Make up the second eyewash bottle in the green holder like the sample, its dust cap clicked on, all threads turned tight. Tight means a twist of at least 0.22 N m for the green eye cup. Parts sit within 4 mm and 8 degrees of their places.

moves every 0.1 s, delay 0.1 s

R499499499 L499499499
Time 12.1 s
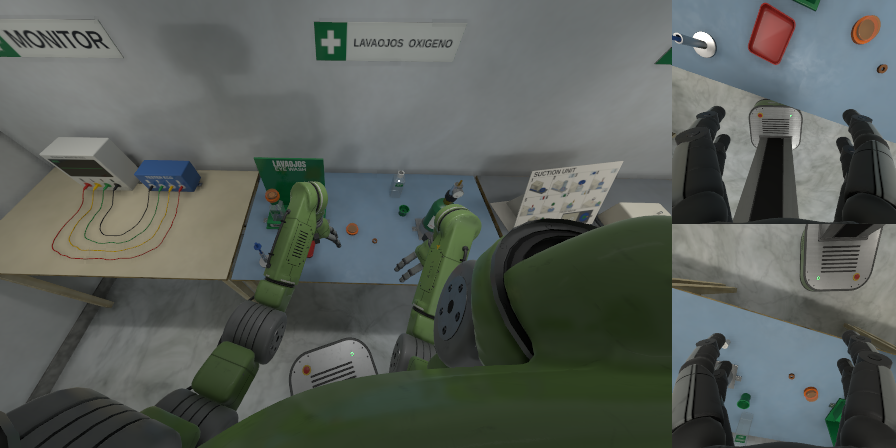C557 R568668319500600500404500471126t518426647i518574647m482574647r482426647e540630251 L484668338500600500596500529126t518574647i518426647m482426647r482574647e461620266

R502501508500506500500t500506500i500494500m500494500r500506500
R506505521500515500500t500512500i500489500m500489500r500511500e508502520
R510511535500523500500t500511500i500489500m500489500r500511500e512502531 L500500499
R512517544500529500500t500509499i500490499m500490499r500510499
R510519539501527500500t500506500i500489500m500489500r500511500
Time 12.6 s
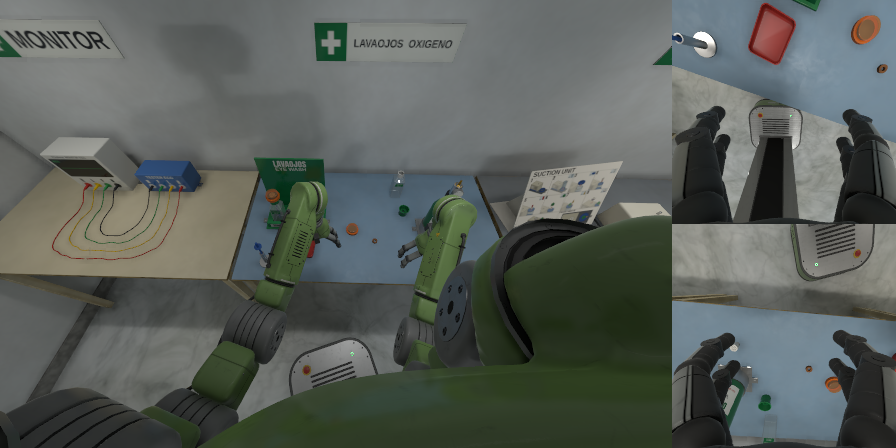C557 R573673333500600499400500503105t518439647i518561647m482561647r482440647e546632265 L484668338500600500596500529126t518574647i518426647m482426647r482574647e461621266

R507517527501520500500t500505500i500489500m500489500r500511500
R503511512501512499500t500505500i500495500m500495500r500505500
R500503502t500507500i500496500m500496500r500504500
Rt500507500i500496500m500496500r500504500
Rt500504501i500486500m500486500r500514500
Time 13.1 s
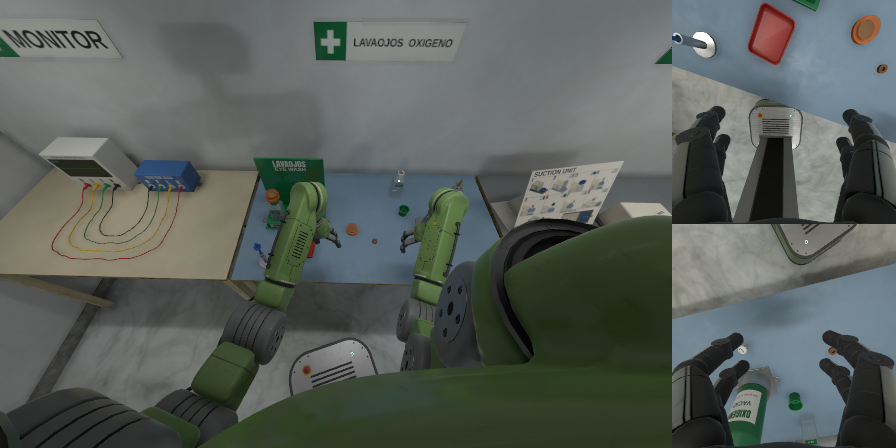C557 R574678340500600500403500523085t518449647i518550647m482550647r482450647e548635270 L483668338500600500596500529126t518574647i518426647m482426647r482574647e460621266

Rt500498500i500498500m500498500r500502500
Rt500500499i500499500m500499500r500501500
Rt500502500i500505500m500505500r500495500 B501500500
Rt500503500 B506497503
B515491507
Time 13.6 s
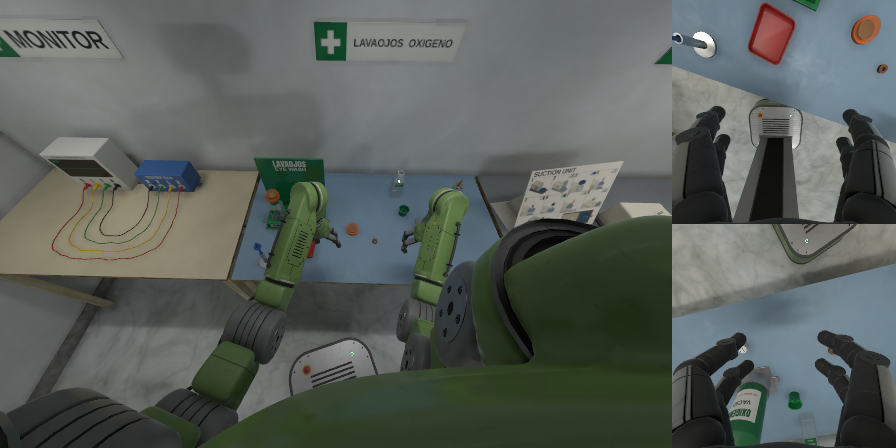C557 R574678340500600500403500523080t518451647i518547647m482547647r482453647e548635270 L483668338500600500596500529126t518574647i518426647m482426647r482574647e460620266

B525485511
R501502504 B535481515
B542477519
B548474521
B551472522
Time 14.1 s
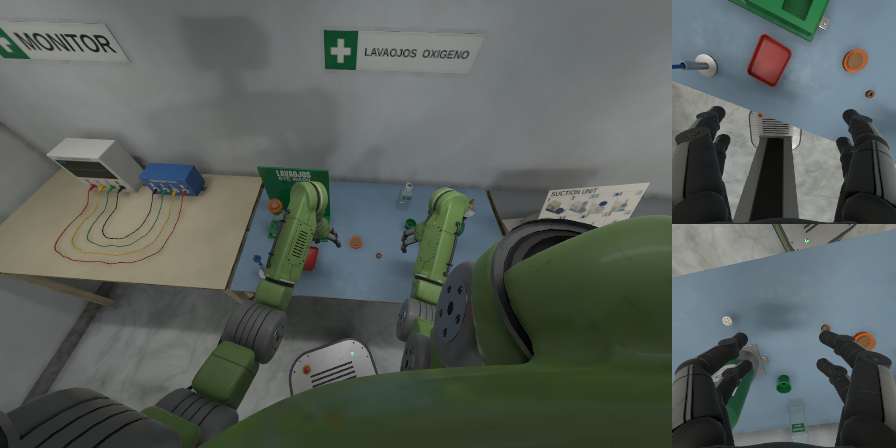C556 R574678341500600500403500523080t518452647i518548647m482548647r482452647e548635268 L483668338500600500596500529126t518574647i518426647m482426647r482574647e460621264

R499499499 B553472523
B552472523
B549474522
B544476520
B537479517
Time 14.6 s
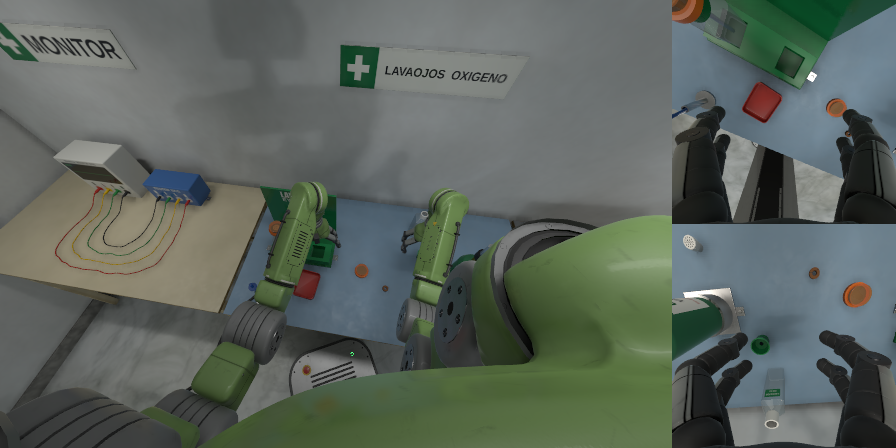C557 R574678340500600500403500523080t518452647i518548647m482548647r482452647e547635266 L483668337500600500596500529126t518574647i518426647m482426647r482574647e460620262

B529484513
B520489509
B510494505
hold
hold
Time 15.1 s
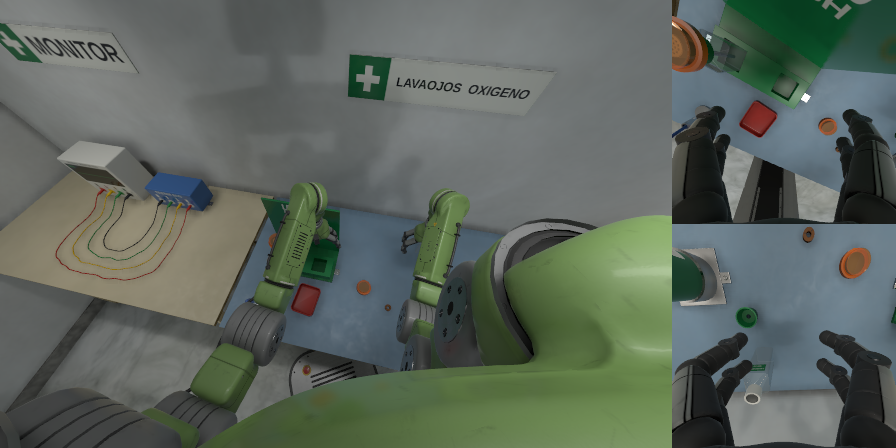C557 R574678339500600500403500523080t518452647i518548647m482548647r482452647e548635268 L483668336500600500596500529126t518574647i518426647m482426647r482574647e460621263

hold
hold
hold
hold
hold
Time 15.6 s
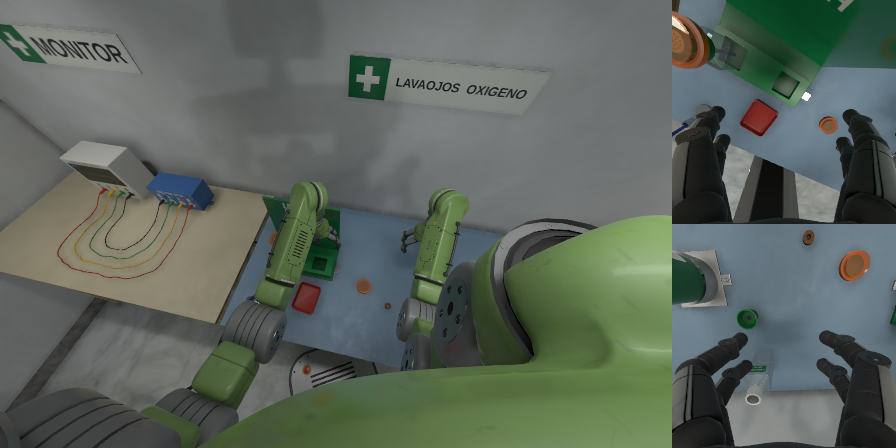C557 R574678341500600500403500523080t518452647i518548647m482548647r482452647e548635271 L483668338500600500596500529126t518574647i518426647m482426647r482574647e461620266

hold
hold
R501498499
R508499509
R517499521
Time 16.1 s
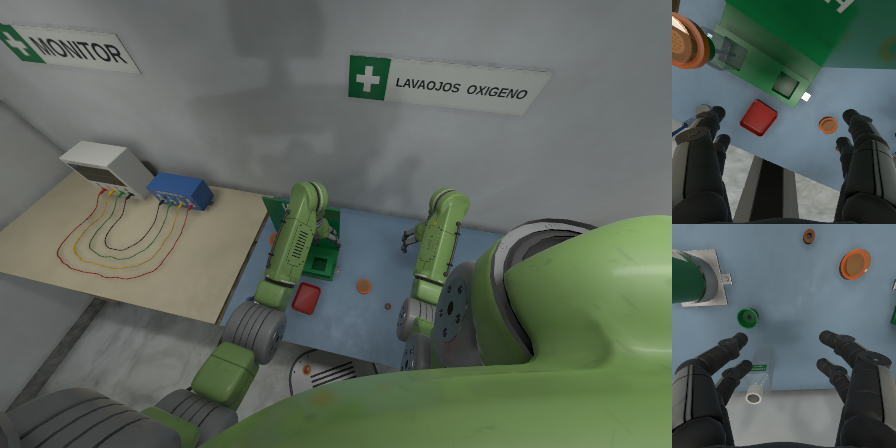C557 R575678341500600500403500523080t518452647i518548647m482548647r482452647e548635271 L484668338500600500596500529126t518574647i518426647m482426647r482574647e461621266

R527500532500499500500
R533501539
R534505538501499500500
R531510534
R521512523
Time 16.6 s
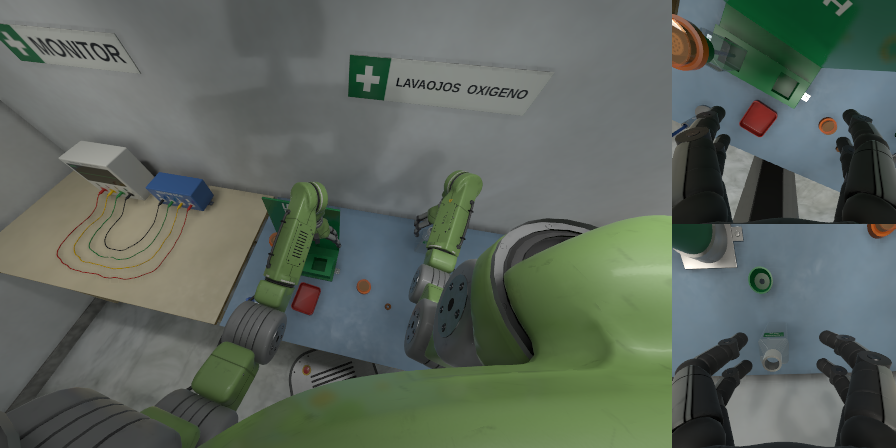C557 R593681361499600499402500522080t518452647i518548647m482548647r482452647e560630292 L483668338500600500596500529126t518574647i518426647m482426647r482574647e460620265

R512510513
R505506505
hold
R499500499
hold
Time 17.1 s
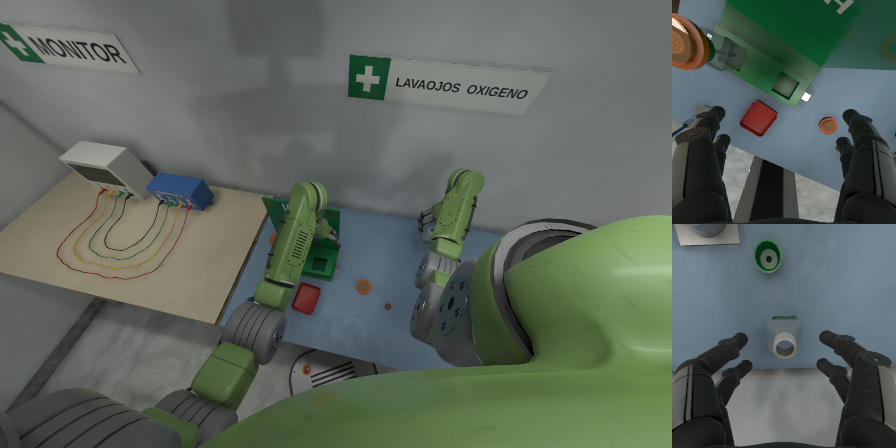C557 R596684366500600500402500522080t518452647i518548647m482548647r482452647e562629296 L483668338500600500596500529126t518574647i518426647m482426647r482574647e460621265

hold
hold
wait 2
R498498497
hold
R499498498
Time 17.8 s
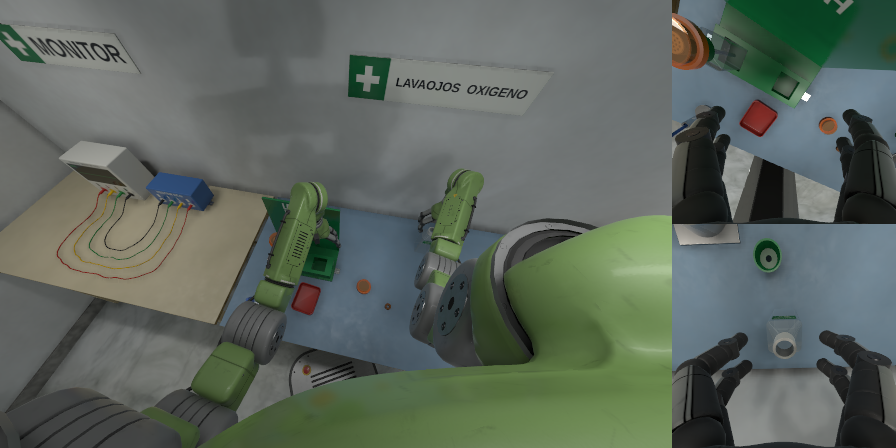C557 R596684365500600500402500522080t518452647i518548647m482548647r482452647e562629296 L483668338500600500596500529126t518574647i518426647m482426647r482574647e460621265

hold
hold
R500510500500499500500t500503500i500498500m500498500r500502500
R500521500t500505500i500496500m500496500r500504500
R499524500i500496500m500496500r500504500
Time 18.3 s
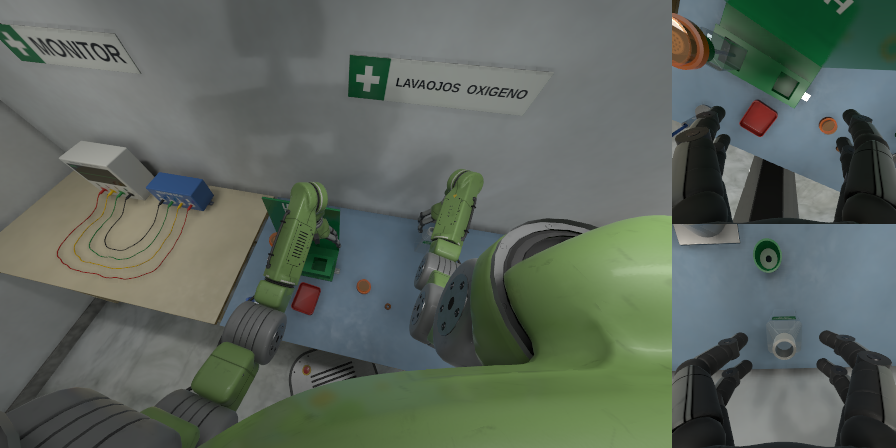C557 R596686366500600500402500521079t518453647i518548647m482548647r482452647e562629296 L483668338500600500596500529126t518574647i518426647m482426647r482574647e460621265

R499523500500500500500t500503500i500496500m500496500r500504500
R499521499t500504500i500495500m500495500r500505500
R499518498t500502500
R500511498t500508499i500489499m500489499r500511499
R500503499t500502500i500498500m500498500r500502500
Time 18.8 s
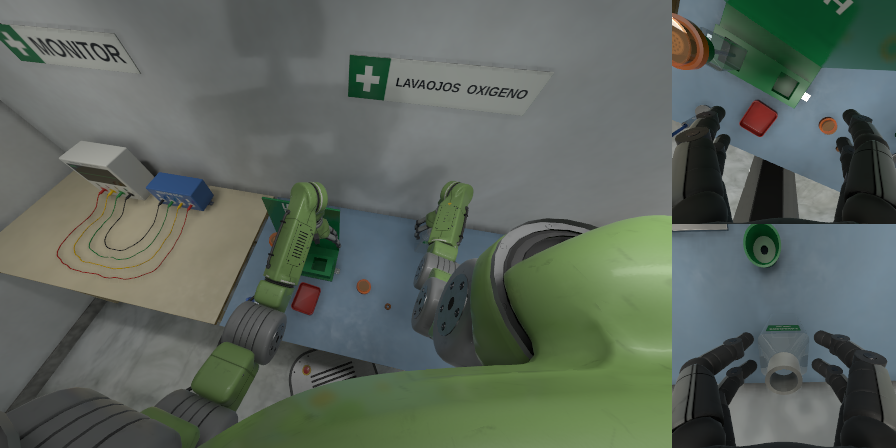C557 R596700366500600499402500521065t518459647i518540647m482540647r482460647e562631297 L483668338500600500596500529126t518574647i518426647m482426647r482574647e460621265

Rt500499500i500501500m500501500r500499500
Rt500497500
hold
hold
R499500499t500503500i500497500m500497500r500503500 L491501494502489499500t500497500i500503500m500503500r500497500
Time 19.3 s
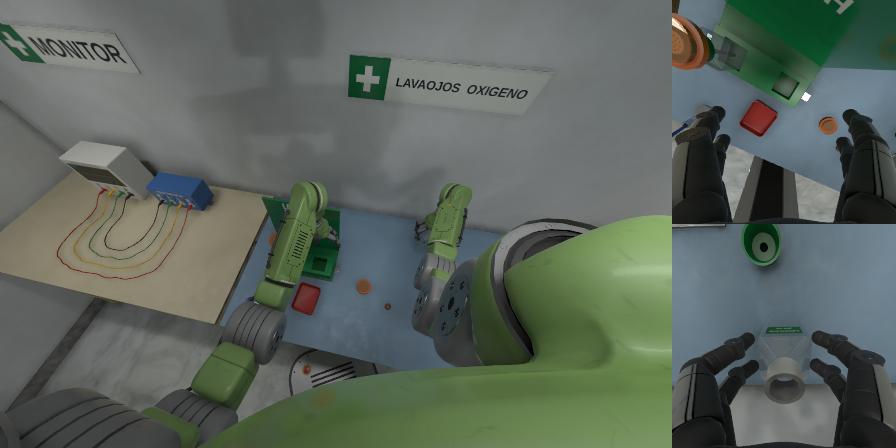C557 R596700366500600500402500521063t518460646i518539647m482539647r482461647e562631296 L483668338500600500596500529126t518574647i518426647m482426647r482574647e460621265

Rt500505500i500495500m500495500r500505500 L482502487503477498500t500492500i500509500m500509500r500491500
Rt500505500i500495500m500495500r500505500 L473501481504467496500t500488500i500512500m500512500r500488500
Rt500505500i500495500m500495500r500505500 L467500477505460494500t500490500i500511500m500511500r500489500
Rt500505500i500495500m500495500r500505500 L465501475505457493500t500492500i500511500m500511500r500489500
Rt500505500i500495500m500495500r500505500 L464502475504456492500t500494500i500511500m500511500r500489500
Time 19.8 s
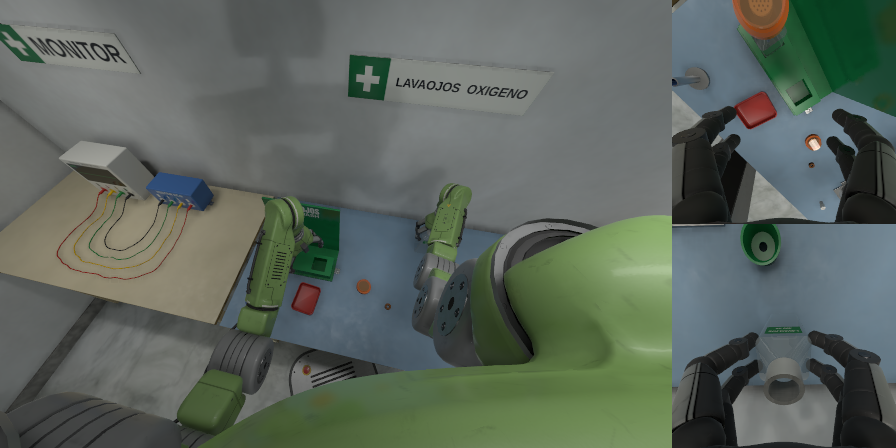C557 R596700366500600500402500521052t518466647i518534647m482534647r482466647e562631297 L469669328506599510559488580103t518560647i518441647m482441647r482559647e452629249

Rt500503500i500495499m500495499r500505499 L464504475503456491500t500495500i500511500m500511500r500489500
R500497499t500508498i500487497m500487497r500513497 L465506476502457490500t500494500i500511500m500511500r500489500
R499488498t500513497i500479495m500480495r500520495 L465508476502457489500t500493500i500511500m500511500r500489500
R495477496t500514496i500479494m500479494r500521494 L465510476501457488500t500492500i500511500m500511500r500489500
R483471487501500500500i500480495m500480495r500520495 L466513476500457486500t500491500i500512500m500512500r500488500
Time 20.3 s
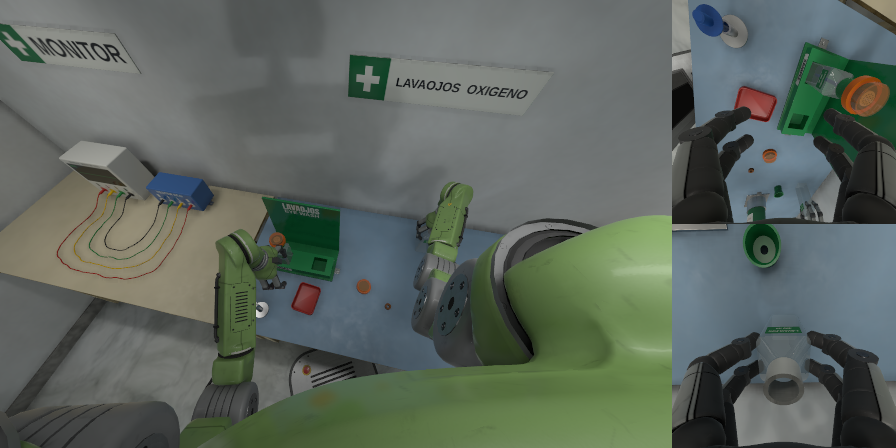C557 R595695365500600500402500521047t518468646i518531646m482531646r482468646e562631295 L450672316513596523477480595075t518549647i518458647m482458647r482542647e449637228

R469471478501500501500 L467516477500458485500t500491500i500512500m500512500r500488500
R458474474501499502500 L469519478500460485500t500491500i500511500m500511500r500489500
R451477473501499502500 L473520481499463485500t500491500i500505500m500505500r500495500
R447482475501500501500 L482518487499472488500t500488500i500504500m500504500r500496500
R445485478501500501500 L489513493500482492500t500499499i500503499m500503499r500497499
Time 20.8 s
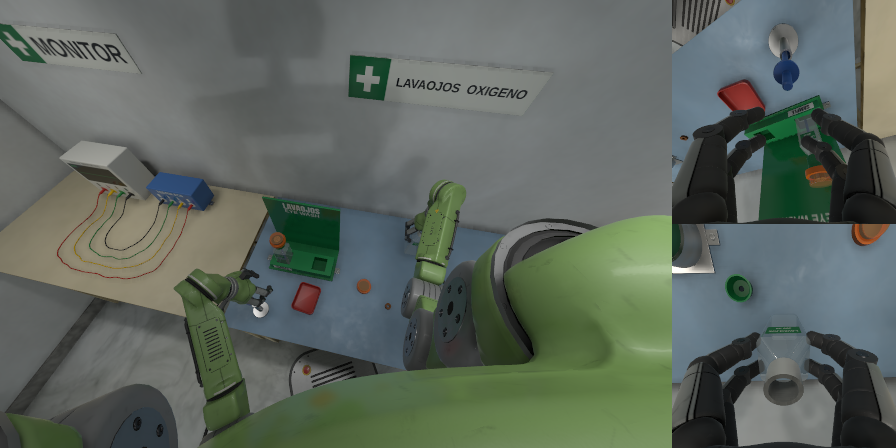C557 R573682353499600504402498520047t518469646i518531646m482531646r482469646e551636280 L435682307520592534417497556047t518534647i518471647m482471647r482529647e455639217

R444488480501500502500 L495507496500491497500t500492498i500515496m500515496r500485496
R442490481501500502500 Lt500497500i500501500m500501500r500499500
R442491484501500502500 L500500499500500500500t500496501
R441493486501500502500 Lt500498501
R440495488501500502500
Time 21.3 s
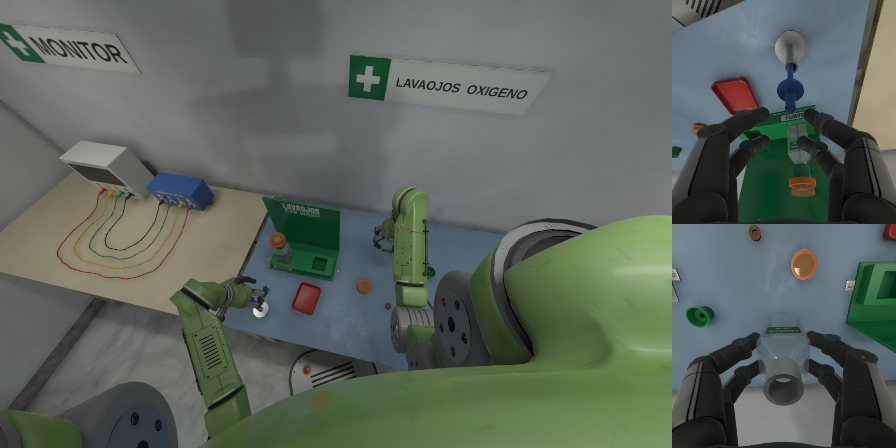C557 R545677345497600506402496520047t518469646i518531646m482531646r482469646e544637268 L434684306520591536413500549038t518529647i518475646m482475646r482525646e456639216

R439497490501500502500
R439499492501500503500
R439501495501499503500
R439505496502499502500
R440509497502500502500
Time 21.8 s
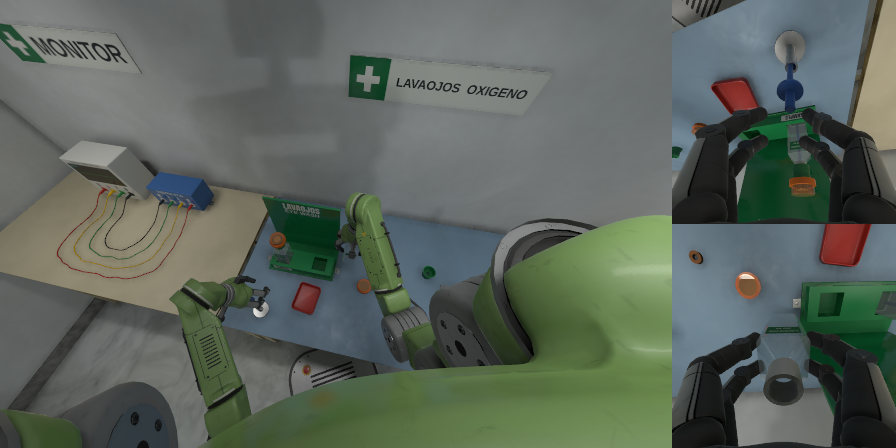C557 R512676341495599509402493520047t518469646i518531646m482531646r482469646e541639267 L434684306520591535413500549038t518527647i518473647m482473647r482527647e456639216

R445513498
R452517498501500502500
R465516497
R480513497501500502500
R491508498
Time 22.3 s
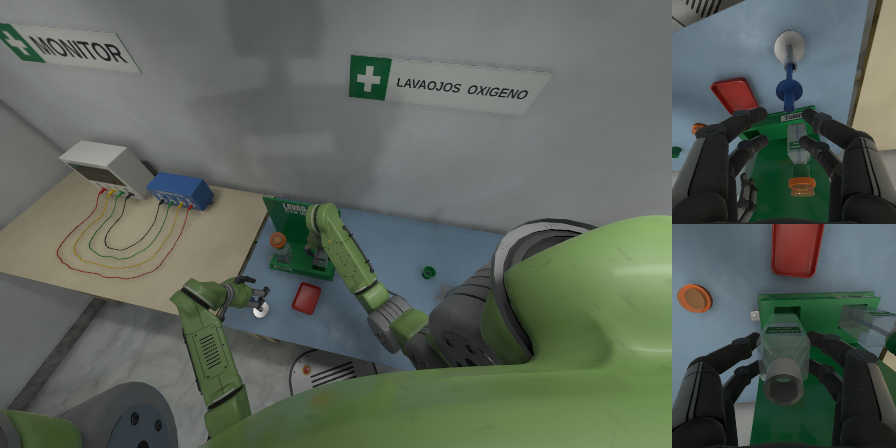C557 R486685340493599511402491520047t518469646i518531646m482531646r482469646e534640272 L434684306520591535413500549038t518527647i518473647m482473647r482527647e457639216

R496503499
R499501499
R500500499
hold
hold
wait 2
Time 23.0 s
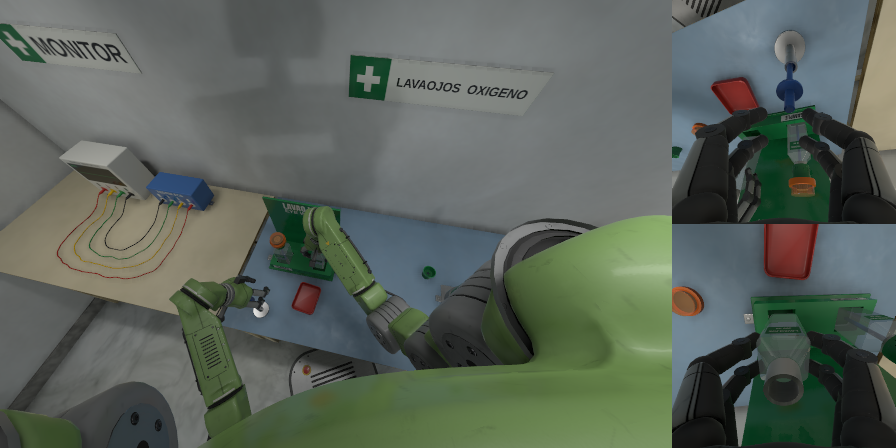C557 R485686340493599511403490520047t518469646i518531646m482531646r482469646e534641272 L434684306520591535413500549038t518527647i518473647m482473647r482527647e457639216

R502500499 L501499498
hold
hold
hold
R500505501500501500500
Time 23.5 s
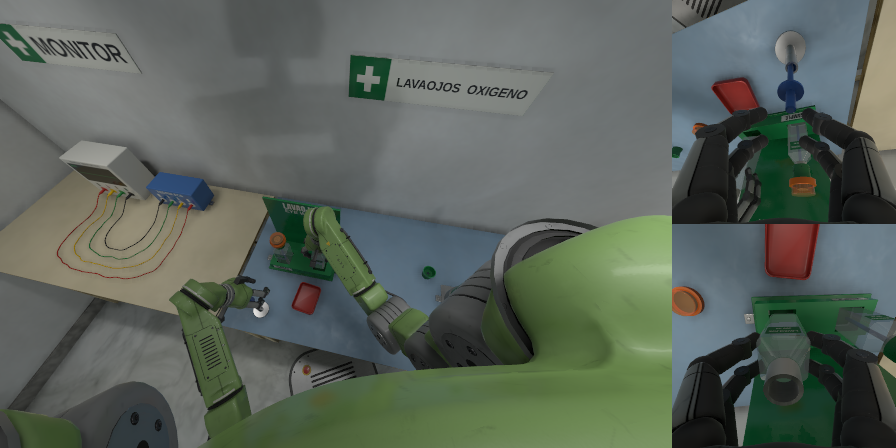C557 R485686340492599511403490520047t518469646i518531646m482531646r482469646e534641272 L434684305520591535413500549038t518527647i518473647m482473647r482527647e457639216

R500511501500502500500
R501511500
R501508499
R502505497 L501499499
R503503495
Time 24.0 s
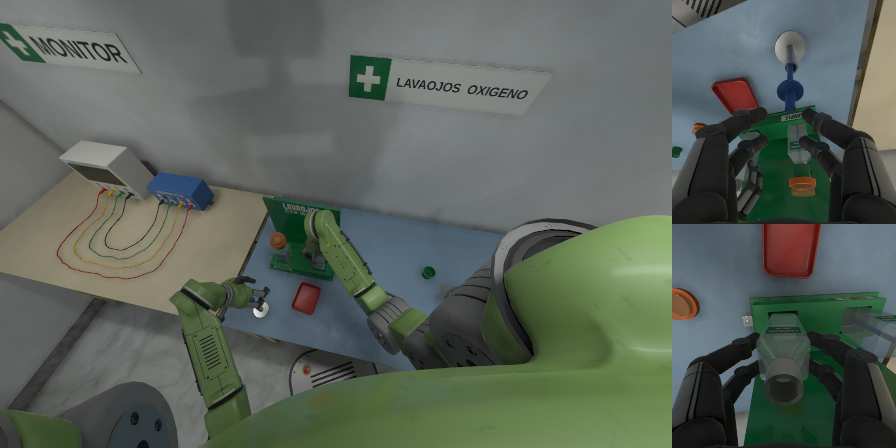C557 R485691341493599511403490522047t518469646i518531646m482531646r482469646e534641272 L434684305520591535413500549038t518527647i518473647m482473647r482527647e457639215

R501503498497500498500
R498506504494500496500
R495510508492501495500
R495512508493501495500
R497512505496500497500
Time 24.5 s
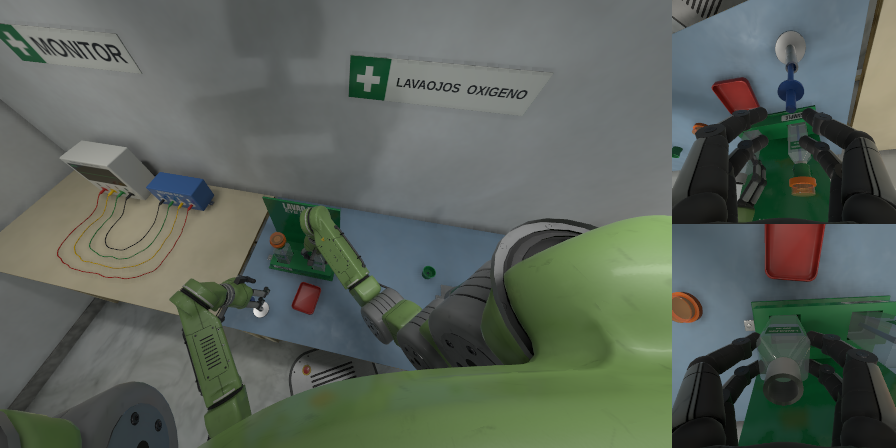C557 R484696343499600501403499523046t518469646i518531646m482531646r482469646e529639279 L434684305520591535413500549038t518527647i518473647m482473647r482527647e457639216

R499510501
R501505499
hold
hold
hold
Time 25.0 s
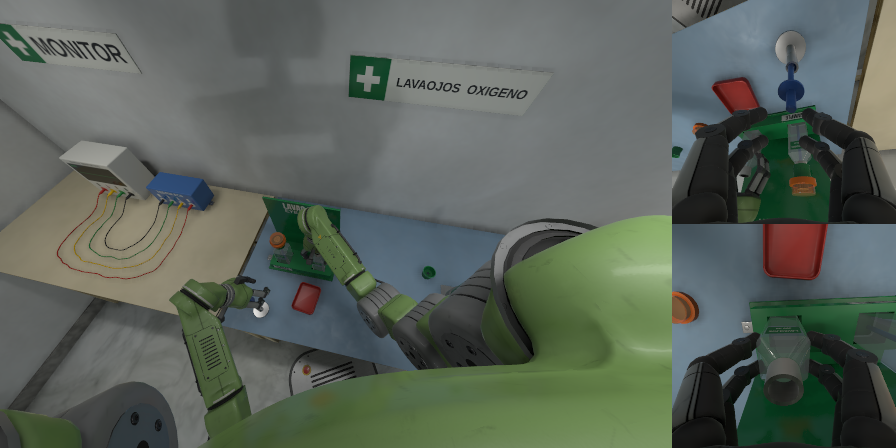C557 R484699343500600500403500523046t518469646i518531646m482531646r482469646e528639280 L434684305520591536413500549038t518527647i518473647m482473647r482527647e457639216

R500500500
hold
Rt500506499i500490498m500490498r500510498 L498492497
R501499499t500500501i500500501m500499500r500501500 L494479493
Rt500499500i500501500m500501500r500499500 L491473490
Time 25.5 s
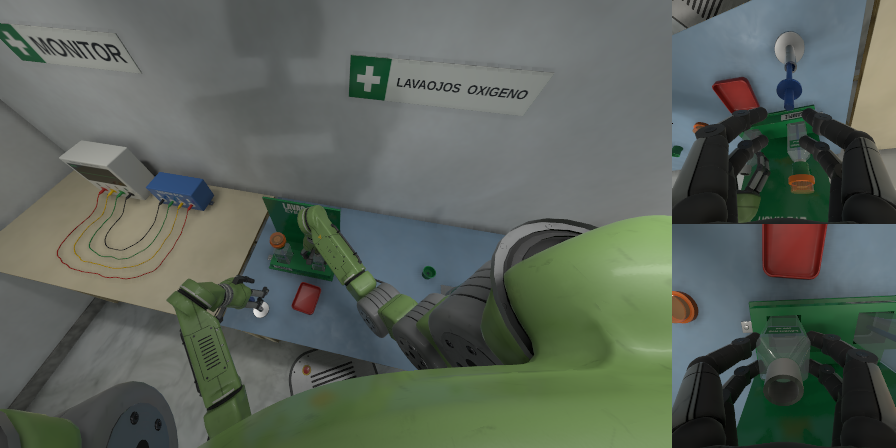C557 R484699343500600500403500523049t518468646i518532647m482532646r482468646e528639280 L433680304520591536413500549038t518527647i518473647m482473647r482527647e457638216

Rt500499500i500501500m500501500r500499500 L491477490
R501493499t500499500i500501500m500501500r500499500 L494484493
R500481499t500498500i500502500m500502500r500498500 L498492496
R500469500t500491500i500509500m500509500r500492500
R501460499r500492500
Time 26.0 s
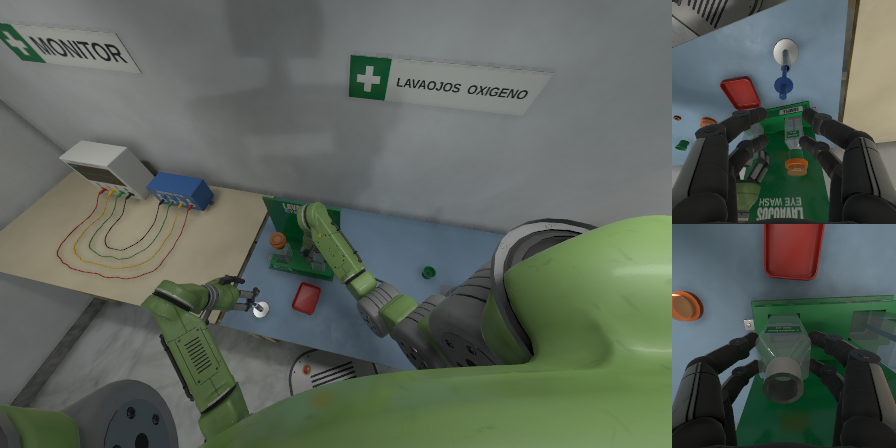C557 R484693343500600500403500523055t518465647i518535647m482535646r482465647e528639280 L430672301520591536413500549038t518527647i518473647m482473647r482527647e458637217

R501461499t500495500i500506500m500506500r500494500
R500471499i500502500m500502500r500498500
R500483500
R500492500
hold
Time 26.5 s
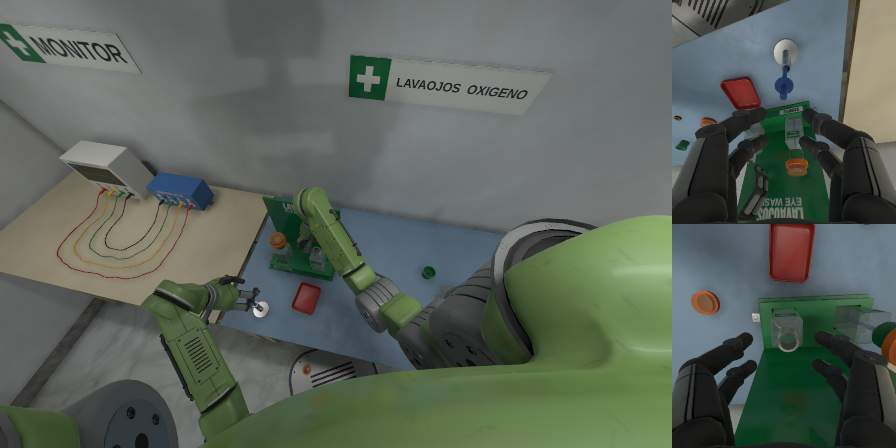C557 R484678343500600500403500523068t518458647i518542647m482542647r482458647e527635282 L430672301520591535413500549038t518527647i518473647m482473647r482527647e458637217

R501499499
hold
hold
hold
hold
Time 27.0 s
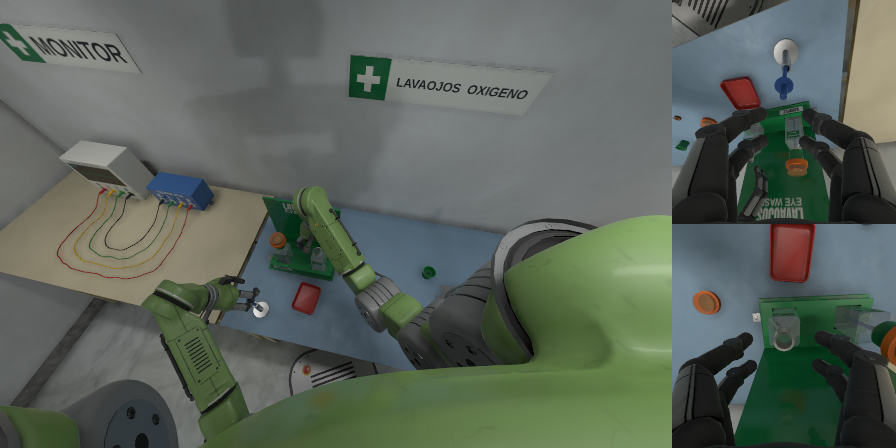C557 R484677343500600500403500523068t518458647i518542647m482542647r482458647e527635282 L430672301520591535413500549038t518527647i518473647m482473647r482527647e458637217

hold
hold
hold
hold
hold
L501511499t500497500i500502500m500502500r500498500
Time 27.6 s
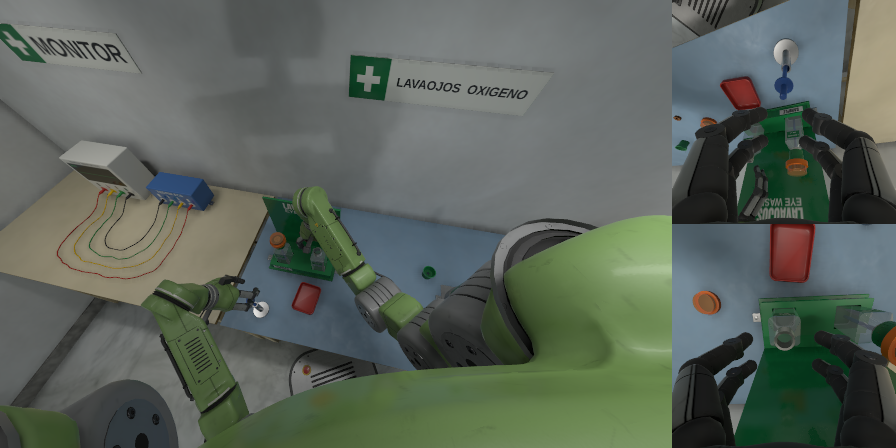C557 R484678343500600500403500523068t518458647i518542647m482542647r482458647e527635282 L430672301520591535413500549038t518527647i518473647m482473647r482527647e458637217

L502522500t500494500i500505500m500505500r500495500
L502523500i500505500m500505500r500495500
L501519499t500494500i500505500m500505500r500495500
L500511499t500498500i500502500m500502500r500498500
L500504499t500495498i500506498m500506498r500494498
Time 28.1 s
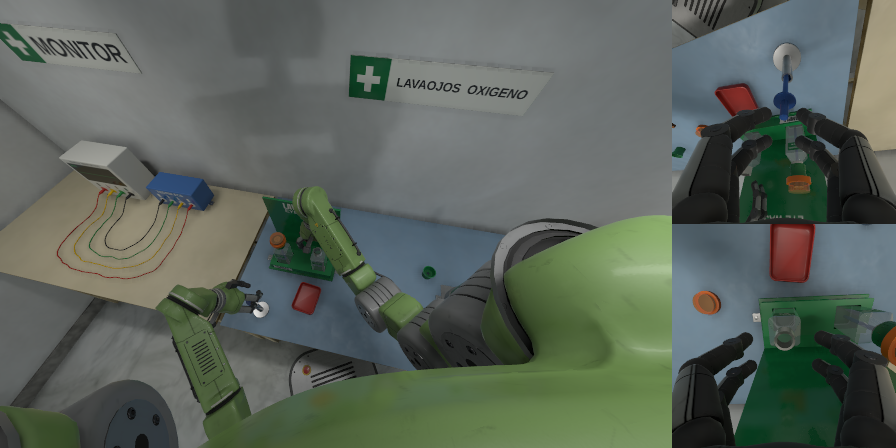C557 R484678343500600500403500523068t518458647i518542647m482542647r482458647e527635282 L430683301520591535413500549025t518520647i518479647m482479647r482521647e459638215

Lt500498500i500502500m500502500r500498500
Lt500497499i500504499m500504499r500496499
Lt500494498i500509497m500509497r500491497
Lt500501501i500500501m500500501r500500501
R503500499500499500500t500503500i500497500m500497500r500503500 Lt500500501i500499501m500499501r500501501
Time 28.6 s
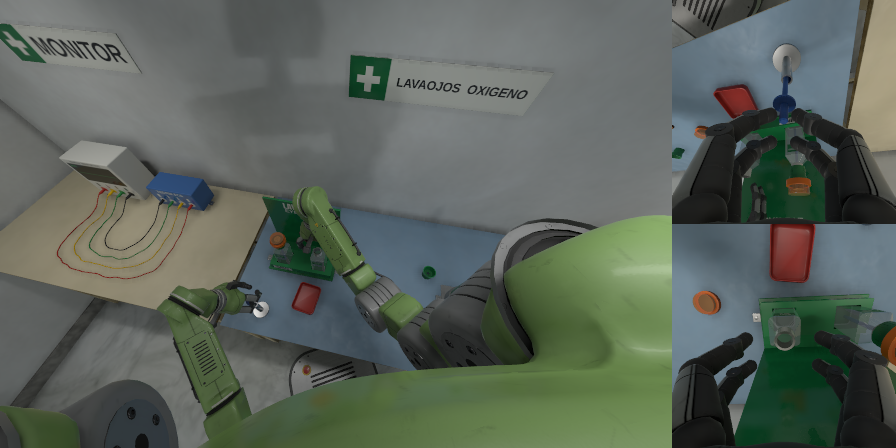C557 R484678343500600500403500523068t518458647i518542647m482542647r482458647e527635282 L430683301520591535413500549012t518514645i518486645m482486645r482514645e459638215

R516500498500494500500i500496500m500495500r500505500 L501500499t500498501i500501502m500501502r500499502
R531499497500488500500t500508499i500489499m500488499r500512499 L501501499
R547494496500483500500t500502500i500498500m500498500r500502500 Lt500496500i500504500m500504500r500496500
R558489495500479500500t500499500i500502500m500502500r500497500 Lt500496500i500505500m500505500r500495500
R563488495500476500500i500504500 Lt500496500i500505500m500505500r500495500
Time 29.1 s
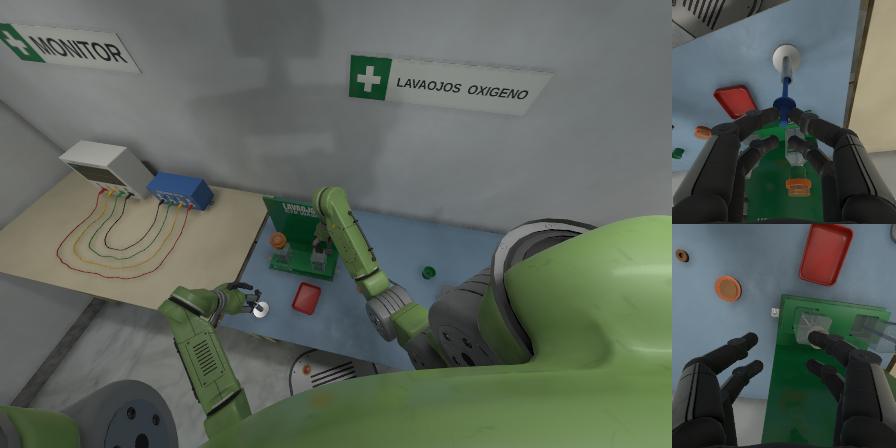C557 R503675342499600500400499498058t518463646i518537647m482536646r482464646e536636275 L430683301520591535413500549008t518511646i518488647m482488647r482512647e459638215

R564490495500476500500m500503500r500497500 Lt500498500i500502500m500505500r500495500
R564495495500477499500 Lt500501500i500500499m500505500r500495500
R564500495500476499500 L499497500t500499500i500503499m500501500r500499500
R563506495500476499500 L500484499t500494498i500509497m500506497r500494497
R563511495500476499500 L500469499t500489496i500515494m500512494r500488494
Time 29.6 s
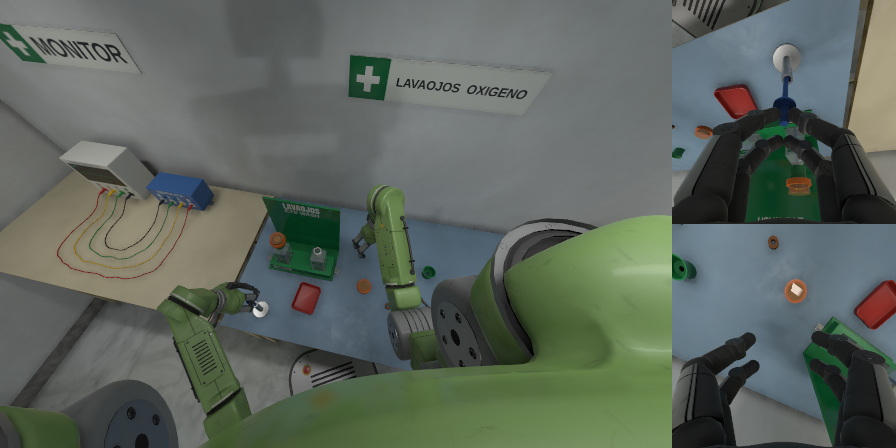C557 R538674339498600500411499454062t518461646i518539646m482539646r482461646e543633265 L430680301520591536413500549005t518511647i518489647m482493646r482507646e458638216

R562516494500476499500 L500455499t500487494i500518492m500515492r500485492
R561520495500477499500 L501446500
R560525495500477498500 L504449503499499500500m500514493r500486493
R558529496501476499500 L509456507499497500500
R555534496501476499500 L522463517500495500500
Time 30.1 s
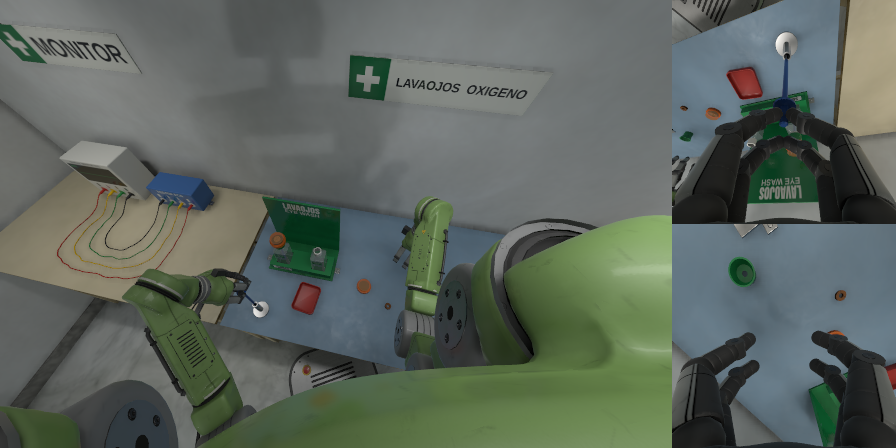C557 R568684337499600499437498423062t518461646i518539646m482539646r482461646e545633264 L431657303519592536412500548002t518509646i518491647m482495645r482505645e455635221

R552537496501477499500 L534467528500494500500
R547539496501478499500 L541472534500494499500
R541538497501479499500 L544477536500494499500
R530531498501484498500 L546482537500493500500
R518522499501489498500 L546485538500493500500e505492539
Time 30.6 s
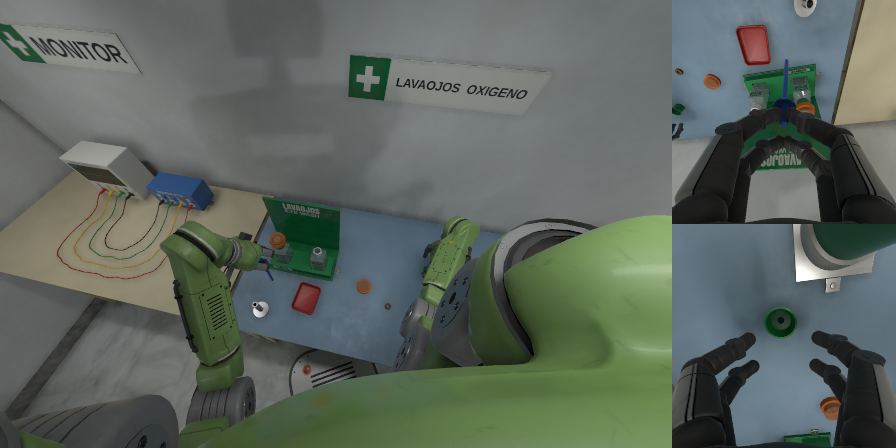C557 R594706334498600499475499403062t518461646i518539646m482539646r482461646e552636271 L454641321513592537407499536002t518509646i518491647m482495645r482506645e448632238

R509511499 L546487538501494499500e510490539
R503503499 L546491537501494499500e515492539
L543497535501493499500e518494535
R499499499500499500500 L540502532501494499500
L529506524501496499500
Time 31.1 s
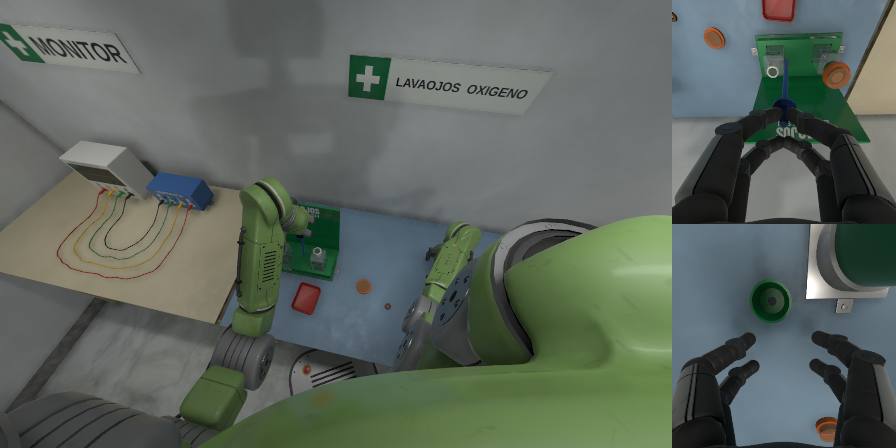C557 R596709334499600500481500402062t518461646i518539646m482539646r482461646e553637272 L479637342509592538403500524002t518509646i518491647m482495645r482505645e457627258

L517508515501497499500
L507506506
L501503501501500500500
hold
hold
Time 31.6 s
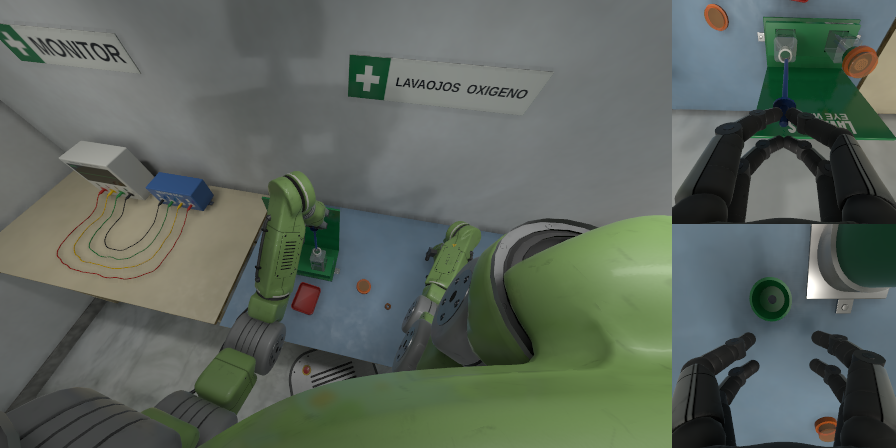C557 R596709334499600500481500402062t518461646i518539646m482539646r482461646e553637271 L484640346508592539402500521002t518509646i518491647m482495645r482505645e459627261

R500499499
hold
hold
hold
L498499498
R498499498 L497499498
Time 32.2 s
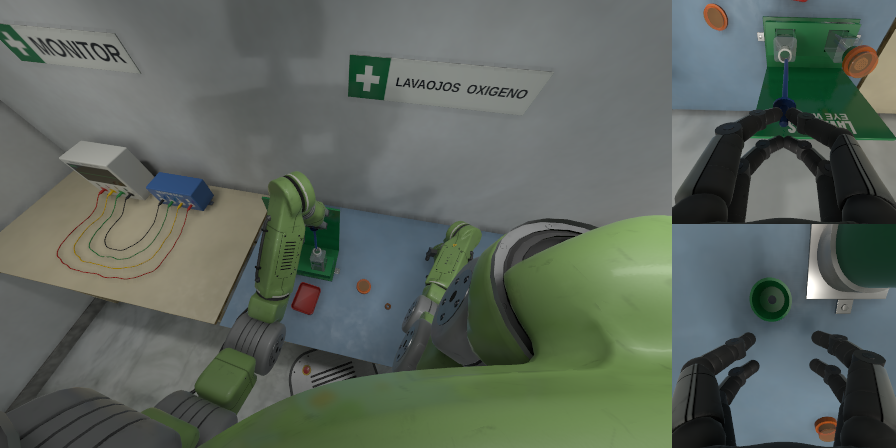C557 R596709334499600500481499402062t518461646i518539646m482539646r482461646e553637271 L484640346508592539402500521002t518509646i518491646m482495645r482505645e459627261

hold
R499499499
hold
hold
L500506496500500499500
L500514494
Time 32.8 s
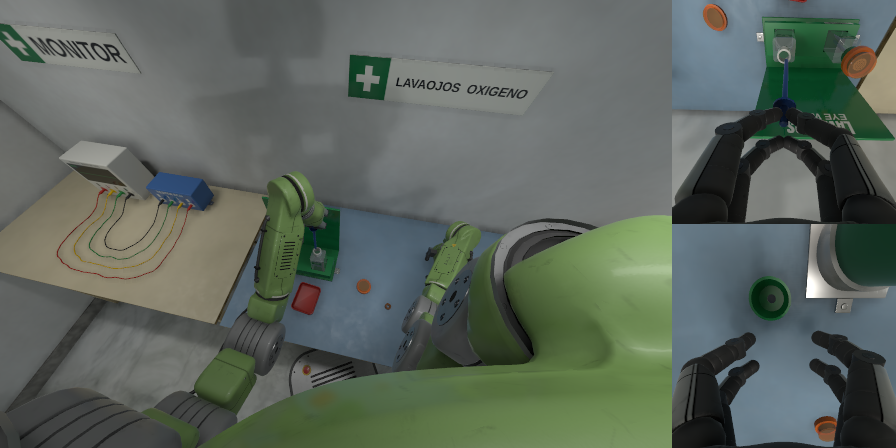C557 R596709334499600500481499402062t518461646i518539646m482539646r482461646e553637271 L483641346509592539402500521002t518509646i518491647m482495645r482505645e459628261

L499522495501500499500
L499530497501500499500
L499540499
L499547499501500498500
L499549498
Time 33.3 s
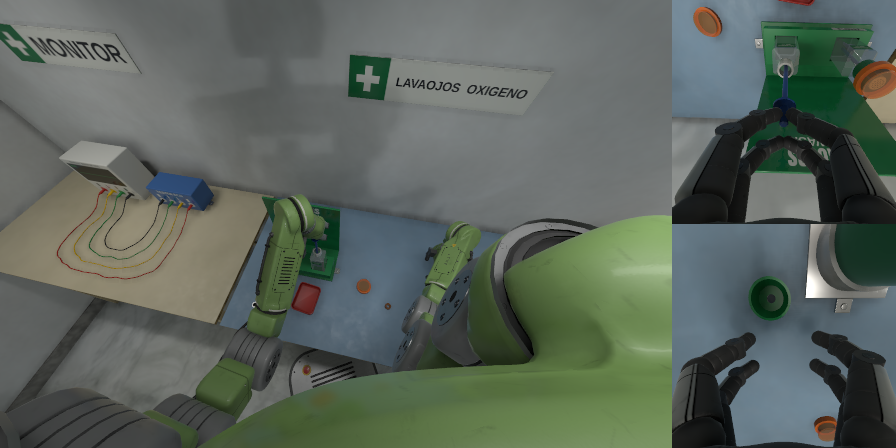C557 R596709334499600500481500402062t518461646i518539646m482539646r482461646e553637271 L483658345510591540402501521002t518509646i518491647m482495645r482505645e457634255

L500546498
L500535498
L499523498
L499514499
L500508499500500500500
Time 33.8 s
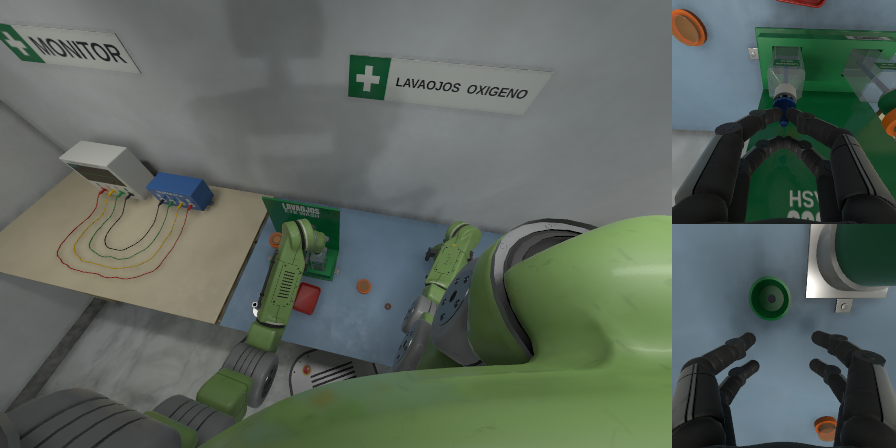C557 R596709334499600500481500402062t518461646i518539646m482539646r482461646e553637271 L483677345511591540402502521002t518509646i518491647m482495645r482505645e455639248

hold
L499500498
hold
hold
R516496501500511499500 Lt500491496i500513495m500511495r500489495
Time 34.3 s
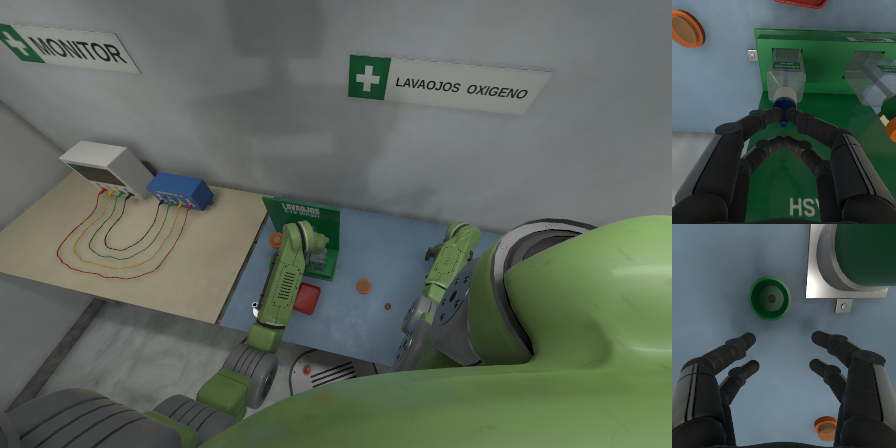C557 R596709334499600500481499402062t518461646i518539646m482539646r482461646e553637272 L483678345511591540402502521002t518509646i518491646m482495645r482505645e454640248

R532494502500521499500 L499499499t500497499i500504499m500504499r500496499
R534498502500521500500 Lt500501500i500499500m500499500r500501500
R527503501500517500500 L500497500t500501500m500499500r500501500
R515503500500510499500 L500485499499500500500t500502499i500499499m500498499r500502499
L499472499498500500500t500502499i500498499m500498499r500502499
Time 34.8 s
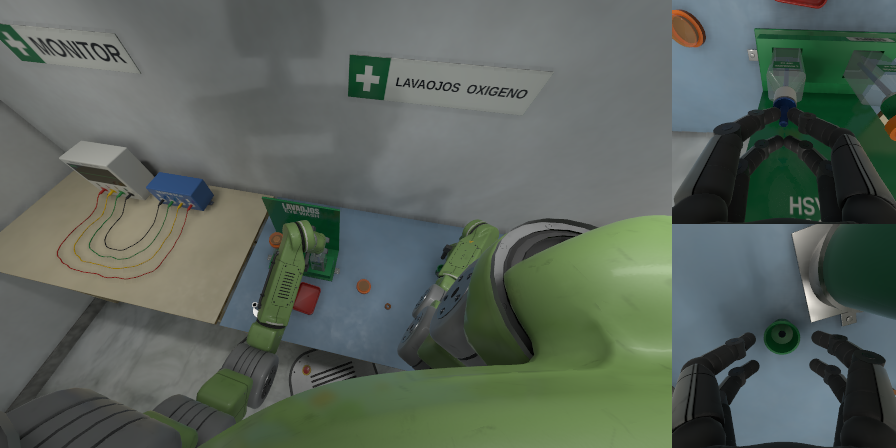C557 R610709335499600499452499412062t518461646i518539646m482539646r482461646e560635277 L483677345511591540402502521006t518511647i518489647m482493646r482507646e454639248

R499499499 L499470499496500501500t500506500i500494500m500493500r500507500
L499476499494500501500t500508500i500492500m500489501r500511501
L500485500495500500500m500490501
L500494500t500503500r500506501
R500499499
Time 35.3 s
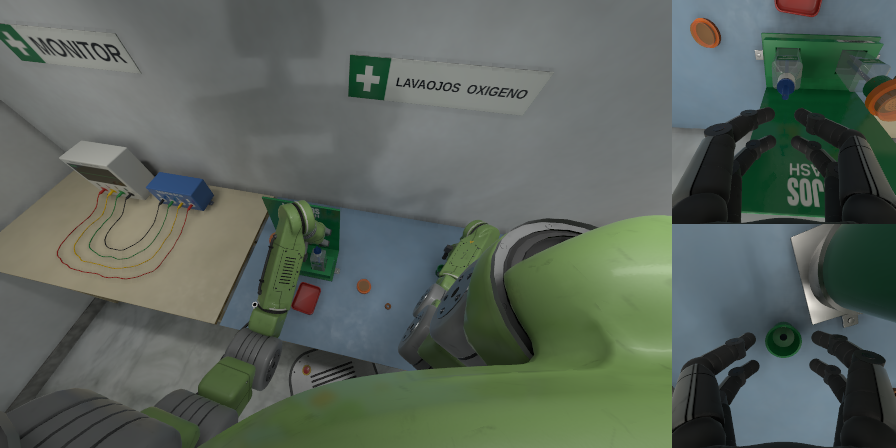C557 R611709335500600499451500413062t518461646i518539646m482539646r482461646e561635278 L483666345510594533402503521022t518519646i518481646m482482646r482518646e457636255

Lr500502500
hold
hold
hold
hold
R499512500501500500500t500503500i500497500m500497500r500503500
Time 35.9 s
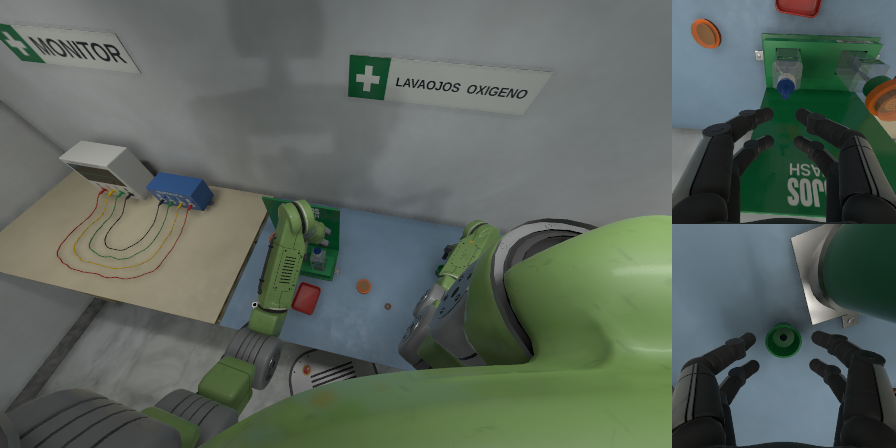C557 R611709335500600500451500413062t518461646i518539646m482539646r482461646e560635278 L483666345510594533402503521023t518520646i518480646m482481646r482520646e457635255

R499523500t500508500i500492500m500492500r500508500
R499525499t500505500i500496500m500496500r500504500
R499520499t500505499i500493499m500493499r500507499
R499512498t500502500i500498500m500498500r500502500
R499504498t500504500i500495500m500496500r500505500
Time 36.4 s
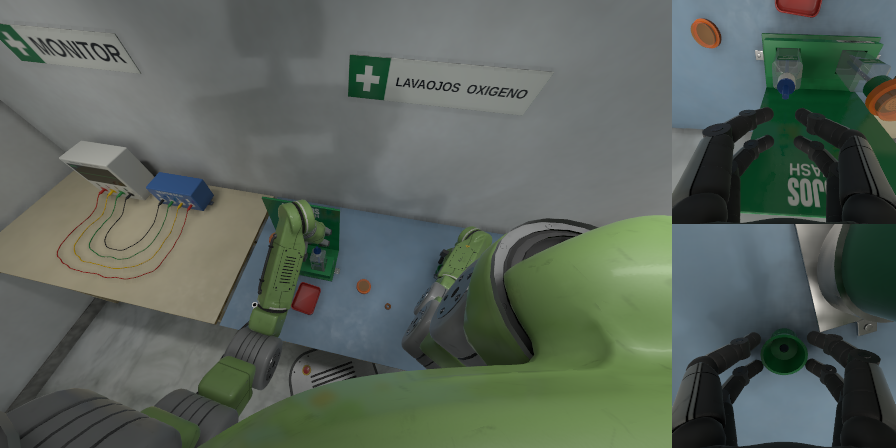C557 R611719335500600500451500413050t518467646i518533646m482533646r482467646e561636279 L483666345510594533402503521023t518520646i518480646m482481646r482520646e456635255

R499501499t500504501i500496501m500496501r500504501
Rt500502500i500496500m500496500r500504500
R500499499t500508498i500488497m500487497r500512497
Rt500502500i500497500m500498500r500503500
Rt500506499i500492499m500493499r500508499 L499499497
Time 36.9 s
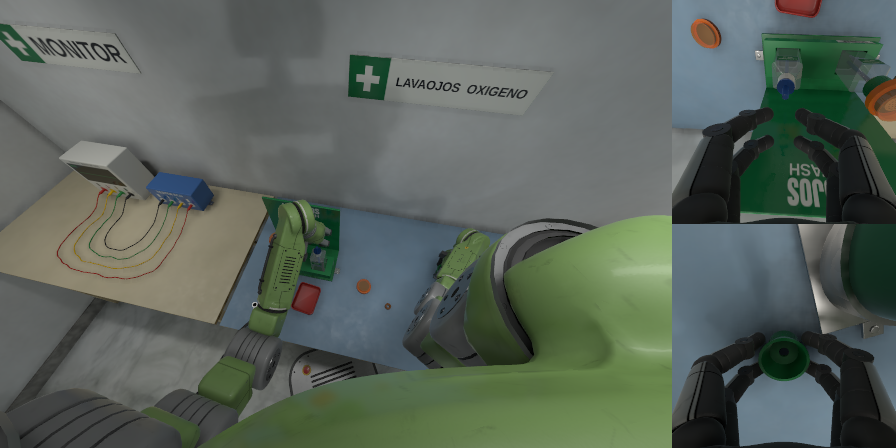C557 R611721335500600500451500413032t518475646i518523645m482523645r482477645e562636279 L483666345510594533402503521023t518520646i518480646m482481646r482520646e456635255

Rt500501501i500499501m500499501r500501501 L494498488
Rt500503501i500497501m500497501r500503501 L488496476
R499499499t500503501i500497501m500498501r500503501 L482494463
Rt500504500m500496500 L478493453
Rt500505500i500495500m500495500r500505500 L476495449
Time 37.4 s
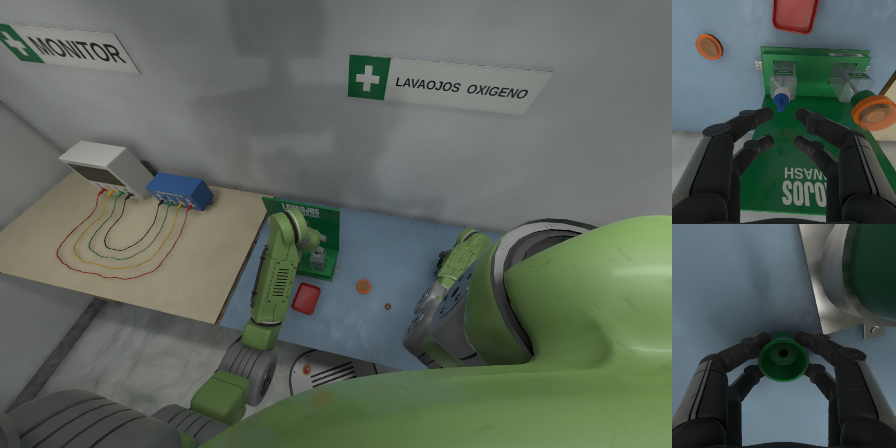C557 R611721335500600500451500413025t518479647i518520647m482520646r482481647e562636279 L477664332510594533402503521023t518520646i518480646m482481646r482520646e452638241

Rt500501500i500500499r500500499 L476500449
Rt500503499i500495498m500497499r500504498 L478507453
R499498499t500509496i500487495m500489495r500513495 L481512459
R497486499500498500500t500514494i500479492m500482492r500520492 L486514471
R492473500500496500500t500515494i500478491m500480491r500521491 L492512482
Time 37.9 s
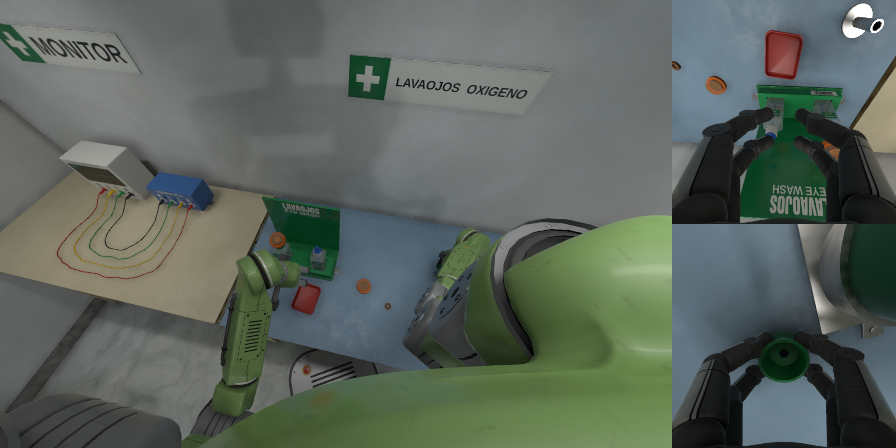C557 R610720336500600500451500413020t519482646i518518646m482516646r482483646e561636279 L466666309510594533402503521023t518520646i518480646m482481646r482520646e447638217

R478464501500491500500t500513495m500481492r500520492 L496507491
R464460501500486500500e480495485 L497503496e500501497
R454460501500484501500m500483493e488496491 Le500499500
R449463501500484501500 L499500499
R447465501500484500500
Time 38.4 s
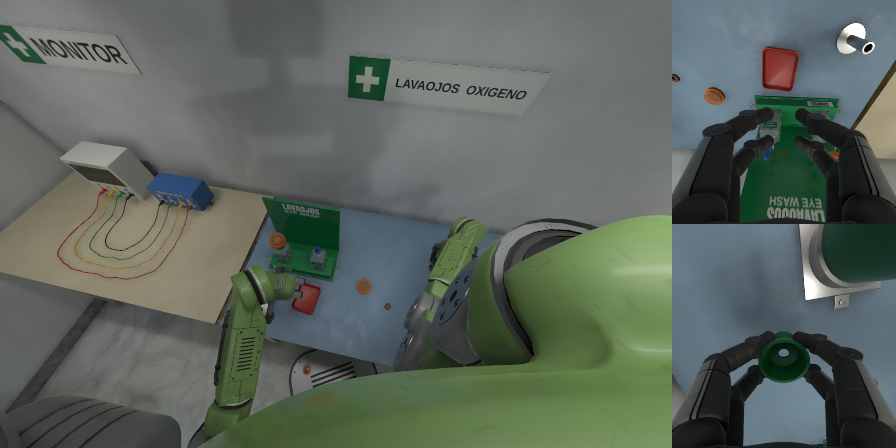C557 R594701337500600501472501404018t520483645i518517646m482515645r482485645e551636270 L465670305510594533402503521023t518520646i518480646m482481646r482520646e446639214

R446467501499484501500
R446468502499484501500
R445470502500484501500
R444471502500484501500
R443472502499483501500
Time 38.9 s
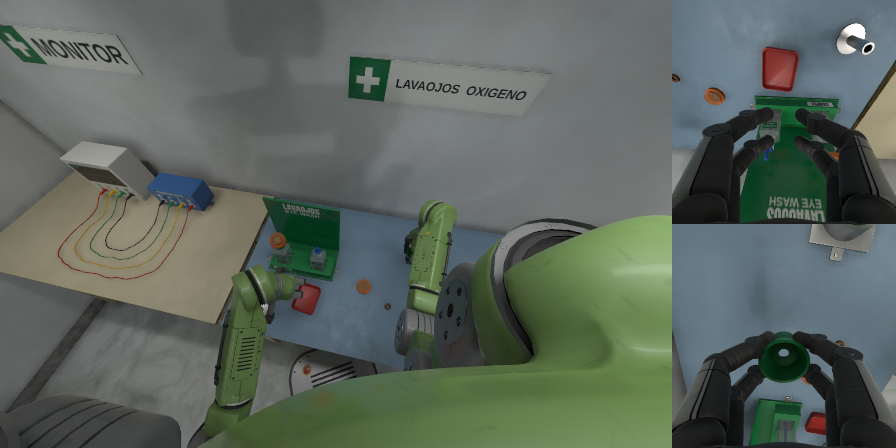C557 R564683338501600501501501400018t520483645i518517646m482515645r482485645e545632264 L465670306510594533402503521023t518520646i518480646m482481646r482520646e446639214

R442473502499483501500
R442474502500484501500
R442476502500484501500
R441478503499484501500
R440479503499484501500
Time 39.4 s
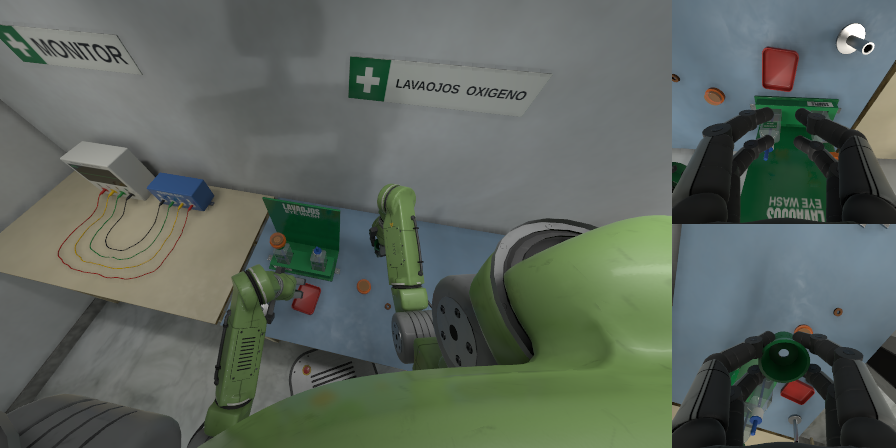C557 R533669340501600501532500405018t520483645i518517646m482515645r482485645e542627267 L465670306510594533402503521023t518520646i518480646m482481646r482520646e446639214

R440481503500484501500e488484517 Le500501500
R439484502500484501500
R439487502500484502500
R441494502500484502500
R445501501500485501500t498512495i501479491m501483493r501518492
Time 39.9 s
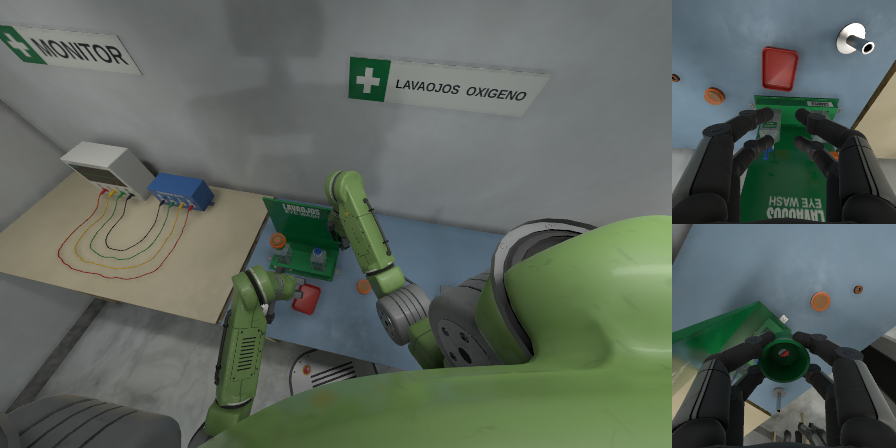C557 R503661342500600500557500418018t520483645i518517646m482515645r482485645e535621275 L465670306510594533402503521023t518520646i518480646m482481646r482520646e447640214

R460505501500489501500i501479491m501483493r501518492
R476507501500493501500i501479491m501483493r501518492
R489505500i501479491m501483493r501518492
R496502499t499510496i501482493m501486494r501515494
R499501499500499501500t499508498i501485495m501489496r501512496
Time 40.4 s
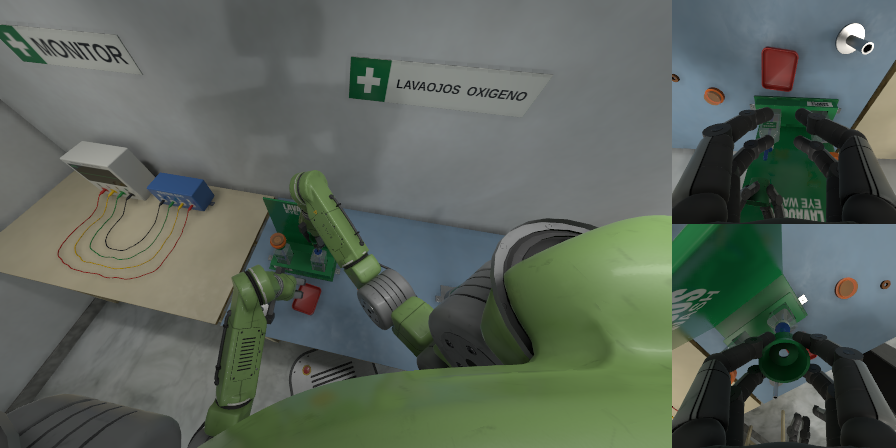C557 R484664342500600500570500429018t519483645i518517646m482515645r482485645e527621282 L465670305510594533402503521023t518520646i518480646m482481646r482520646e447639214

R500500499i502485495m502489496r502512496
Rt499508497i502484494m502489496r502513496
Ri502484494m502489496r502513495
Ri502484494m502489496r502513495
Ri502484494m502488495r502514495
Ri502484494m502488495r502513495
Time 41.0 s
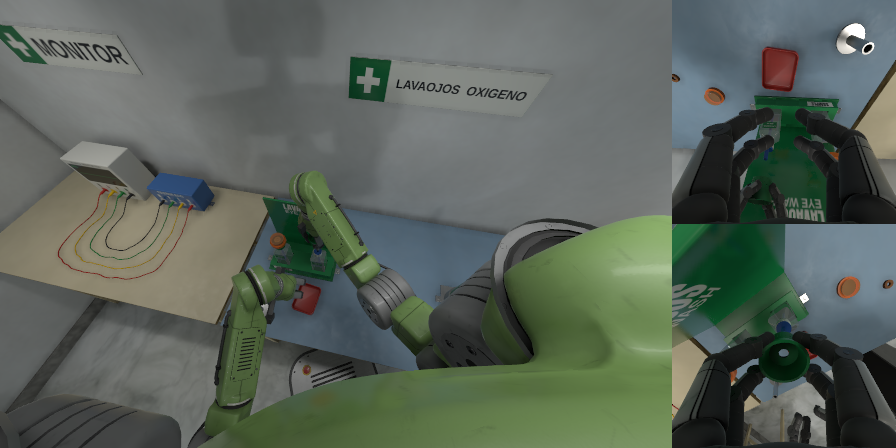C557 R484664342499600500571500430019t519483646i518517646m482515646r482484646e527621282 L465670305510594533402503521023t518520646i518480646m482481646r482520646e447640214

Ri502484494m502488495r502513495
Ri502484494m502488495r502513495 L501499499
R501500499i502485494m502488495r502514495 L502499499
Ri502485494m502489495r502514495
Ri502484494m502489495r502513495
R501499499i502485494m502489495r502513495
Ri502485494m502488496r502513495
R500506499i502485494m502488496r502514495
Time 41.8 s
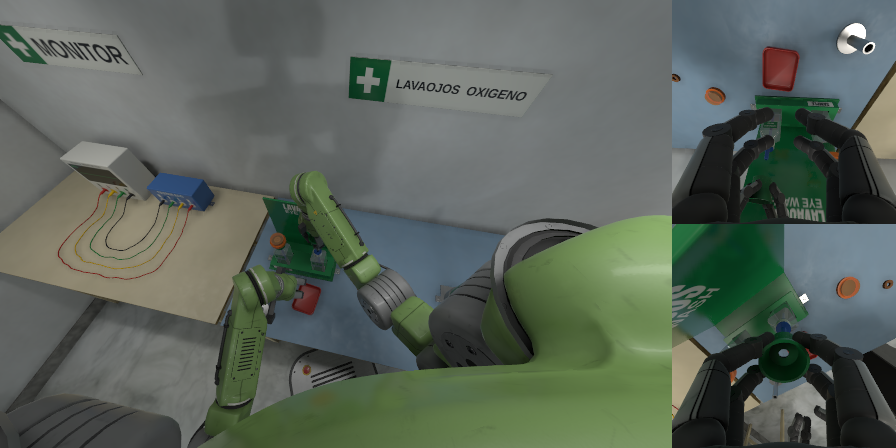C557 R484664342499600500571500430019t519483646i518517646m482515645r482484646e527621282 L465670305510594533402503521023t518520646i518480646m482481646r482520646e447640214

R500519499501500500500i502485494m502488496r502514495e501504497 Le500501500
R500526499i502485494m502488495r502514495
R500526499t499509497i502484494m502487495r502515495
R500522499t499511496i502481493m502485494r502517493
R500518499t499509497i502484494m502487495r502515494
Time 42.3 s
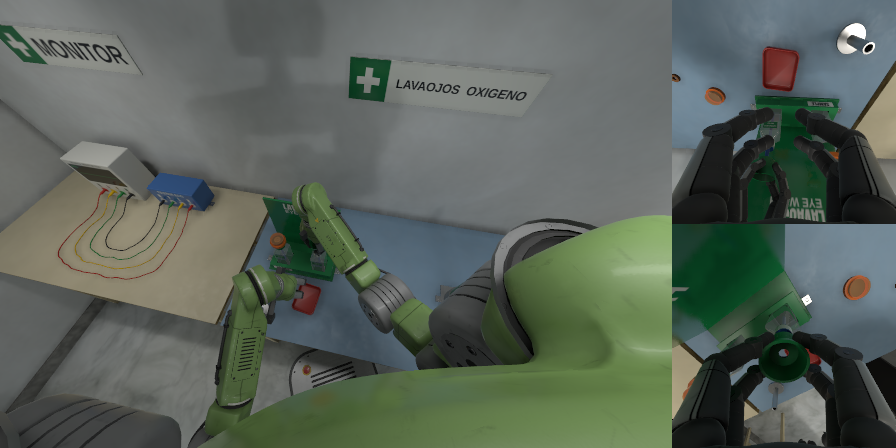C557 R484676342500600500571500430019t519483646i518517646m482515646r482484646e528626280 L465670305510594533402503521023t518520646i518480646m482481646r482520646e447640214

R500513500i502485494m502488495r502513495
R501511499i502485494m502488495r502513495
R501509499i502485494m502488495r502513495
R501507499i502485494m502488495r502513495
R501504499i502485494m502488495r502513495
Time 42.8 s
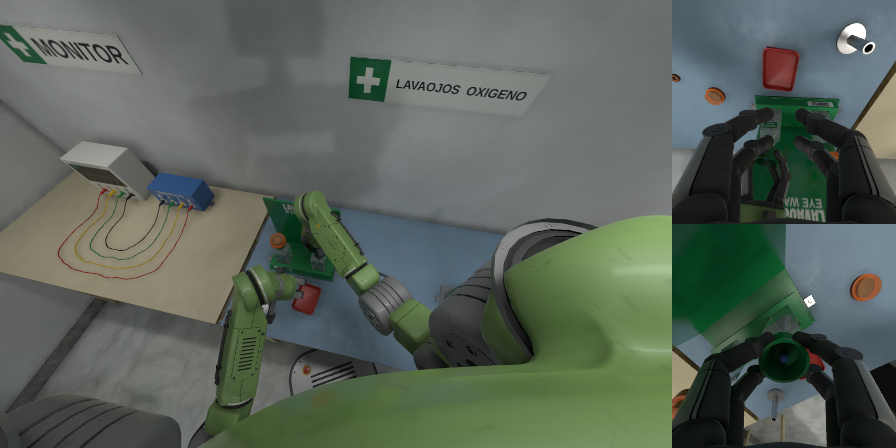C557 R483682343499600500571501430019t519483646i518517646m482516646r482484646e528628280 L465670305510594533402503521023t518520646i518480646m482481646r482520646e447640214

Ri502485495m502488496r502513495
R501501499500500499500t499510496i502483493m502486495r502516494
Rt499512495i502481492m502484493r502518492
Rt499513494i502479491m502482492r502520491
R501501499500513500500t499512495i502480492m502483493r502519492
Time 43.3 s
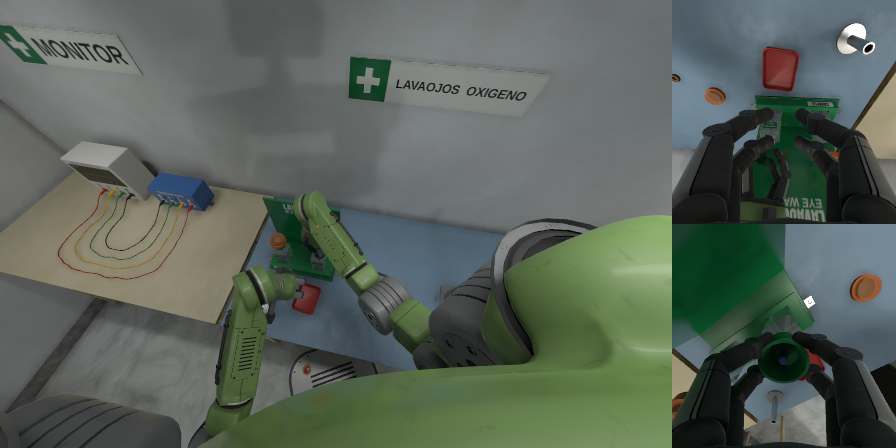C557 R484683343500600500571500430018t519483646i518517646m482515645r482485646e528628280 L465670306510594533402503521023t518520646i518480646m482481646r482520646e447640214

R501501499500536500500i502481493m502484494r502517493
R501501499501552500500t499511496i502481493m502485494r502517493
R501501499500557500500i502481493m502485494r502517494
R501501499500557500500i502482493m502485494r502516494
R501501499500557500500i502482493m502485494r502516494
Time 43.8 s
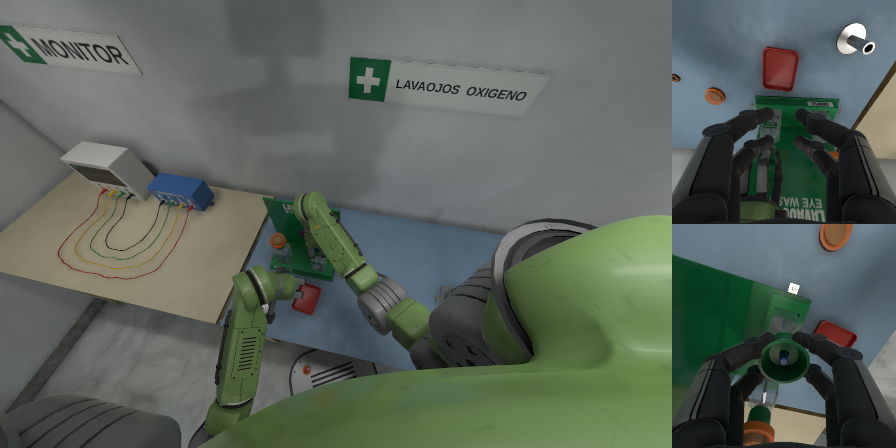C557 R484683343500600500490500401019t519483646i518517646m482515645r482484646e528631281 L465670306510594533402503521023t518520646i518480646m482481646r482520646e447640214

R501501499500557500500i502482493m502485494r502516493
R501501499500557500500i502482493m502485494r502516493
R501501498500558500500i502482493m502485494r502516493 L501500499
R501501498500558499500i502482493m502485494r502516494
R501501499500557499500i502482493m502485494r502516494
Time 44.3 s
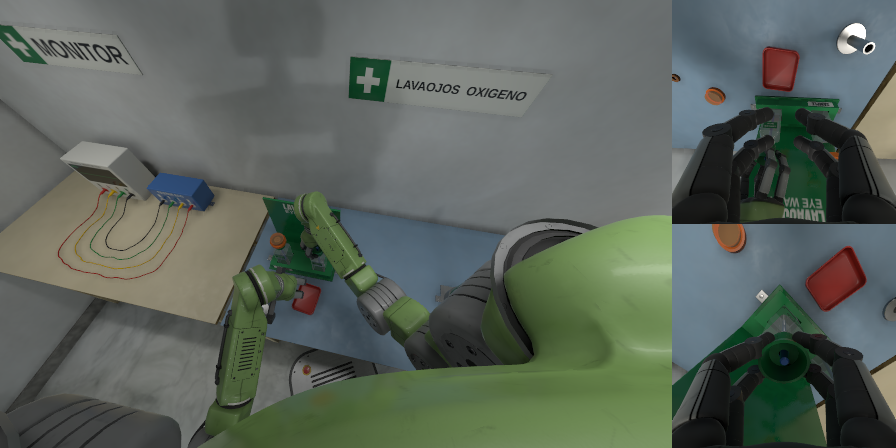C557 R484683343500600500407500463019t519483646i518517646m482515645r482485646e528633281 L465670305510594533402503521023t518520646i518480646m482481646r482520646e447640214

R501501499500557500500i502482493m502485494r502516494
R501501498500557500500i502482493m502486494r502516494
R501500498500558500500i502482493m502486494r502516493
R501500499500558500500i502482493m502486494r502516493
R501501499499557500500i502482493m502485494r502516493
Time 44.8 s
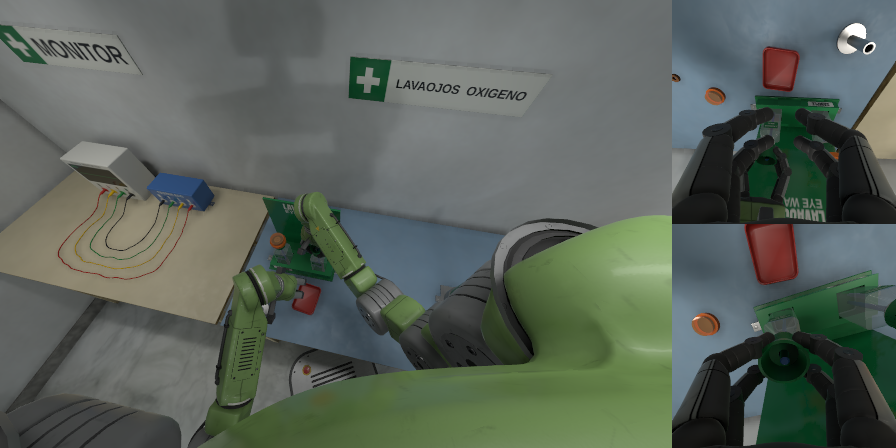C557 R484683343500600500424500564019t519483646i518517646m482515645r482484646e528636281 L465670305510594533402503521023t518520646i518480646m482481646r482520646e447640214

R501500499500557500500i502482493m502485494r502516494
R501500499500557500500i502482493m502485494r502516494
R500500499500544500500i502482493m502485494r502516494
R500500499500521500500i502482493m502486494r502516493
Rt499509497i502485495m502488496r502513495
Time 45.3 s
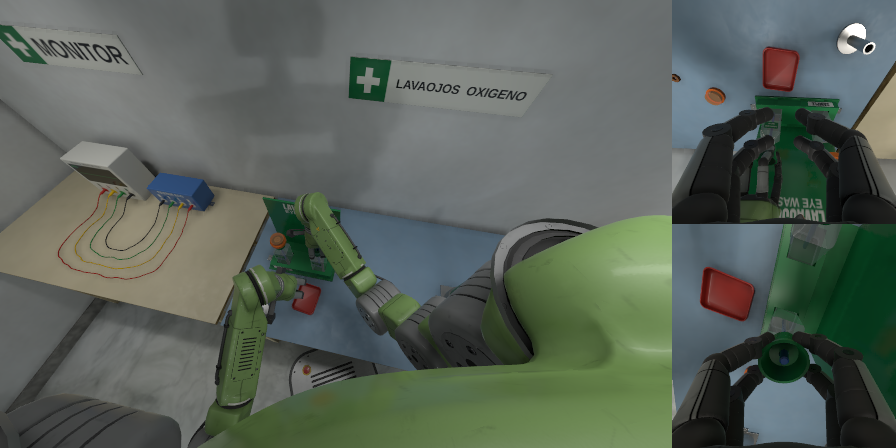C557 R484683343499600500496500600019t519483646i518517646m482515645r482484646e528637281 L465670305510594533402503521023t518520646i518480646m482481646r482520646e447640214

R501500499t499507498i502488496m502491497r502511496
Ri502488496m502491497r502511496
R501500499499499500500t500504499i501493498m501495498r501506498
R500500499499498500500t500501500i500499500m500499500r500501500
Rt500499500i500501500m500501500r500499500
Ri500501500m500501500r500499500
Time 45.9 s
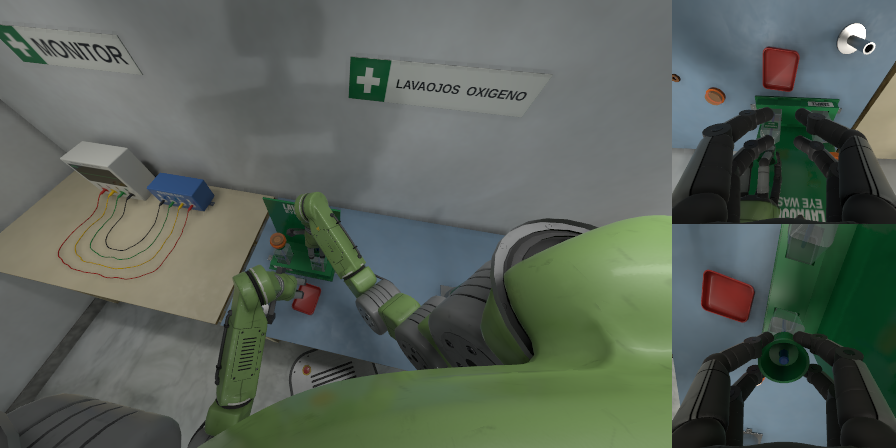C557 R484683343499600500495500600022t519481646i518519646m482517646r482482646e527637281 L465670305510594533402503521023t518520646i518480646m482481646r482520646e447640214

Rt500498500i500502500m500502500r500499500
Rt500497500i500502500m500502500r500498500
R501500499500487500500t500494500i500505500m500506500r500493500
R501500499500465500500i500506500m500508501r500492500
R500499500500450500500t500498500i500504500m500505501r500495500
R500499499500445500500i500501500
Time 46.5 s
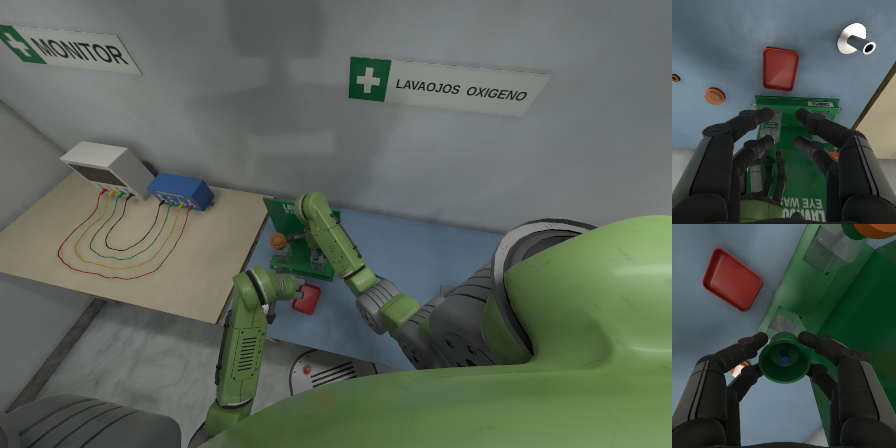C557 R484683343500600499451501587035t519475646i518525647m482525647r482475647e527637281 L465670305510594533402503521023t518520646i518480646m482481646r482520646e447640214

R500499499500443500500
R500499499500443500500
R501499499500443501500
R501499499500443501500
R501499499500443500500
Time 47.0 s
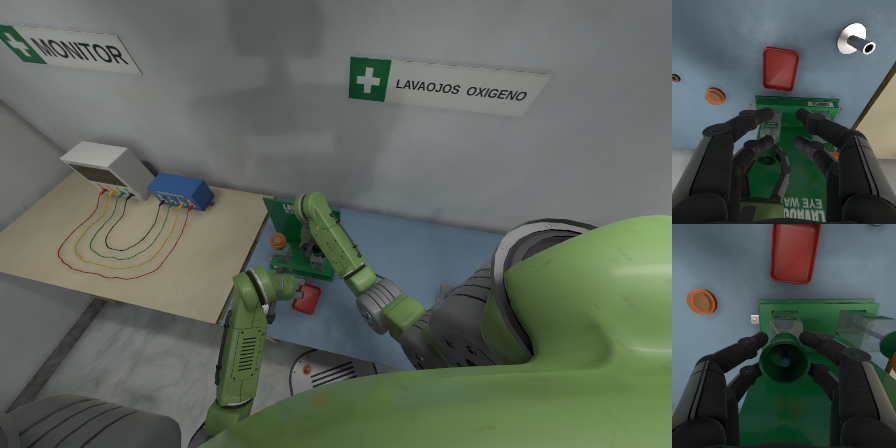C557 R484683343500600499400500498034t519475646i518525647m482525647r482475647e528635281 L465670305510594533402503521023t518520646i518480646m482481646r482520646e447640214

R500499499500443500500
R500499500500443500500
R500499500500444500500
R500499499500443500500
R501499499500443500500
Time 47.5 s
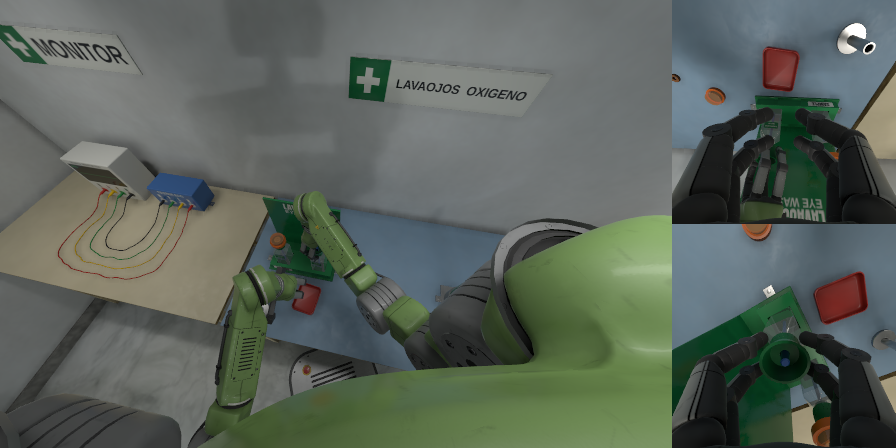C557 R484683343501600500446500416034t519475646i518525647m482525647r482475647e528633281 L465670305510594533402503521023t518520646i518480646m482481646r482520646e447640214

R501499499500443501500
R501499499500443501500
R501499499501444500500
R500499499501444500500
R500499499500456500500
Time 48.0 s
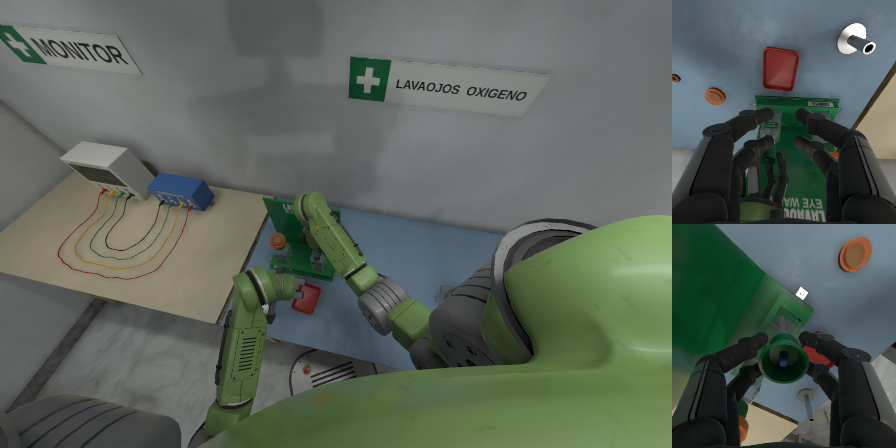C557 R484683343500600501549500413034t519475646i518525647m482525647r482475647e528630280 L465670305510594533402503521023t518520646i518480646m482481646r482520646e447640214

R500499499500479500500
hold
R501500499
hold
Rt500505500i500495500m500495500r500505500
R501500499500502500500
Rt500505500i500495500m500494500r500505500
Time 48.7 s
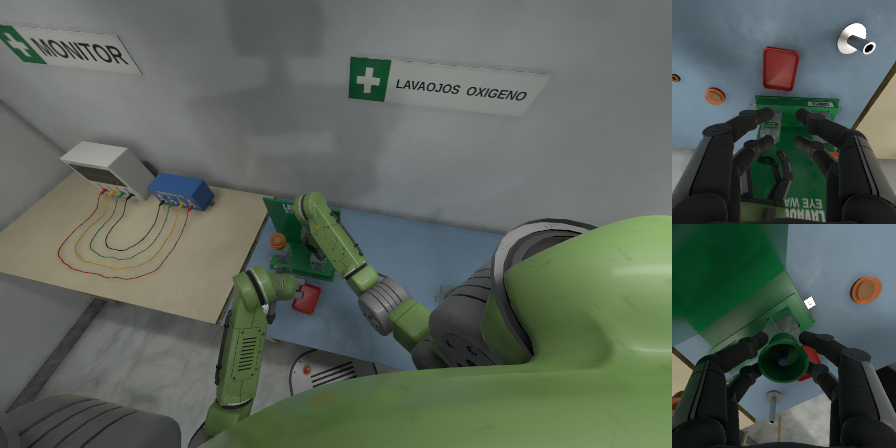C557 R484683343500600501572500431029t519478646i518523647m482523647r482477647e528629280 L465670305510594533402503521023t518520646i518480646m482481646r482520646e447640214

R500499499t500504500i500495500m500494500r500505500
Rt500504500i500495500m500494500r500505500
Rt499500500i500495500m500499500r500502500
Rt500502499i500497499m500495498r500504499
Rt500507497i500490496m500488495r500511496
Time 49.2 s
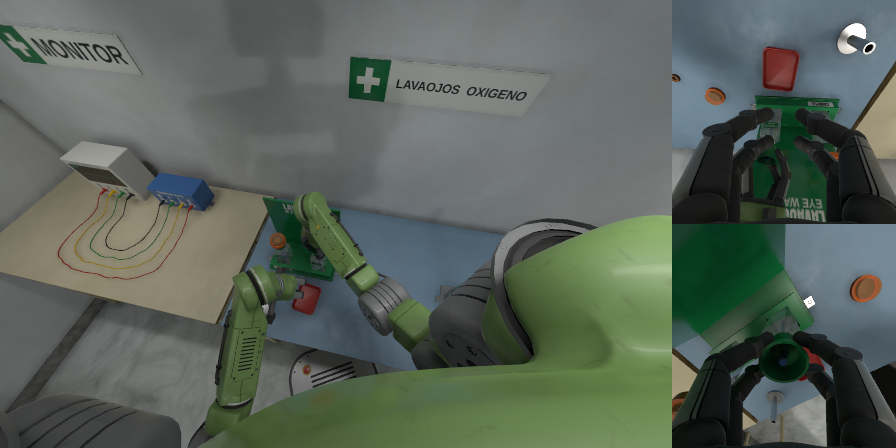C557 R484683343500600500571500430021t518481647i518518647m482519648r482480647e528629280 L465670305510594533402503521023t518520646i518480646m482481646r482520646e447640214

R501500499500512500500t500513495i500484493m500481492r500518493
R501499499500532500500t500513495i500483493m500481492r500519492e500499501 Le500501500
R500499500500546500500
R500499500500552500500r500517493
R501500499501553500500
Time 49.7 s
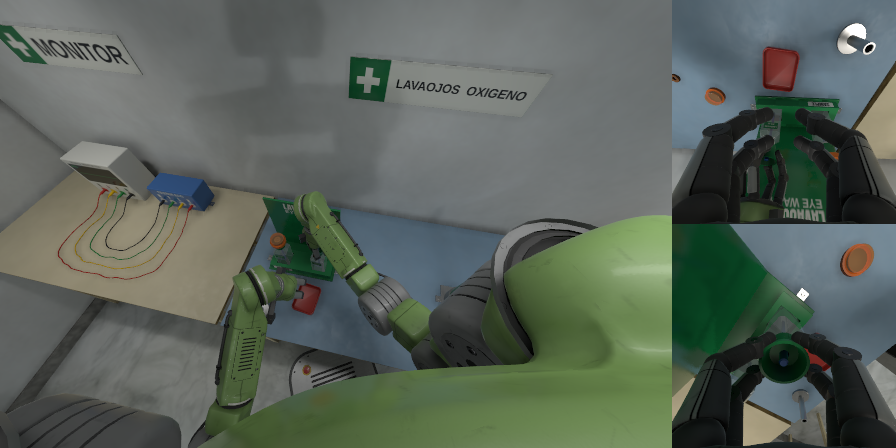C557 R484683343500600500527500404016t519484645i518516646m482517646r482483646e528630280 L465670305510594533402503521023t518520646i518480646m482481646r482520646e447640214

R500500499501553500500
R500500499500553500500
R501499500500553500500
R501499500500553500500
R500500499500553500500
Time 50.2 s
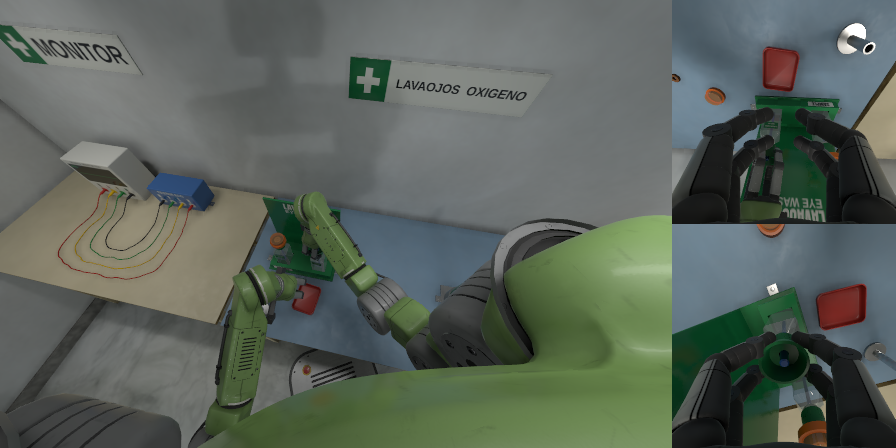C557 R484683343500600500440500420016t519484645i518516646m482517646r482483646e528632281 L465670305510594533402503521023t518520646i518480646m482481646r482520646e447640214

R501500499500554499500
R501500499500553499500
R501500499500553500500
R501500499500553500500
R501499499500553499500
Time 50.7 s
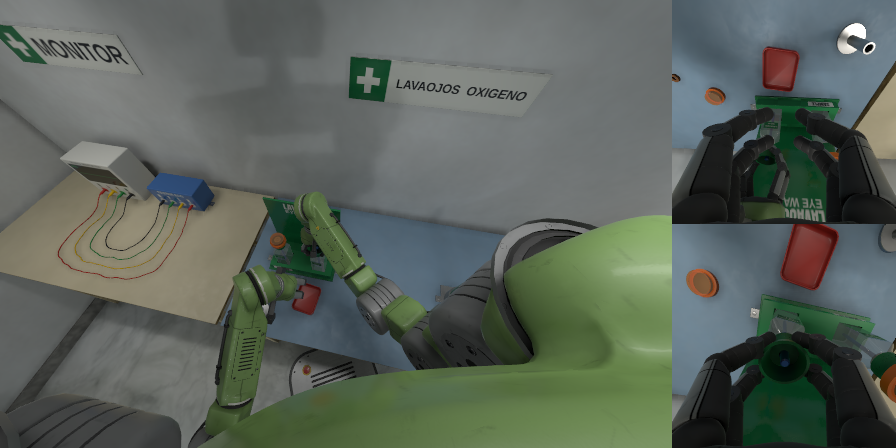C557 R484683343500600499402500518016t519484645i518516646m482517646r482483646e528635281 L465670305510594533402503521023t518520646i518480646m482481646r482520646e447640214

R501500499500553499500
R500500500500553500500
R501500499500553500500
R501500499500554499500
R500500499500554499500
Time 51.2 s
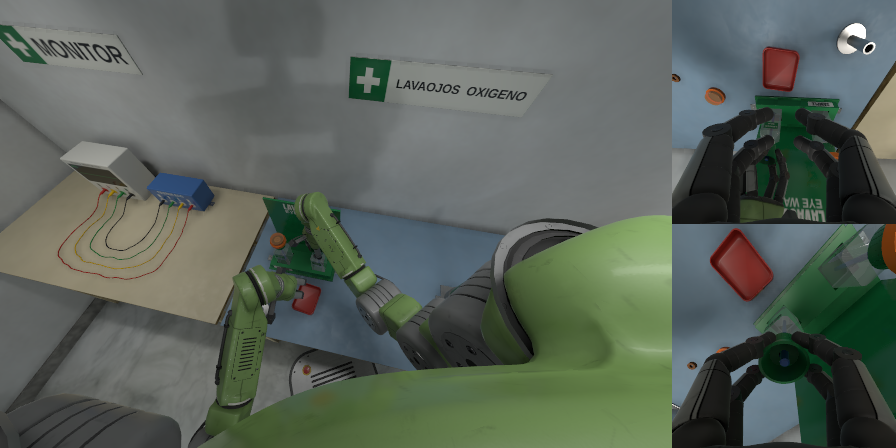C557 R484683343499600500454500589016t519484645i518516646m482517646r482483646e528637281 L465670305510594533402503521023t518520646i518480646m482481646r482520646e447640214

R500500499500541500500
R501500499500519500500
Rt499508497i500486494m500485494r500514495
Rt499506498i500488496m500487496r500511496
R501500499500500500500
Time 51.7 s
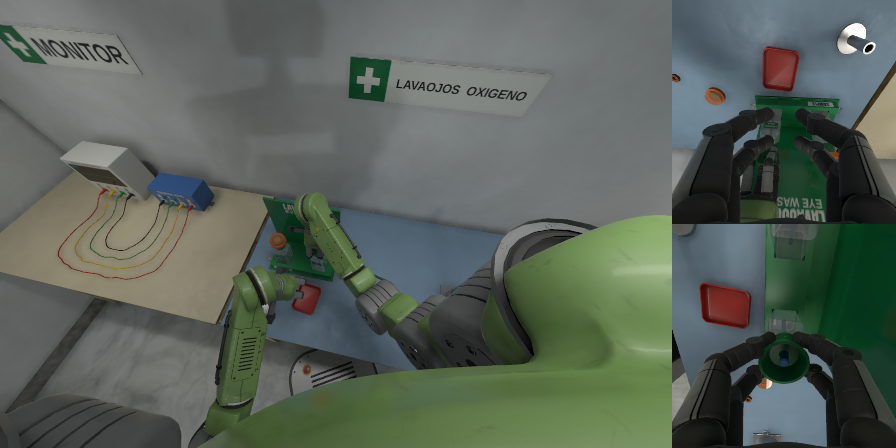C557 R484683343500600500511500599017t519484646i518516646m482517646r482483646e527638281 L465670305510594533402503521023t518520646i518480646m482481646r482520646e447640214

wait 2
R501500499500499500500t500504499i500494498m500493498r500506498
R501500499500498500500t501500500i500499500m500499500r500501500
Rt500499500i500501500m500501500r500499500
Rt500498500i500501500m500502500r500499500
Rt499498500i500502500m500502500r500498500
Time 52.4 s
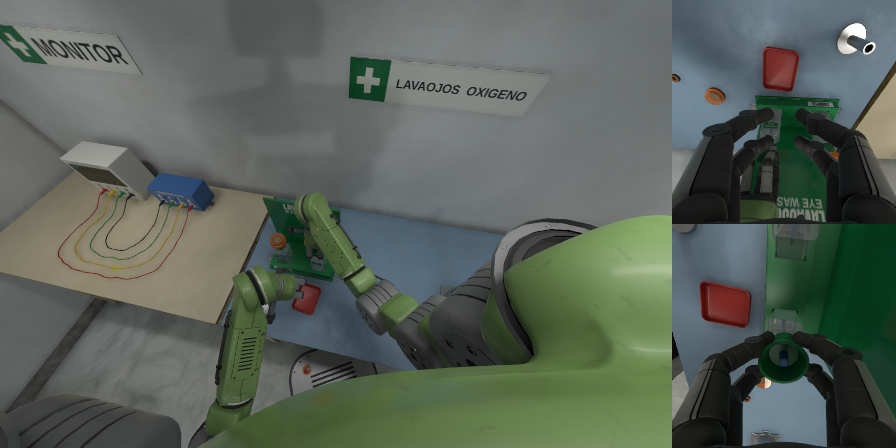C557 R484683343500600500509500600020t519482646i518518646m482519647r482481647e528638281 L465670305510594533402503521023t518520646i518480646m482481646r482520646e447640214

R500500499500496500500t500497500i500503500m500503500r500498500
R500499499500478500500t499494500i500507500m500506500r500495500
R500499500500459500500
R500499500500450500500i500504500
R501499499500448500500
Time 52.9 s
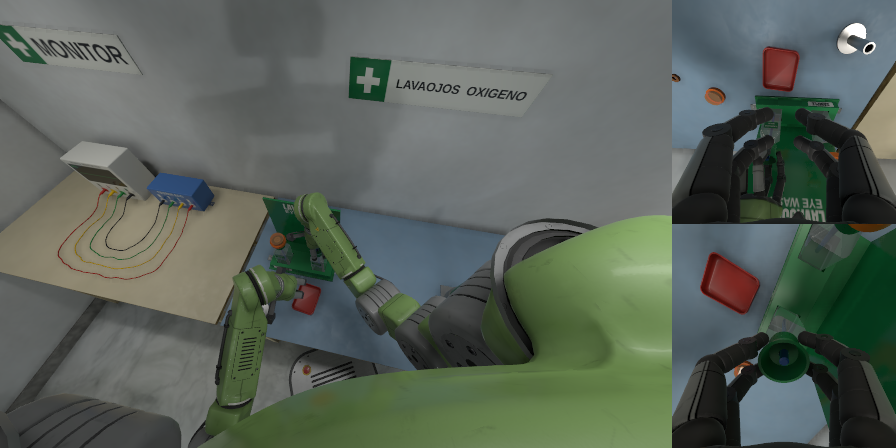C557 R484684343500600500458500591034t518475646i518525646m482525647r482476647e527637281 L465670305510594533402503521023t518520646i518480646m482481646r482520646e447640214

R501499499499447501500
R500499499499447500500
R500499499500447500500
R500499499500447500500
R501499499500447500500
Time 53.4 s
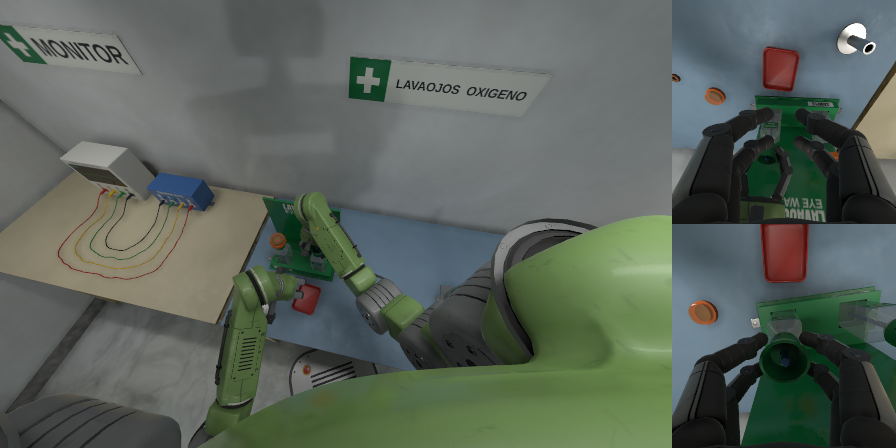C557 R484683343501600499401501512034t518475646i518525646m482525647r482475647e527635281 L465670305510594533402503521023t518520646i518480646m482481646r482520646e447640214

R501499499500447501500
R501500499500447501500
R500499500500447500500
R500499499500447500500
R500499499500447500500
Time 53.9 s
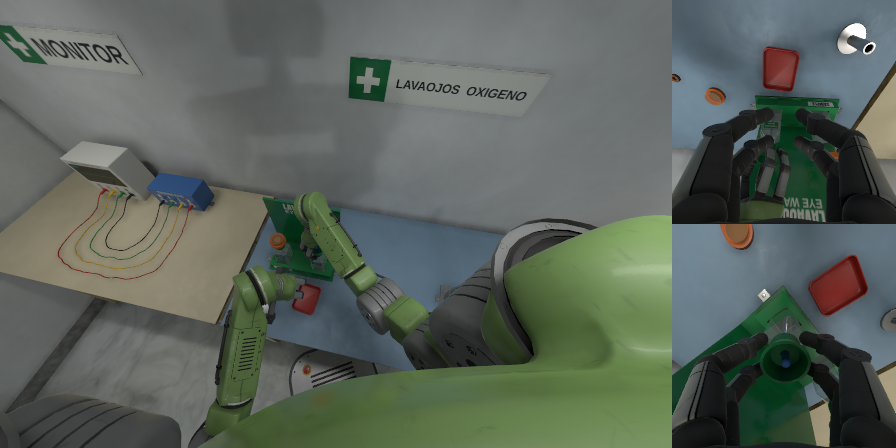C557 R484683343500600499437500422034t518475646i518525646m482525647r482475647e528633281 L465670305510594533402503521023t518520646i518480646m482481646r482520646e447640214

R501499499501447500500
R501500499500447500500
R500499499500447500500
R500499499500447501500
R500499499500447501500
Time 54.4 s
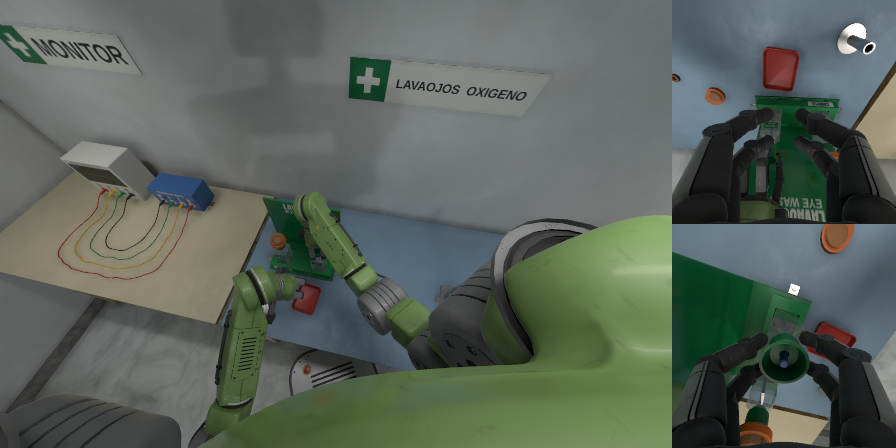C557 R484683343500600500533500406034t518475646i518525646m482525647r482475647e528631280 L465670305510594533402503521023t518520646i518480646m482481646r482520646e447640214

R501499499500451500500
R501500499500470500500
R500500499501490500500
hold
R501499500500500500500
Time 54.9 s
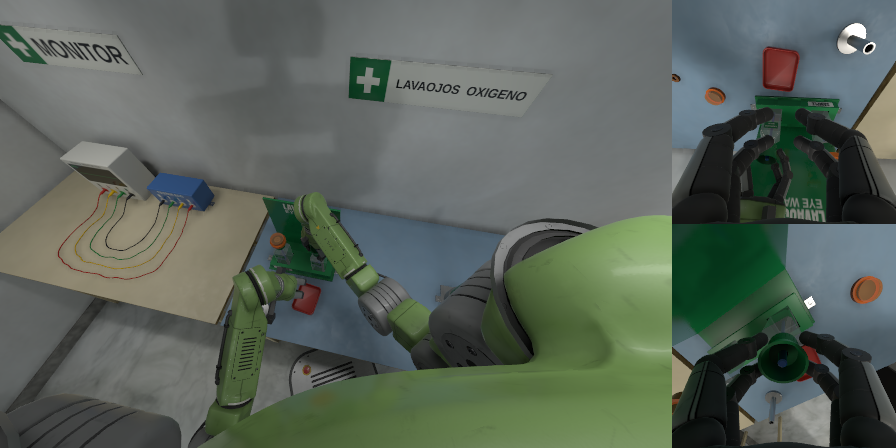C557 R484683343500600501572500431034t518475646i518525646m482525647r482475647e528630280 L465670305510594533402503521023t518520646i518480646m482481646r482520646e447640214

hold
hold
R500499499500501500500t500502501i500498500m500497500r500503500
R500499499500502500500t500504501i500495500m500494500r500505500
Rt500504500r500505500
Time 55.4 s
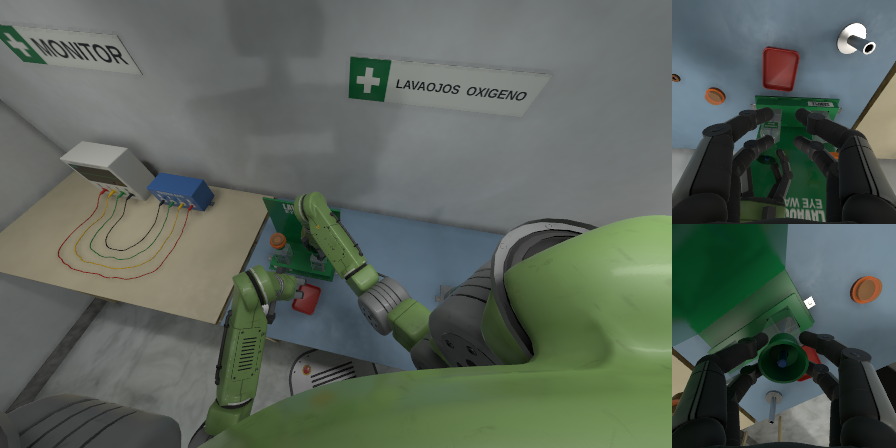C557 R484683343500600500572500430031t518477647i518523646m482523647r482477647e528629280 L465670305510594533402503521023t518520646i518480646m482481646r482520646e447640214

Rt500506500i500495500m500494500r500505500
Rt500506500i500495500m500494500r500505500
Rt500505500i500496500m500499499r500501500
Rt500500499i500499500m500499499r500499500
R501500499500504500500t500505498i500493498m500490497r500508498
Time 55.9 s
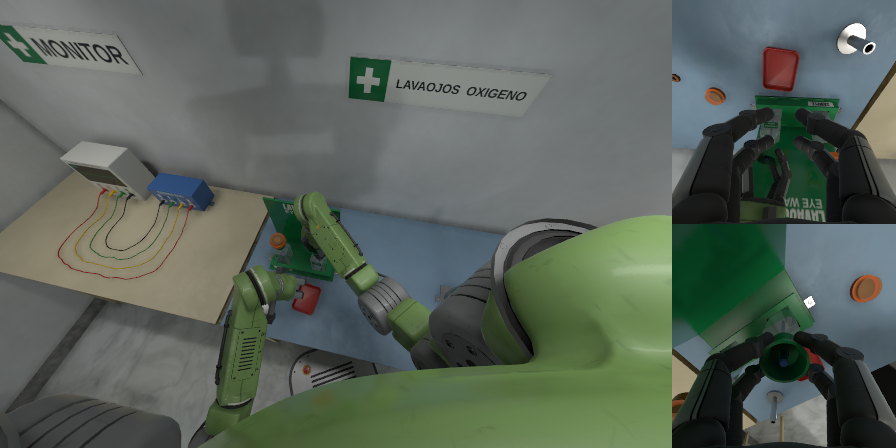C557 R484683343500600500571500430021t518482647i518519647m482520647r482480647e528629280 L465670305510594533402503521023t518520646i518480646m482481646r482520646e447640214

R501500499500522500500t500509497i500488496m500484495r500514495
R500500499501541500500t500510497i500488496m500484495r500515495
R500500499501550500500i500489496m500486495r500513495
R501500499500553500500t500510496i500487495m500484494r500514495
R501500499500553500500t500511496i500485494m500483494r500515494
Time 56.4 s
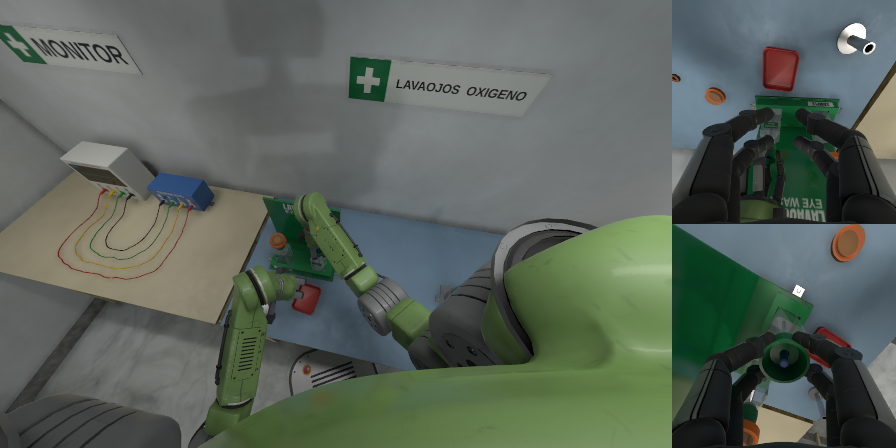C557 R484683343500600500507500400018t519483646i518517646m482518647r482483646e528632280 L465670305510594533402503521023t518520646i518480646m482481646r482520646e447640214

R500500499500553500500t500512495i500483493m500481492r500517493
R500500499500553500500
R501500500500554500500
R501500500500554500500m500482493
R501499499501553499500
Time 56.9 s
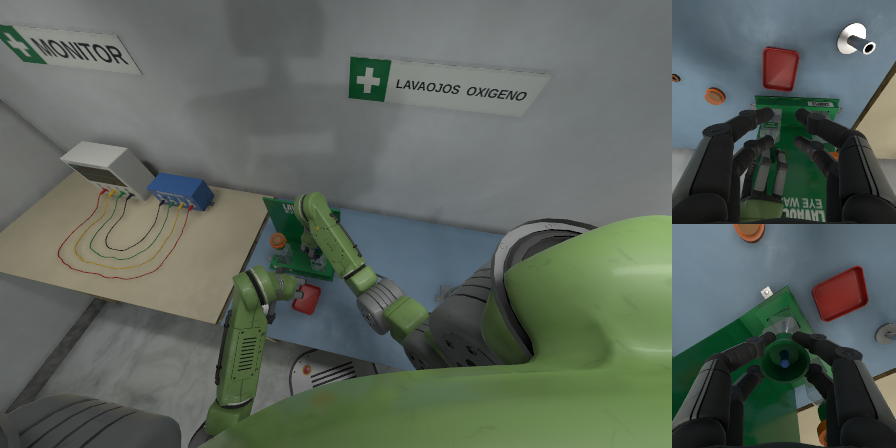C557 R484684343500600499419500442017t519484646i518517646m482517646r482483646e528634281 L465670305510594533402503521023t518520646i518480646m482481646r482520646e447640214

R501499499500553499500
R500500499500553500500
R501500499500553500500
R501500499500553500500
R501500499500554499500
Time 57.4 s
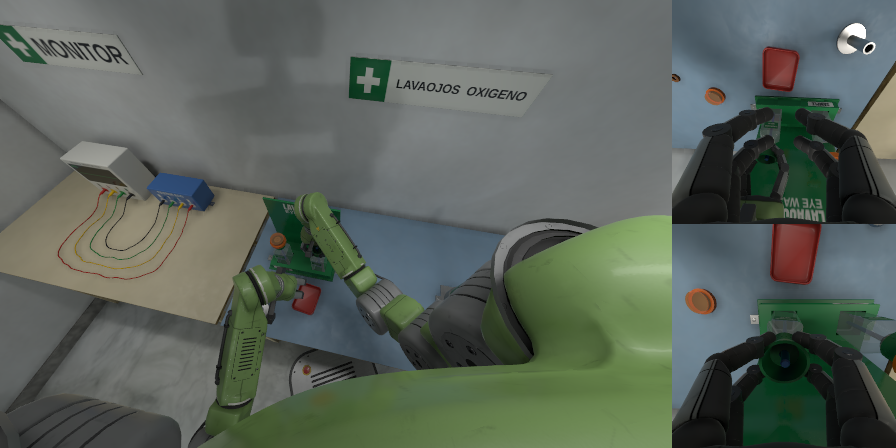C557 R484684343499600499408500538017t519484646i518517646m482517646r482483646e528636281 L465670305510594533402503521023t518520646i518480646m482481646r482520646e447640214

R501500499500554499500
R501500499500553500500
R501500499500553500500
R501500499500553500500
R500500499500550500500
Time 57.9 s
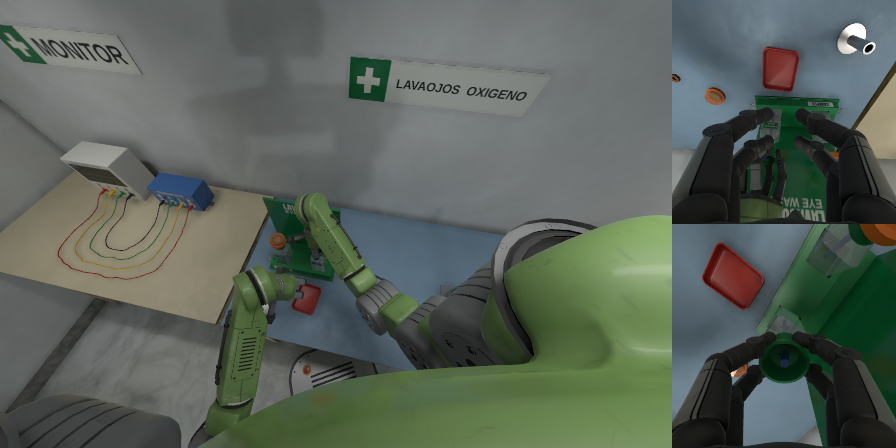C557 R484684343499600500484500599017t519484646i518517646m482517646r482483646e528638281 L465670305510594533402503521023t518520646i518480646m482481646r482520646e447640214

R500500499500531500500
hold
R501500499500502500500
hold
hold
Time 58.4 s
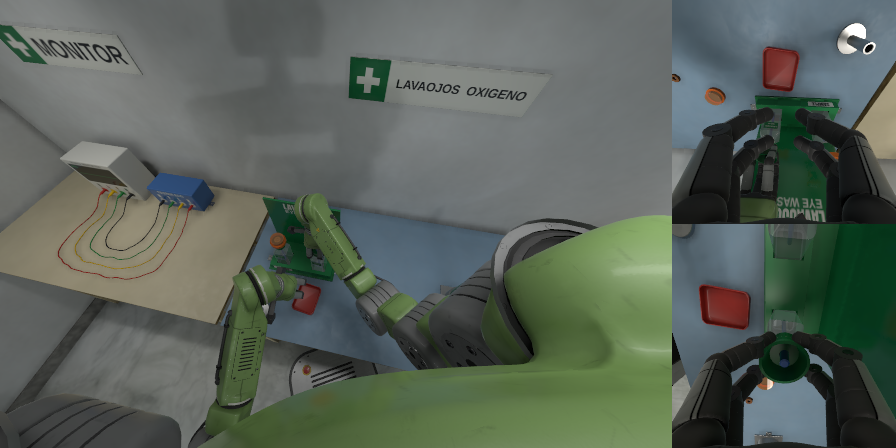C557 R484684343499600500512500599017t519484646i518517646m482517646r482483646e528638281 L465670305510594533402503521023t518520646i518480646m482481646r482520646e447640214

R501500500499498500500t499508497i501487495m501486495r501513495
R501500500499497500500t500503499i500495499m500495499r500504499
Rt500499500i500501500m500501500r500499500
Rt500499500i500501500m500501500r500499500
Rt500499500i500502500m500501500r500499500
R500500499500497500500t500498500i500502500m500502500r500499500
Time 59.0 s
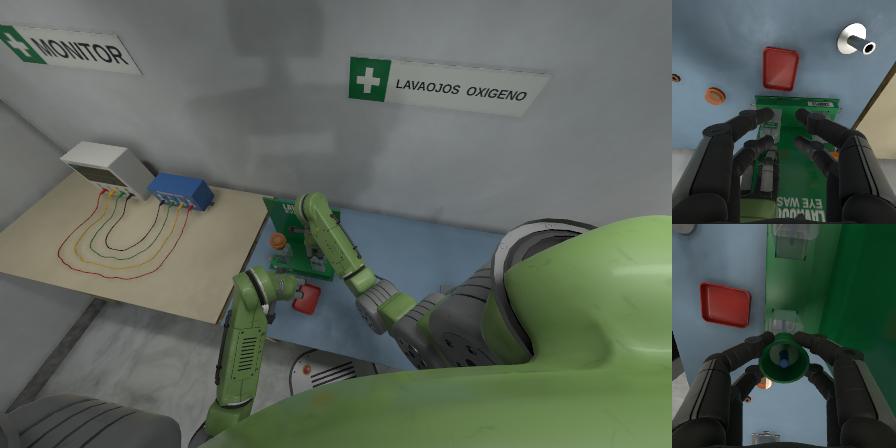C557 R484684343500600500510500600020t519482646i518518646m482519647r482481646e527638282 L465670305510594533402503521023t518520646i518480646m482481646r482520646e447640214

R500500499500479500500t500494500i500506500m500506500r500495500
R501500499500459500500t499493500i500507500m500507500r500494500
R501499499500450500500i500504500m500505500
R500499499500448500500t499498500m500502500r500498500
R500499499500447500500
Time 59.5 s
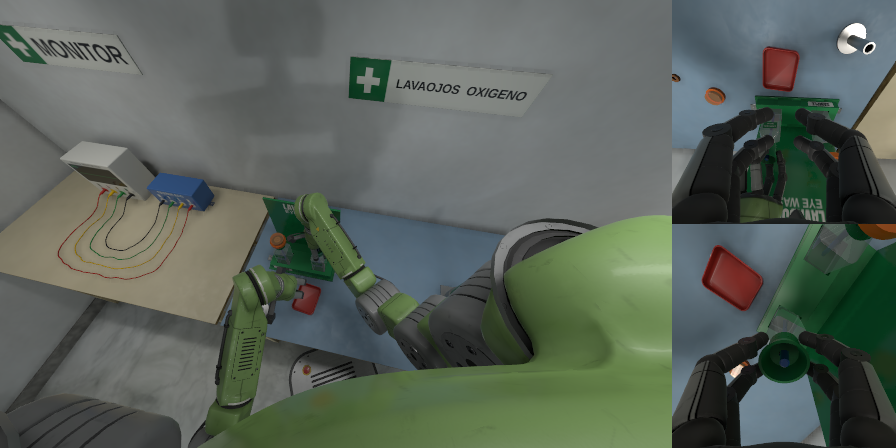C557 R484684343500600499459501591034t519475646i518525646m482525647r482476647e527638281 L465670305510594533402503521023t518520646i518480646m482481646r482520646e447640214

R500499499500446501500m500499500
R501499499500447501500
R501499500500447500500
R500499499500447500500
R500500499500447500500
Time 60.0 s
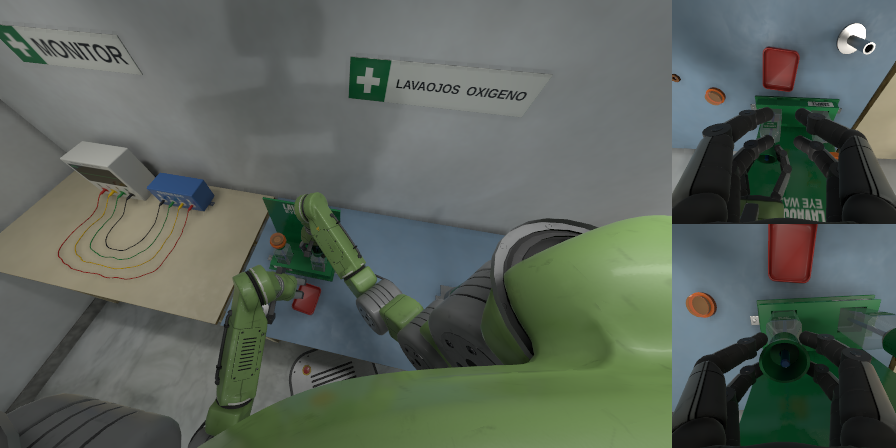C557 R484684343500600499401500513034t518475646i518525646m482525647r482475647e527636281 L465670305510594533402503521023t518520646i518480646m482481646r482520646e447640214

R501500499500447500500
R501499499500447500500
R500499499500447500500
R500499499500446500500
R501499499500447500500
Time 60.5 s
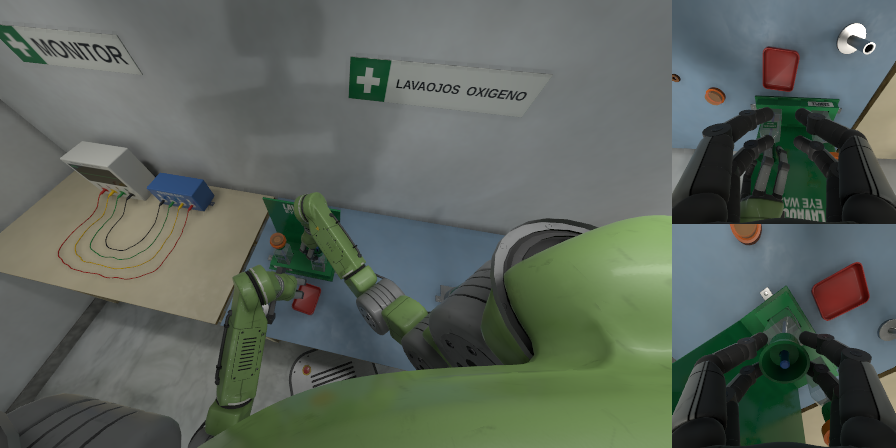C557 R484684343501600500445500417034t518475646i518525646m482525647r482475647e528634281 L465670305510594533402503521023t518520646i518480646m482481646r482520646e447640214

R501499499500447500500
R500499499500447501500
R500500499500447501500
R501499500501447500500
R501499499500450500500
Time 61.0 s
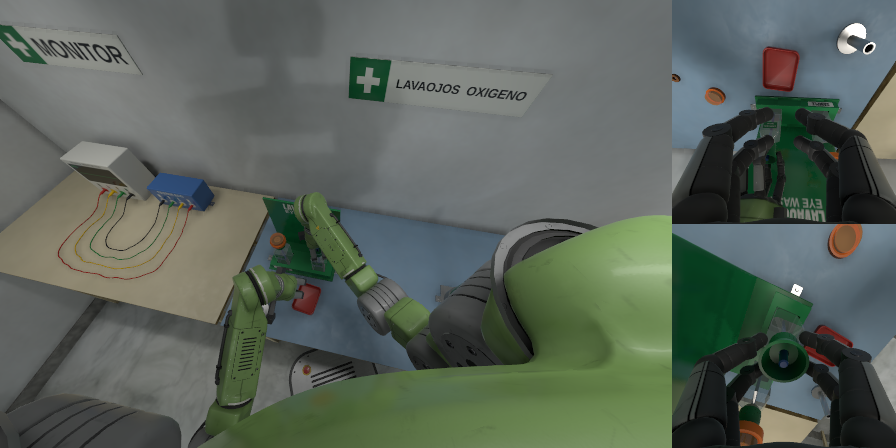C557 R484684343500600500542500409034t518475646i518525646m482525647r482475647e528631280 L465670305510594533402503521023t518520646i518480646m482481646r482520646e447640214

R500499499500469500500
hold
R500500499500499500500
R501500499
hold
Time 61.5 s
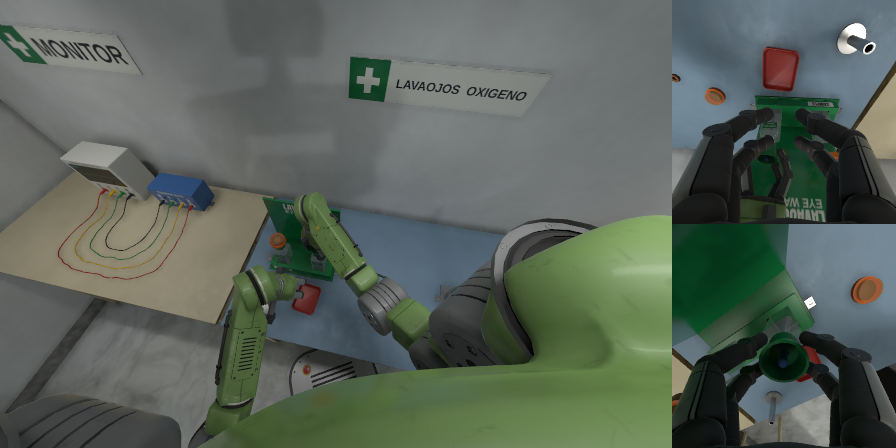C557 R484684343500600500572500431034t518475646i518525646m482525647r482475647e528631280 L465670305510594533402503521023t518520646i518480646m482481646r482520646e447640214

Rt500502500i500498500m500497500r500503500
R500499499500501500500t500504500i500496500m500494500r500505500
R500499499500502500500t500504500i500496500r500505500
Rt500504500i500496500m500494500r500505500
Rt500504500i500496500m500494500r500505500
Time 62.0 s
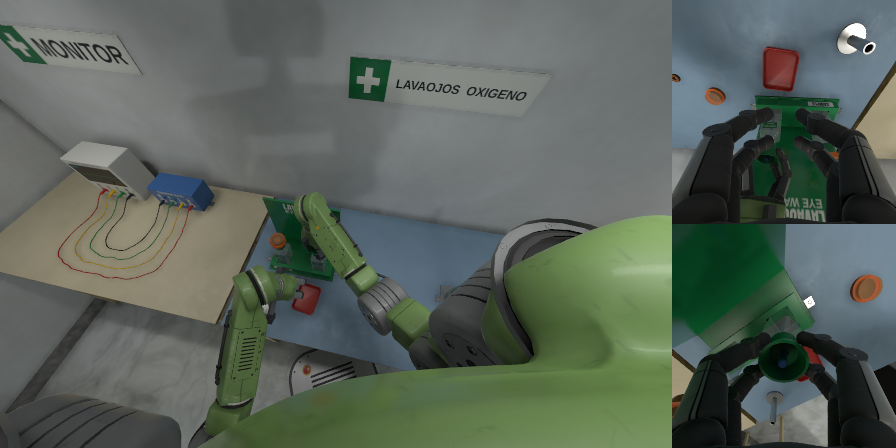C557 R484684343500600500571500430027t518479646i518521646m482520647r482480647e528631280 L465670305510594533402503521023t518520646i518480646m482481646r482520646e447640214

Rt500504501i500496501m500499500r500505500
Rt500499500i500496500r500500499
Rt500502499i500496499m500493498r500505498
R501500499500504500500t500507497i500490496m500485495r500512496
R501500499500522500500t500510496i500488495m500484494r500514495
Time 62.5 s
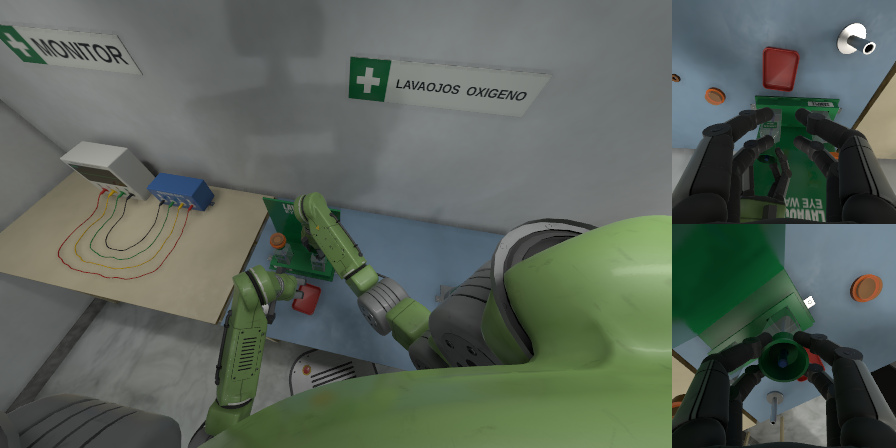C557 R484684343500600500569500428021t518481646i518518646m482517647r482482646e528631280 L465670305510594533402503521023t518520646i518480646m482481646r482520646e447640214

R500500499501540500500t500509497
R500500500501550500500t500509497i500489496r500513495
R500499500500553500500t500510497i500487495m500485494r500515495
R501499499500553500500t500511496i500485494m500483493r500517494
R501500499500553500500t500511496i500484494m500482493
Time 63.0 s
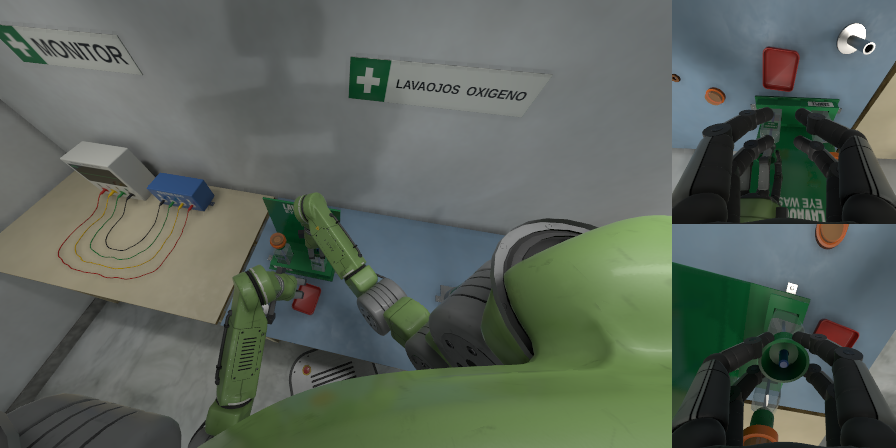C557 R484684343500600500486500401019t519482646i518517646m482516646r482484646e528633281 L465670305510594533402503521023t518520646i518480646m482481646r482520646e447640214

R501500499500553500500
R501500499500553500500
R501500500500553499500
R501500499500554499500
R500500499501554500500
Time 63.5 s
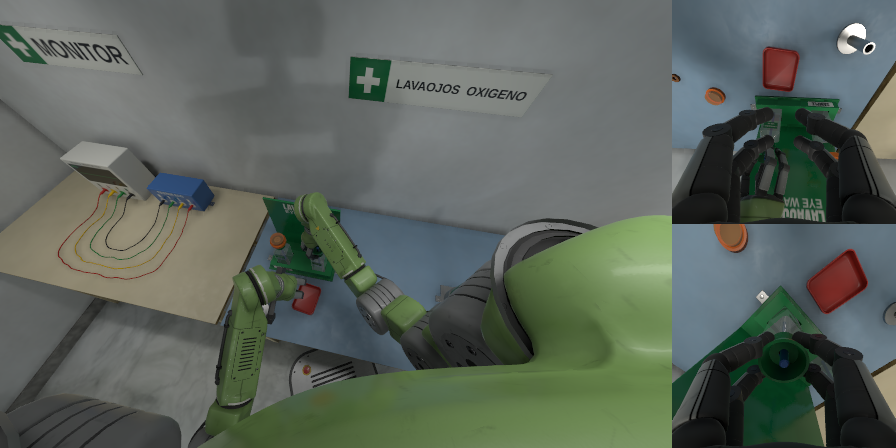C557 R484684343500600499409500459019t519483646i518517646m482515646r482484646e528635281 L465670305510594533402503521023t518520646i518480646m482481646r482520646e447640214

R500500499500553500500
R501500499500553500500
R501500499500553499500
R501500499500553499500
R501500499500554500500
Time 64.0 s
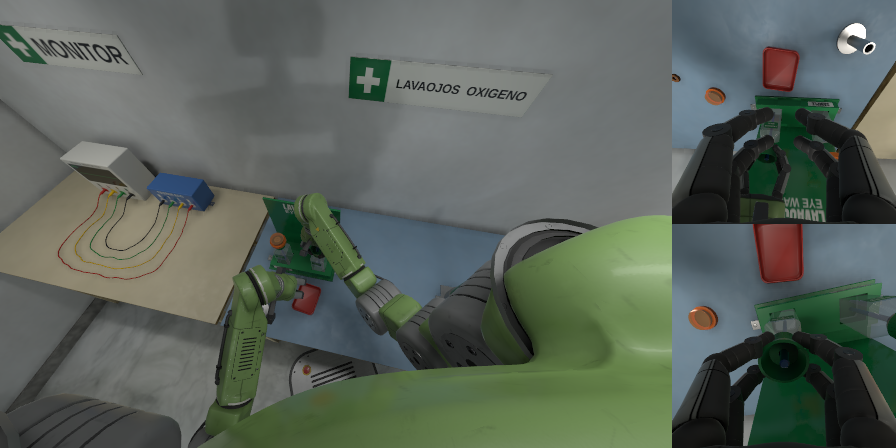C557 R484684343500600500417500556019t519483646i518517646m482515646r482484646e527637281 L465670305510594533402503521023t518520646i518480646m482481646r482520646e447640214

R501500499500554500500
R501500499500553500500
R500500499500553500500
R500500499500550500500
R501500499500531500500t499511496i501483493m501483493r501517493
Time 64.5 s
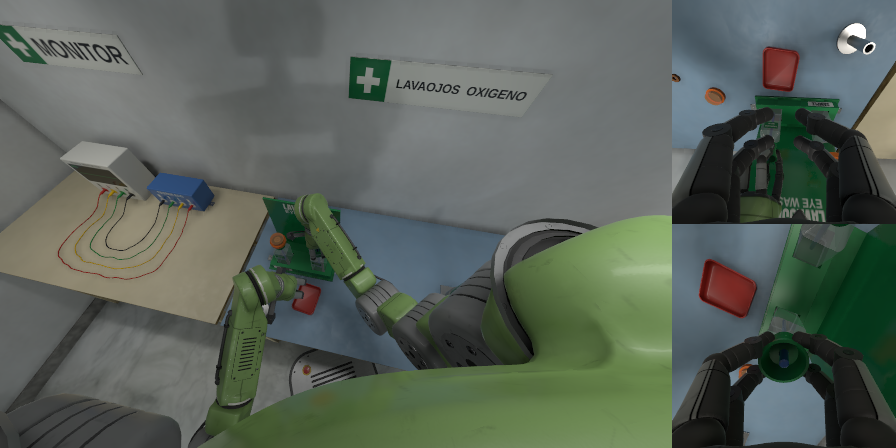C557 R484684343500600500494500600019t519483646i518517646m482515646r482484646e527638281 L465670305510594533402503521023t518520646i518480646m482481646r482520646e447640214

R501500499
Rt499509497i501486495m501486495r501514495
R500500499500500500500t499507498i501489496m501489496r501511496
Ri501489496m501489496r501511496
R501500499i501489496m501488496r501512496
Rt499506498i501492497m501491497r501509497
R501500499500499500500t500502499i500497499m500497499r500503499
R501500499500498500500t500499500i500501500m500501500r500499500
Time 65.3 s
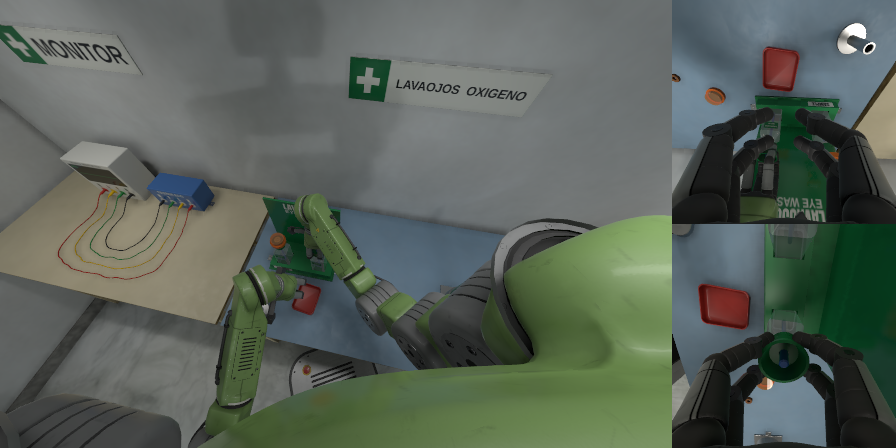C557 R484684343500600500512500599019t519482646i518517646m482516647r482483646e527639281 L465670305510594533402503521023t518520646i518480646m482481646r482520646e447640214

Rt500499500i500501500m500501500r500499500
Rt500498500i500501500m500501500r500499500
Rt500497500i500502500m500502500r500498500
R500500500500496500500t500494500i500505500m500506500r500494500
R500500500500478500500t500494500i500506500m500508499r500493500
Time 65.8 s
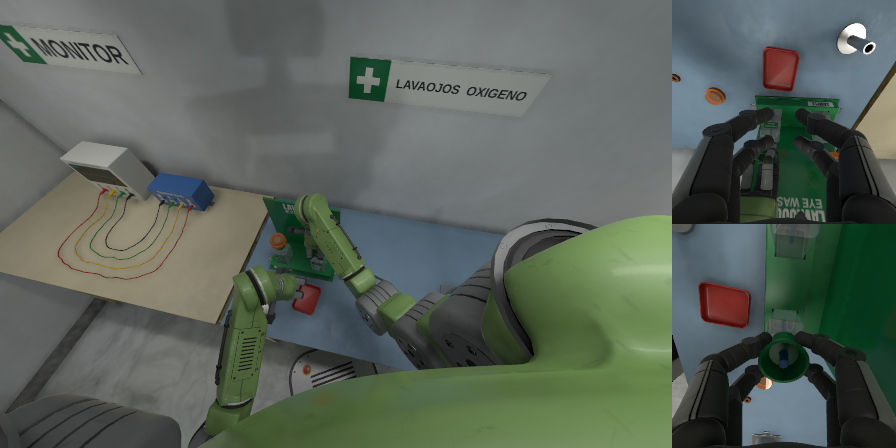C557 R484685343500600500508500600028t519478646i518521646m482520647r482479647e527639281 L465670305510594533402503521023t518520646i518480646m482481646r482520646e447640214

R500499499500459500500t500497500m500506499r500495500
R500499499500450500500i500502500m500502500r500498500
R500499499500448501500
R501499499499447500500
R501499499500447500500
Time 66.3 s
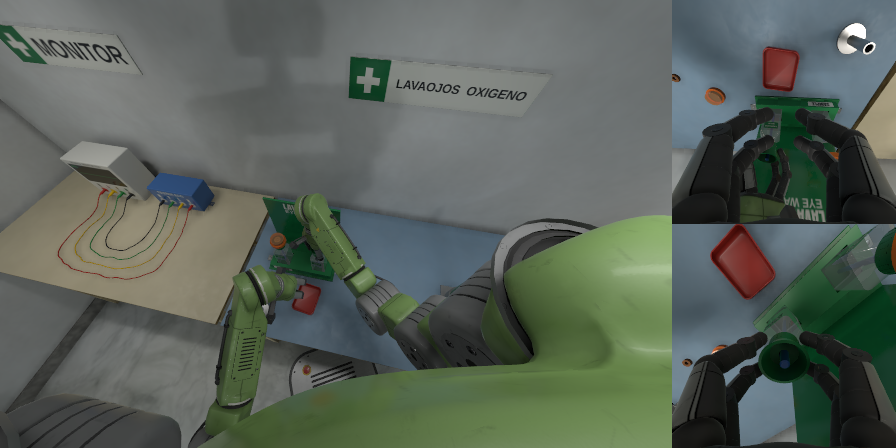C557 R484685343500600499426501567035t519474646i518525646m482525647r482475647e527637281 L465670305510594533402503521023t518520646i518480646m482481646r482520646e447640214

R500499499500447500500
R500499499500447500500
R501499499500447500500
R501499499500447500500
R500499499500447500500
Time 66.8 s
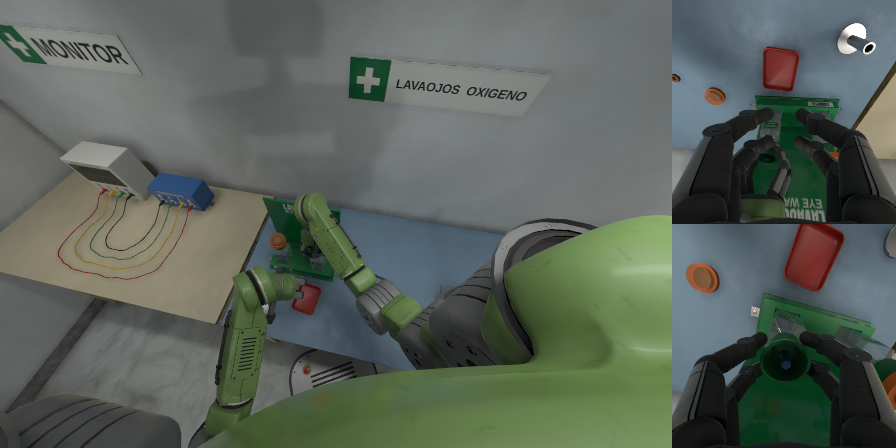C557 R484684343500600500401500483035t519475646i518525646m482525647r482475647e528636281 L465670305510594533402503521023t518520646i518480646m482481646r482520646e447640214

R500499500500447500500
R500499500500447500500
R501500499500447500500
R501500499500446500500
R501499499500446500500
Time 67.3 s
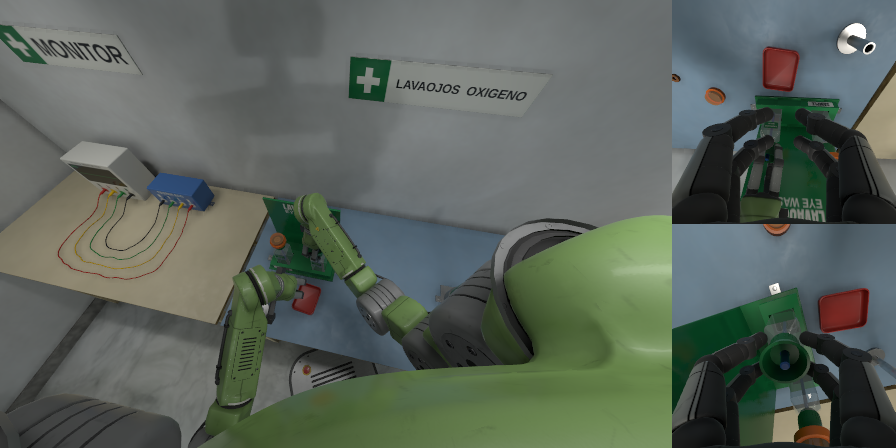C557 R484684343501600500463500407035t519475646i518525646m482525647r482475647e528634281 L465670305510594533402503521023t518520646i518480646m482481646r482520646e447640214

R500499499500447500500
R500499499500447501500
R501500499500447500500
R501499499500451500500
R500499499500469500500
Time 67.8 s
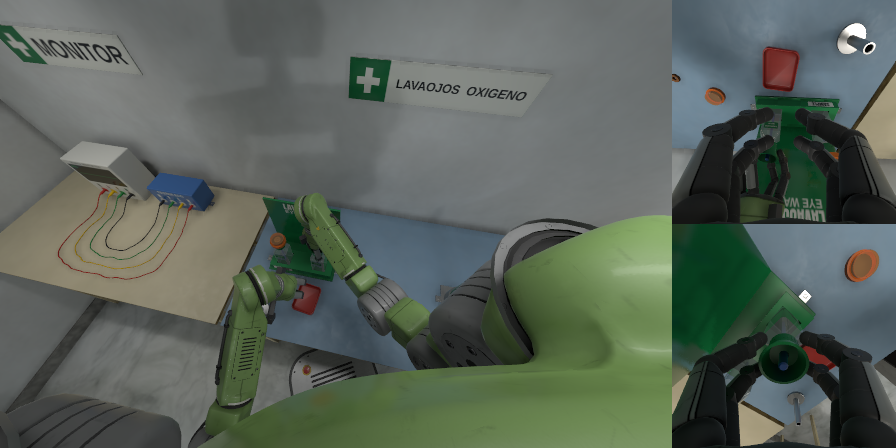C557 R484684343500600500566500425035t519475646i518525646m482525647r482475647e528632280 L465670305510594533402503521023t518520646i518480646m482481646r482520646e447640214

hold
hold
hold
R501499499500501500500t500504500i500496500m500495500r500505500
R501499499500502500500
Rt500504501m500495500r500505500
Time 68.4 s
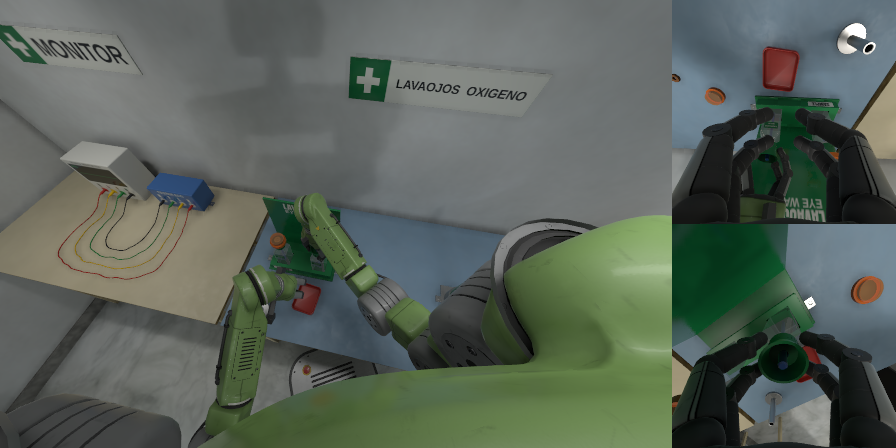C557 R484684343500600500572500431033t519475646i518525646m482524647r482476647e528631280 L465670305510594533402503521023t518520646i518480646m482481646r482520646e447640214

Rt500504501i500496501m500495500r500505500
R500500499t500504500i500496500m500495500r500505500
Rt500506500i500495500m500499500r500501500
Rt500503500i500495500
R501500499500504500500t500502499i500497499m500495498r500505498
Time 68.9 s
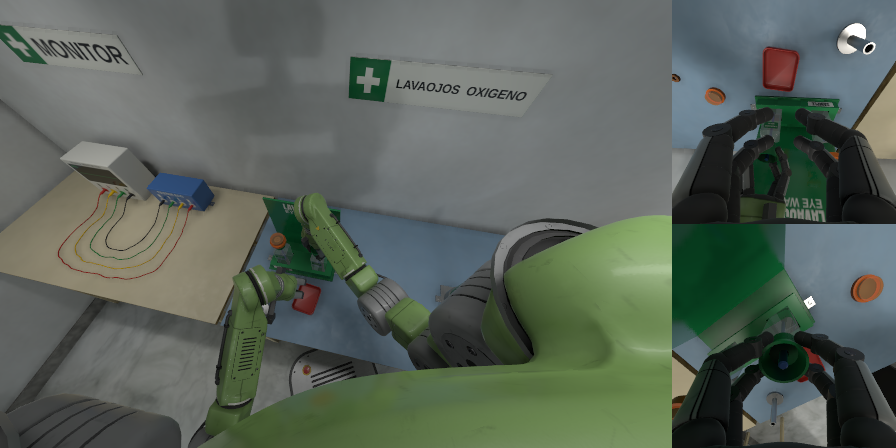C557 R484684343500600500571500430021t519482647i518519647m482519647r482480647e528631280 L465670305510594533402503521023t518520646i518480646m482481646r482520646e447640214

R501500499500522500500t500506497i500492497m500488496r500511496
R500500499500541500500t500509496i500488495m500484494r500516494
R500500499501550500500
R501499499501552500500t499509496i500487495m500484494r500515495
R501499500500553500500t499510496i500485494m500482493r500516494
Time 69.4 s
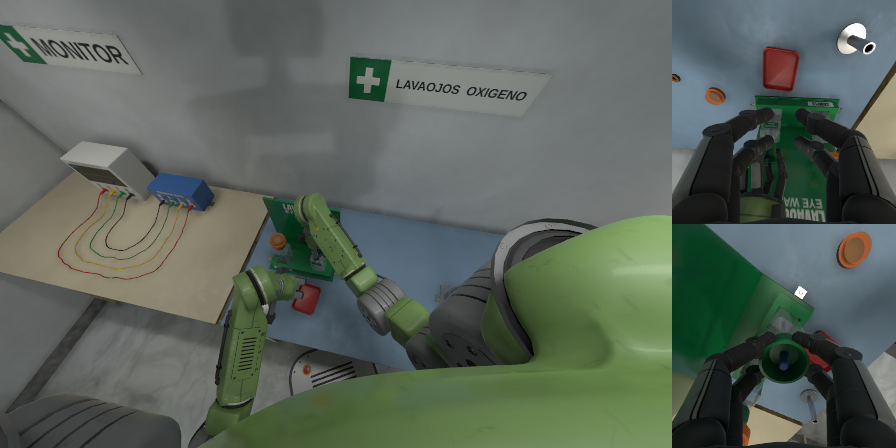C557 R484684343501600500526500404017t519484646i518517646m482518646r482482646e528633280 L465670305510594533402503521023t518520646i518480646m482481646r482520646e447640214

R500499500500553500500t499511495i500484493m500481492r500518493
R500499499500553500500t500511496m500481493
R501500499500554500500i500484494
R501500500500554499500
R501500499500553499500
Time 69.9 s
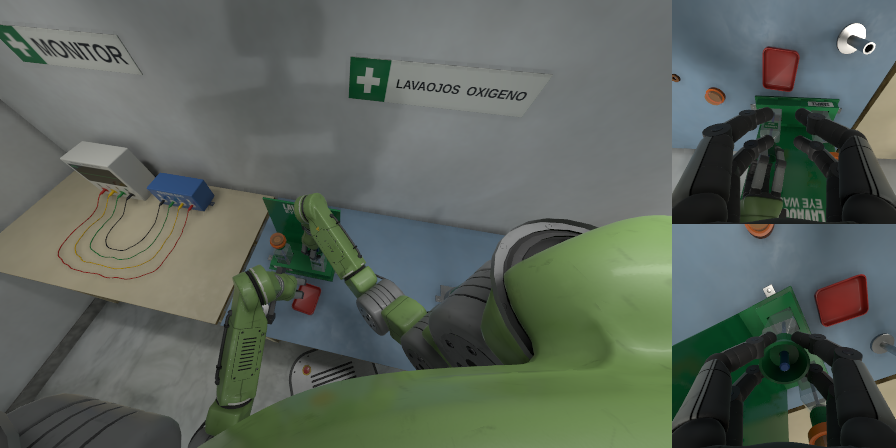C557 R484684343500600499425500434015t519485645i518516645m482517646r482483646e528635281 L465670305510594533402503521023t518520646i518480646m482481646r482520646e447640214

R501500499501553500500
R501499499501553500500
R501500499500553499500
R500500499499554500500
R500499499500554500500
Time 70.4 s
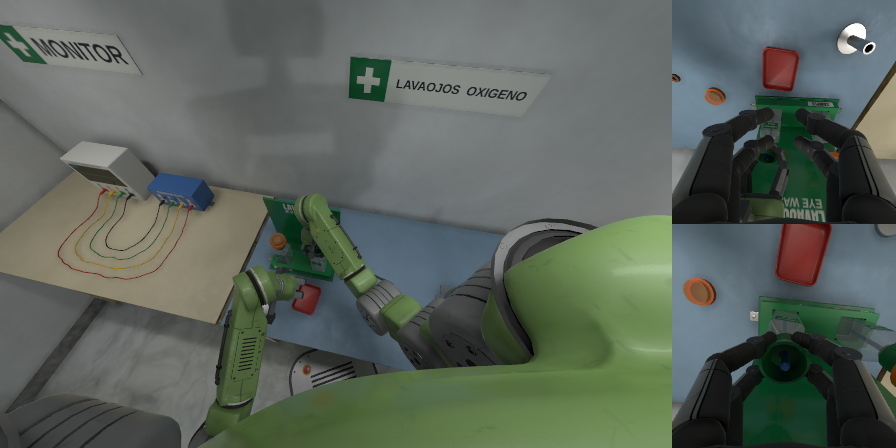C557 R484685343500600500404500529015t519485646i518516646m482517646r482483646e528637281 L465670305510594533402503521023t518520646i518480646m482481646r482520646e447640214

R501500499500553499500
R501500499500553500500
R501500499500553500500
R501500499500553500500t499508497i500487495m500484494r500515495
R500500499500550500500t499507498i500488496m500485495r500512496
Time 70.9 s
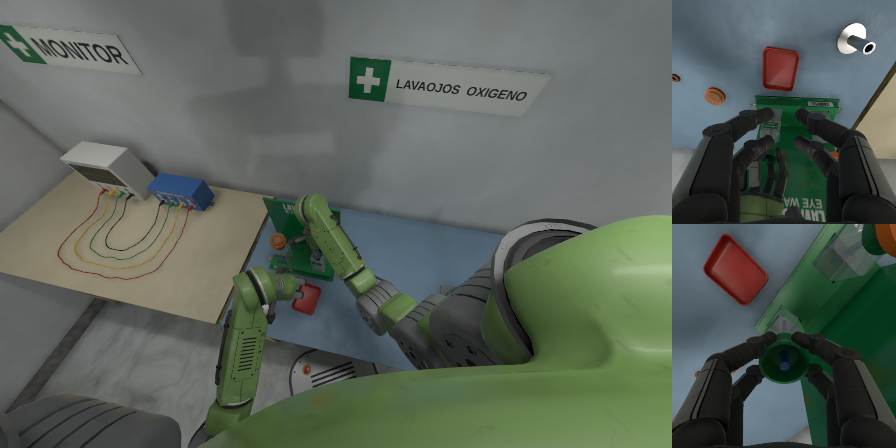C557 R484685343500600500474500597015t519485646i518516646m482517646r482484646e528639281 L465670305510594533402503521023t518520646i518480646m482481646r482520646e447640214

R501499499499531500500t499508497i500487495m500483494r500513495
R501499499499512500500t499511496i500486495m500481493r500514495
Rt499512495i500485494m500480492r500515494
hold
Rt500509497i500489496m500485495r500512496
Rt500503499i500496499m500495499r500504499
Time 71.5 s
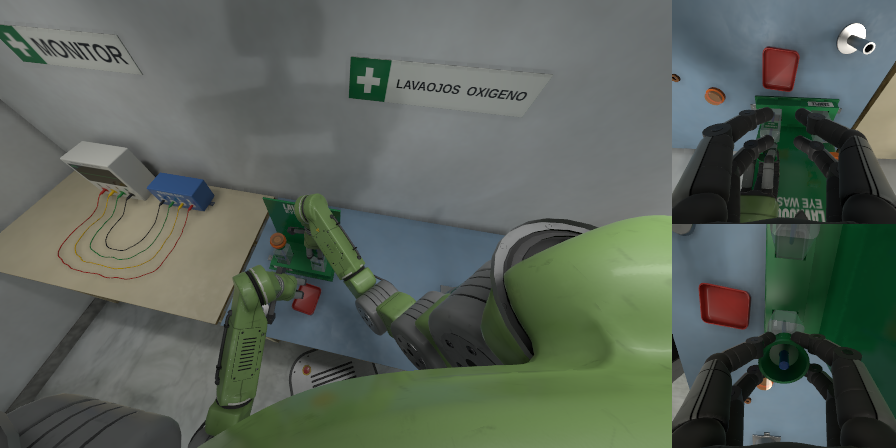C557 R484685343500600500510500599017t519483646i518516646m482518647r482484646e528639281 L465670305510594533402503521023t518520646i518480646m482481646r482520646e447640214

Rt500499500i500501500m500501500r500499500
R501499499t500499500i500501500m500501500r500499500
Rt500498500i500502500m500501500r500499500
Rt500498500i500502500m500502500r500498500
Rt500494500i500506500m500505500r500494500
Rt499487500i500513500m500511499r500487500
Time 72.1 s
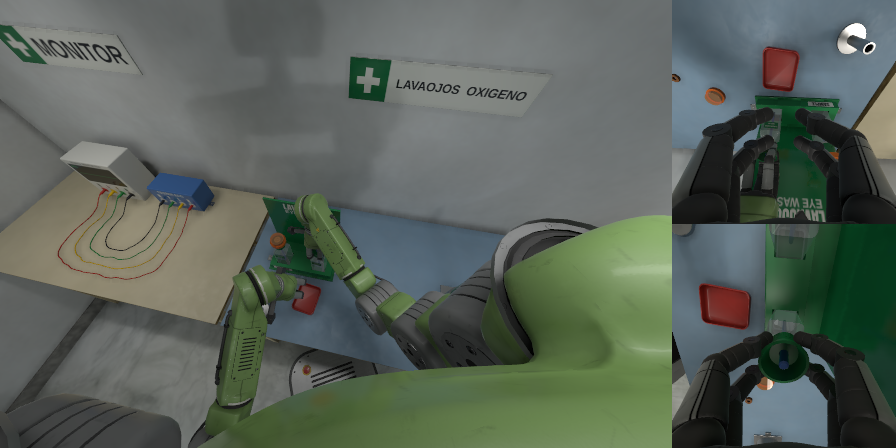C557 R484685343500600499511501599025t519479647i518520646m482522647r482480646e527639281 L465670305510594533402503521023t518520646i518480646m482481646r482520646e447640214

R501497499t499485500i500518500m500514500r500482500
R501487499t500490500i500512500r500488500
R502478499t500496500i500505500m500506500r500495500
R512478497500502500500
R525484494499504499500
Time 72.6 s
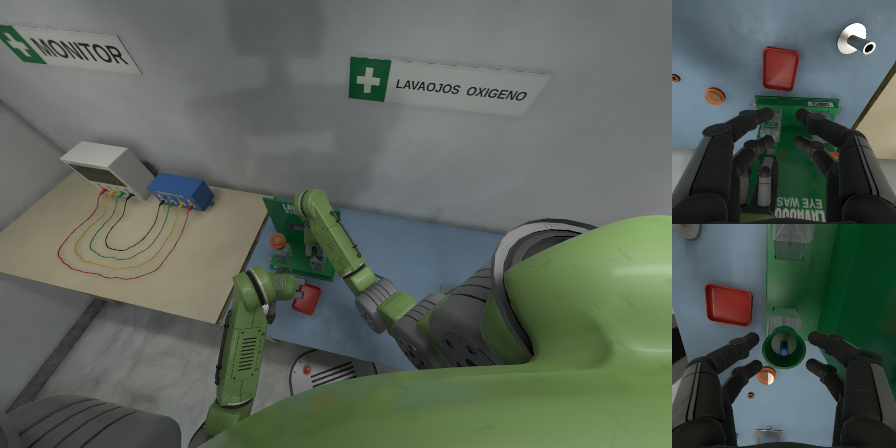C557 R486677342499600500513500599054t519465647i518535646m482535647r482465647e528638281 L465670305510594533402503521023t518520646i518480646m482481646r482520646e447640214

R540494489499506498500
R552501485499507498500
R557506481498508498500
R558508479498508498500
R557509477498508498500
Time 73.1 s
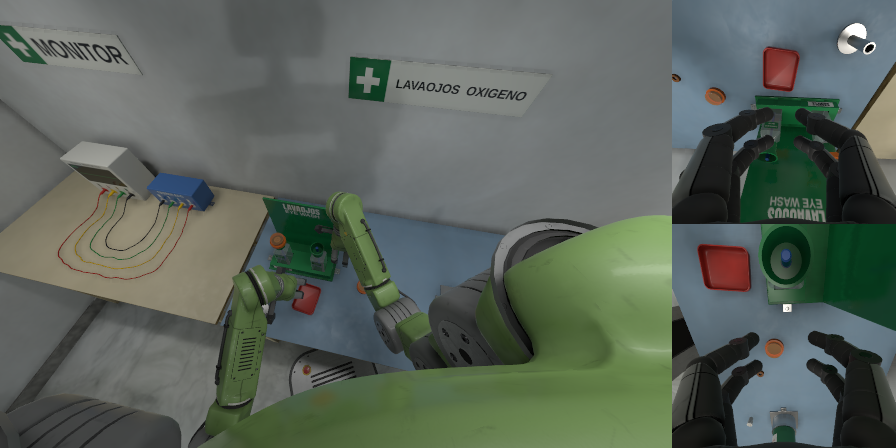C557 R513678334501600497526502596054t518465647i518535646m482535647r482465647e540640268 L465670305510594533402503521023t518520646i518480646m482481646r482520646e446640214

R555509475498508497500
R554510473498507497500
R554510472498507497500
R553509470499508497500
R553509469499508497500
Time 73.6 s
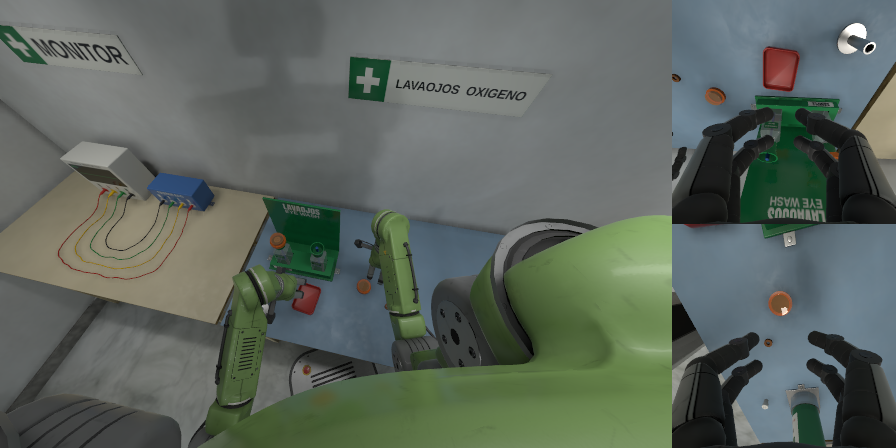C557 R543682319504600494540504591054t518465647i518535646m482535647r482465647e544641249 L465670306510594533402503521023t518520646i518480646m482481646r482520646e446640214

R552510468498508496500
R551510467498508496500e483495476
R550510466499508497500e479494482
R549510465499507497500
R549511464499507496500
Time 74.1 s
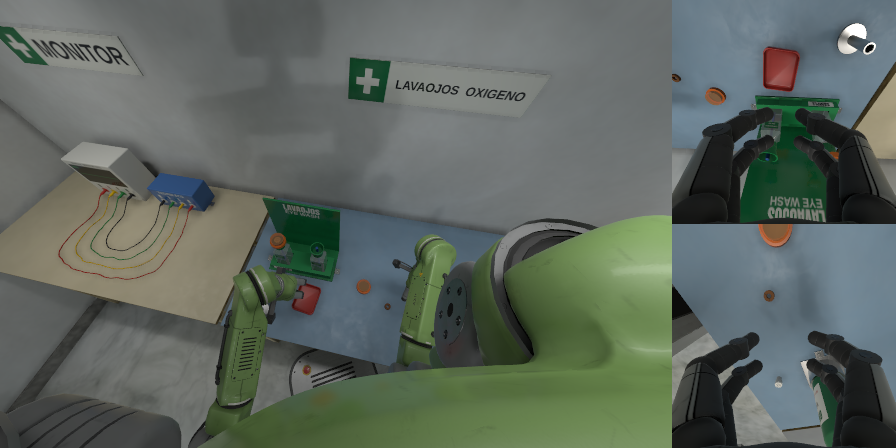C557 R568688303506599492553504585054t518465647i518535646m482535647r482465647e537639239 L465671306510594533402503521023t518520646i518480646m482481646r482520646e446640214

R548512464498508496500
R547514464498508496500
R547516463499508496500
R546518463499507496500
R544521464498507496500
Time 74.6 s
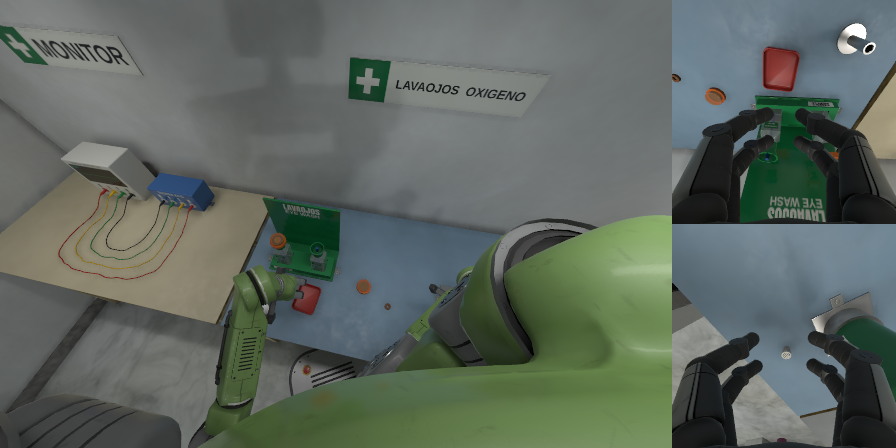C557 R596696281510599489565502576054t518465647i518535646m482535647r482465647e525640247 L465671306510594533402503521023t518520646i518480646m482481646r482520646e446640214

R540525467498507497500
R535528472499507497500
R526524481499505497500
R516518489499503497500
R507510495500502498500
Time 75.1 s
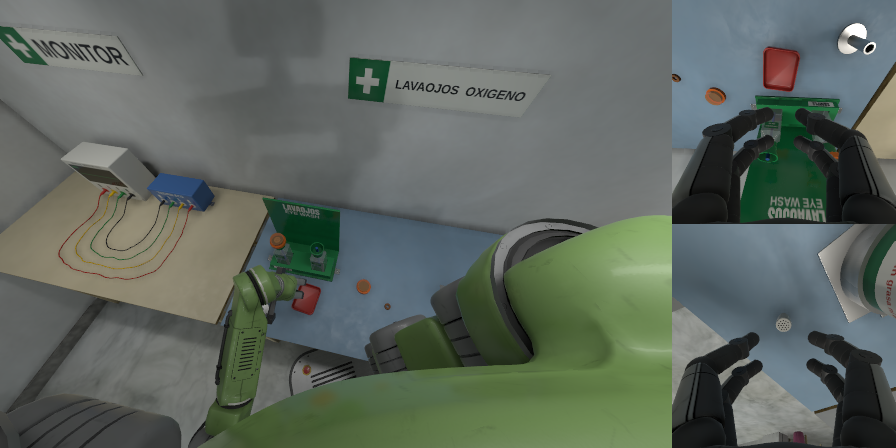C557 R612709268512598485573501568054t518465647i518535646m482535647r482465647e531643255 L465671306510594533402503521023t518520646i518480646m482481646r482520646e446640214

R502503498
hold
hold
hold
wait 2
R500500500
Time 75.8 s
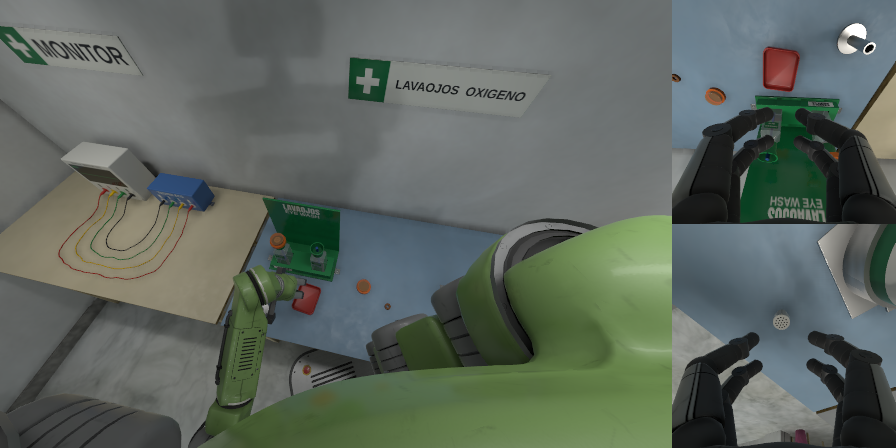C557 R613710268513598486574500567054t518465647i518535646m482535647r482465647e531643255 L465671306510594533402503521023t518520646i518480646m482481646r482520646e446640214

R499501500
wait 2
R500499500
hold
R499505499t500505500i500495500m500495500r500505500
R498516498i500490500
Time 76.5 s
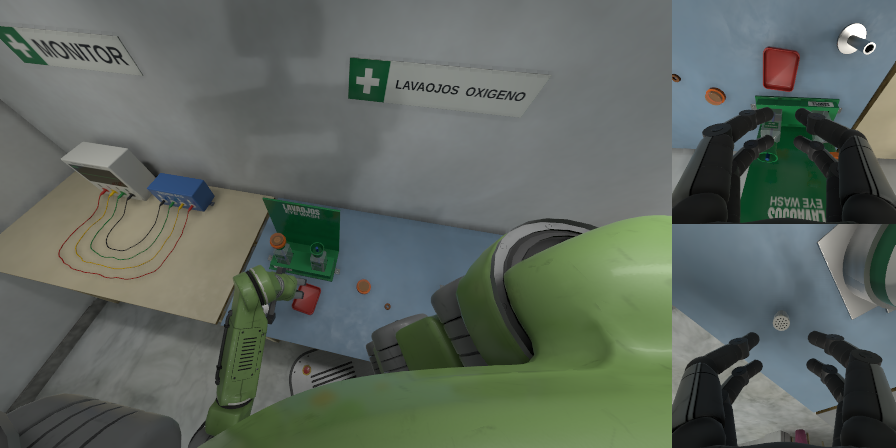C557 R613710268513598486574500568054t518465647i518535646m482535647r482465647e531643255 L465671306510594533402503521023t518520646i518480646m482481646r482520646e446640214

R498521499t500505500i500495500m500495500r500505500
R498520499500500499500t500505500i500496500m500495500r500505500
R499515500t500505500i500497500m500495500r500505500
R500507500t500502499m500496499r500503499
R500502499t500507499i500489498m500490498r500510498
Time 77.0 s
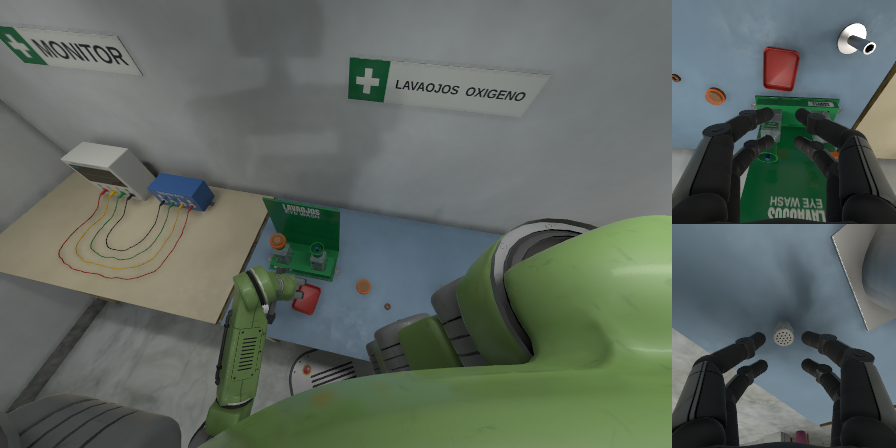C557 R612719268513598485574500567038t518473647i518527646m482528647r482472647e531644255 L465671306510594533402503521023t518520646i518480646m482481646r482520646e446640214

Rt500502500i500499500m500498500r500502500
R499500500t500506499i500493498m500492498r500508498
Rt500498501i500504501m500503501r500497501
hold
Rt500503500i500498501m500498501r500502501
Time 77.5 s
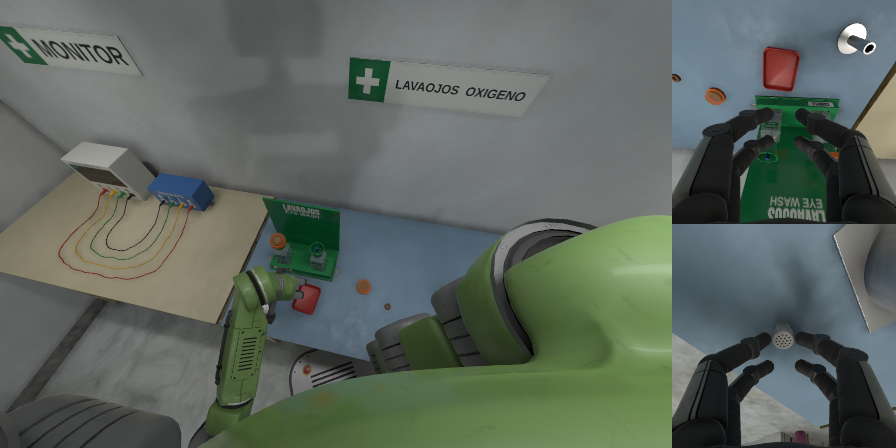C557 R612720268514598485574500567026t518479646i518520645m482521645r482480645e531644255 L465671306510594533402503521023t518520646i518480646m482481646r482520646e446640214

R500500499t500505500i500496501r500504501
Rt500505500
R500500500t500504500i500495500m500495500r500505500
Rt500505500i500494500m500496500r500506500
Rt500500499i500499500m500496500r500506500
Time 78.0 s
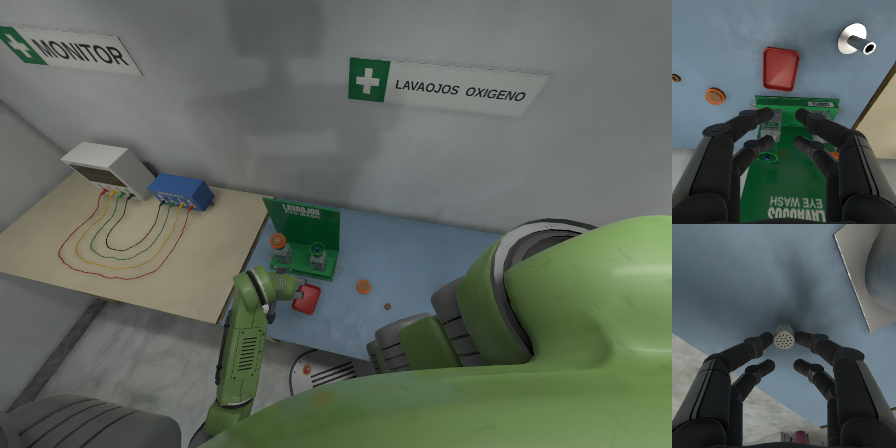C557 R612720268514598485574500568021t518482647i518519647m482518646r482482647e531644255 L465671306510594533402503521023t518520646i518480646m482481646r482520646e446640214

Rt500499500m500495500r500505500
Rr500506500
R499493500m500495500r500506500
R497480501m500495500r500506500
R489474508m500495500r500506499
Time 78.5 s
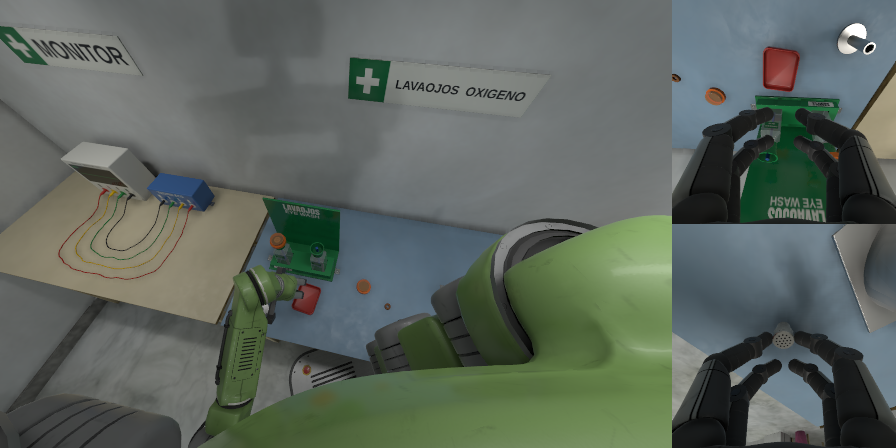C557 R612719268514598485574500568022t518481647i518519647m482512646r482490647e531643255 L465671306510594533402503521023t518520646i518480646m482481646r482520646e446640214

R476476518m500495500
R465482527m500495500
R459489532t500507498i500491497m500493497r500507497
R462497528t500512496i500483494m500487493r500514493
R473504520t500515494i500478491m500482489r500520489
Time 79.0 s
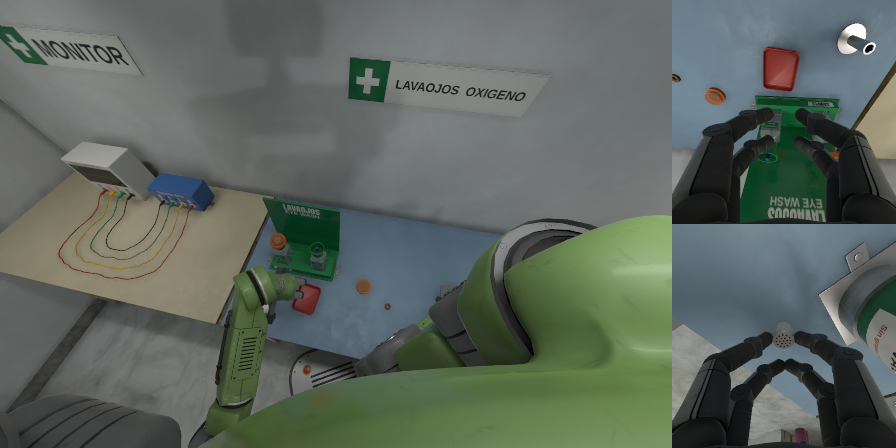C557 R596708281514598485574500568020t518482647i518518647m482507647r482494647e525641244 L465671306510594533402503521023t518520646i518480646m482481646r482520646e446640214

R485506512
R494503505t500515494m500482490r500520490
Rm500482491
Rr500519490
hold
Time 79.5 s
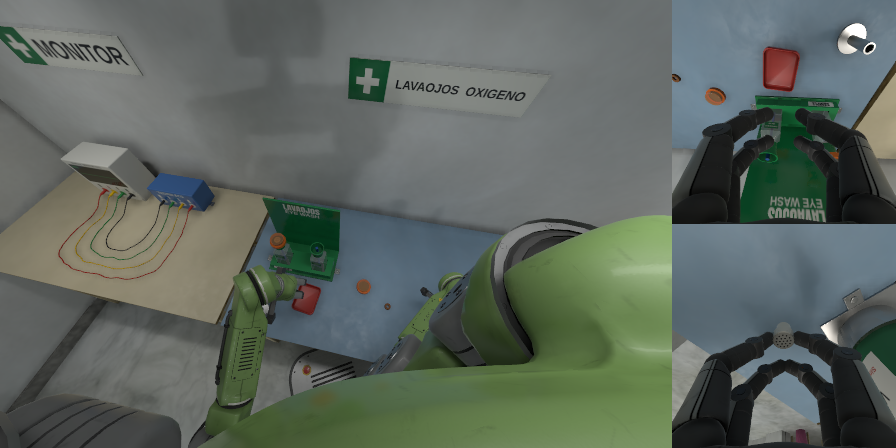C557 R590709285514598485574500567018t518483647i518517647m482506646r482496646e525640242 L465671306510594533402503521023t518520646i518480646m482481646r482520646e446640214

B500500503
R500500500 B499499512
B497497526
B495495539
B494494550
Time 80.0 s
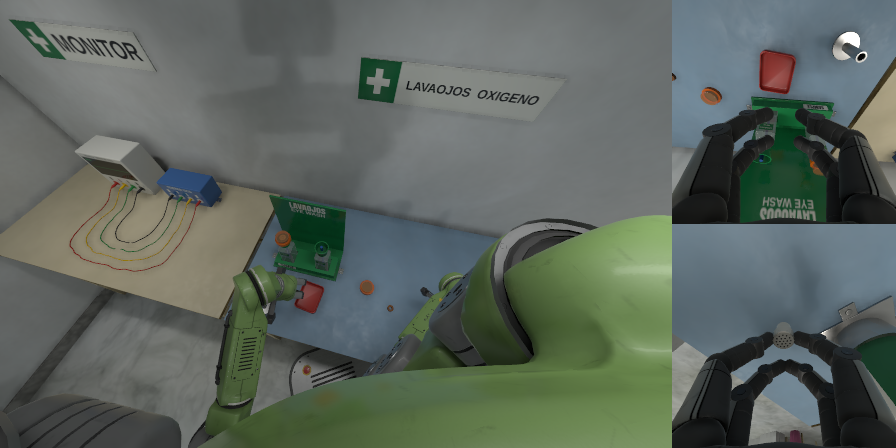C557 R590709285514598485574500567018t518483647i518517647m482506646r482496646e526640241 L465671305510594533402503521023t518520646i518480646m482481646r482520646e447640214

B493493559
B492493566
B491492571
B491492574
B492492574
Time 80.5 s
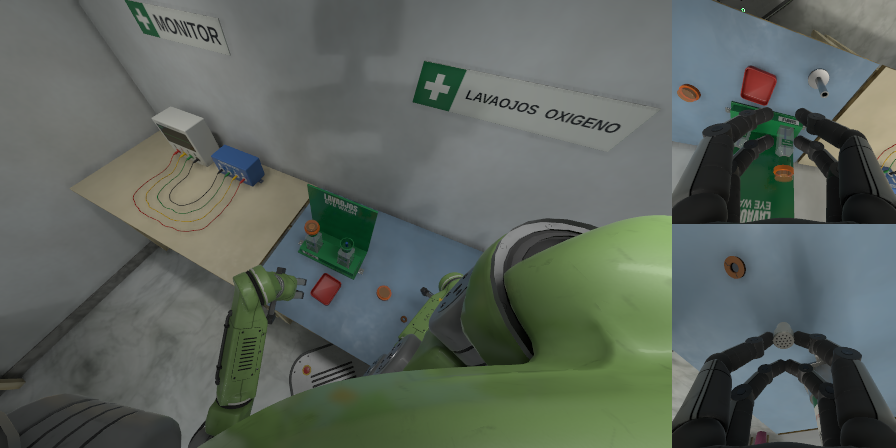C557 R590709285514598485574500568018t518483647i518517647m482506646r482496646e526640242 L465671306510594533402503521023t518520646i518480646m482481646r482520646e446640214

B492492570
B492492564
R500500500 B493494557
B495495547
B496496536
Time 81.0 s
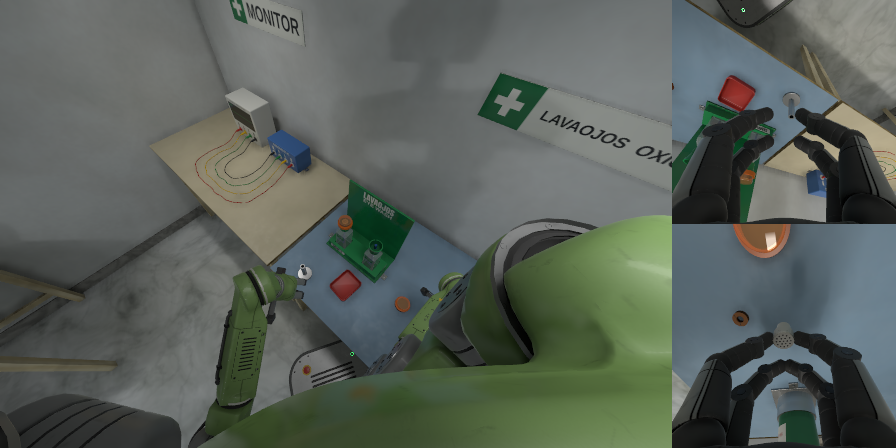C556 R590709285514598485574500567018t518483647i518517647m482506646r482496646e525640242 L465670306510594533402503521023t518520646i518480646m482481646r482520646e446640215

B497497523
B499499510
hold
hold
hold
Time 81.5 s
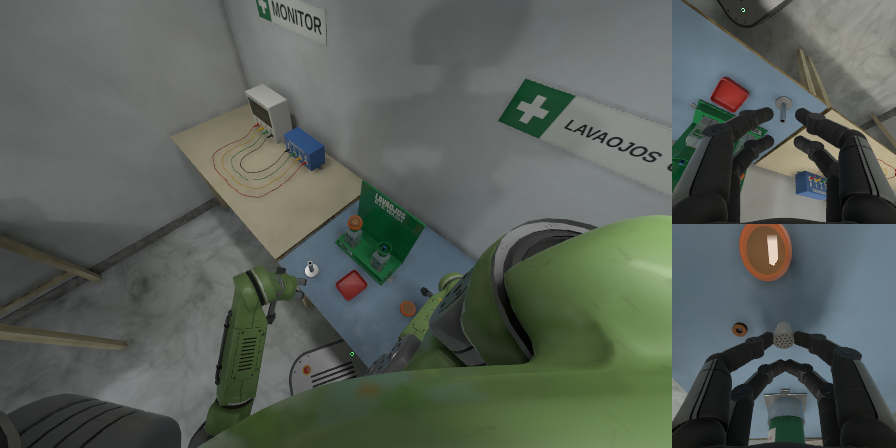C557 R590709285514598485574500568018t518483647i518517647m482506646r482496646e526640242 L465671306510594533402503521023t518520646i518480646m482481646r482520646e446640214

hold
hold
R494492508500493501500
R487482518501485502500
R481472527501478502500
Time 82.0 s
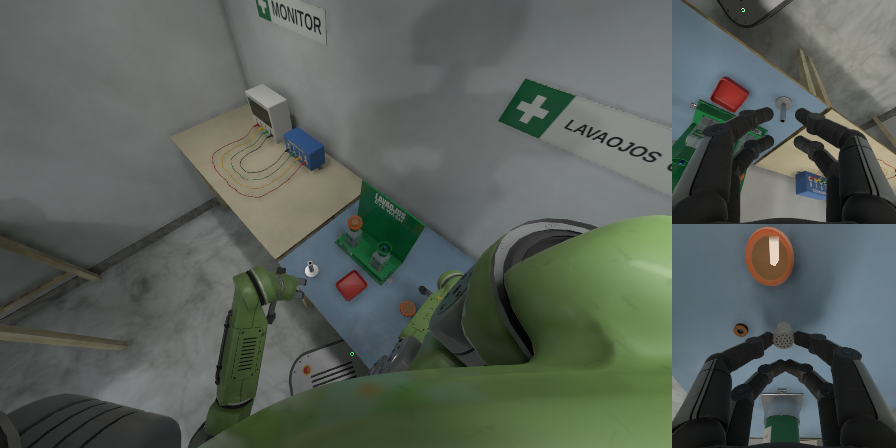C557 R587706289514598487566500575018t518483647i518517647m482506646r482496646e527640240 L465671306510594533402503521023t518520646i518480646m482481646r482520646e446640214

R476466532501472503500
R474463535501470503500
R474462536501470503500
R474462538501469502500
R473464538501469501500
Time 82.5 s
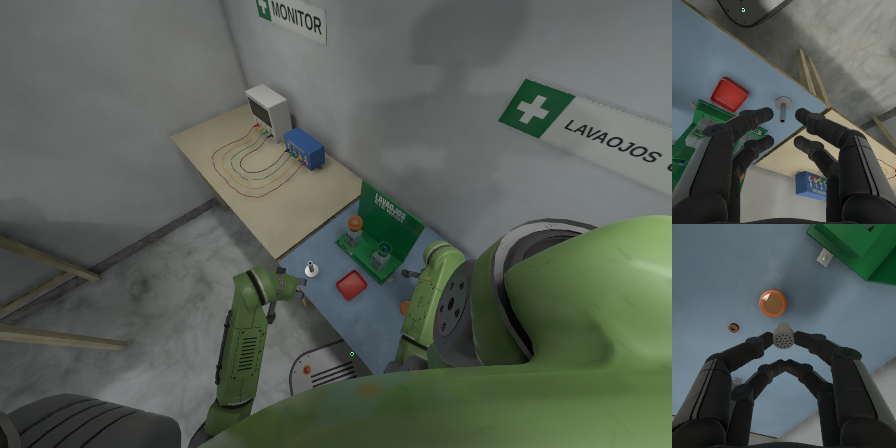C557 R575688307515599496522501598018t518483647i518517647m482506646r482496646e534639239 L465671306510594533402503521023t518520646i518480646m482481646r482520646e446640214

R472466539501470501500
R472467540501470500500
R471469541501470499500
R470472542501470499500
R471479541501471499500
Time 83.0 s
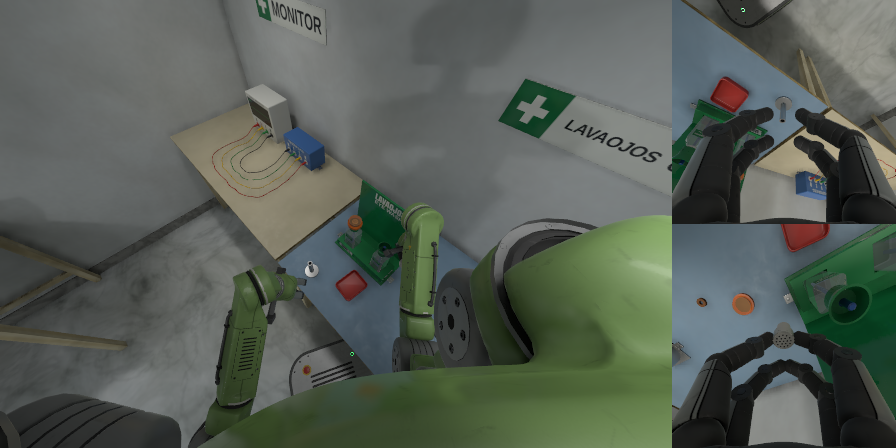C557 R558668331516599507459500591018t518483647i518517647m482506646r482496646e543636256 L465671306510594533402503521023t518520646i518480646m482481646r482520646e446640214

R473485538501474498500
R479493528501481498500
R487500517501488499500
R494502508501494500500
R498501503501497500500
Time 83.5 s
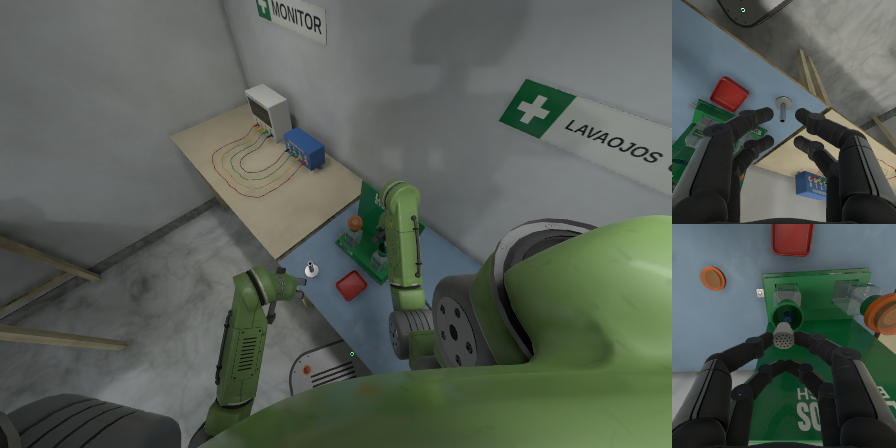C557 R548665345515598513433501574018t518483647i518517647m482506646r482496646e543635267 L465671305510594533402503521023t518520646i518480646m482481646r482520646e446640214

hold
hold
hold
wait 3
R500499498
hold
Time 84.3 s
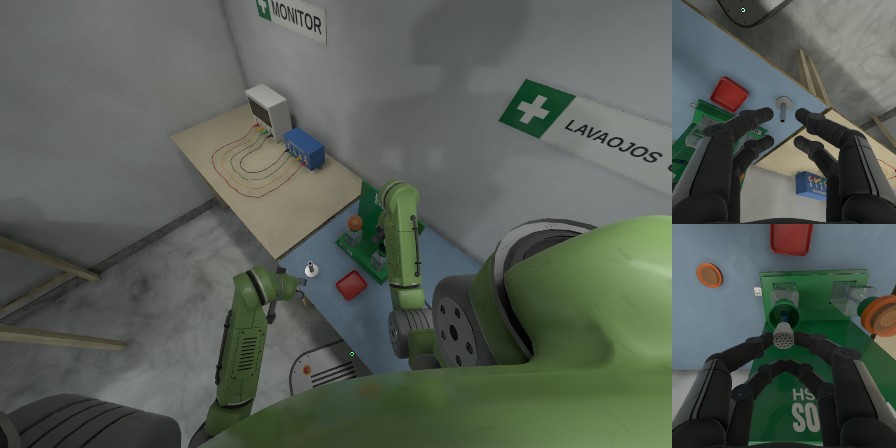C557 R548665346515598513432501573018t518483646i518517647m482506646r482496646e543635267 L465671305510594533402503521023t518520646i518480646m482481646r482520646e446640214

hold
hold
R500509500
R500518501
R500518501
R500515500
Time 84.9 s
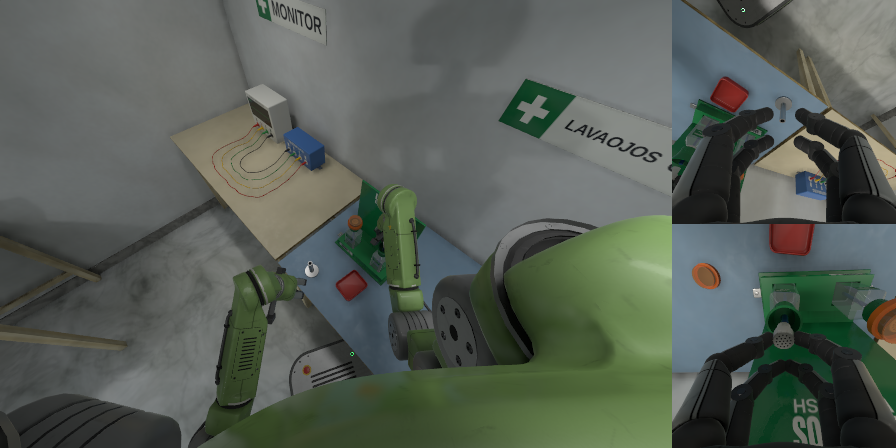C557 R548670346515598513432501573018t518483646i518517647m482506646r482496646e543637266 L465671305510594533402503521023t518520646i518480646m482481646r482520646e446640214

R500513498
R500511498
R500508499
R500505499
hold
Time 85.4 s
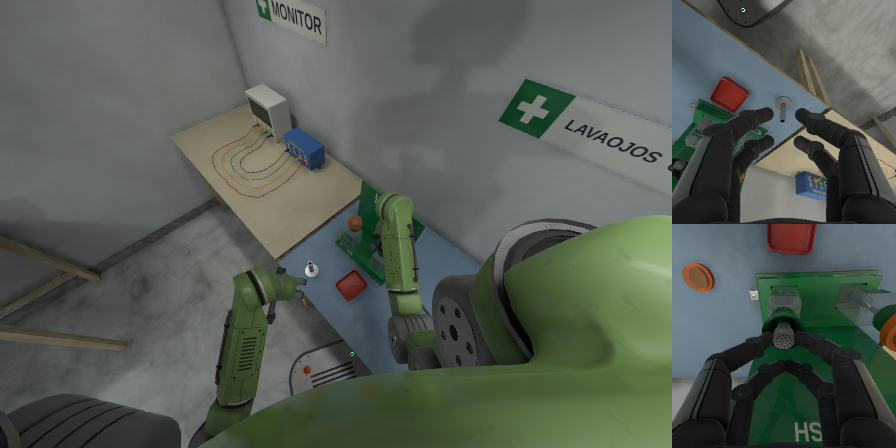C557 R548677346515598513432501573018t518483646i518517647m482506646r482496646e543639264 L465671305510594533402503521023t518520646i518480646m482481646r482520646e446640214

hold
hold
Rt500507497i500489496m500490495r500510495
R500498499t500501500i500499500m500499500r500501500
Rt500499500i500501500m500501500r500499500
R500497499500499500500t500499500i500501500m500501500r500499500
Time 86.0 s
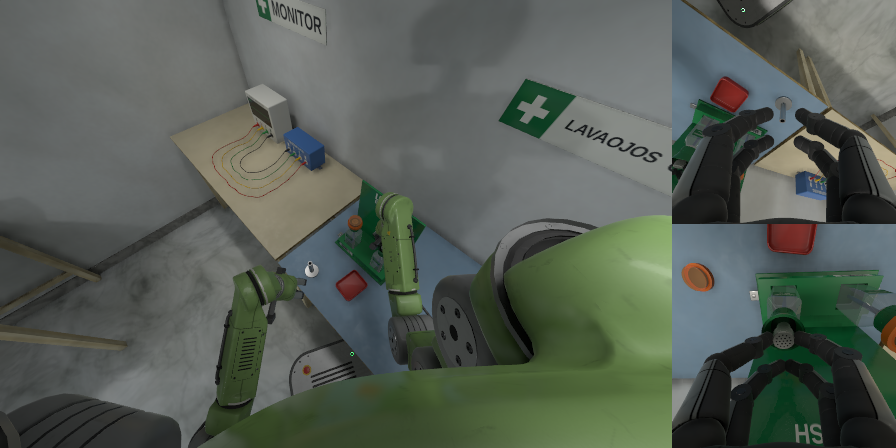C557 R548677346515598513432501573020t518482647i518518647m482508647r482495647e543639264 L465671305510594533402503521023t518520646i518480646m482481646r482520646e446640214

R500489499500498500500t500498499i500502499m500502499r500498499
R498481497499497500500t500497500i500502500m500502500r500498500
R491484490498495501500t500492500i500508500m500512500r500487500
R484494481497492501500t500487500i500512500m500519500r500478500
R477506469495488502500t500484500i500516500m500523500r500475500
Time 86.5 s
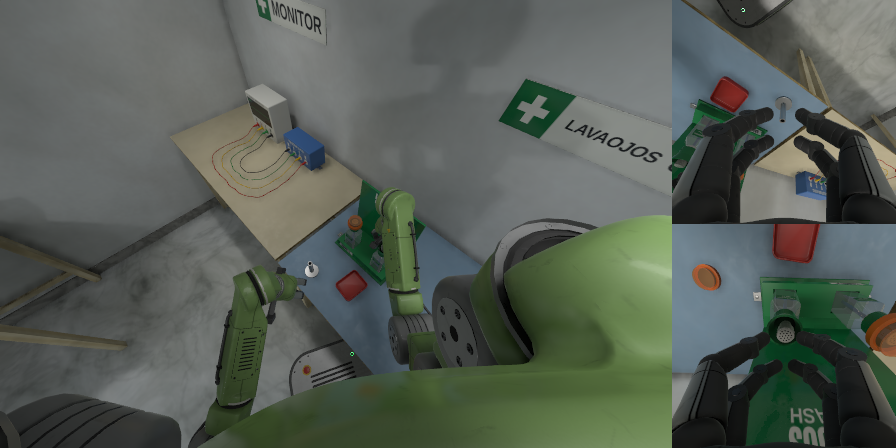C557 R545671343514598512427501568033t518475647i518524647m482515646r482487646e543637264 L465671305510594533402503521023t518520646i518480646m482481646r482520646e446640214

R473516460495485502500t500484500i500517500m500522500r500477500
R471523457495483503500t500491500i500511500m500514500
R471528461495483504500t500497500i500504500
R470535472495484504500t500501500
R469540485495484504500
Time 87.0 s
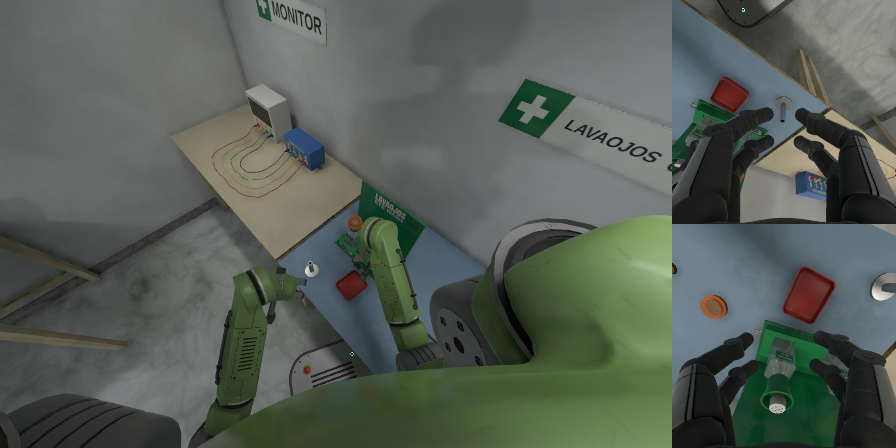C556 R528685322506600506409503541066t518459647i518540647m482539646r482461646e547639248 L465670306510594533402503521023t518520646i518480646m482481646r482520646e446640215

R471541500496485504500
R475539510496487504500
R481529513497490503500
R488519511499493502500
R495509506
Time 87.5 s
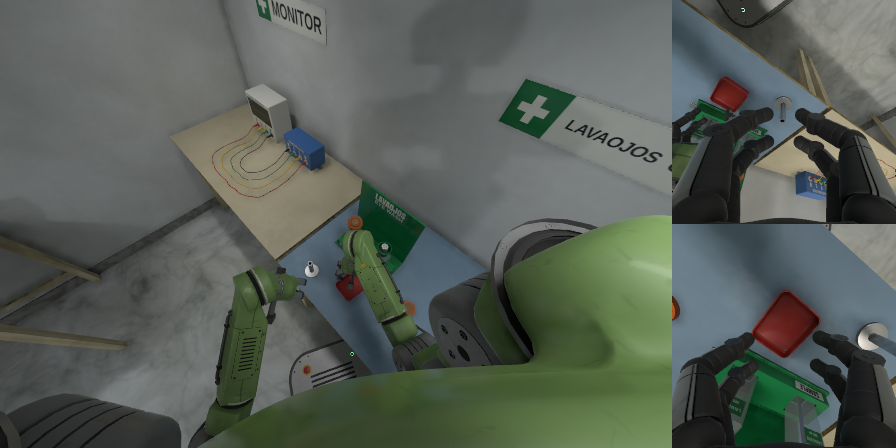C557 R516702324501600500402501521065t518460647i518540647m482539646r482460646e546642253 L465671305510594533402503521023t518520646i518480646m482481646r482520646e446640214

hold
hold
hold
B500500499
B500500493
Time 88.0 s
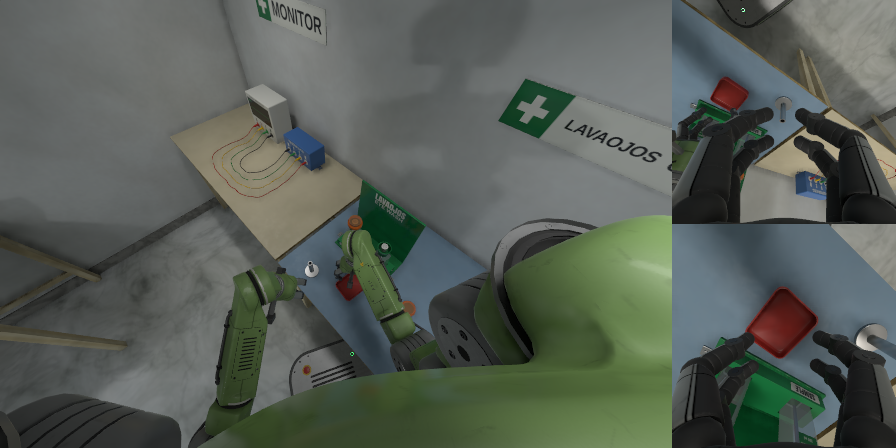C557 R515703326500600500402500519065t518460647i518540647m482539646r482460646e545643255 L465671306510594533402503521023t518520646i518480646m482481646r482520646e446640214

B500500481
R500500500 B500500468
B500500456
B500500445
B500500436
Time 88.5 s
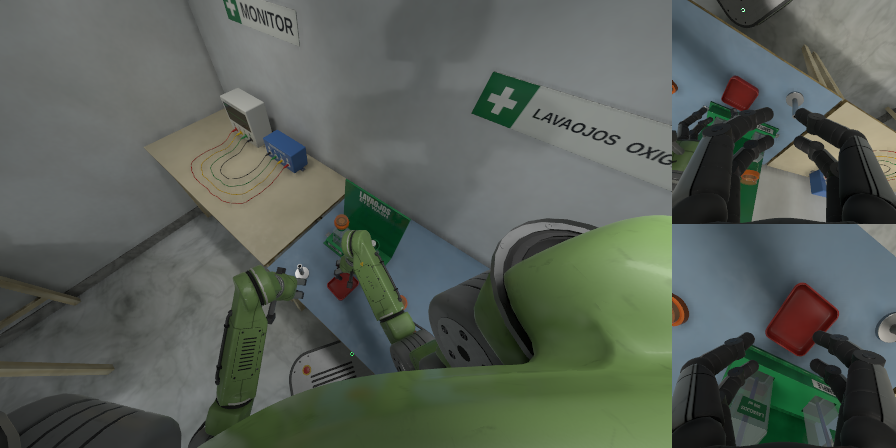C557 R515704326500600500402500519065t518460647i518540647m482539646r482460646e545643255 L465671306510594533402503521023t518520646i518480646m482481646r482520646e447640213

B499500430
B499500427
B500500427
B500500429
B500500433
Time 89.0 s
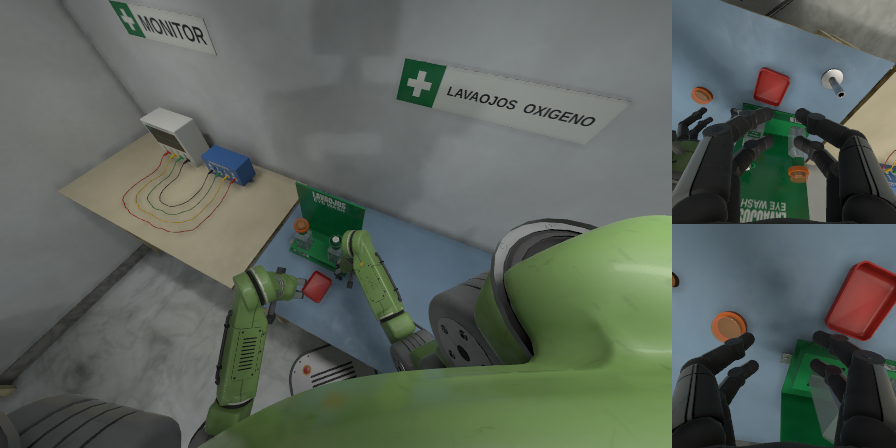C557 R515704326500600500402500519065t518460647i518540647m482539646r482460646e545643255 L465671306510594533402503521023t518520646i518480646m482481646r482520646e446640214

B500500439
B500500448
B499500459
B500500472
B500500485
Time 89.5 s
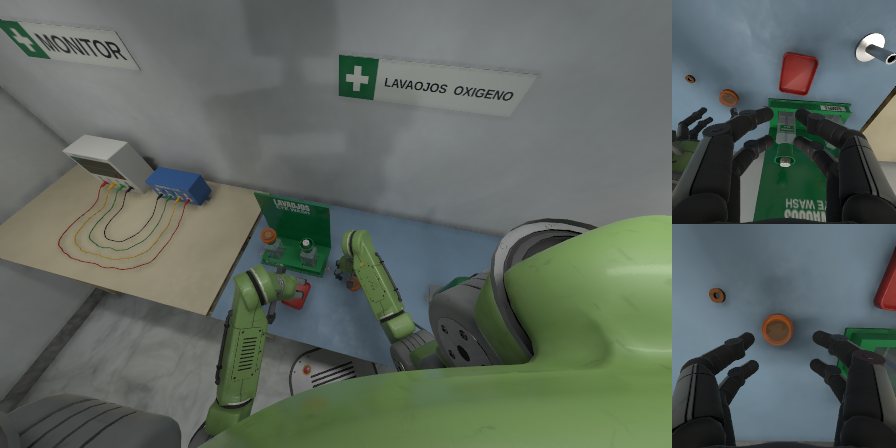C557 R515704326500600500402500519065t518460647i518540647m482539646r482460646e545643254 L465671305510594533402503521023t518520646i518480646m482481646r482520646e446640214

hold
hold
hold
hold
hold
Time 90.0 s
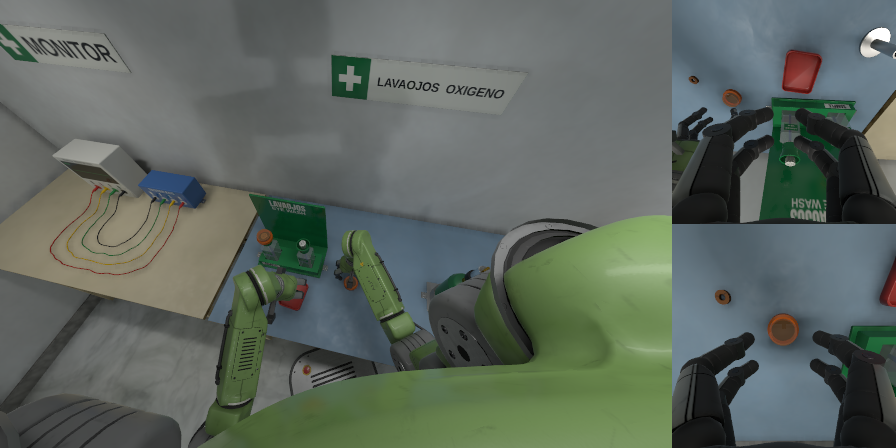C557 R515704326500600500402500519065t518460647i518540647m482539646r482460646e545643254 L465671305510594533402503521023t518520646i518480646m482481646r482520646e447640214

R501513499t500503500i500497500m500497500r500503500
R501525499t500505500i500495500m500495500r500505500
R501528500t500505500i500495500
R500527500t500505500i500495500m500495500r500505500
R500525499i500495499m500496500r500504500
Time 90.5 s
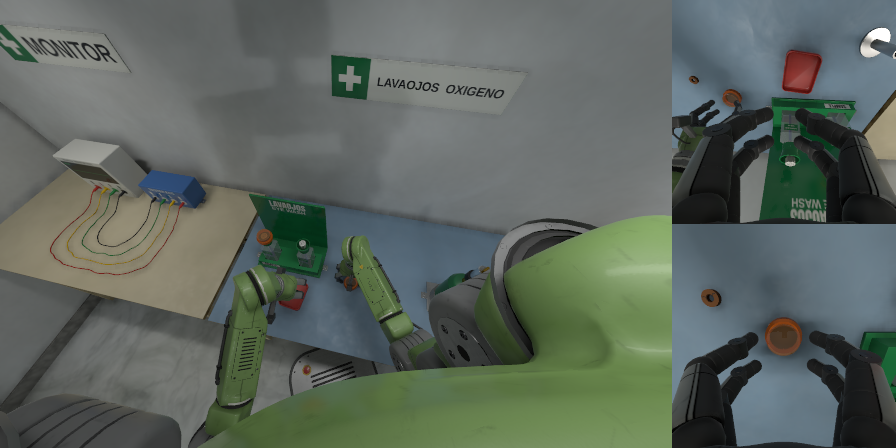C557 R516716326500600500402500519054t518465647i518535647m482535646r482465646e545644255 L465671305510594533402503521023t518520646i518480646m482481646r482520646e446640214

R500521499t500509498i500487497m500488498r500512498
R501514499t500503500i500496500m500497500r500503500
R501505499t500499501i500502501m500502501r500498501
R500500499t500496501m500505501r500495501
hold
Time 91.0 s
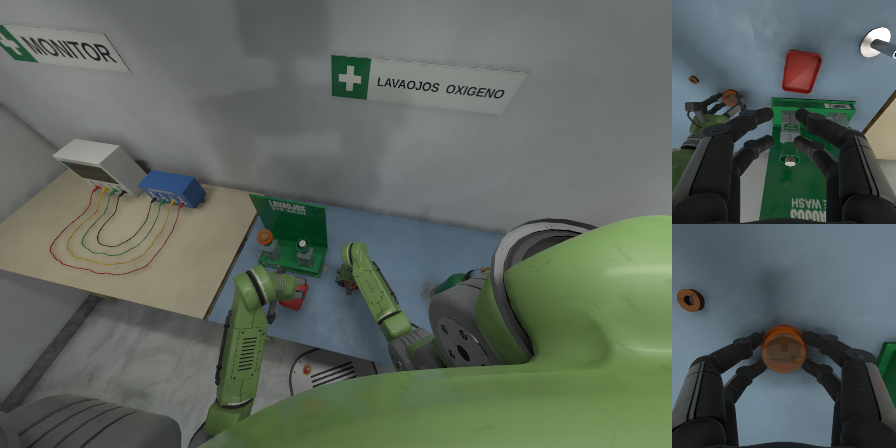C557 R516722326500600500402500519047t518468647i518531647m482531647r482469647e545644256 L465671305510594533402503521023t518520646i518480646m482481646r482520646e446640214

hold
hold
R500500499t500503500i500497500m500497500r500503500
R500501499t500505500i500495500m500495500r500505500
Rt500506500i500495500m500495500r500505500
Rt500506500i500494500m500495500r500505500
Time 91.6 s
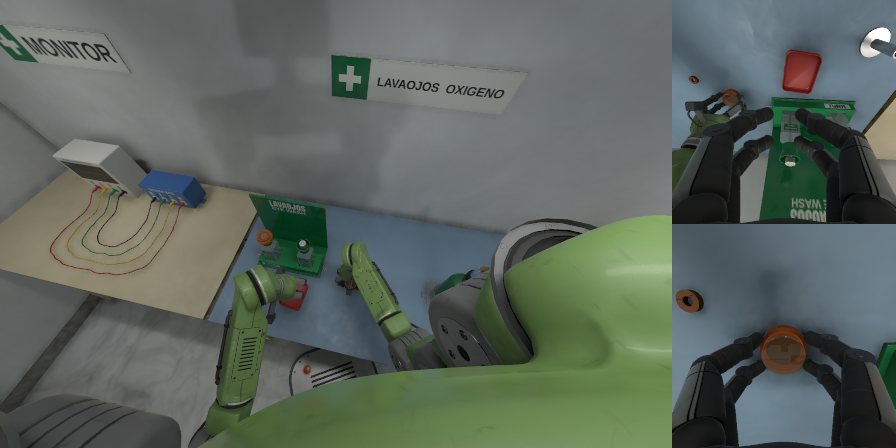C557 R516722326500600500402500519042t518471647i518529647m482529647r482471647e545644256 L465671305510594533402503521023t518520646i518480646m482481646r482520646e446640214

Rt500506500i500494500m500495500r500505500
Rt500506500i500494500m500495500r500505500
Rt500504499i500495499m500495499r500504499
R500497500t500509497i500486496m500486496r500513496
R499485500500501500500t500515494i500477491m500477492r500522492
R497469501500503500500t500517494i500475490m500475491r500524491
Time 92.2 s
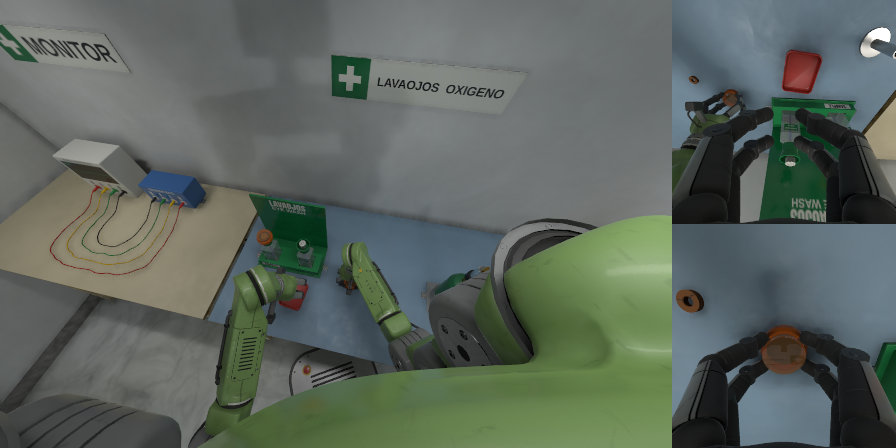C557 R515721326500600500402500520033t519477647i518525647m482526647r482474647e545644255 L465671305510594533402503521023t518520646i518480646m482481646r482520646e446640214

R489455505500505500500
R481446508500506500500t500515494
R474444511500507500500
R470446514499507500500
R466448516499507500500
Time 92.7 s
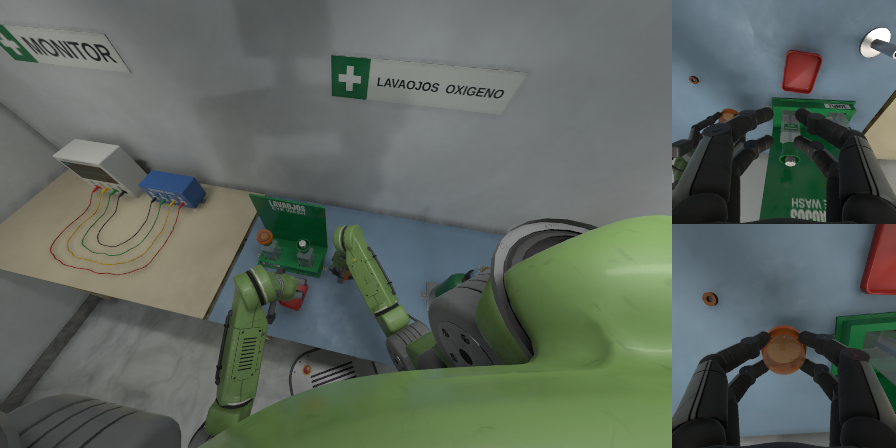C557 R506695330500600501405499530030t519478646i518524647m482525647r482475647e541641264 L465671306510594533402503521023t518520646i518480646m482481646r482520646e446640214

R462451517499508500500
R459454518499508500500
R457458519500507500500e469475536 Le500501500
R455465520500507500500e469470533 Le500502500
R456474519500507500500e470471529 Le500502500
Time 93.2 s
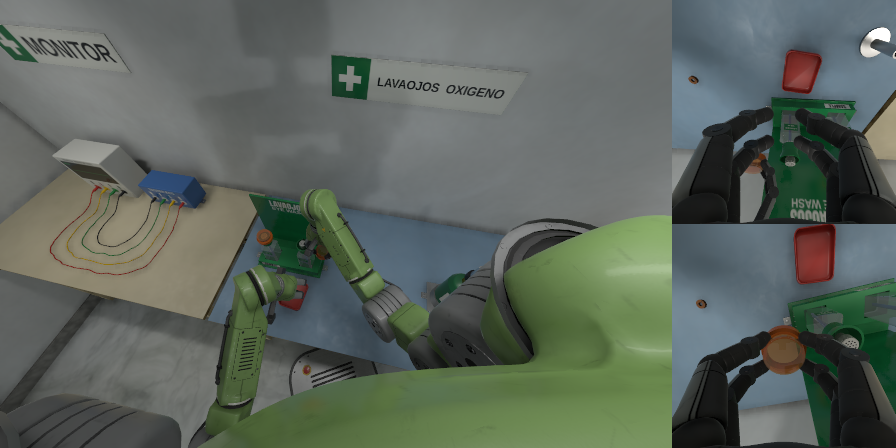C557 R487672339500600500409500542030t519478646i518524647m482525647r482475646e529634279 L465671305510594533402503521023t518520646i518480646m482481646r482520646e447640214

R466485514500505500500e477482522
R478494509500503501500e485492513
R490498504
R497499501
R499500500
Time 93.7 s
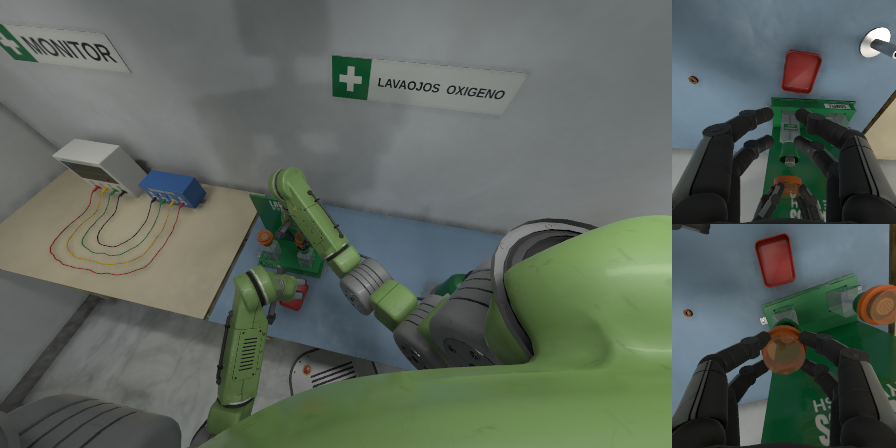C557 R471664346500600499413501549030t519478646i518524647m482525647r482475646e518624290 L466671305510594533402503521023t518520646i518480646m482481646r482520646e447641214

hold
hold
hold
R501512500501501500500
R501523500
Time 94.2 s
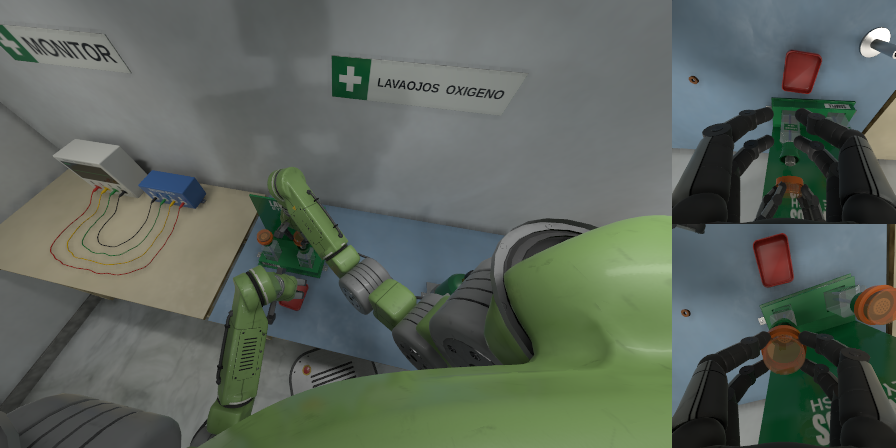C557 R470667347500600500413500550030t519479646i518524647m482525647r482475646e518626290 L465671305510594533402503521023t518520646i518480646m482481646r482520646e447641214

R501523499
R501518499
R501514499
R500509499e501504499 Le500496499
R500504499e501502499 Le500497499
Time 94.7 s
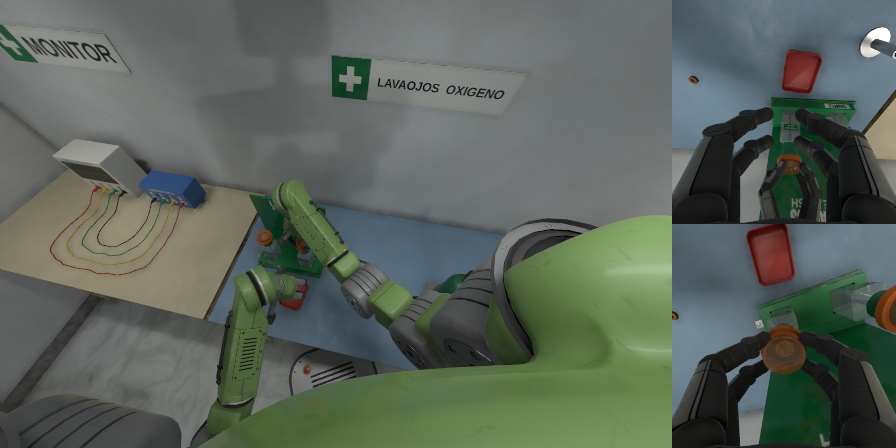C557 R470677347500600500413500550030t520478646i518524647m482526647r482474647e519630288 L465671305510594533402503521023t518520646i518480646m482481646r482520646e447641214

hold
R501500499
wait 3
R501503499
R501507499
R501510499
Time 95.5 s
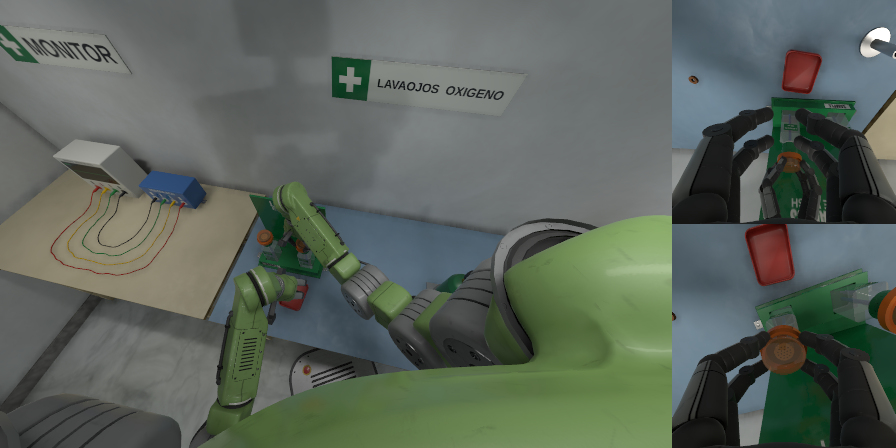C557 R470678347500600501413500550031t520478646i518524647m482526647r482474647e519630288 L465671305510594533402503521023t518520646i518480646m482481646r482520646e447641214

R501512498
R502513499
R502514499
hold
R502513499
R502508499
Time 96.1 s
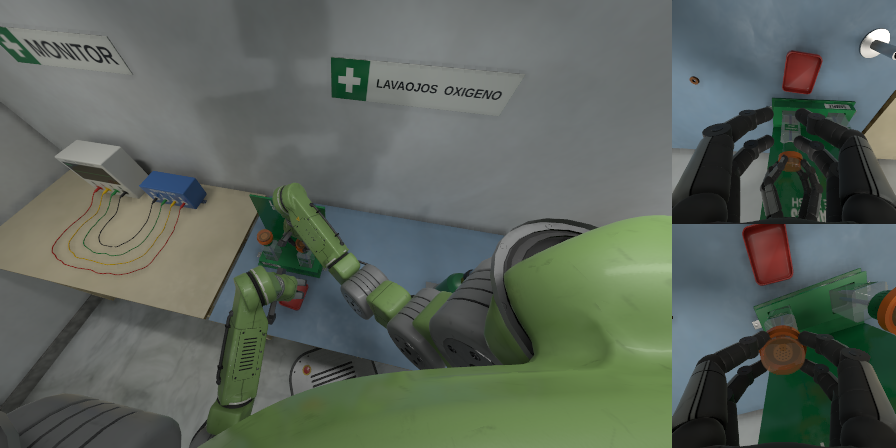C556 R469678348499600502413499550031t520477646i518524646m482525647r482472646e518631290 L465671306510594533402503521023t518520646i518480646m482481646r482520646e446641215

R502503498
R502498499
R502494499
R501493498
R501494498
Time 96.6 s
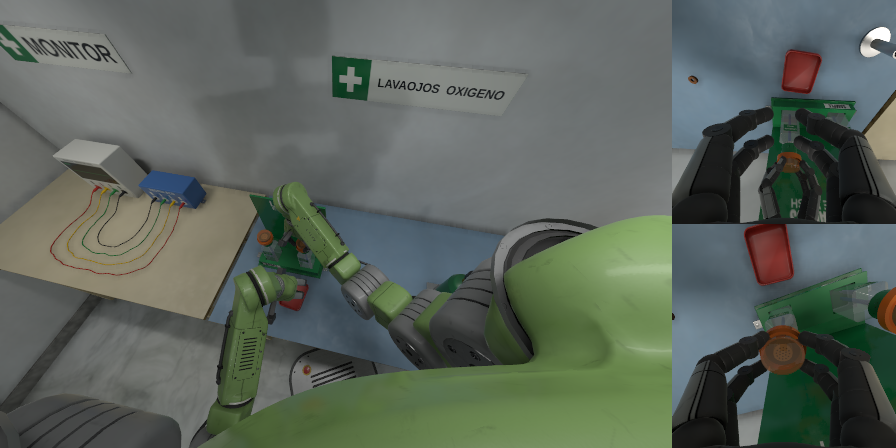C557 R470677347500600501413499550031t520477646i518524646m482525647r482472646e519630288 L466671305510594533402503521023t518520646i518480646m482481646r482520646e447641214

hold
hold
hold
hold
hold
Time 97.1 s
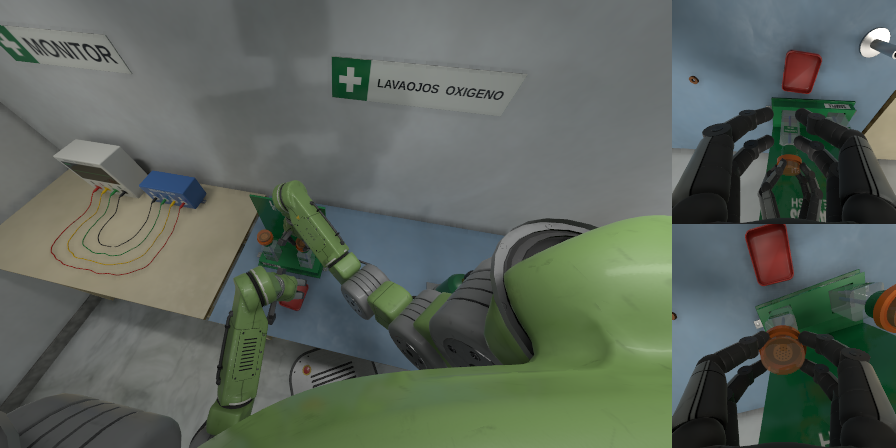C557 R470676347500600501413499550031t520477646i518524646m482525647r482472647e519630288 L465671305510594533402503521023t518520646i518480646m482481646r482520646e447641214

hold
R502499498
hold
hold
hold
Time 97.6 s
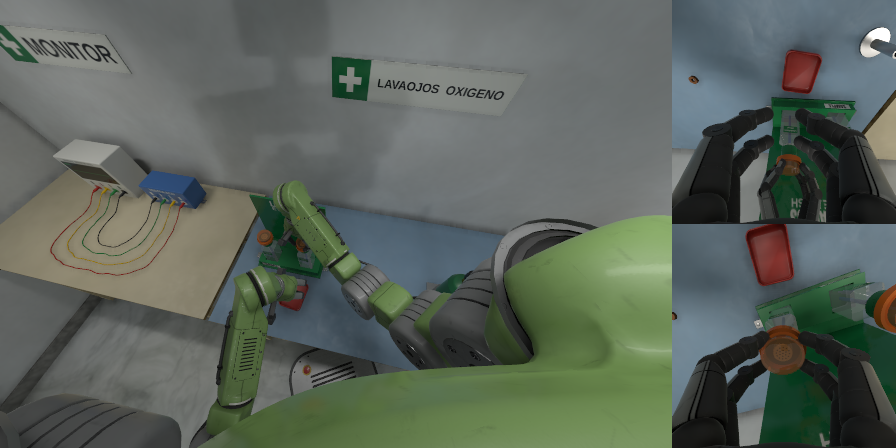C557 R470676347499600501413499550031t520477646i518524646m482525647r482472647e519630288 L465671305510594533402503521023t518520646i518480646m482481646r482520646e447641214

R501503499t499513496i500480493m500480493r500522493
R501506499t499500500i500495498m500495498r500508498
R501505499t499485501i500512500m500512500r500491500
Rt499480501i500519500m500518500r500485500
Rt499482500i500521500m500519500r500482500
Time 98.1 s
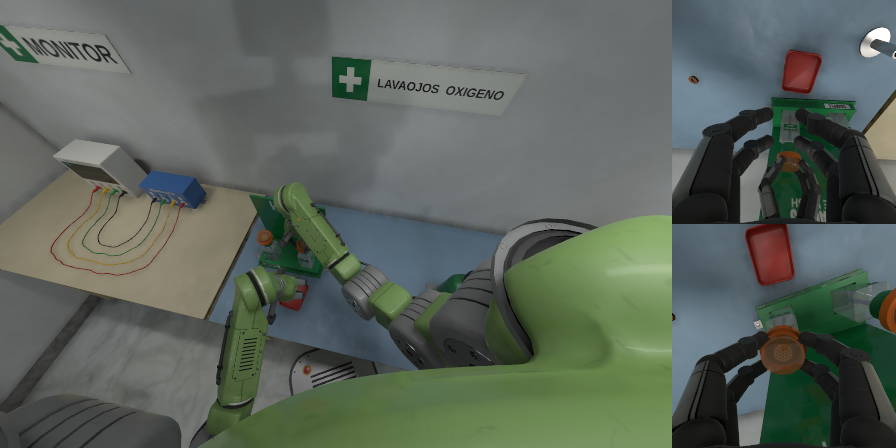C557 R471678347500600501413499550044t519469647i518529646m482530647r482470647e519631288 L465671305510594533402503521023t518520646i518480646m482481646r482520646e447641214

R501496499t499492500i500511500m500510500r500490500
R502479498502500501500i500503500
R506462496504501503500
R518454488508503506500t500501500
R532453480512504508500
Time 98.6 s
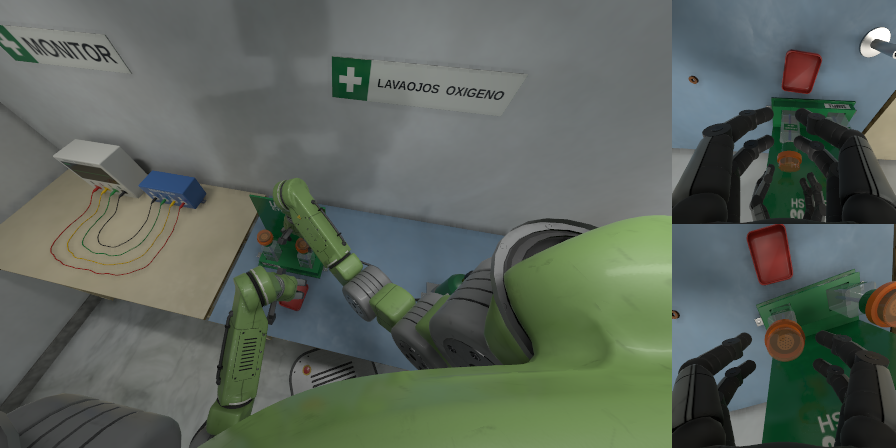C557 R473667345496600505414494551071t518456647i518543647m482543647r482457647e523630284 L466672305510594533402504521023t518520646i518480646m482481646r482520646e447641214

R541458474513504509500
R543465473512504509500
R536476479509504507500
R525487486506503505500
R512496493
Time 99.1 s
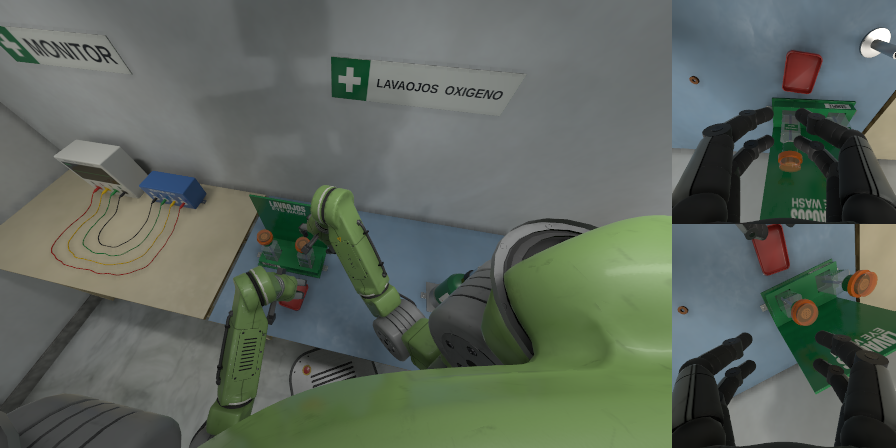C556 R491648335481594527421469553070t518457647i518543647m482543647r482457647e539635266 L465671306510594533402503521023t518520646i518480646m482481646r482520646e446641215

R503500498501500500500
R500501499
hold
hold
hold
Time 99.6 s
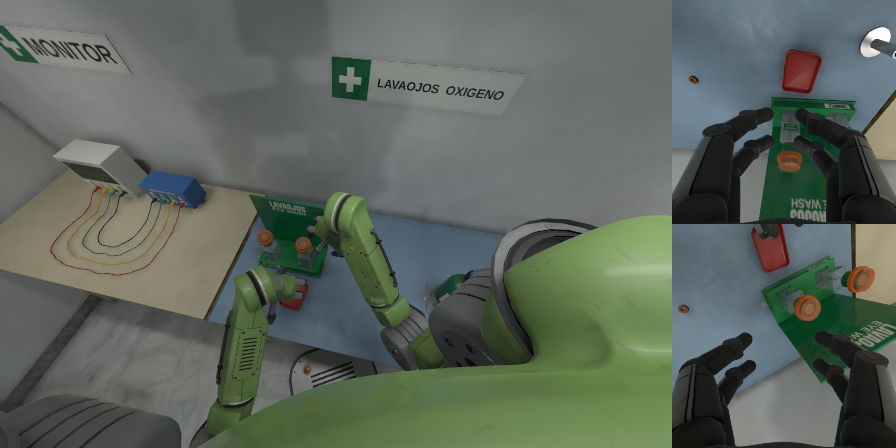C557 R493648333481594529421467553070t518457647i518543647m482543647r482457647e540635264 L465672305510594533402503521023t518520646i518480646m482481646r482520646e447641214

R501499499
hold
hold
hold
hold
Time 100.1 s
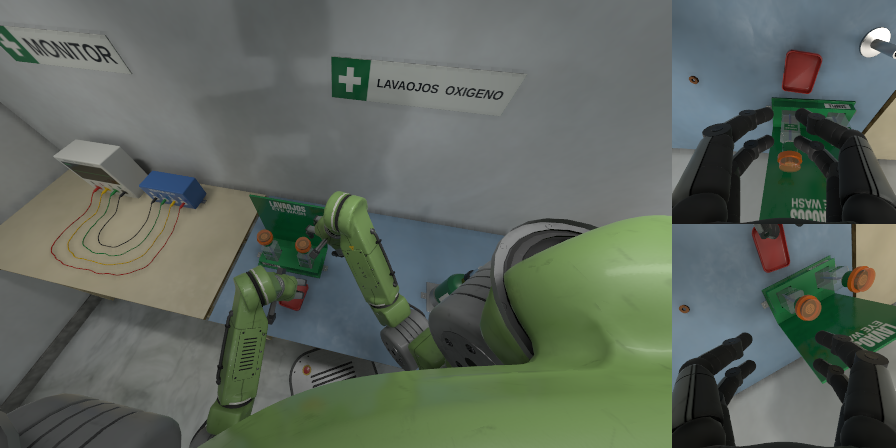C557 R493648333481594529421468553070t518457647i518543647m482543647r482457647e540635264 L465671305510594533402503521023t518520646i518480646m482481646r482520646e446641214

hold
hold
hold
hold
hold
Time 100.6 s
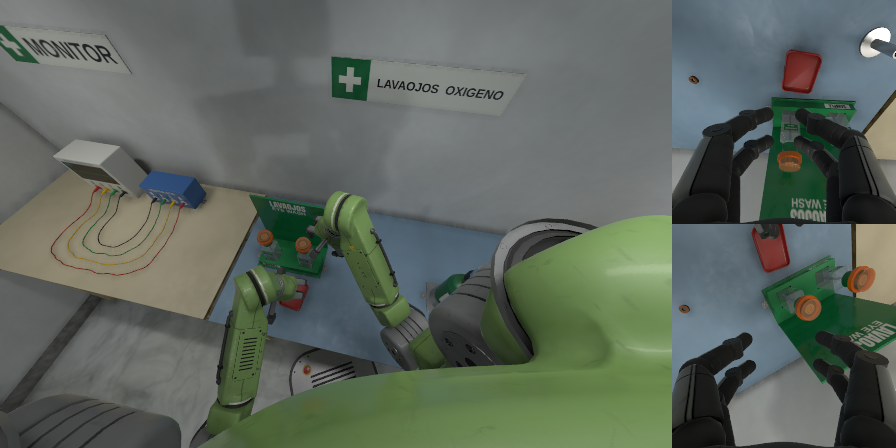C557 R493648333481594529421468553070t518457647i518543647m482543647r482457647e540635264 L465671306510594533402503521023t518520646i518480646m482481646r482520646e446641214

done
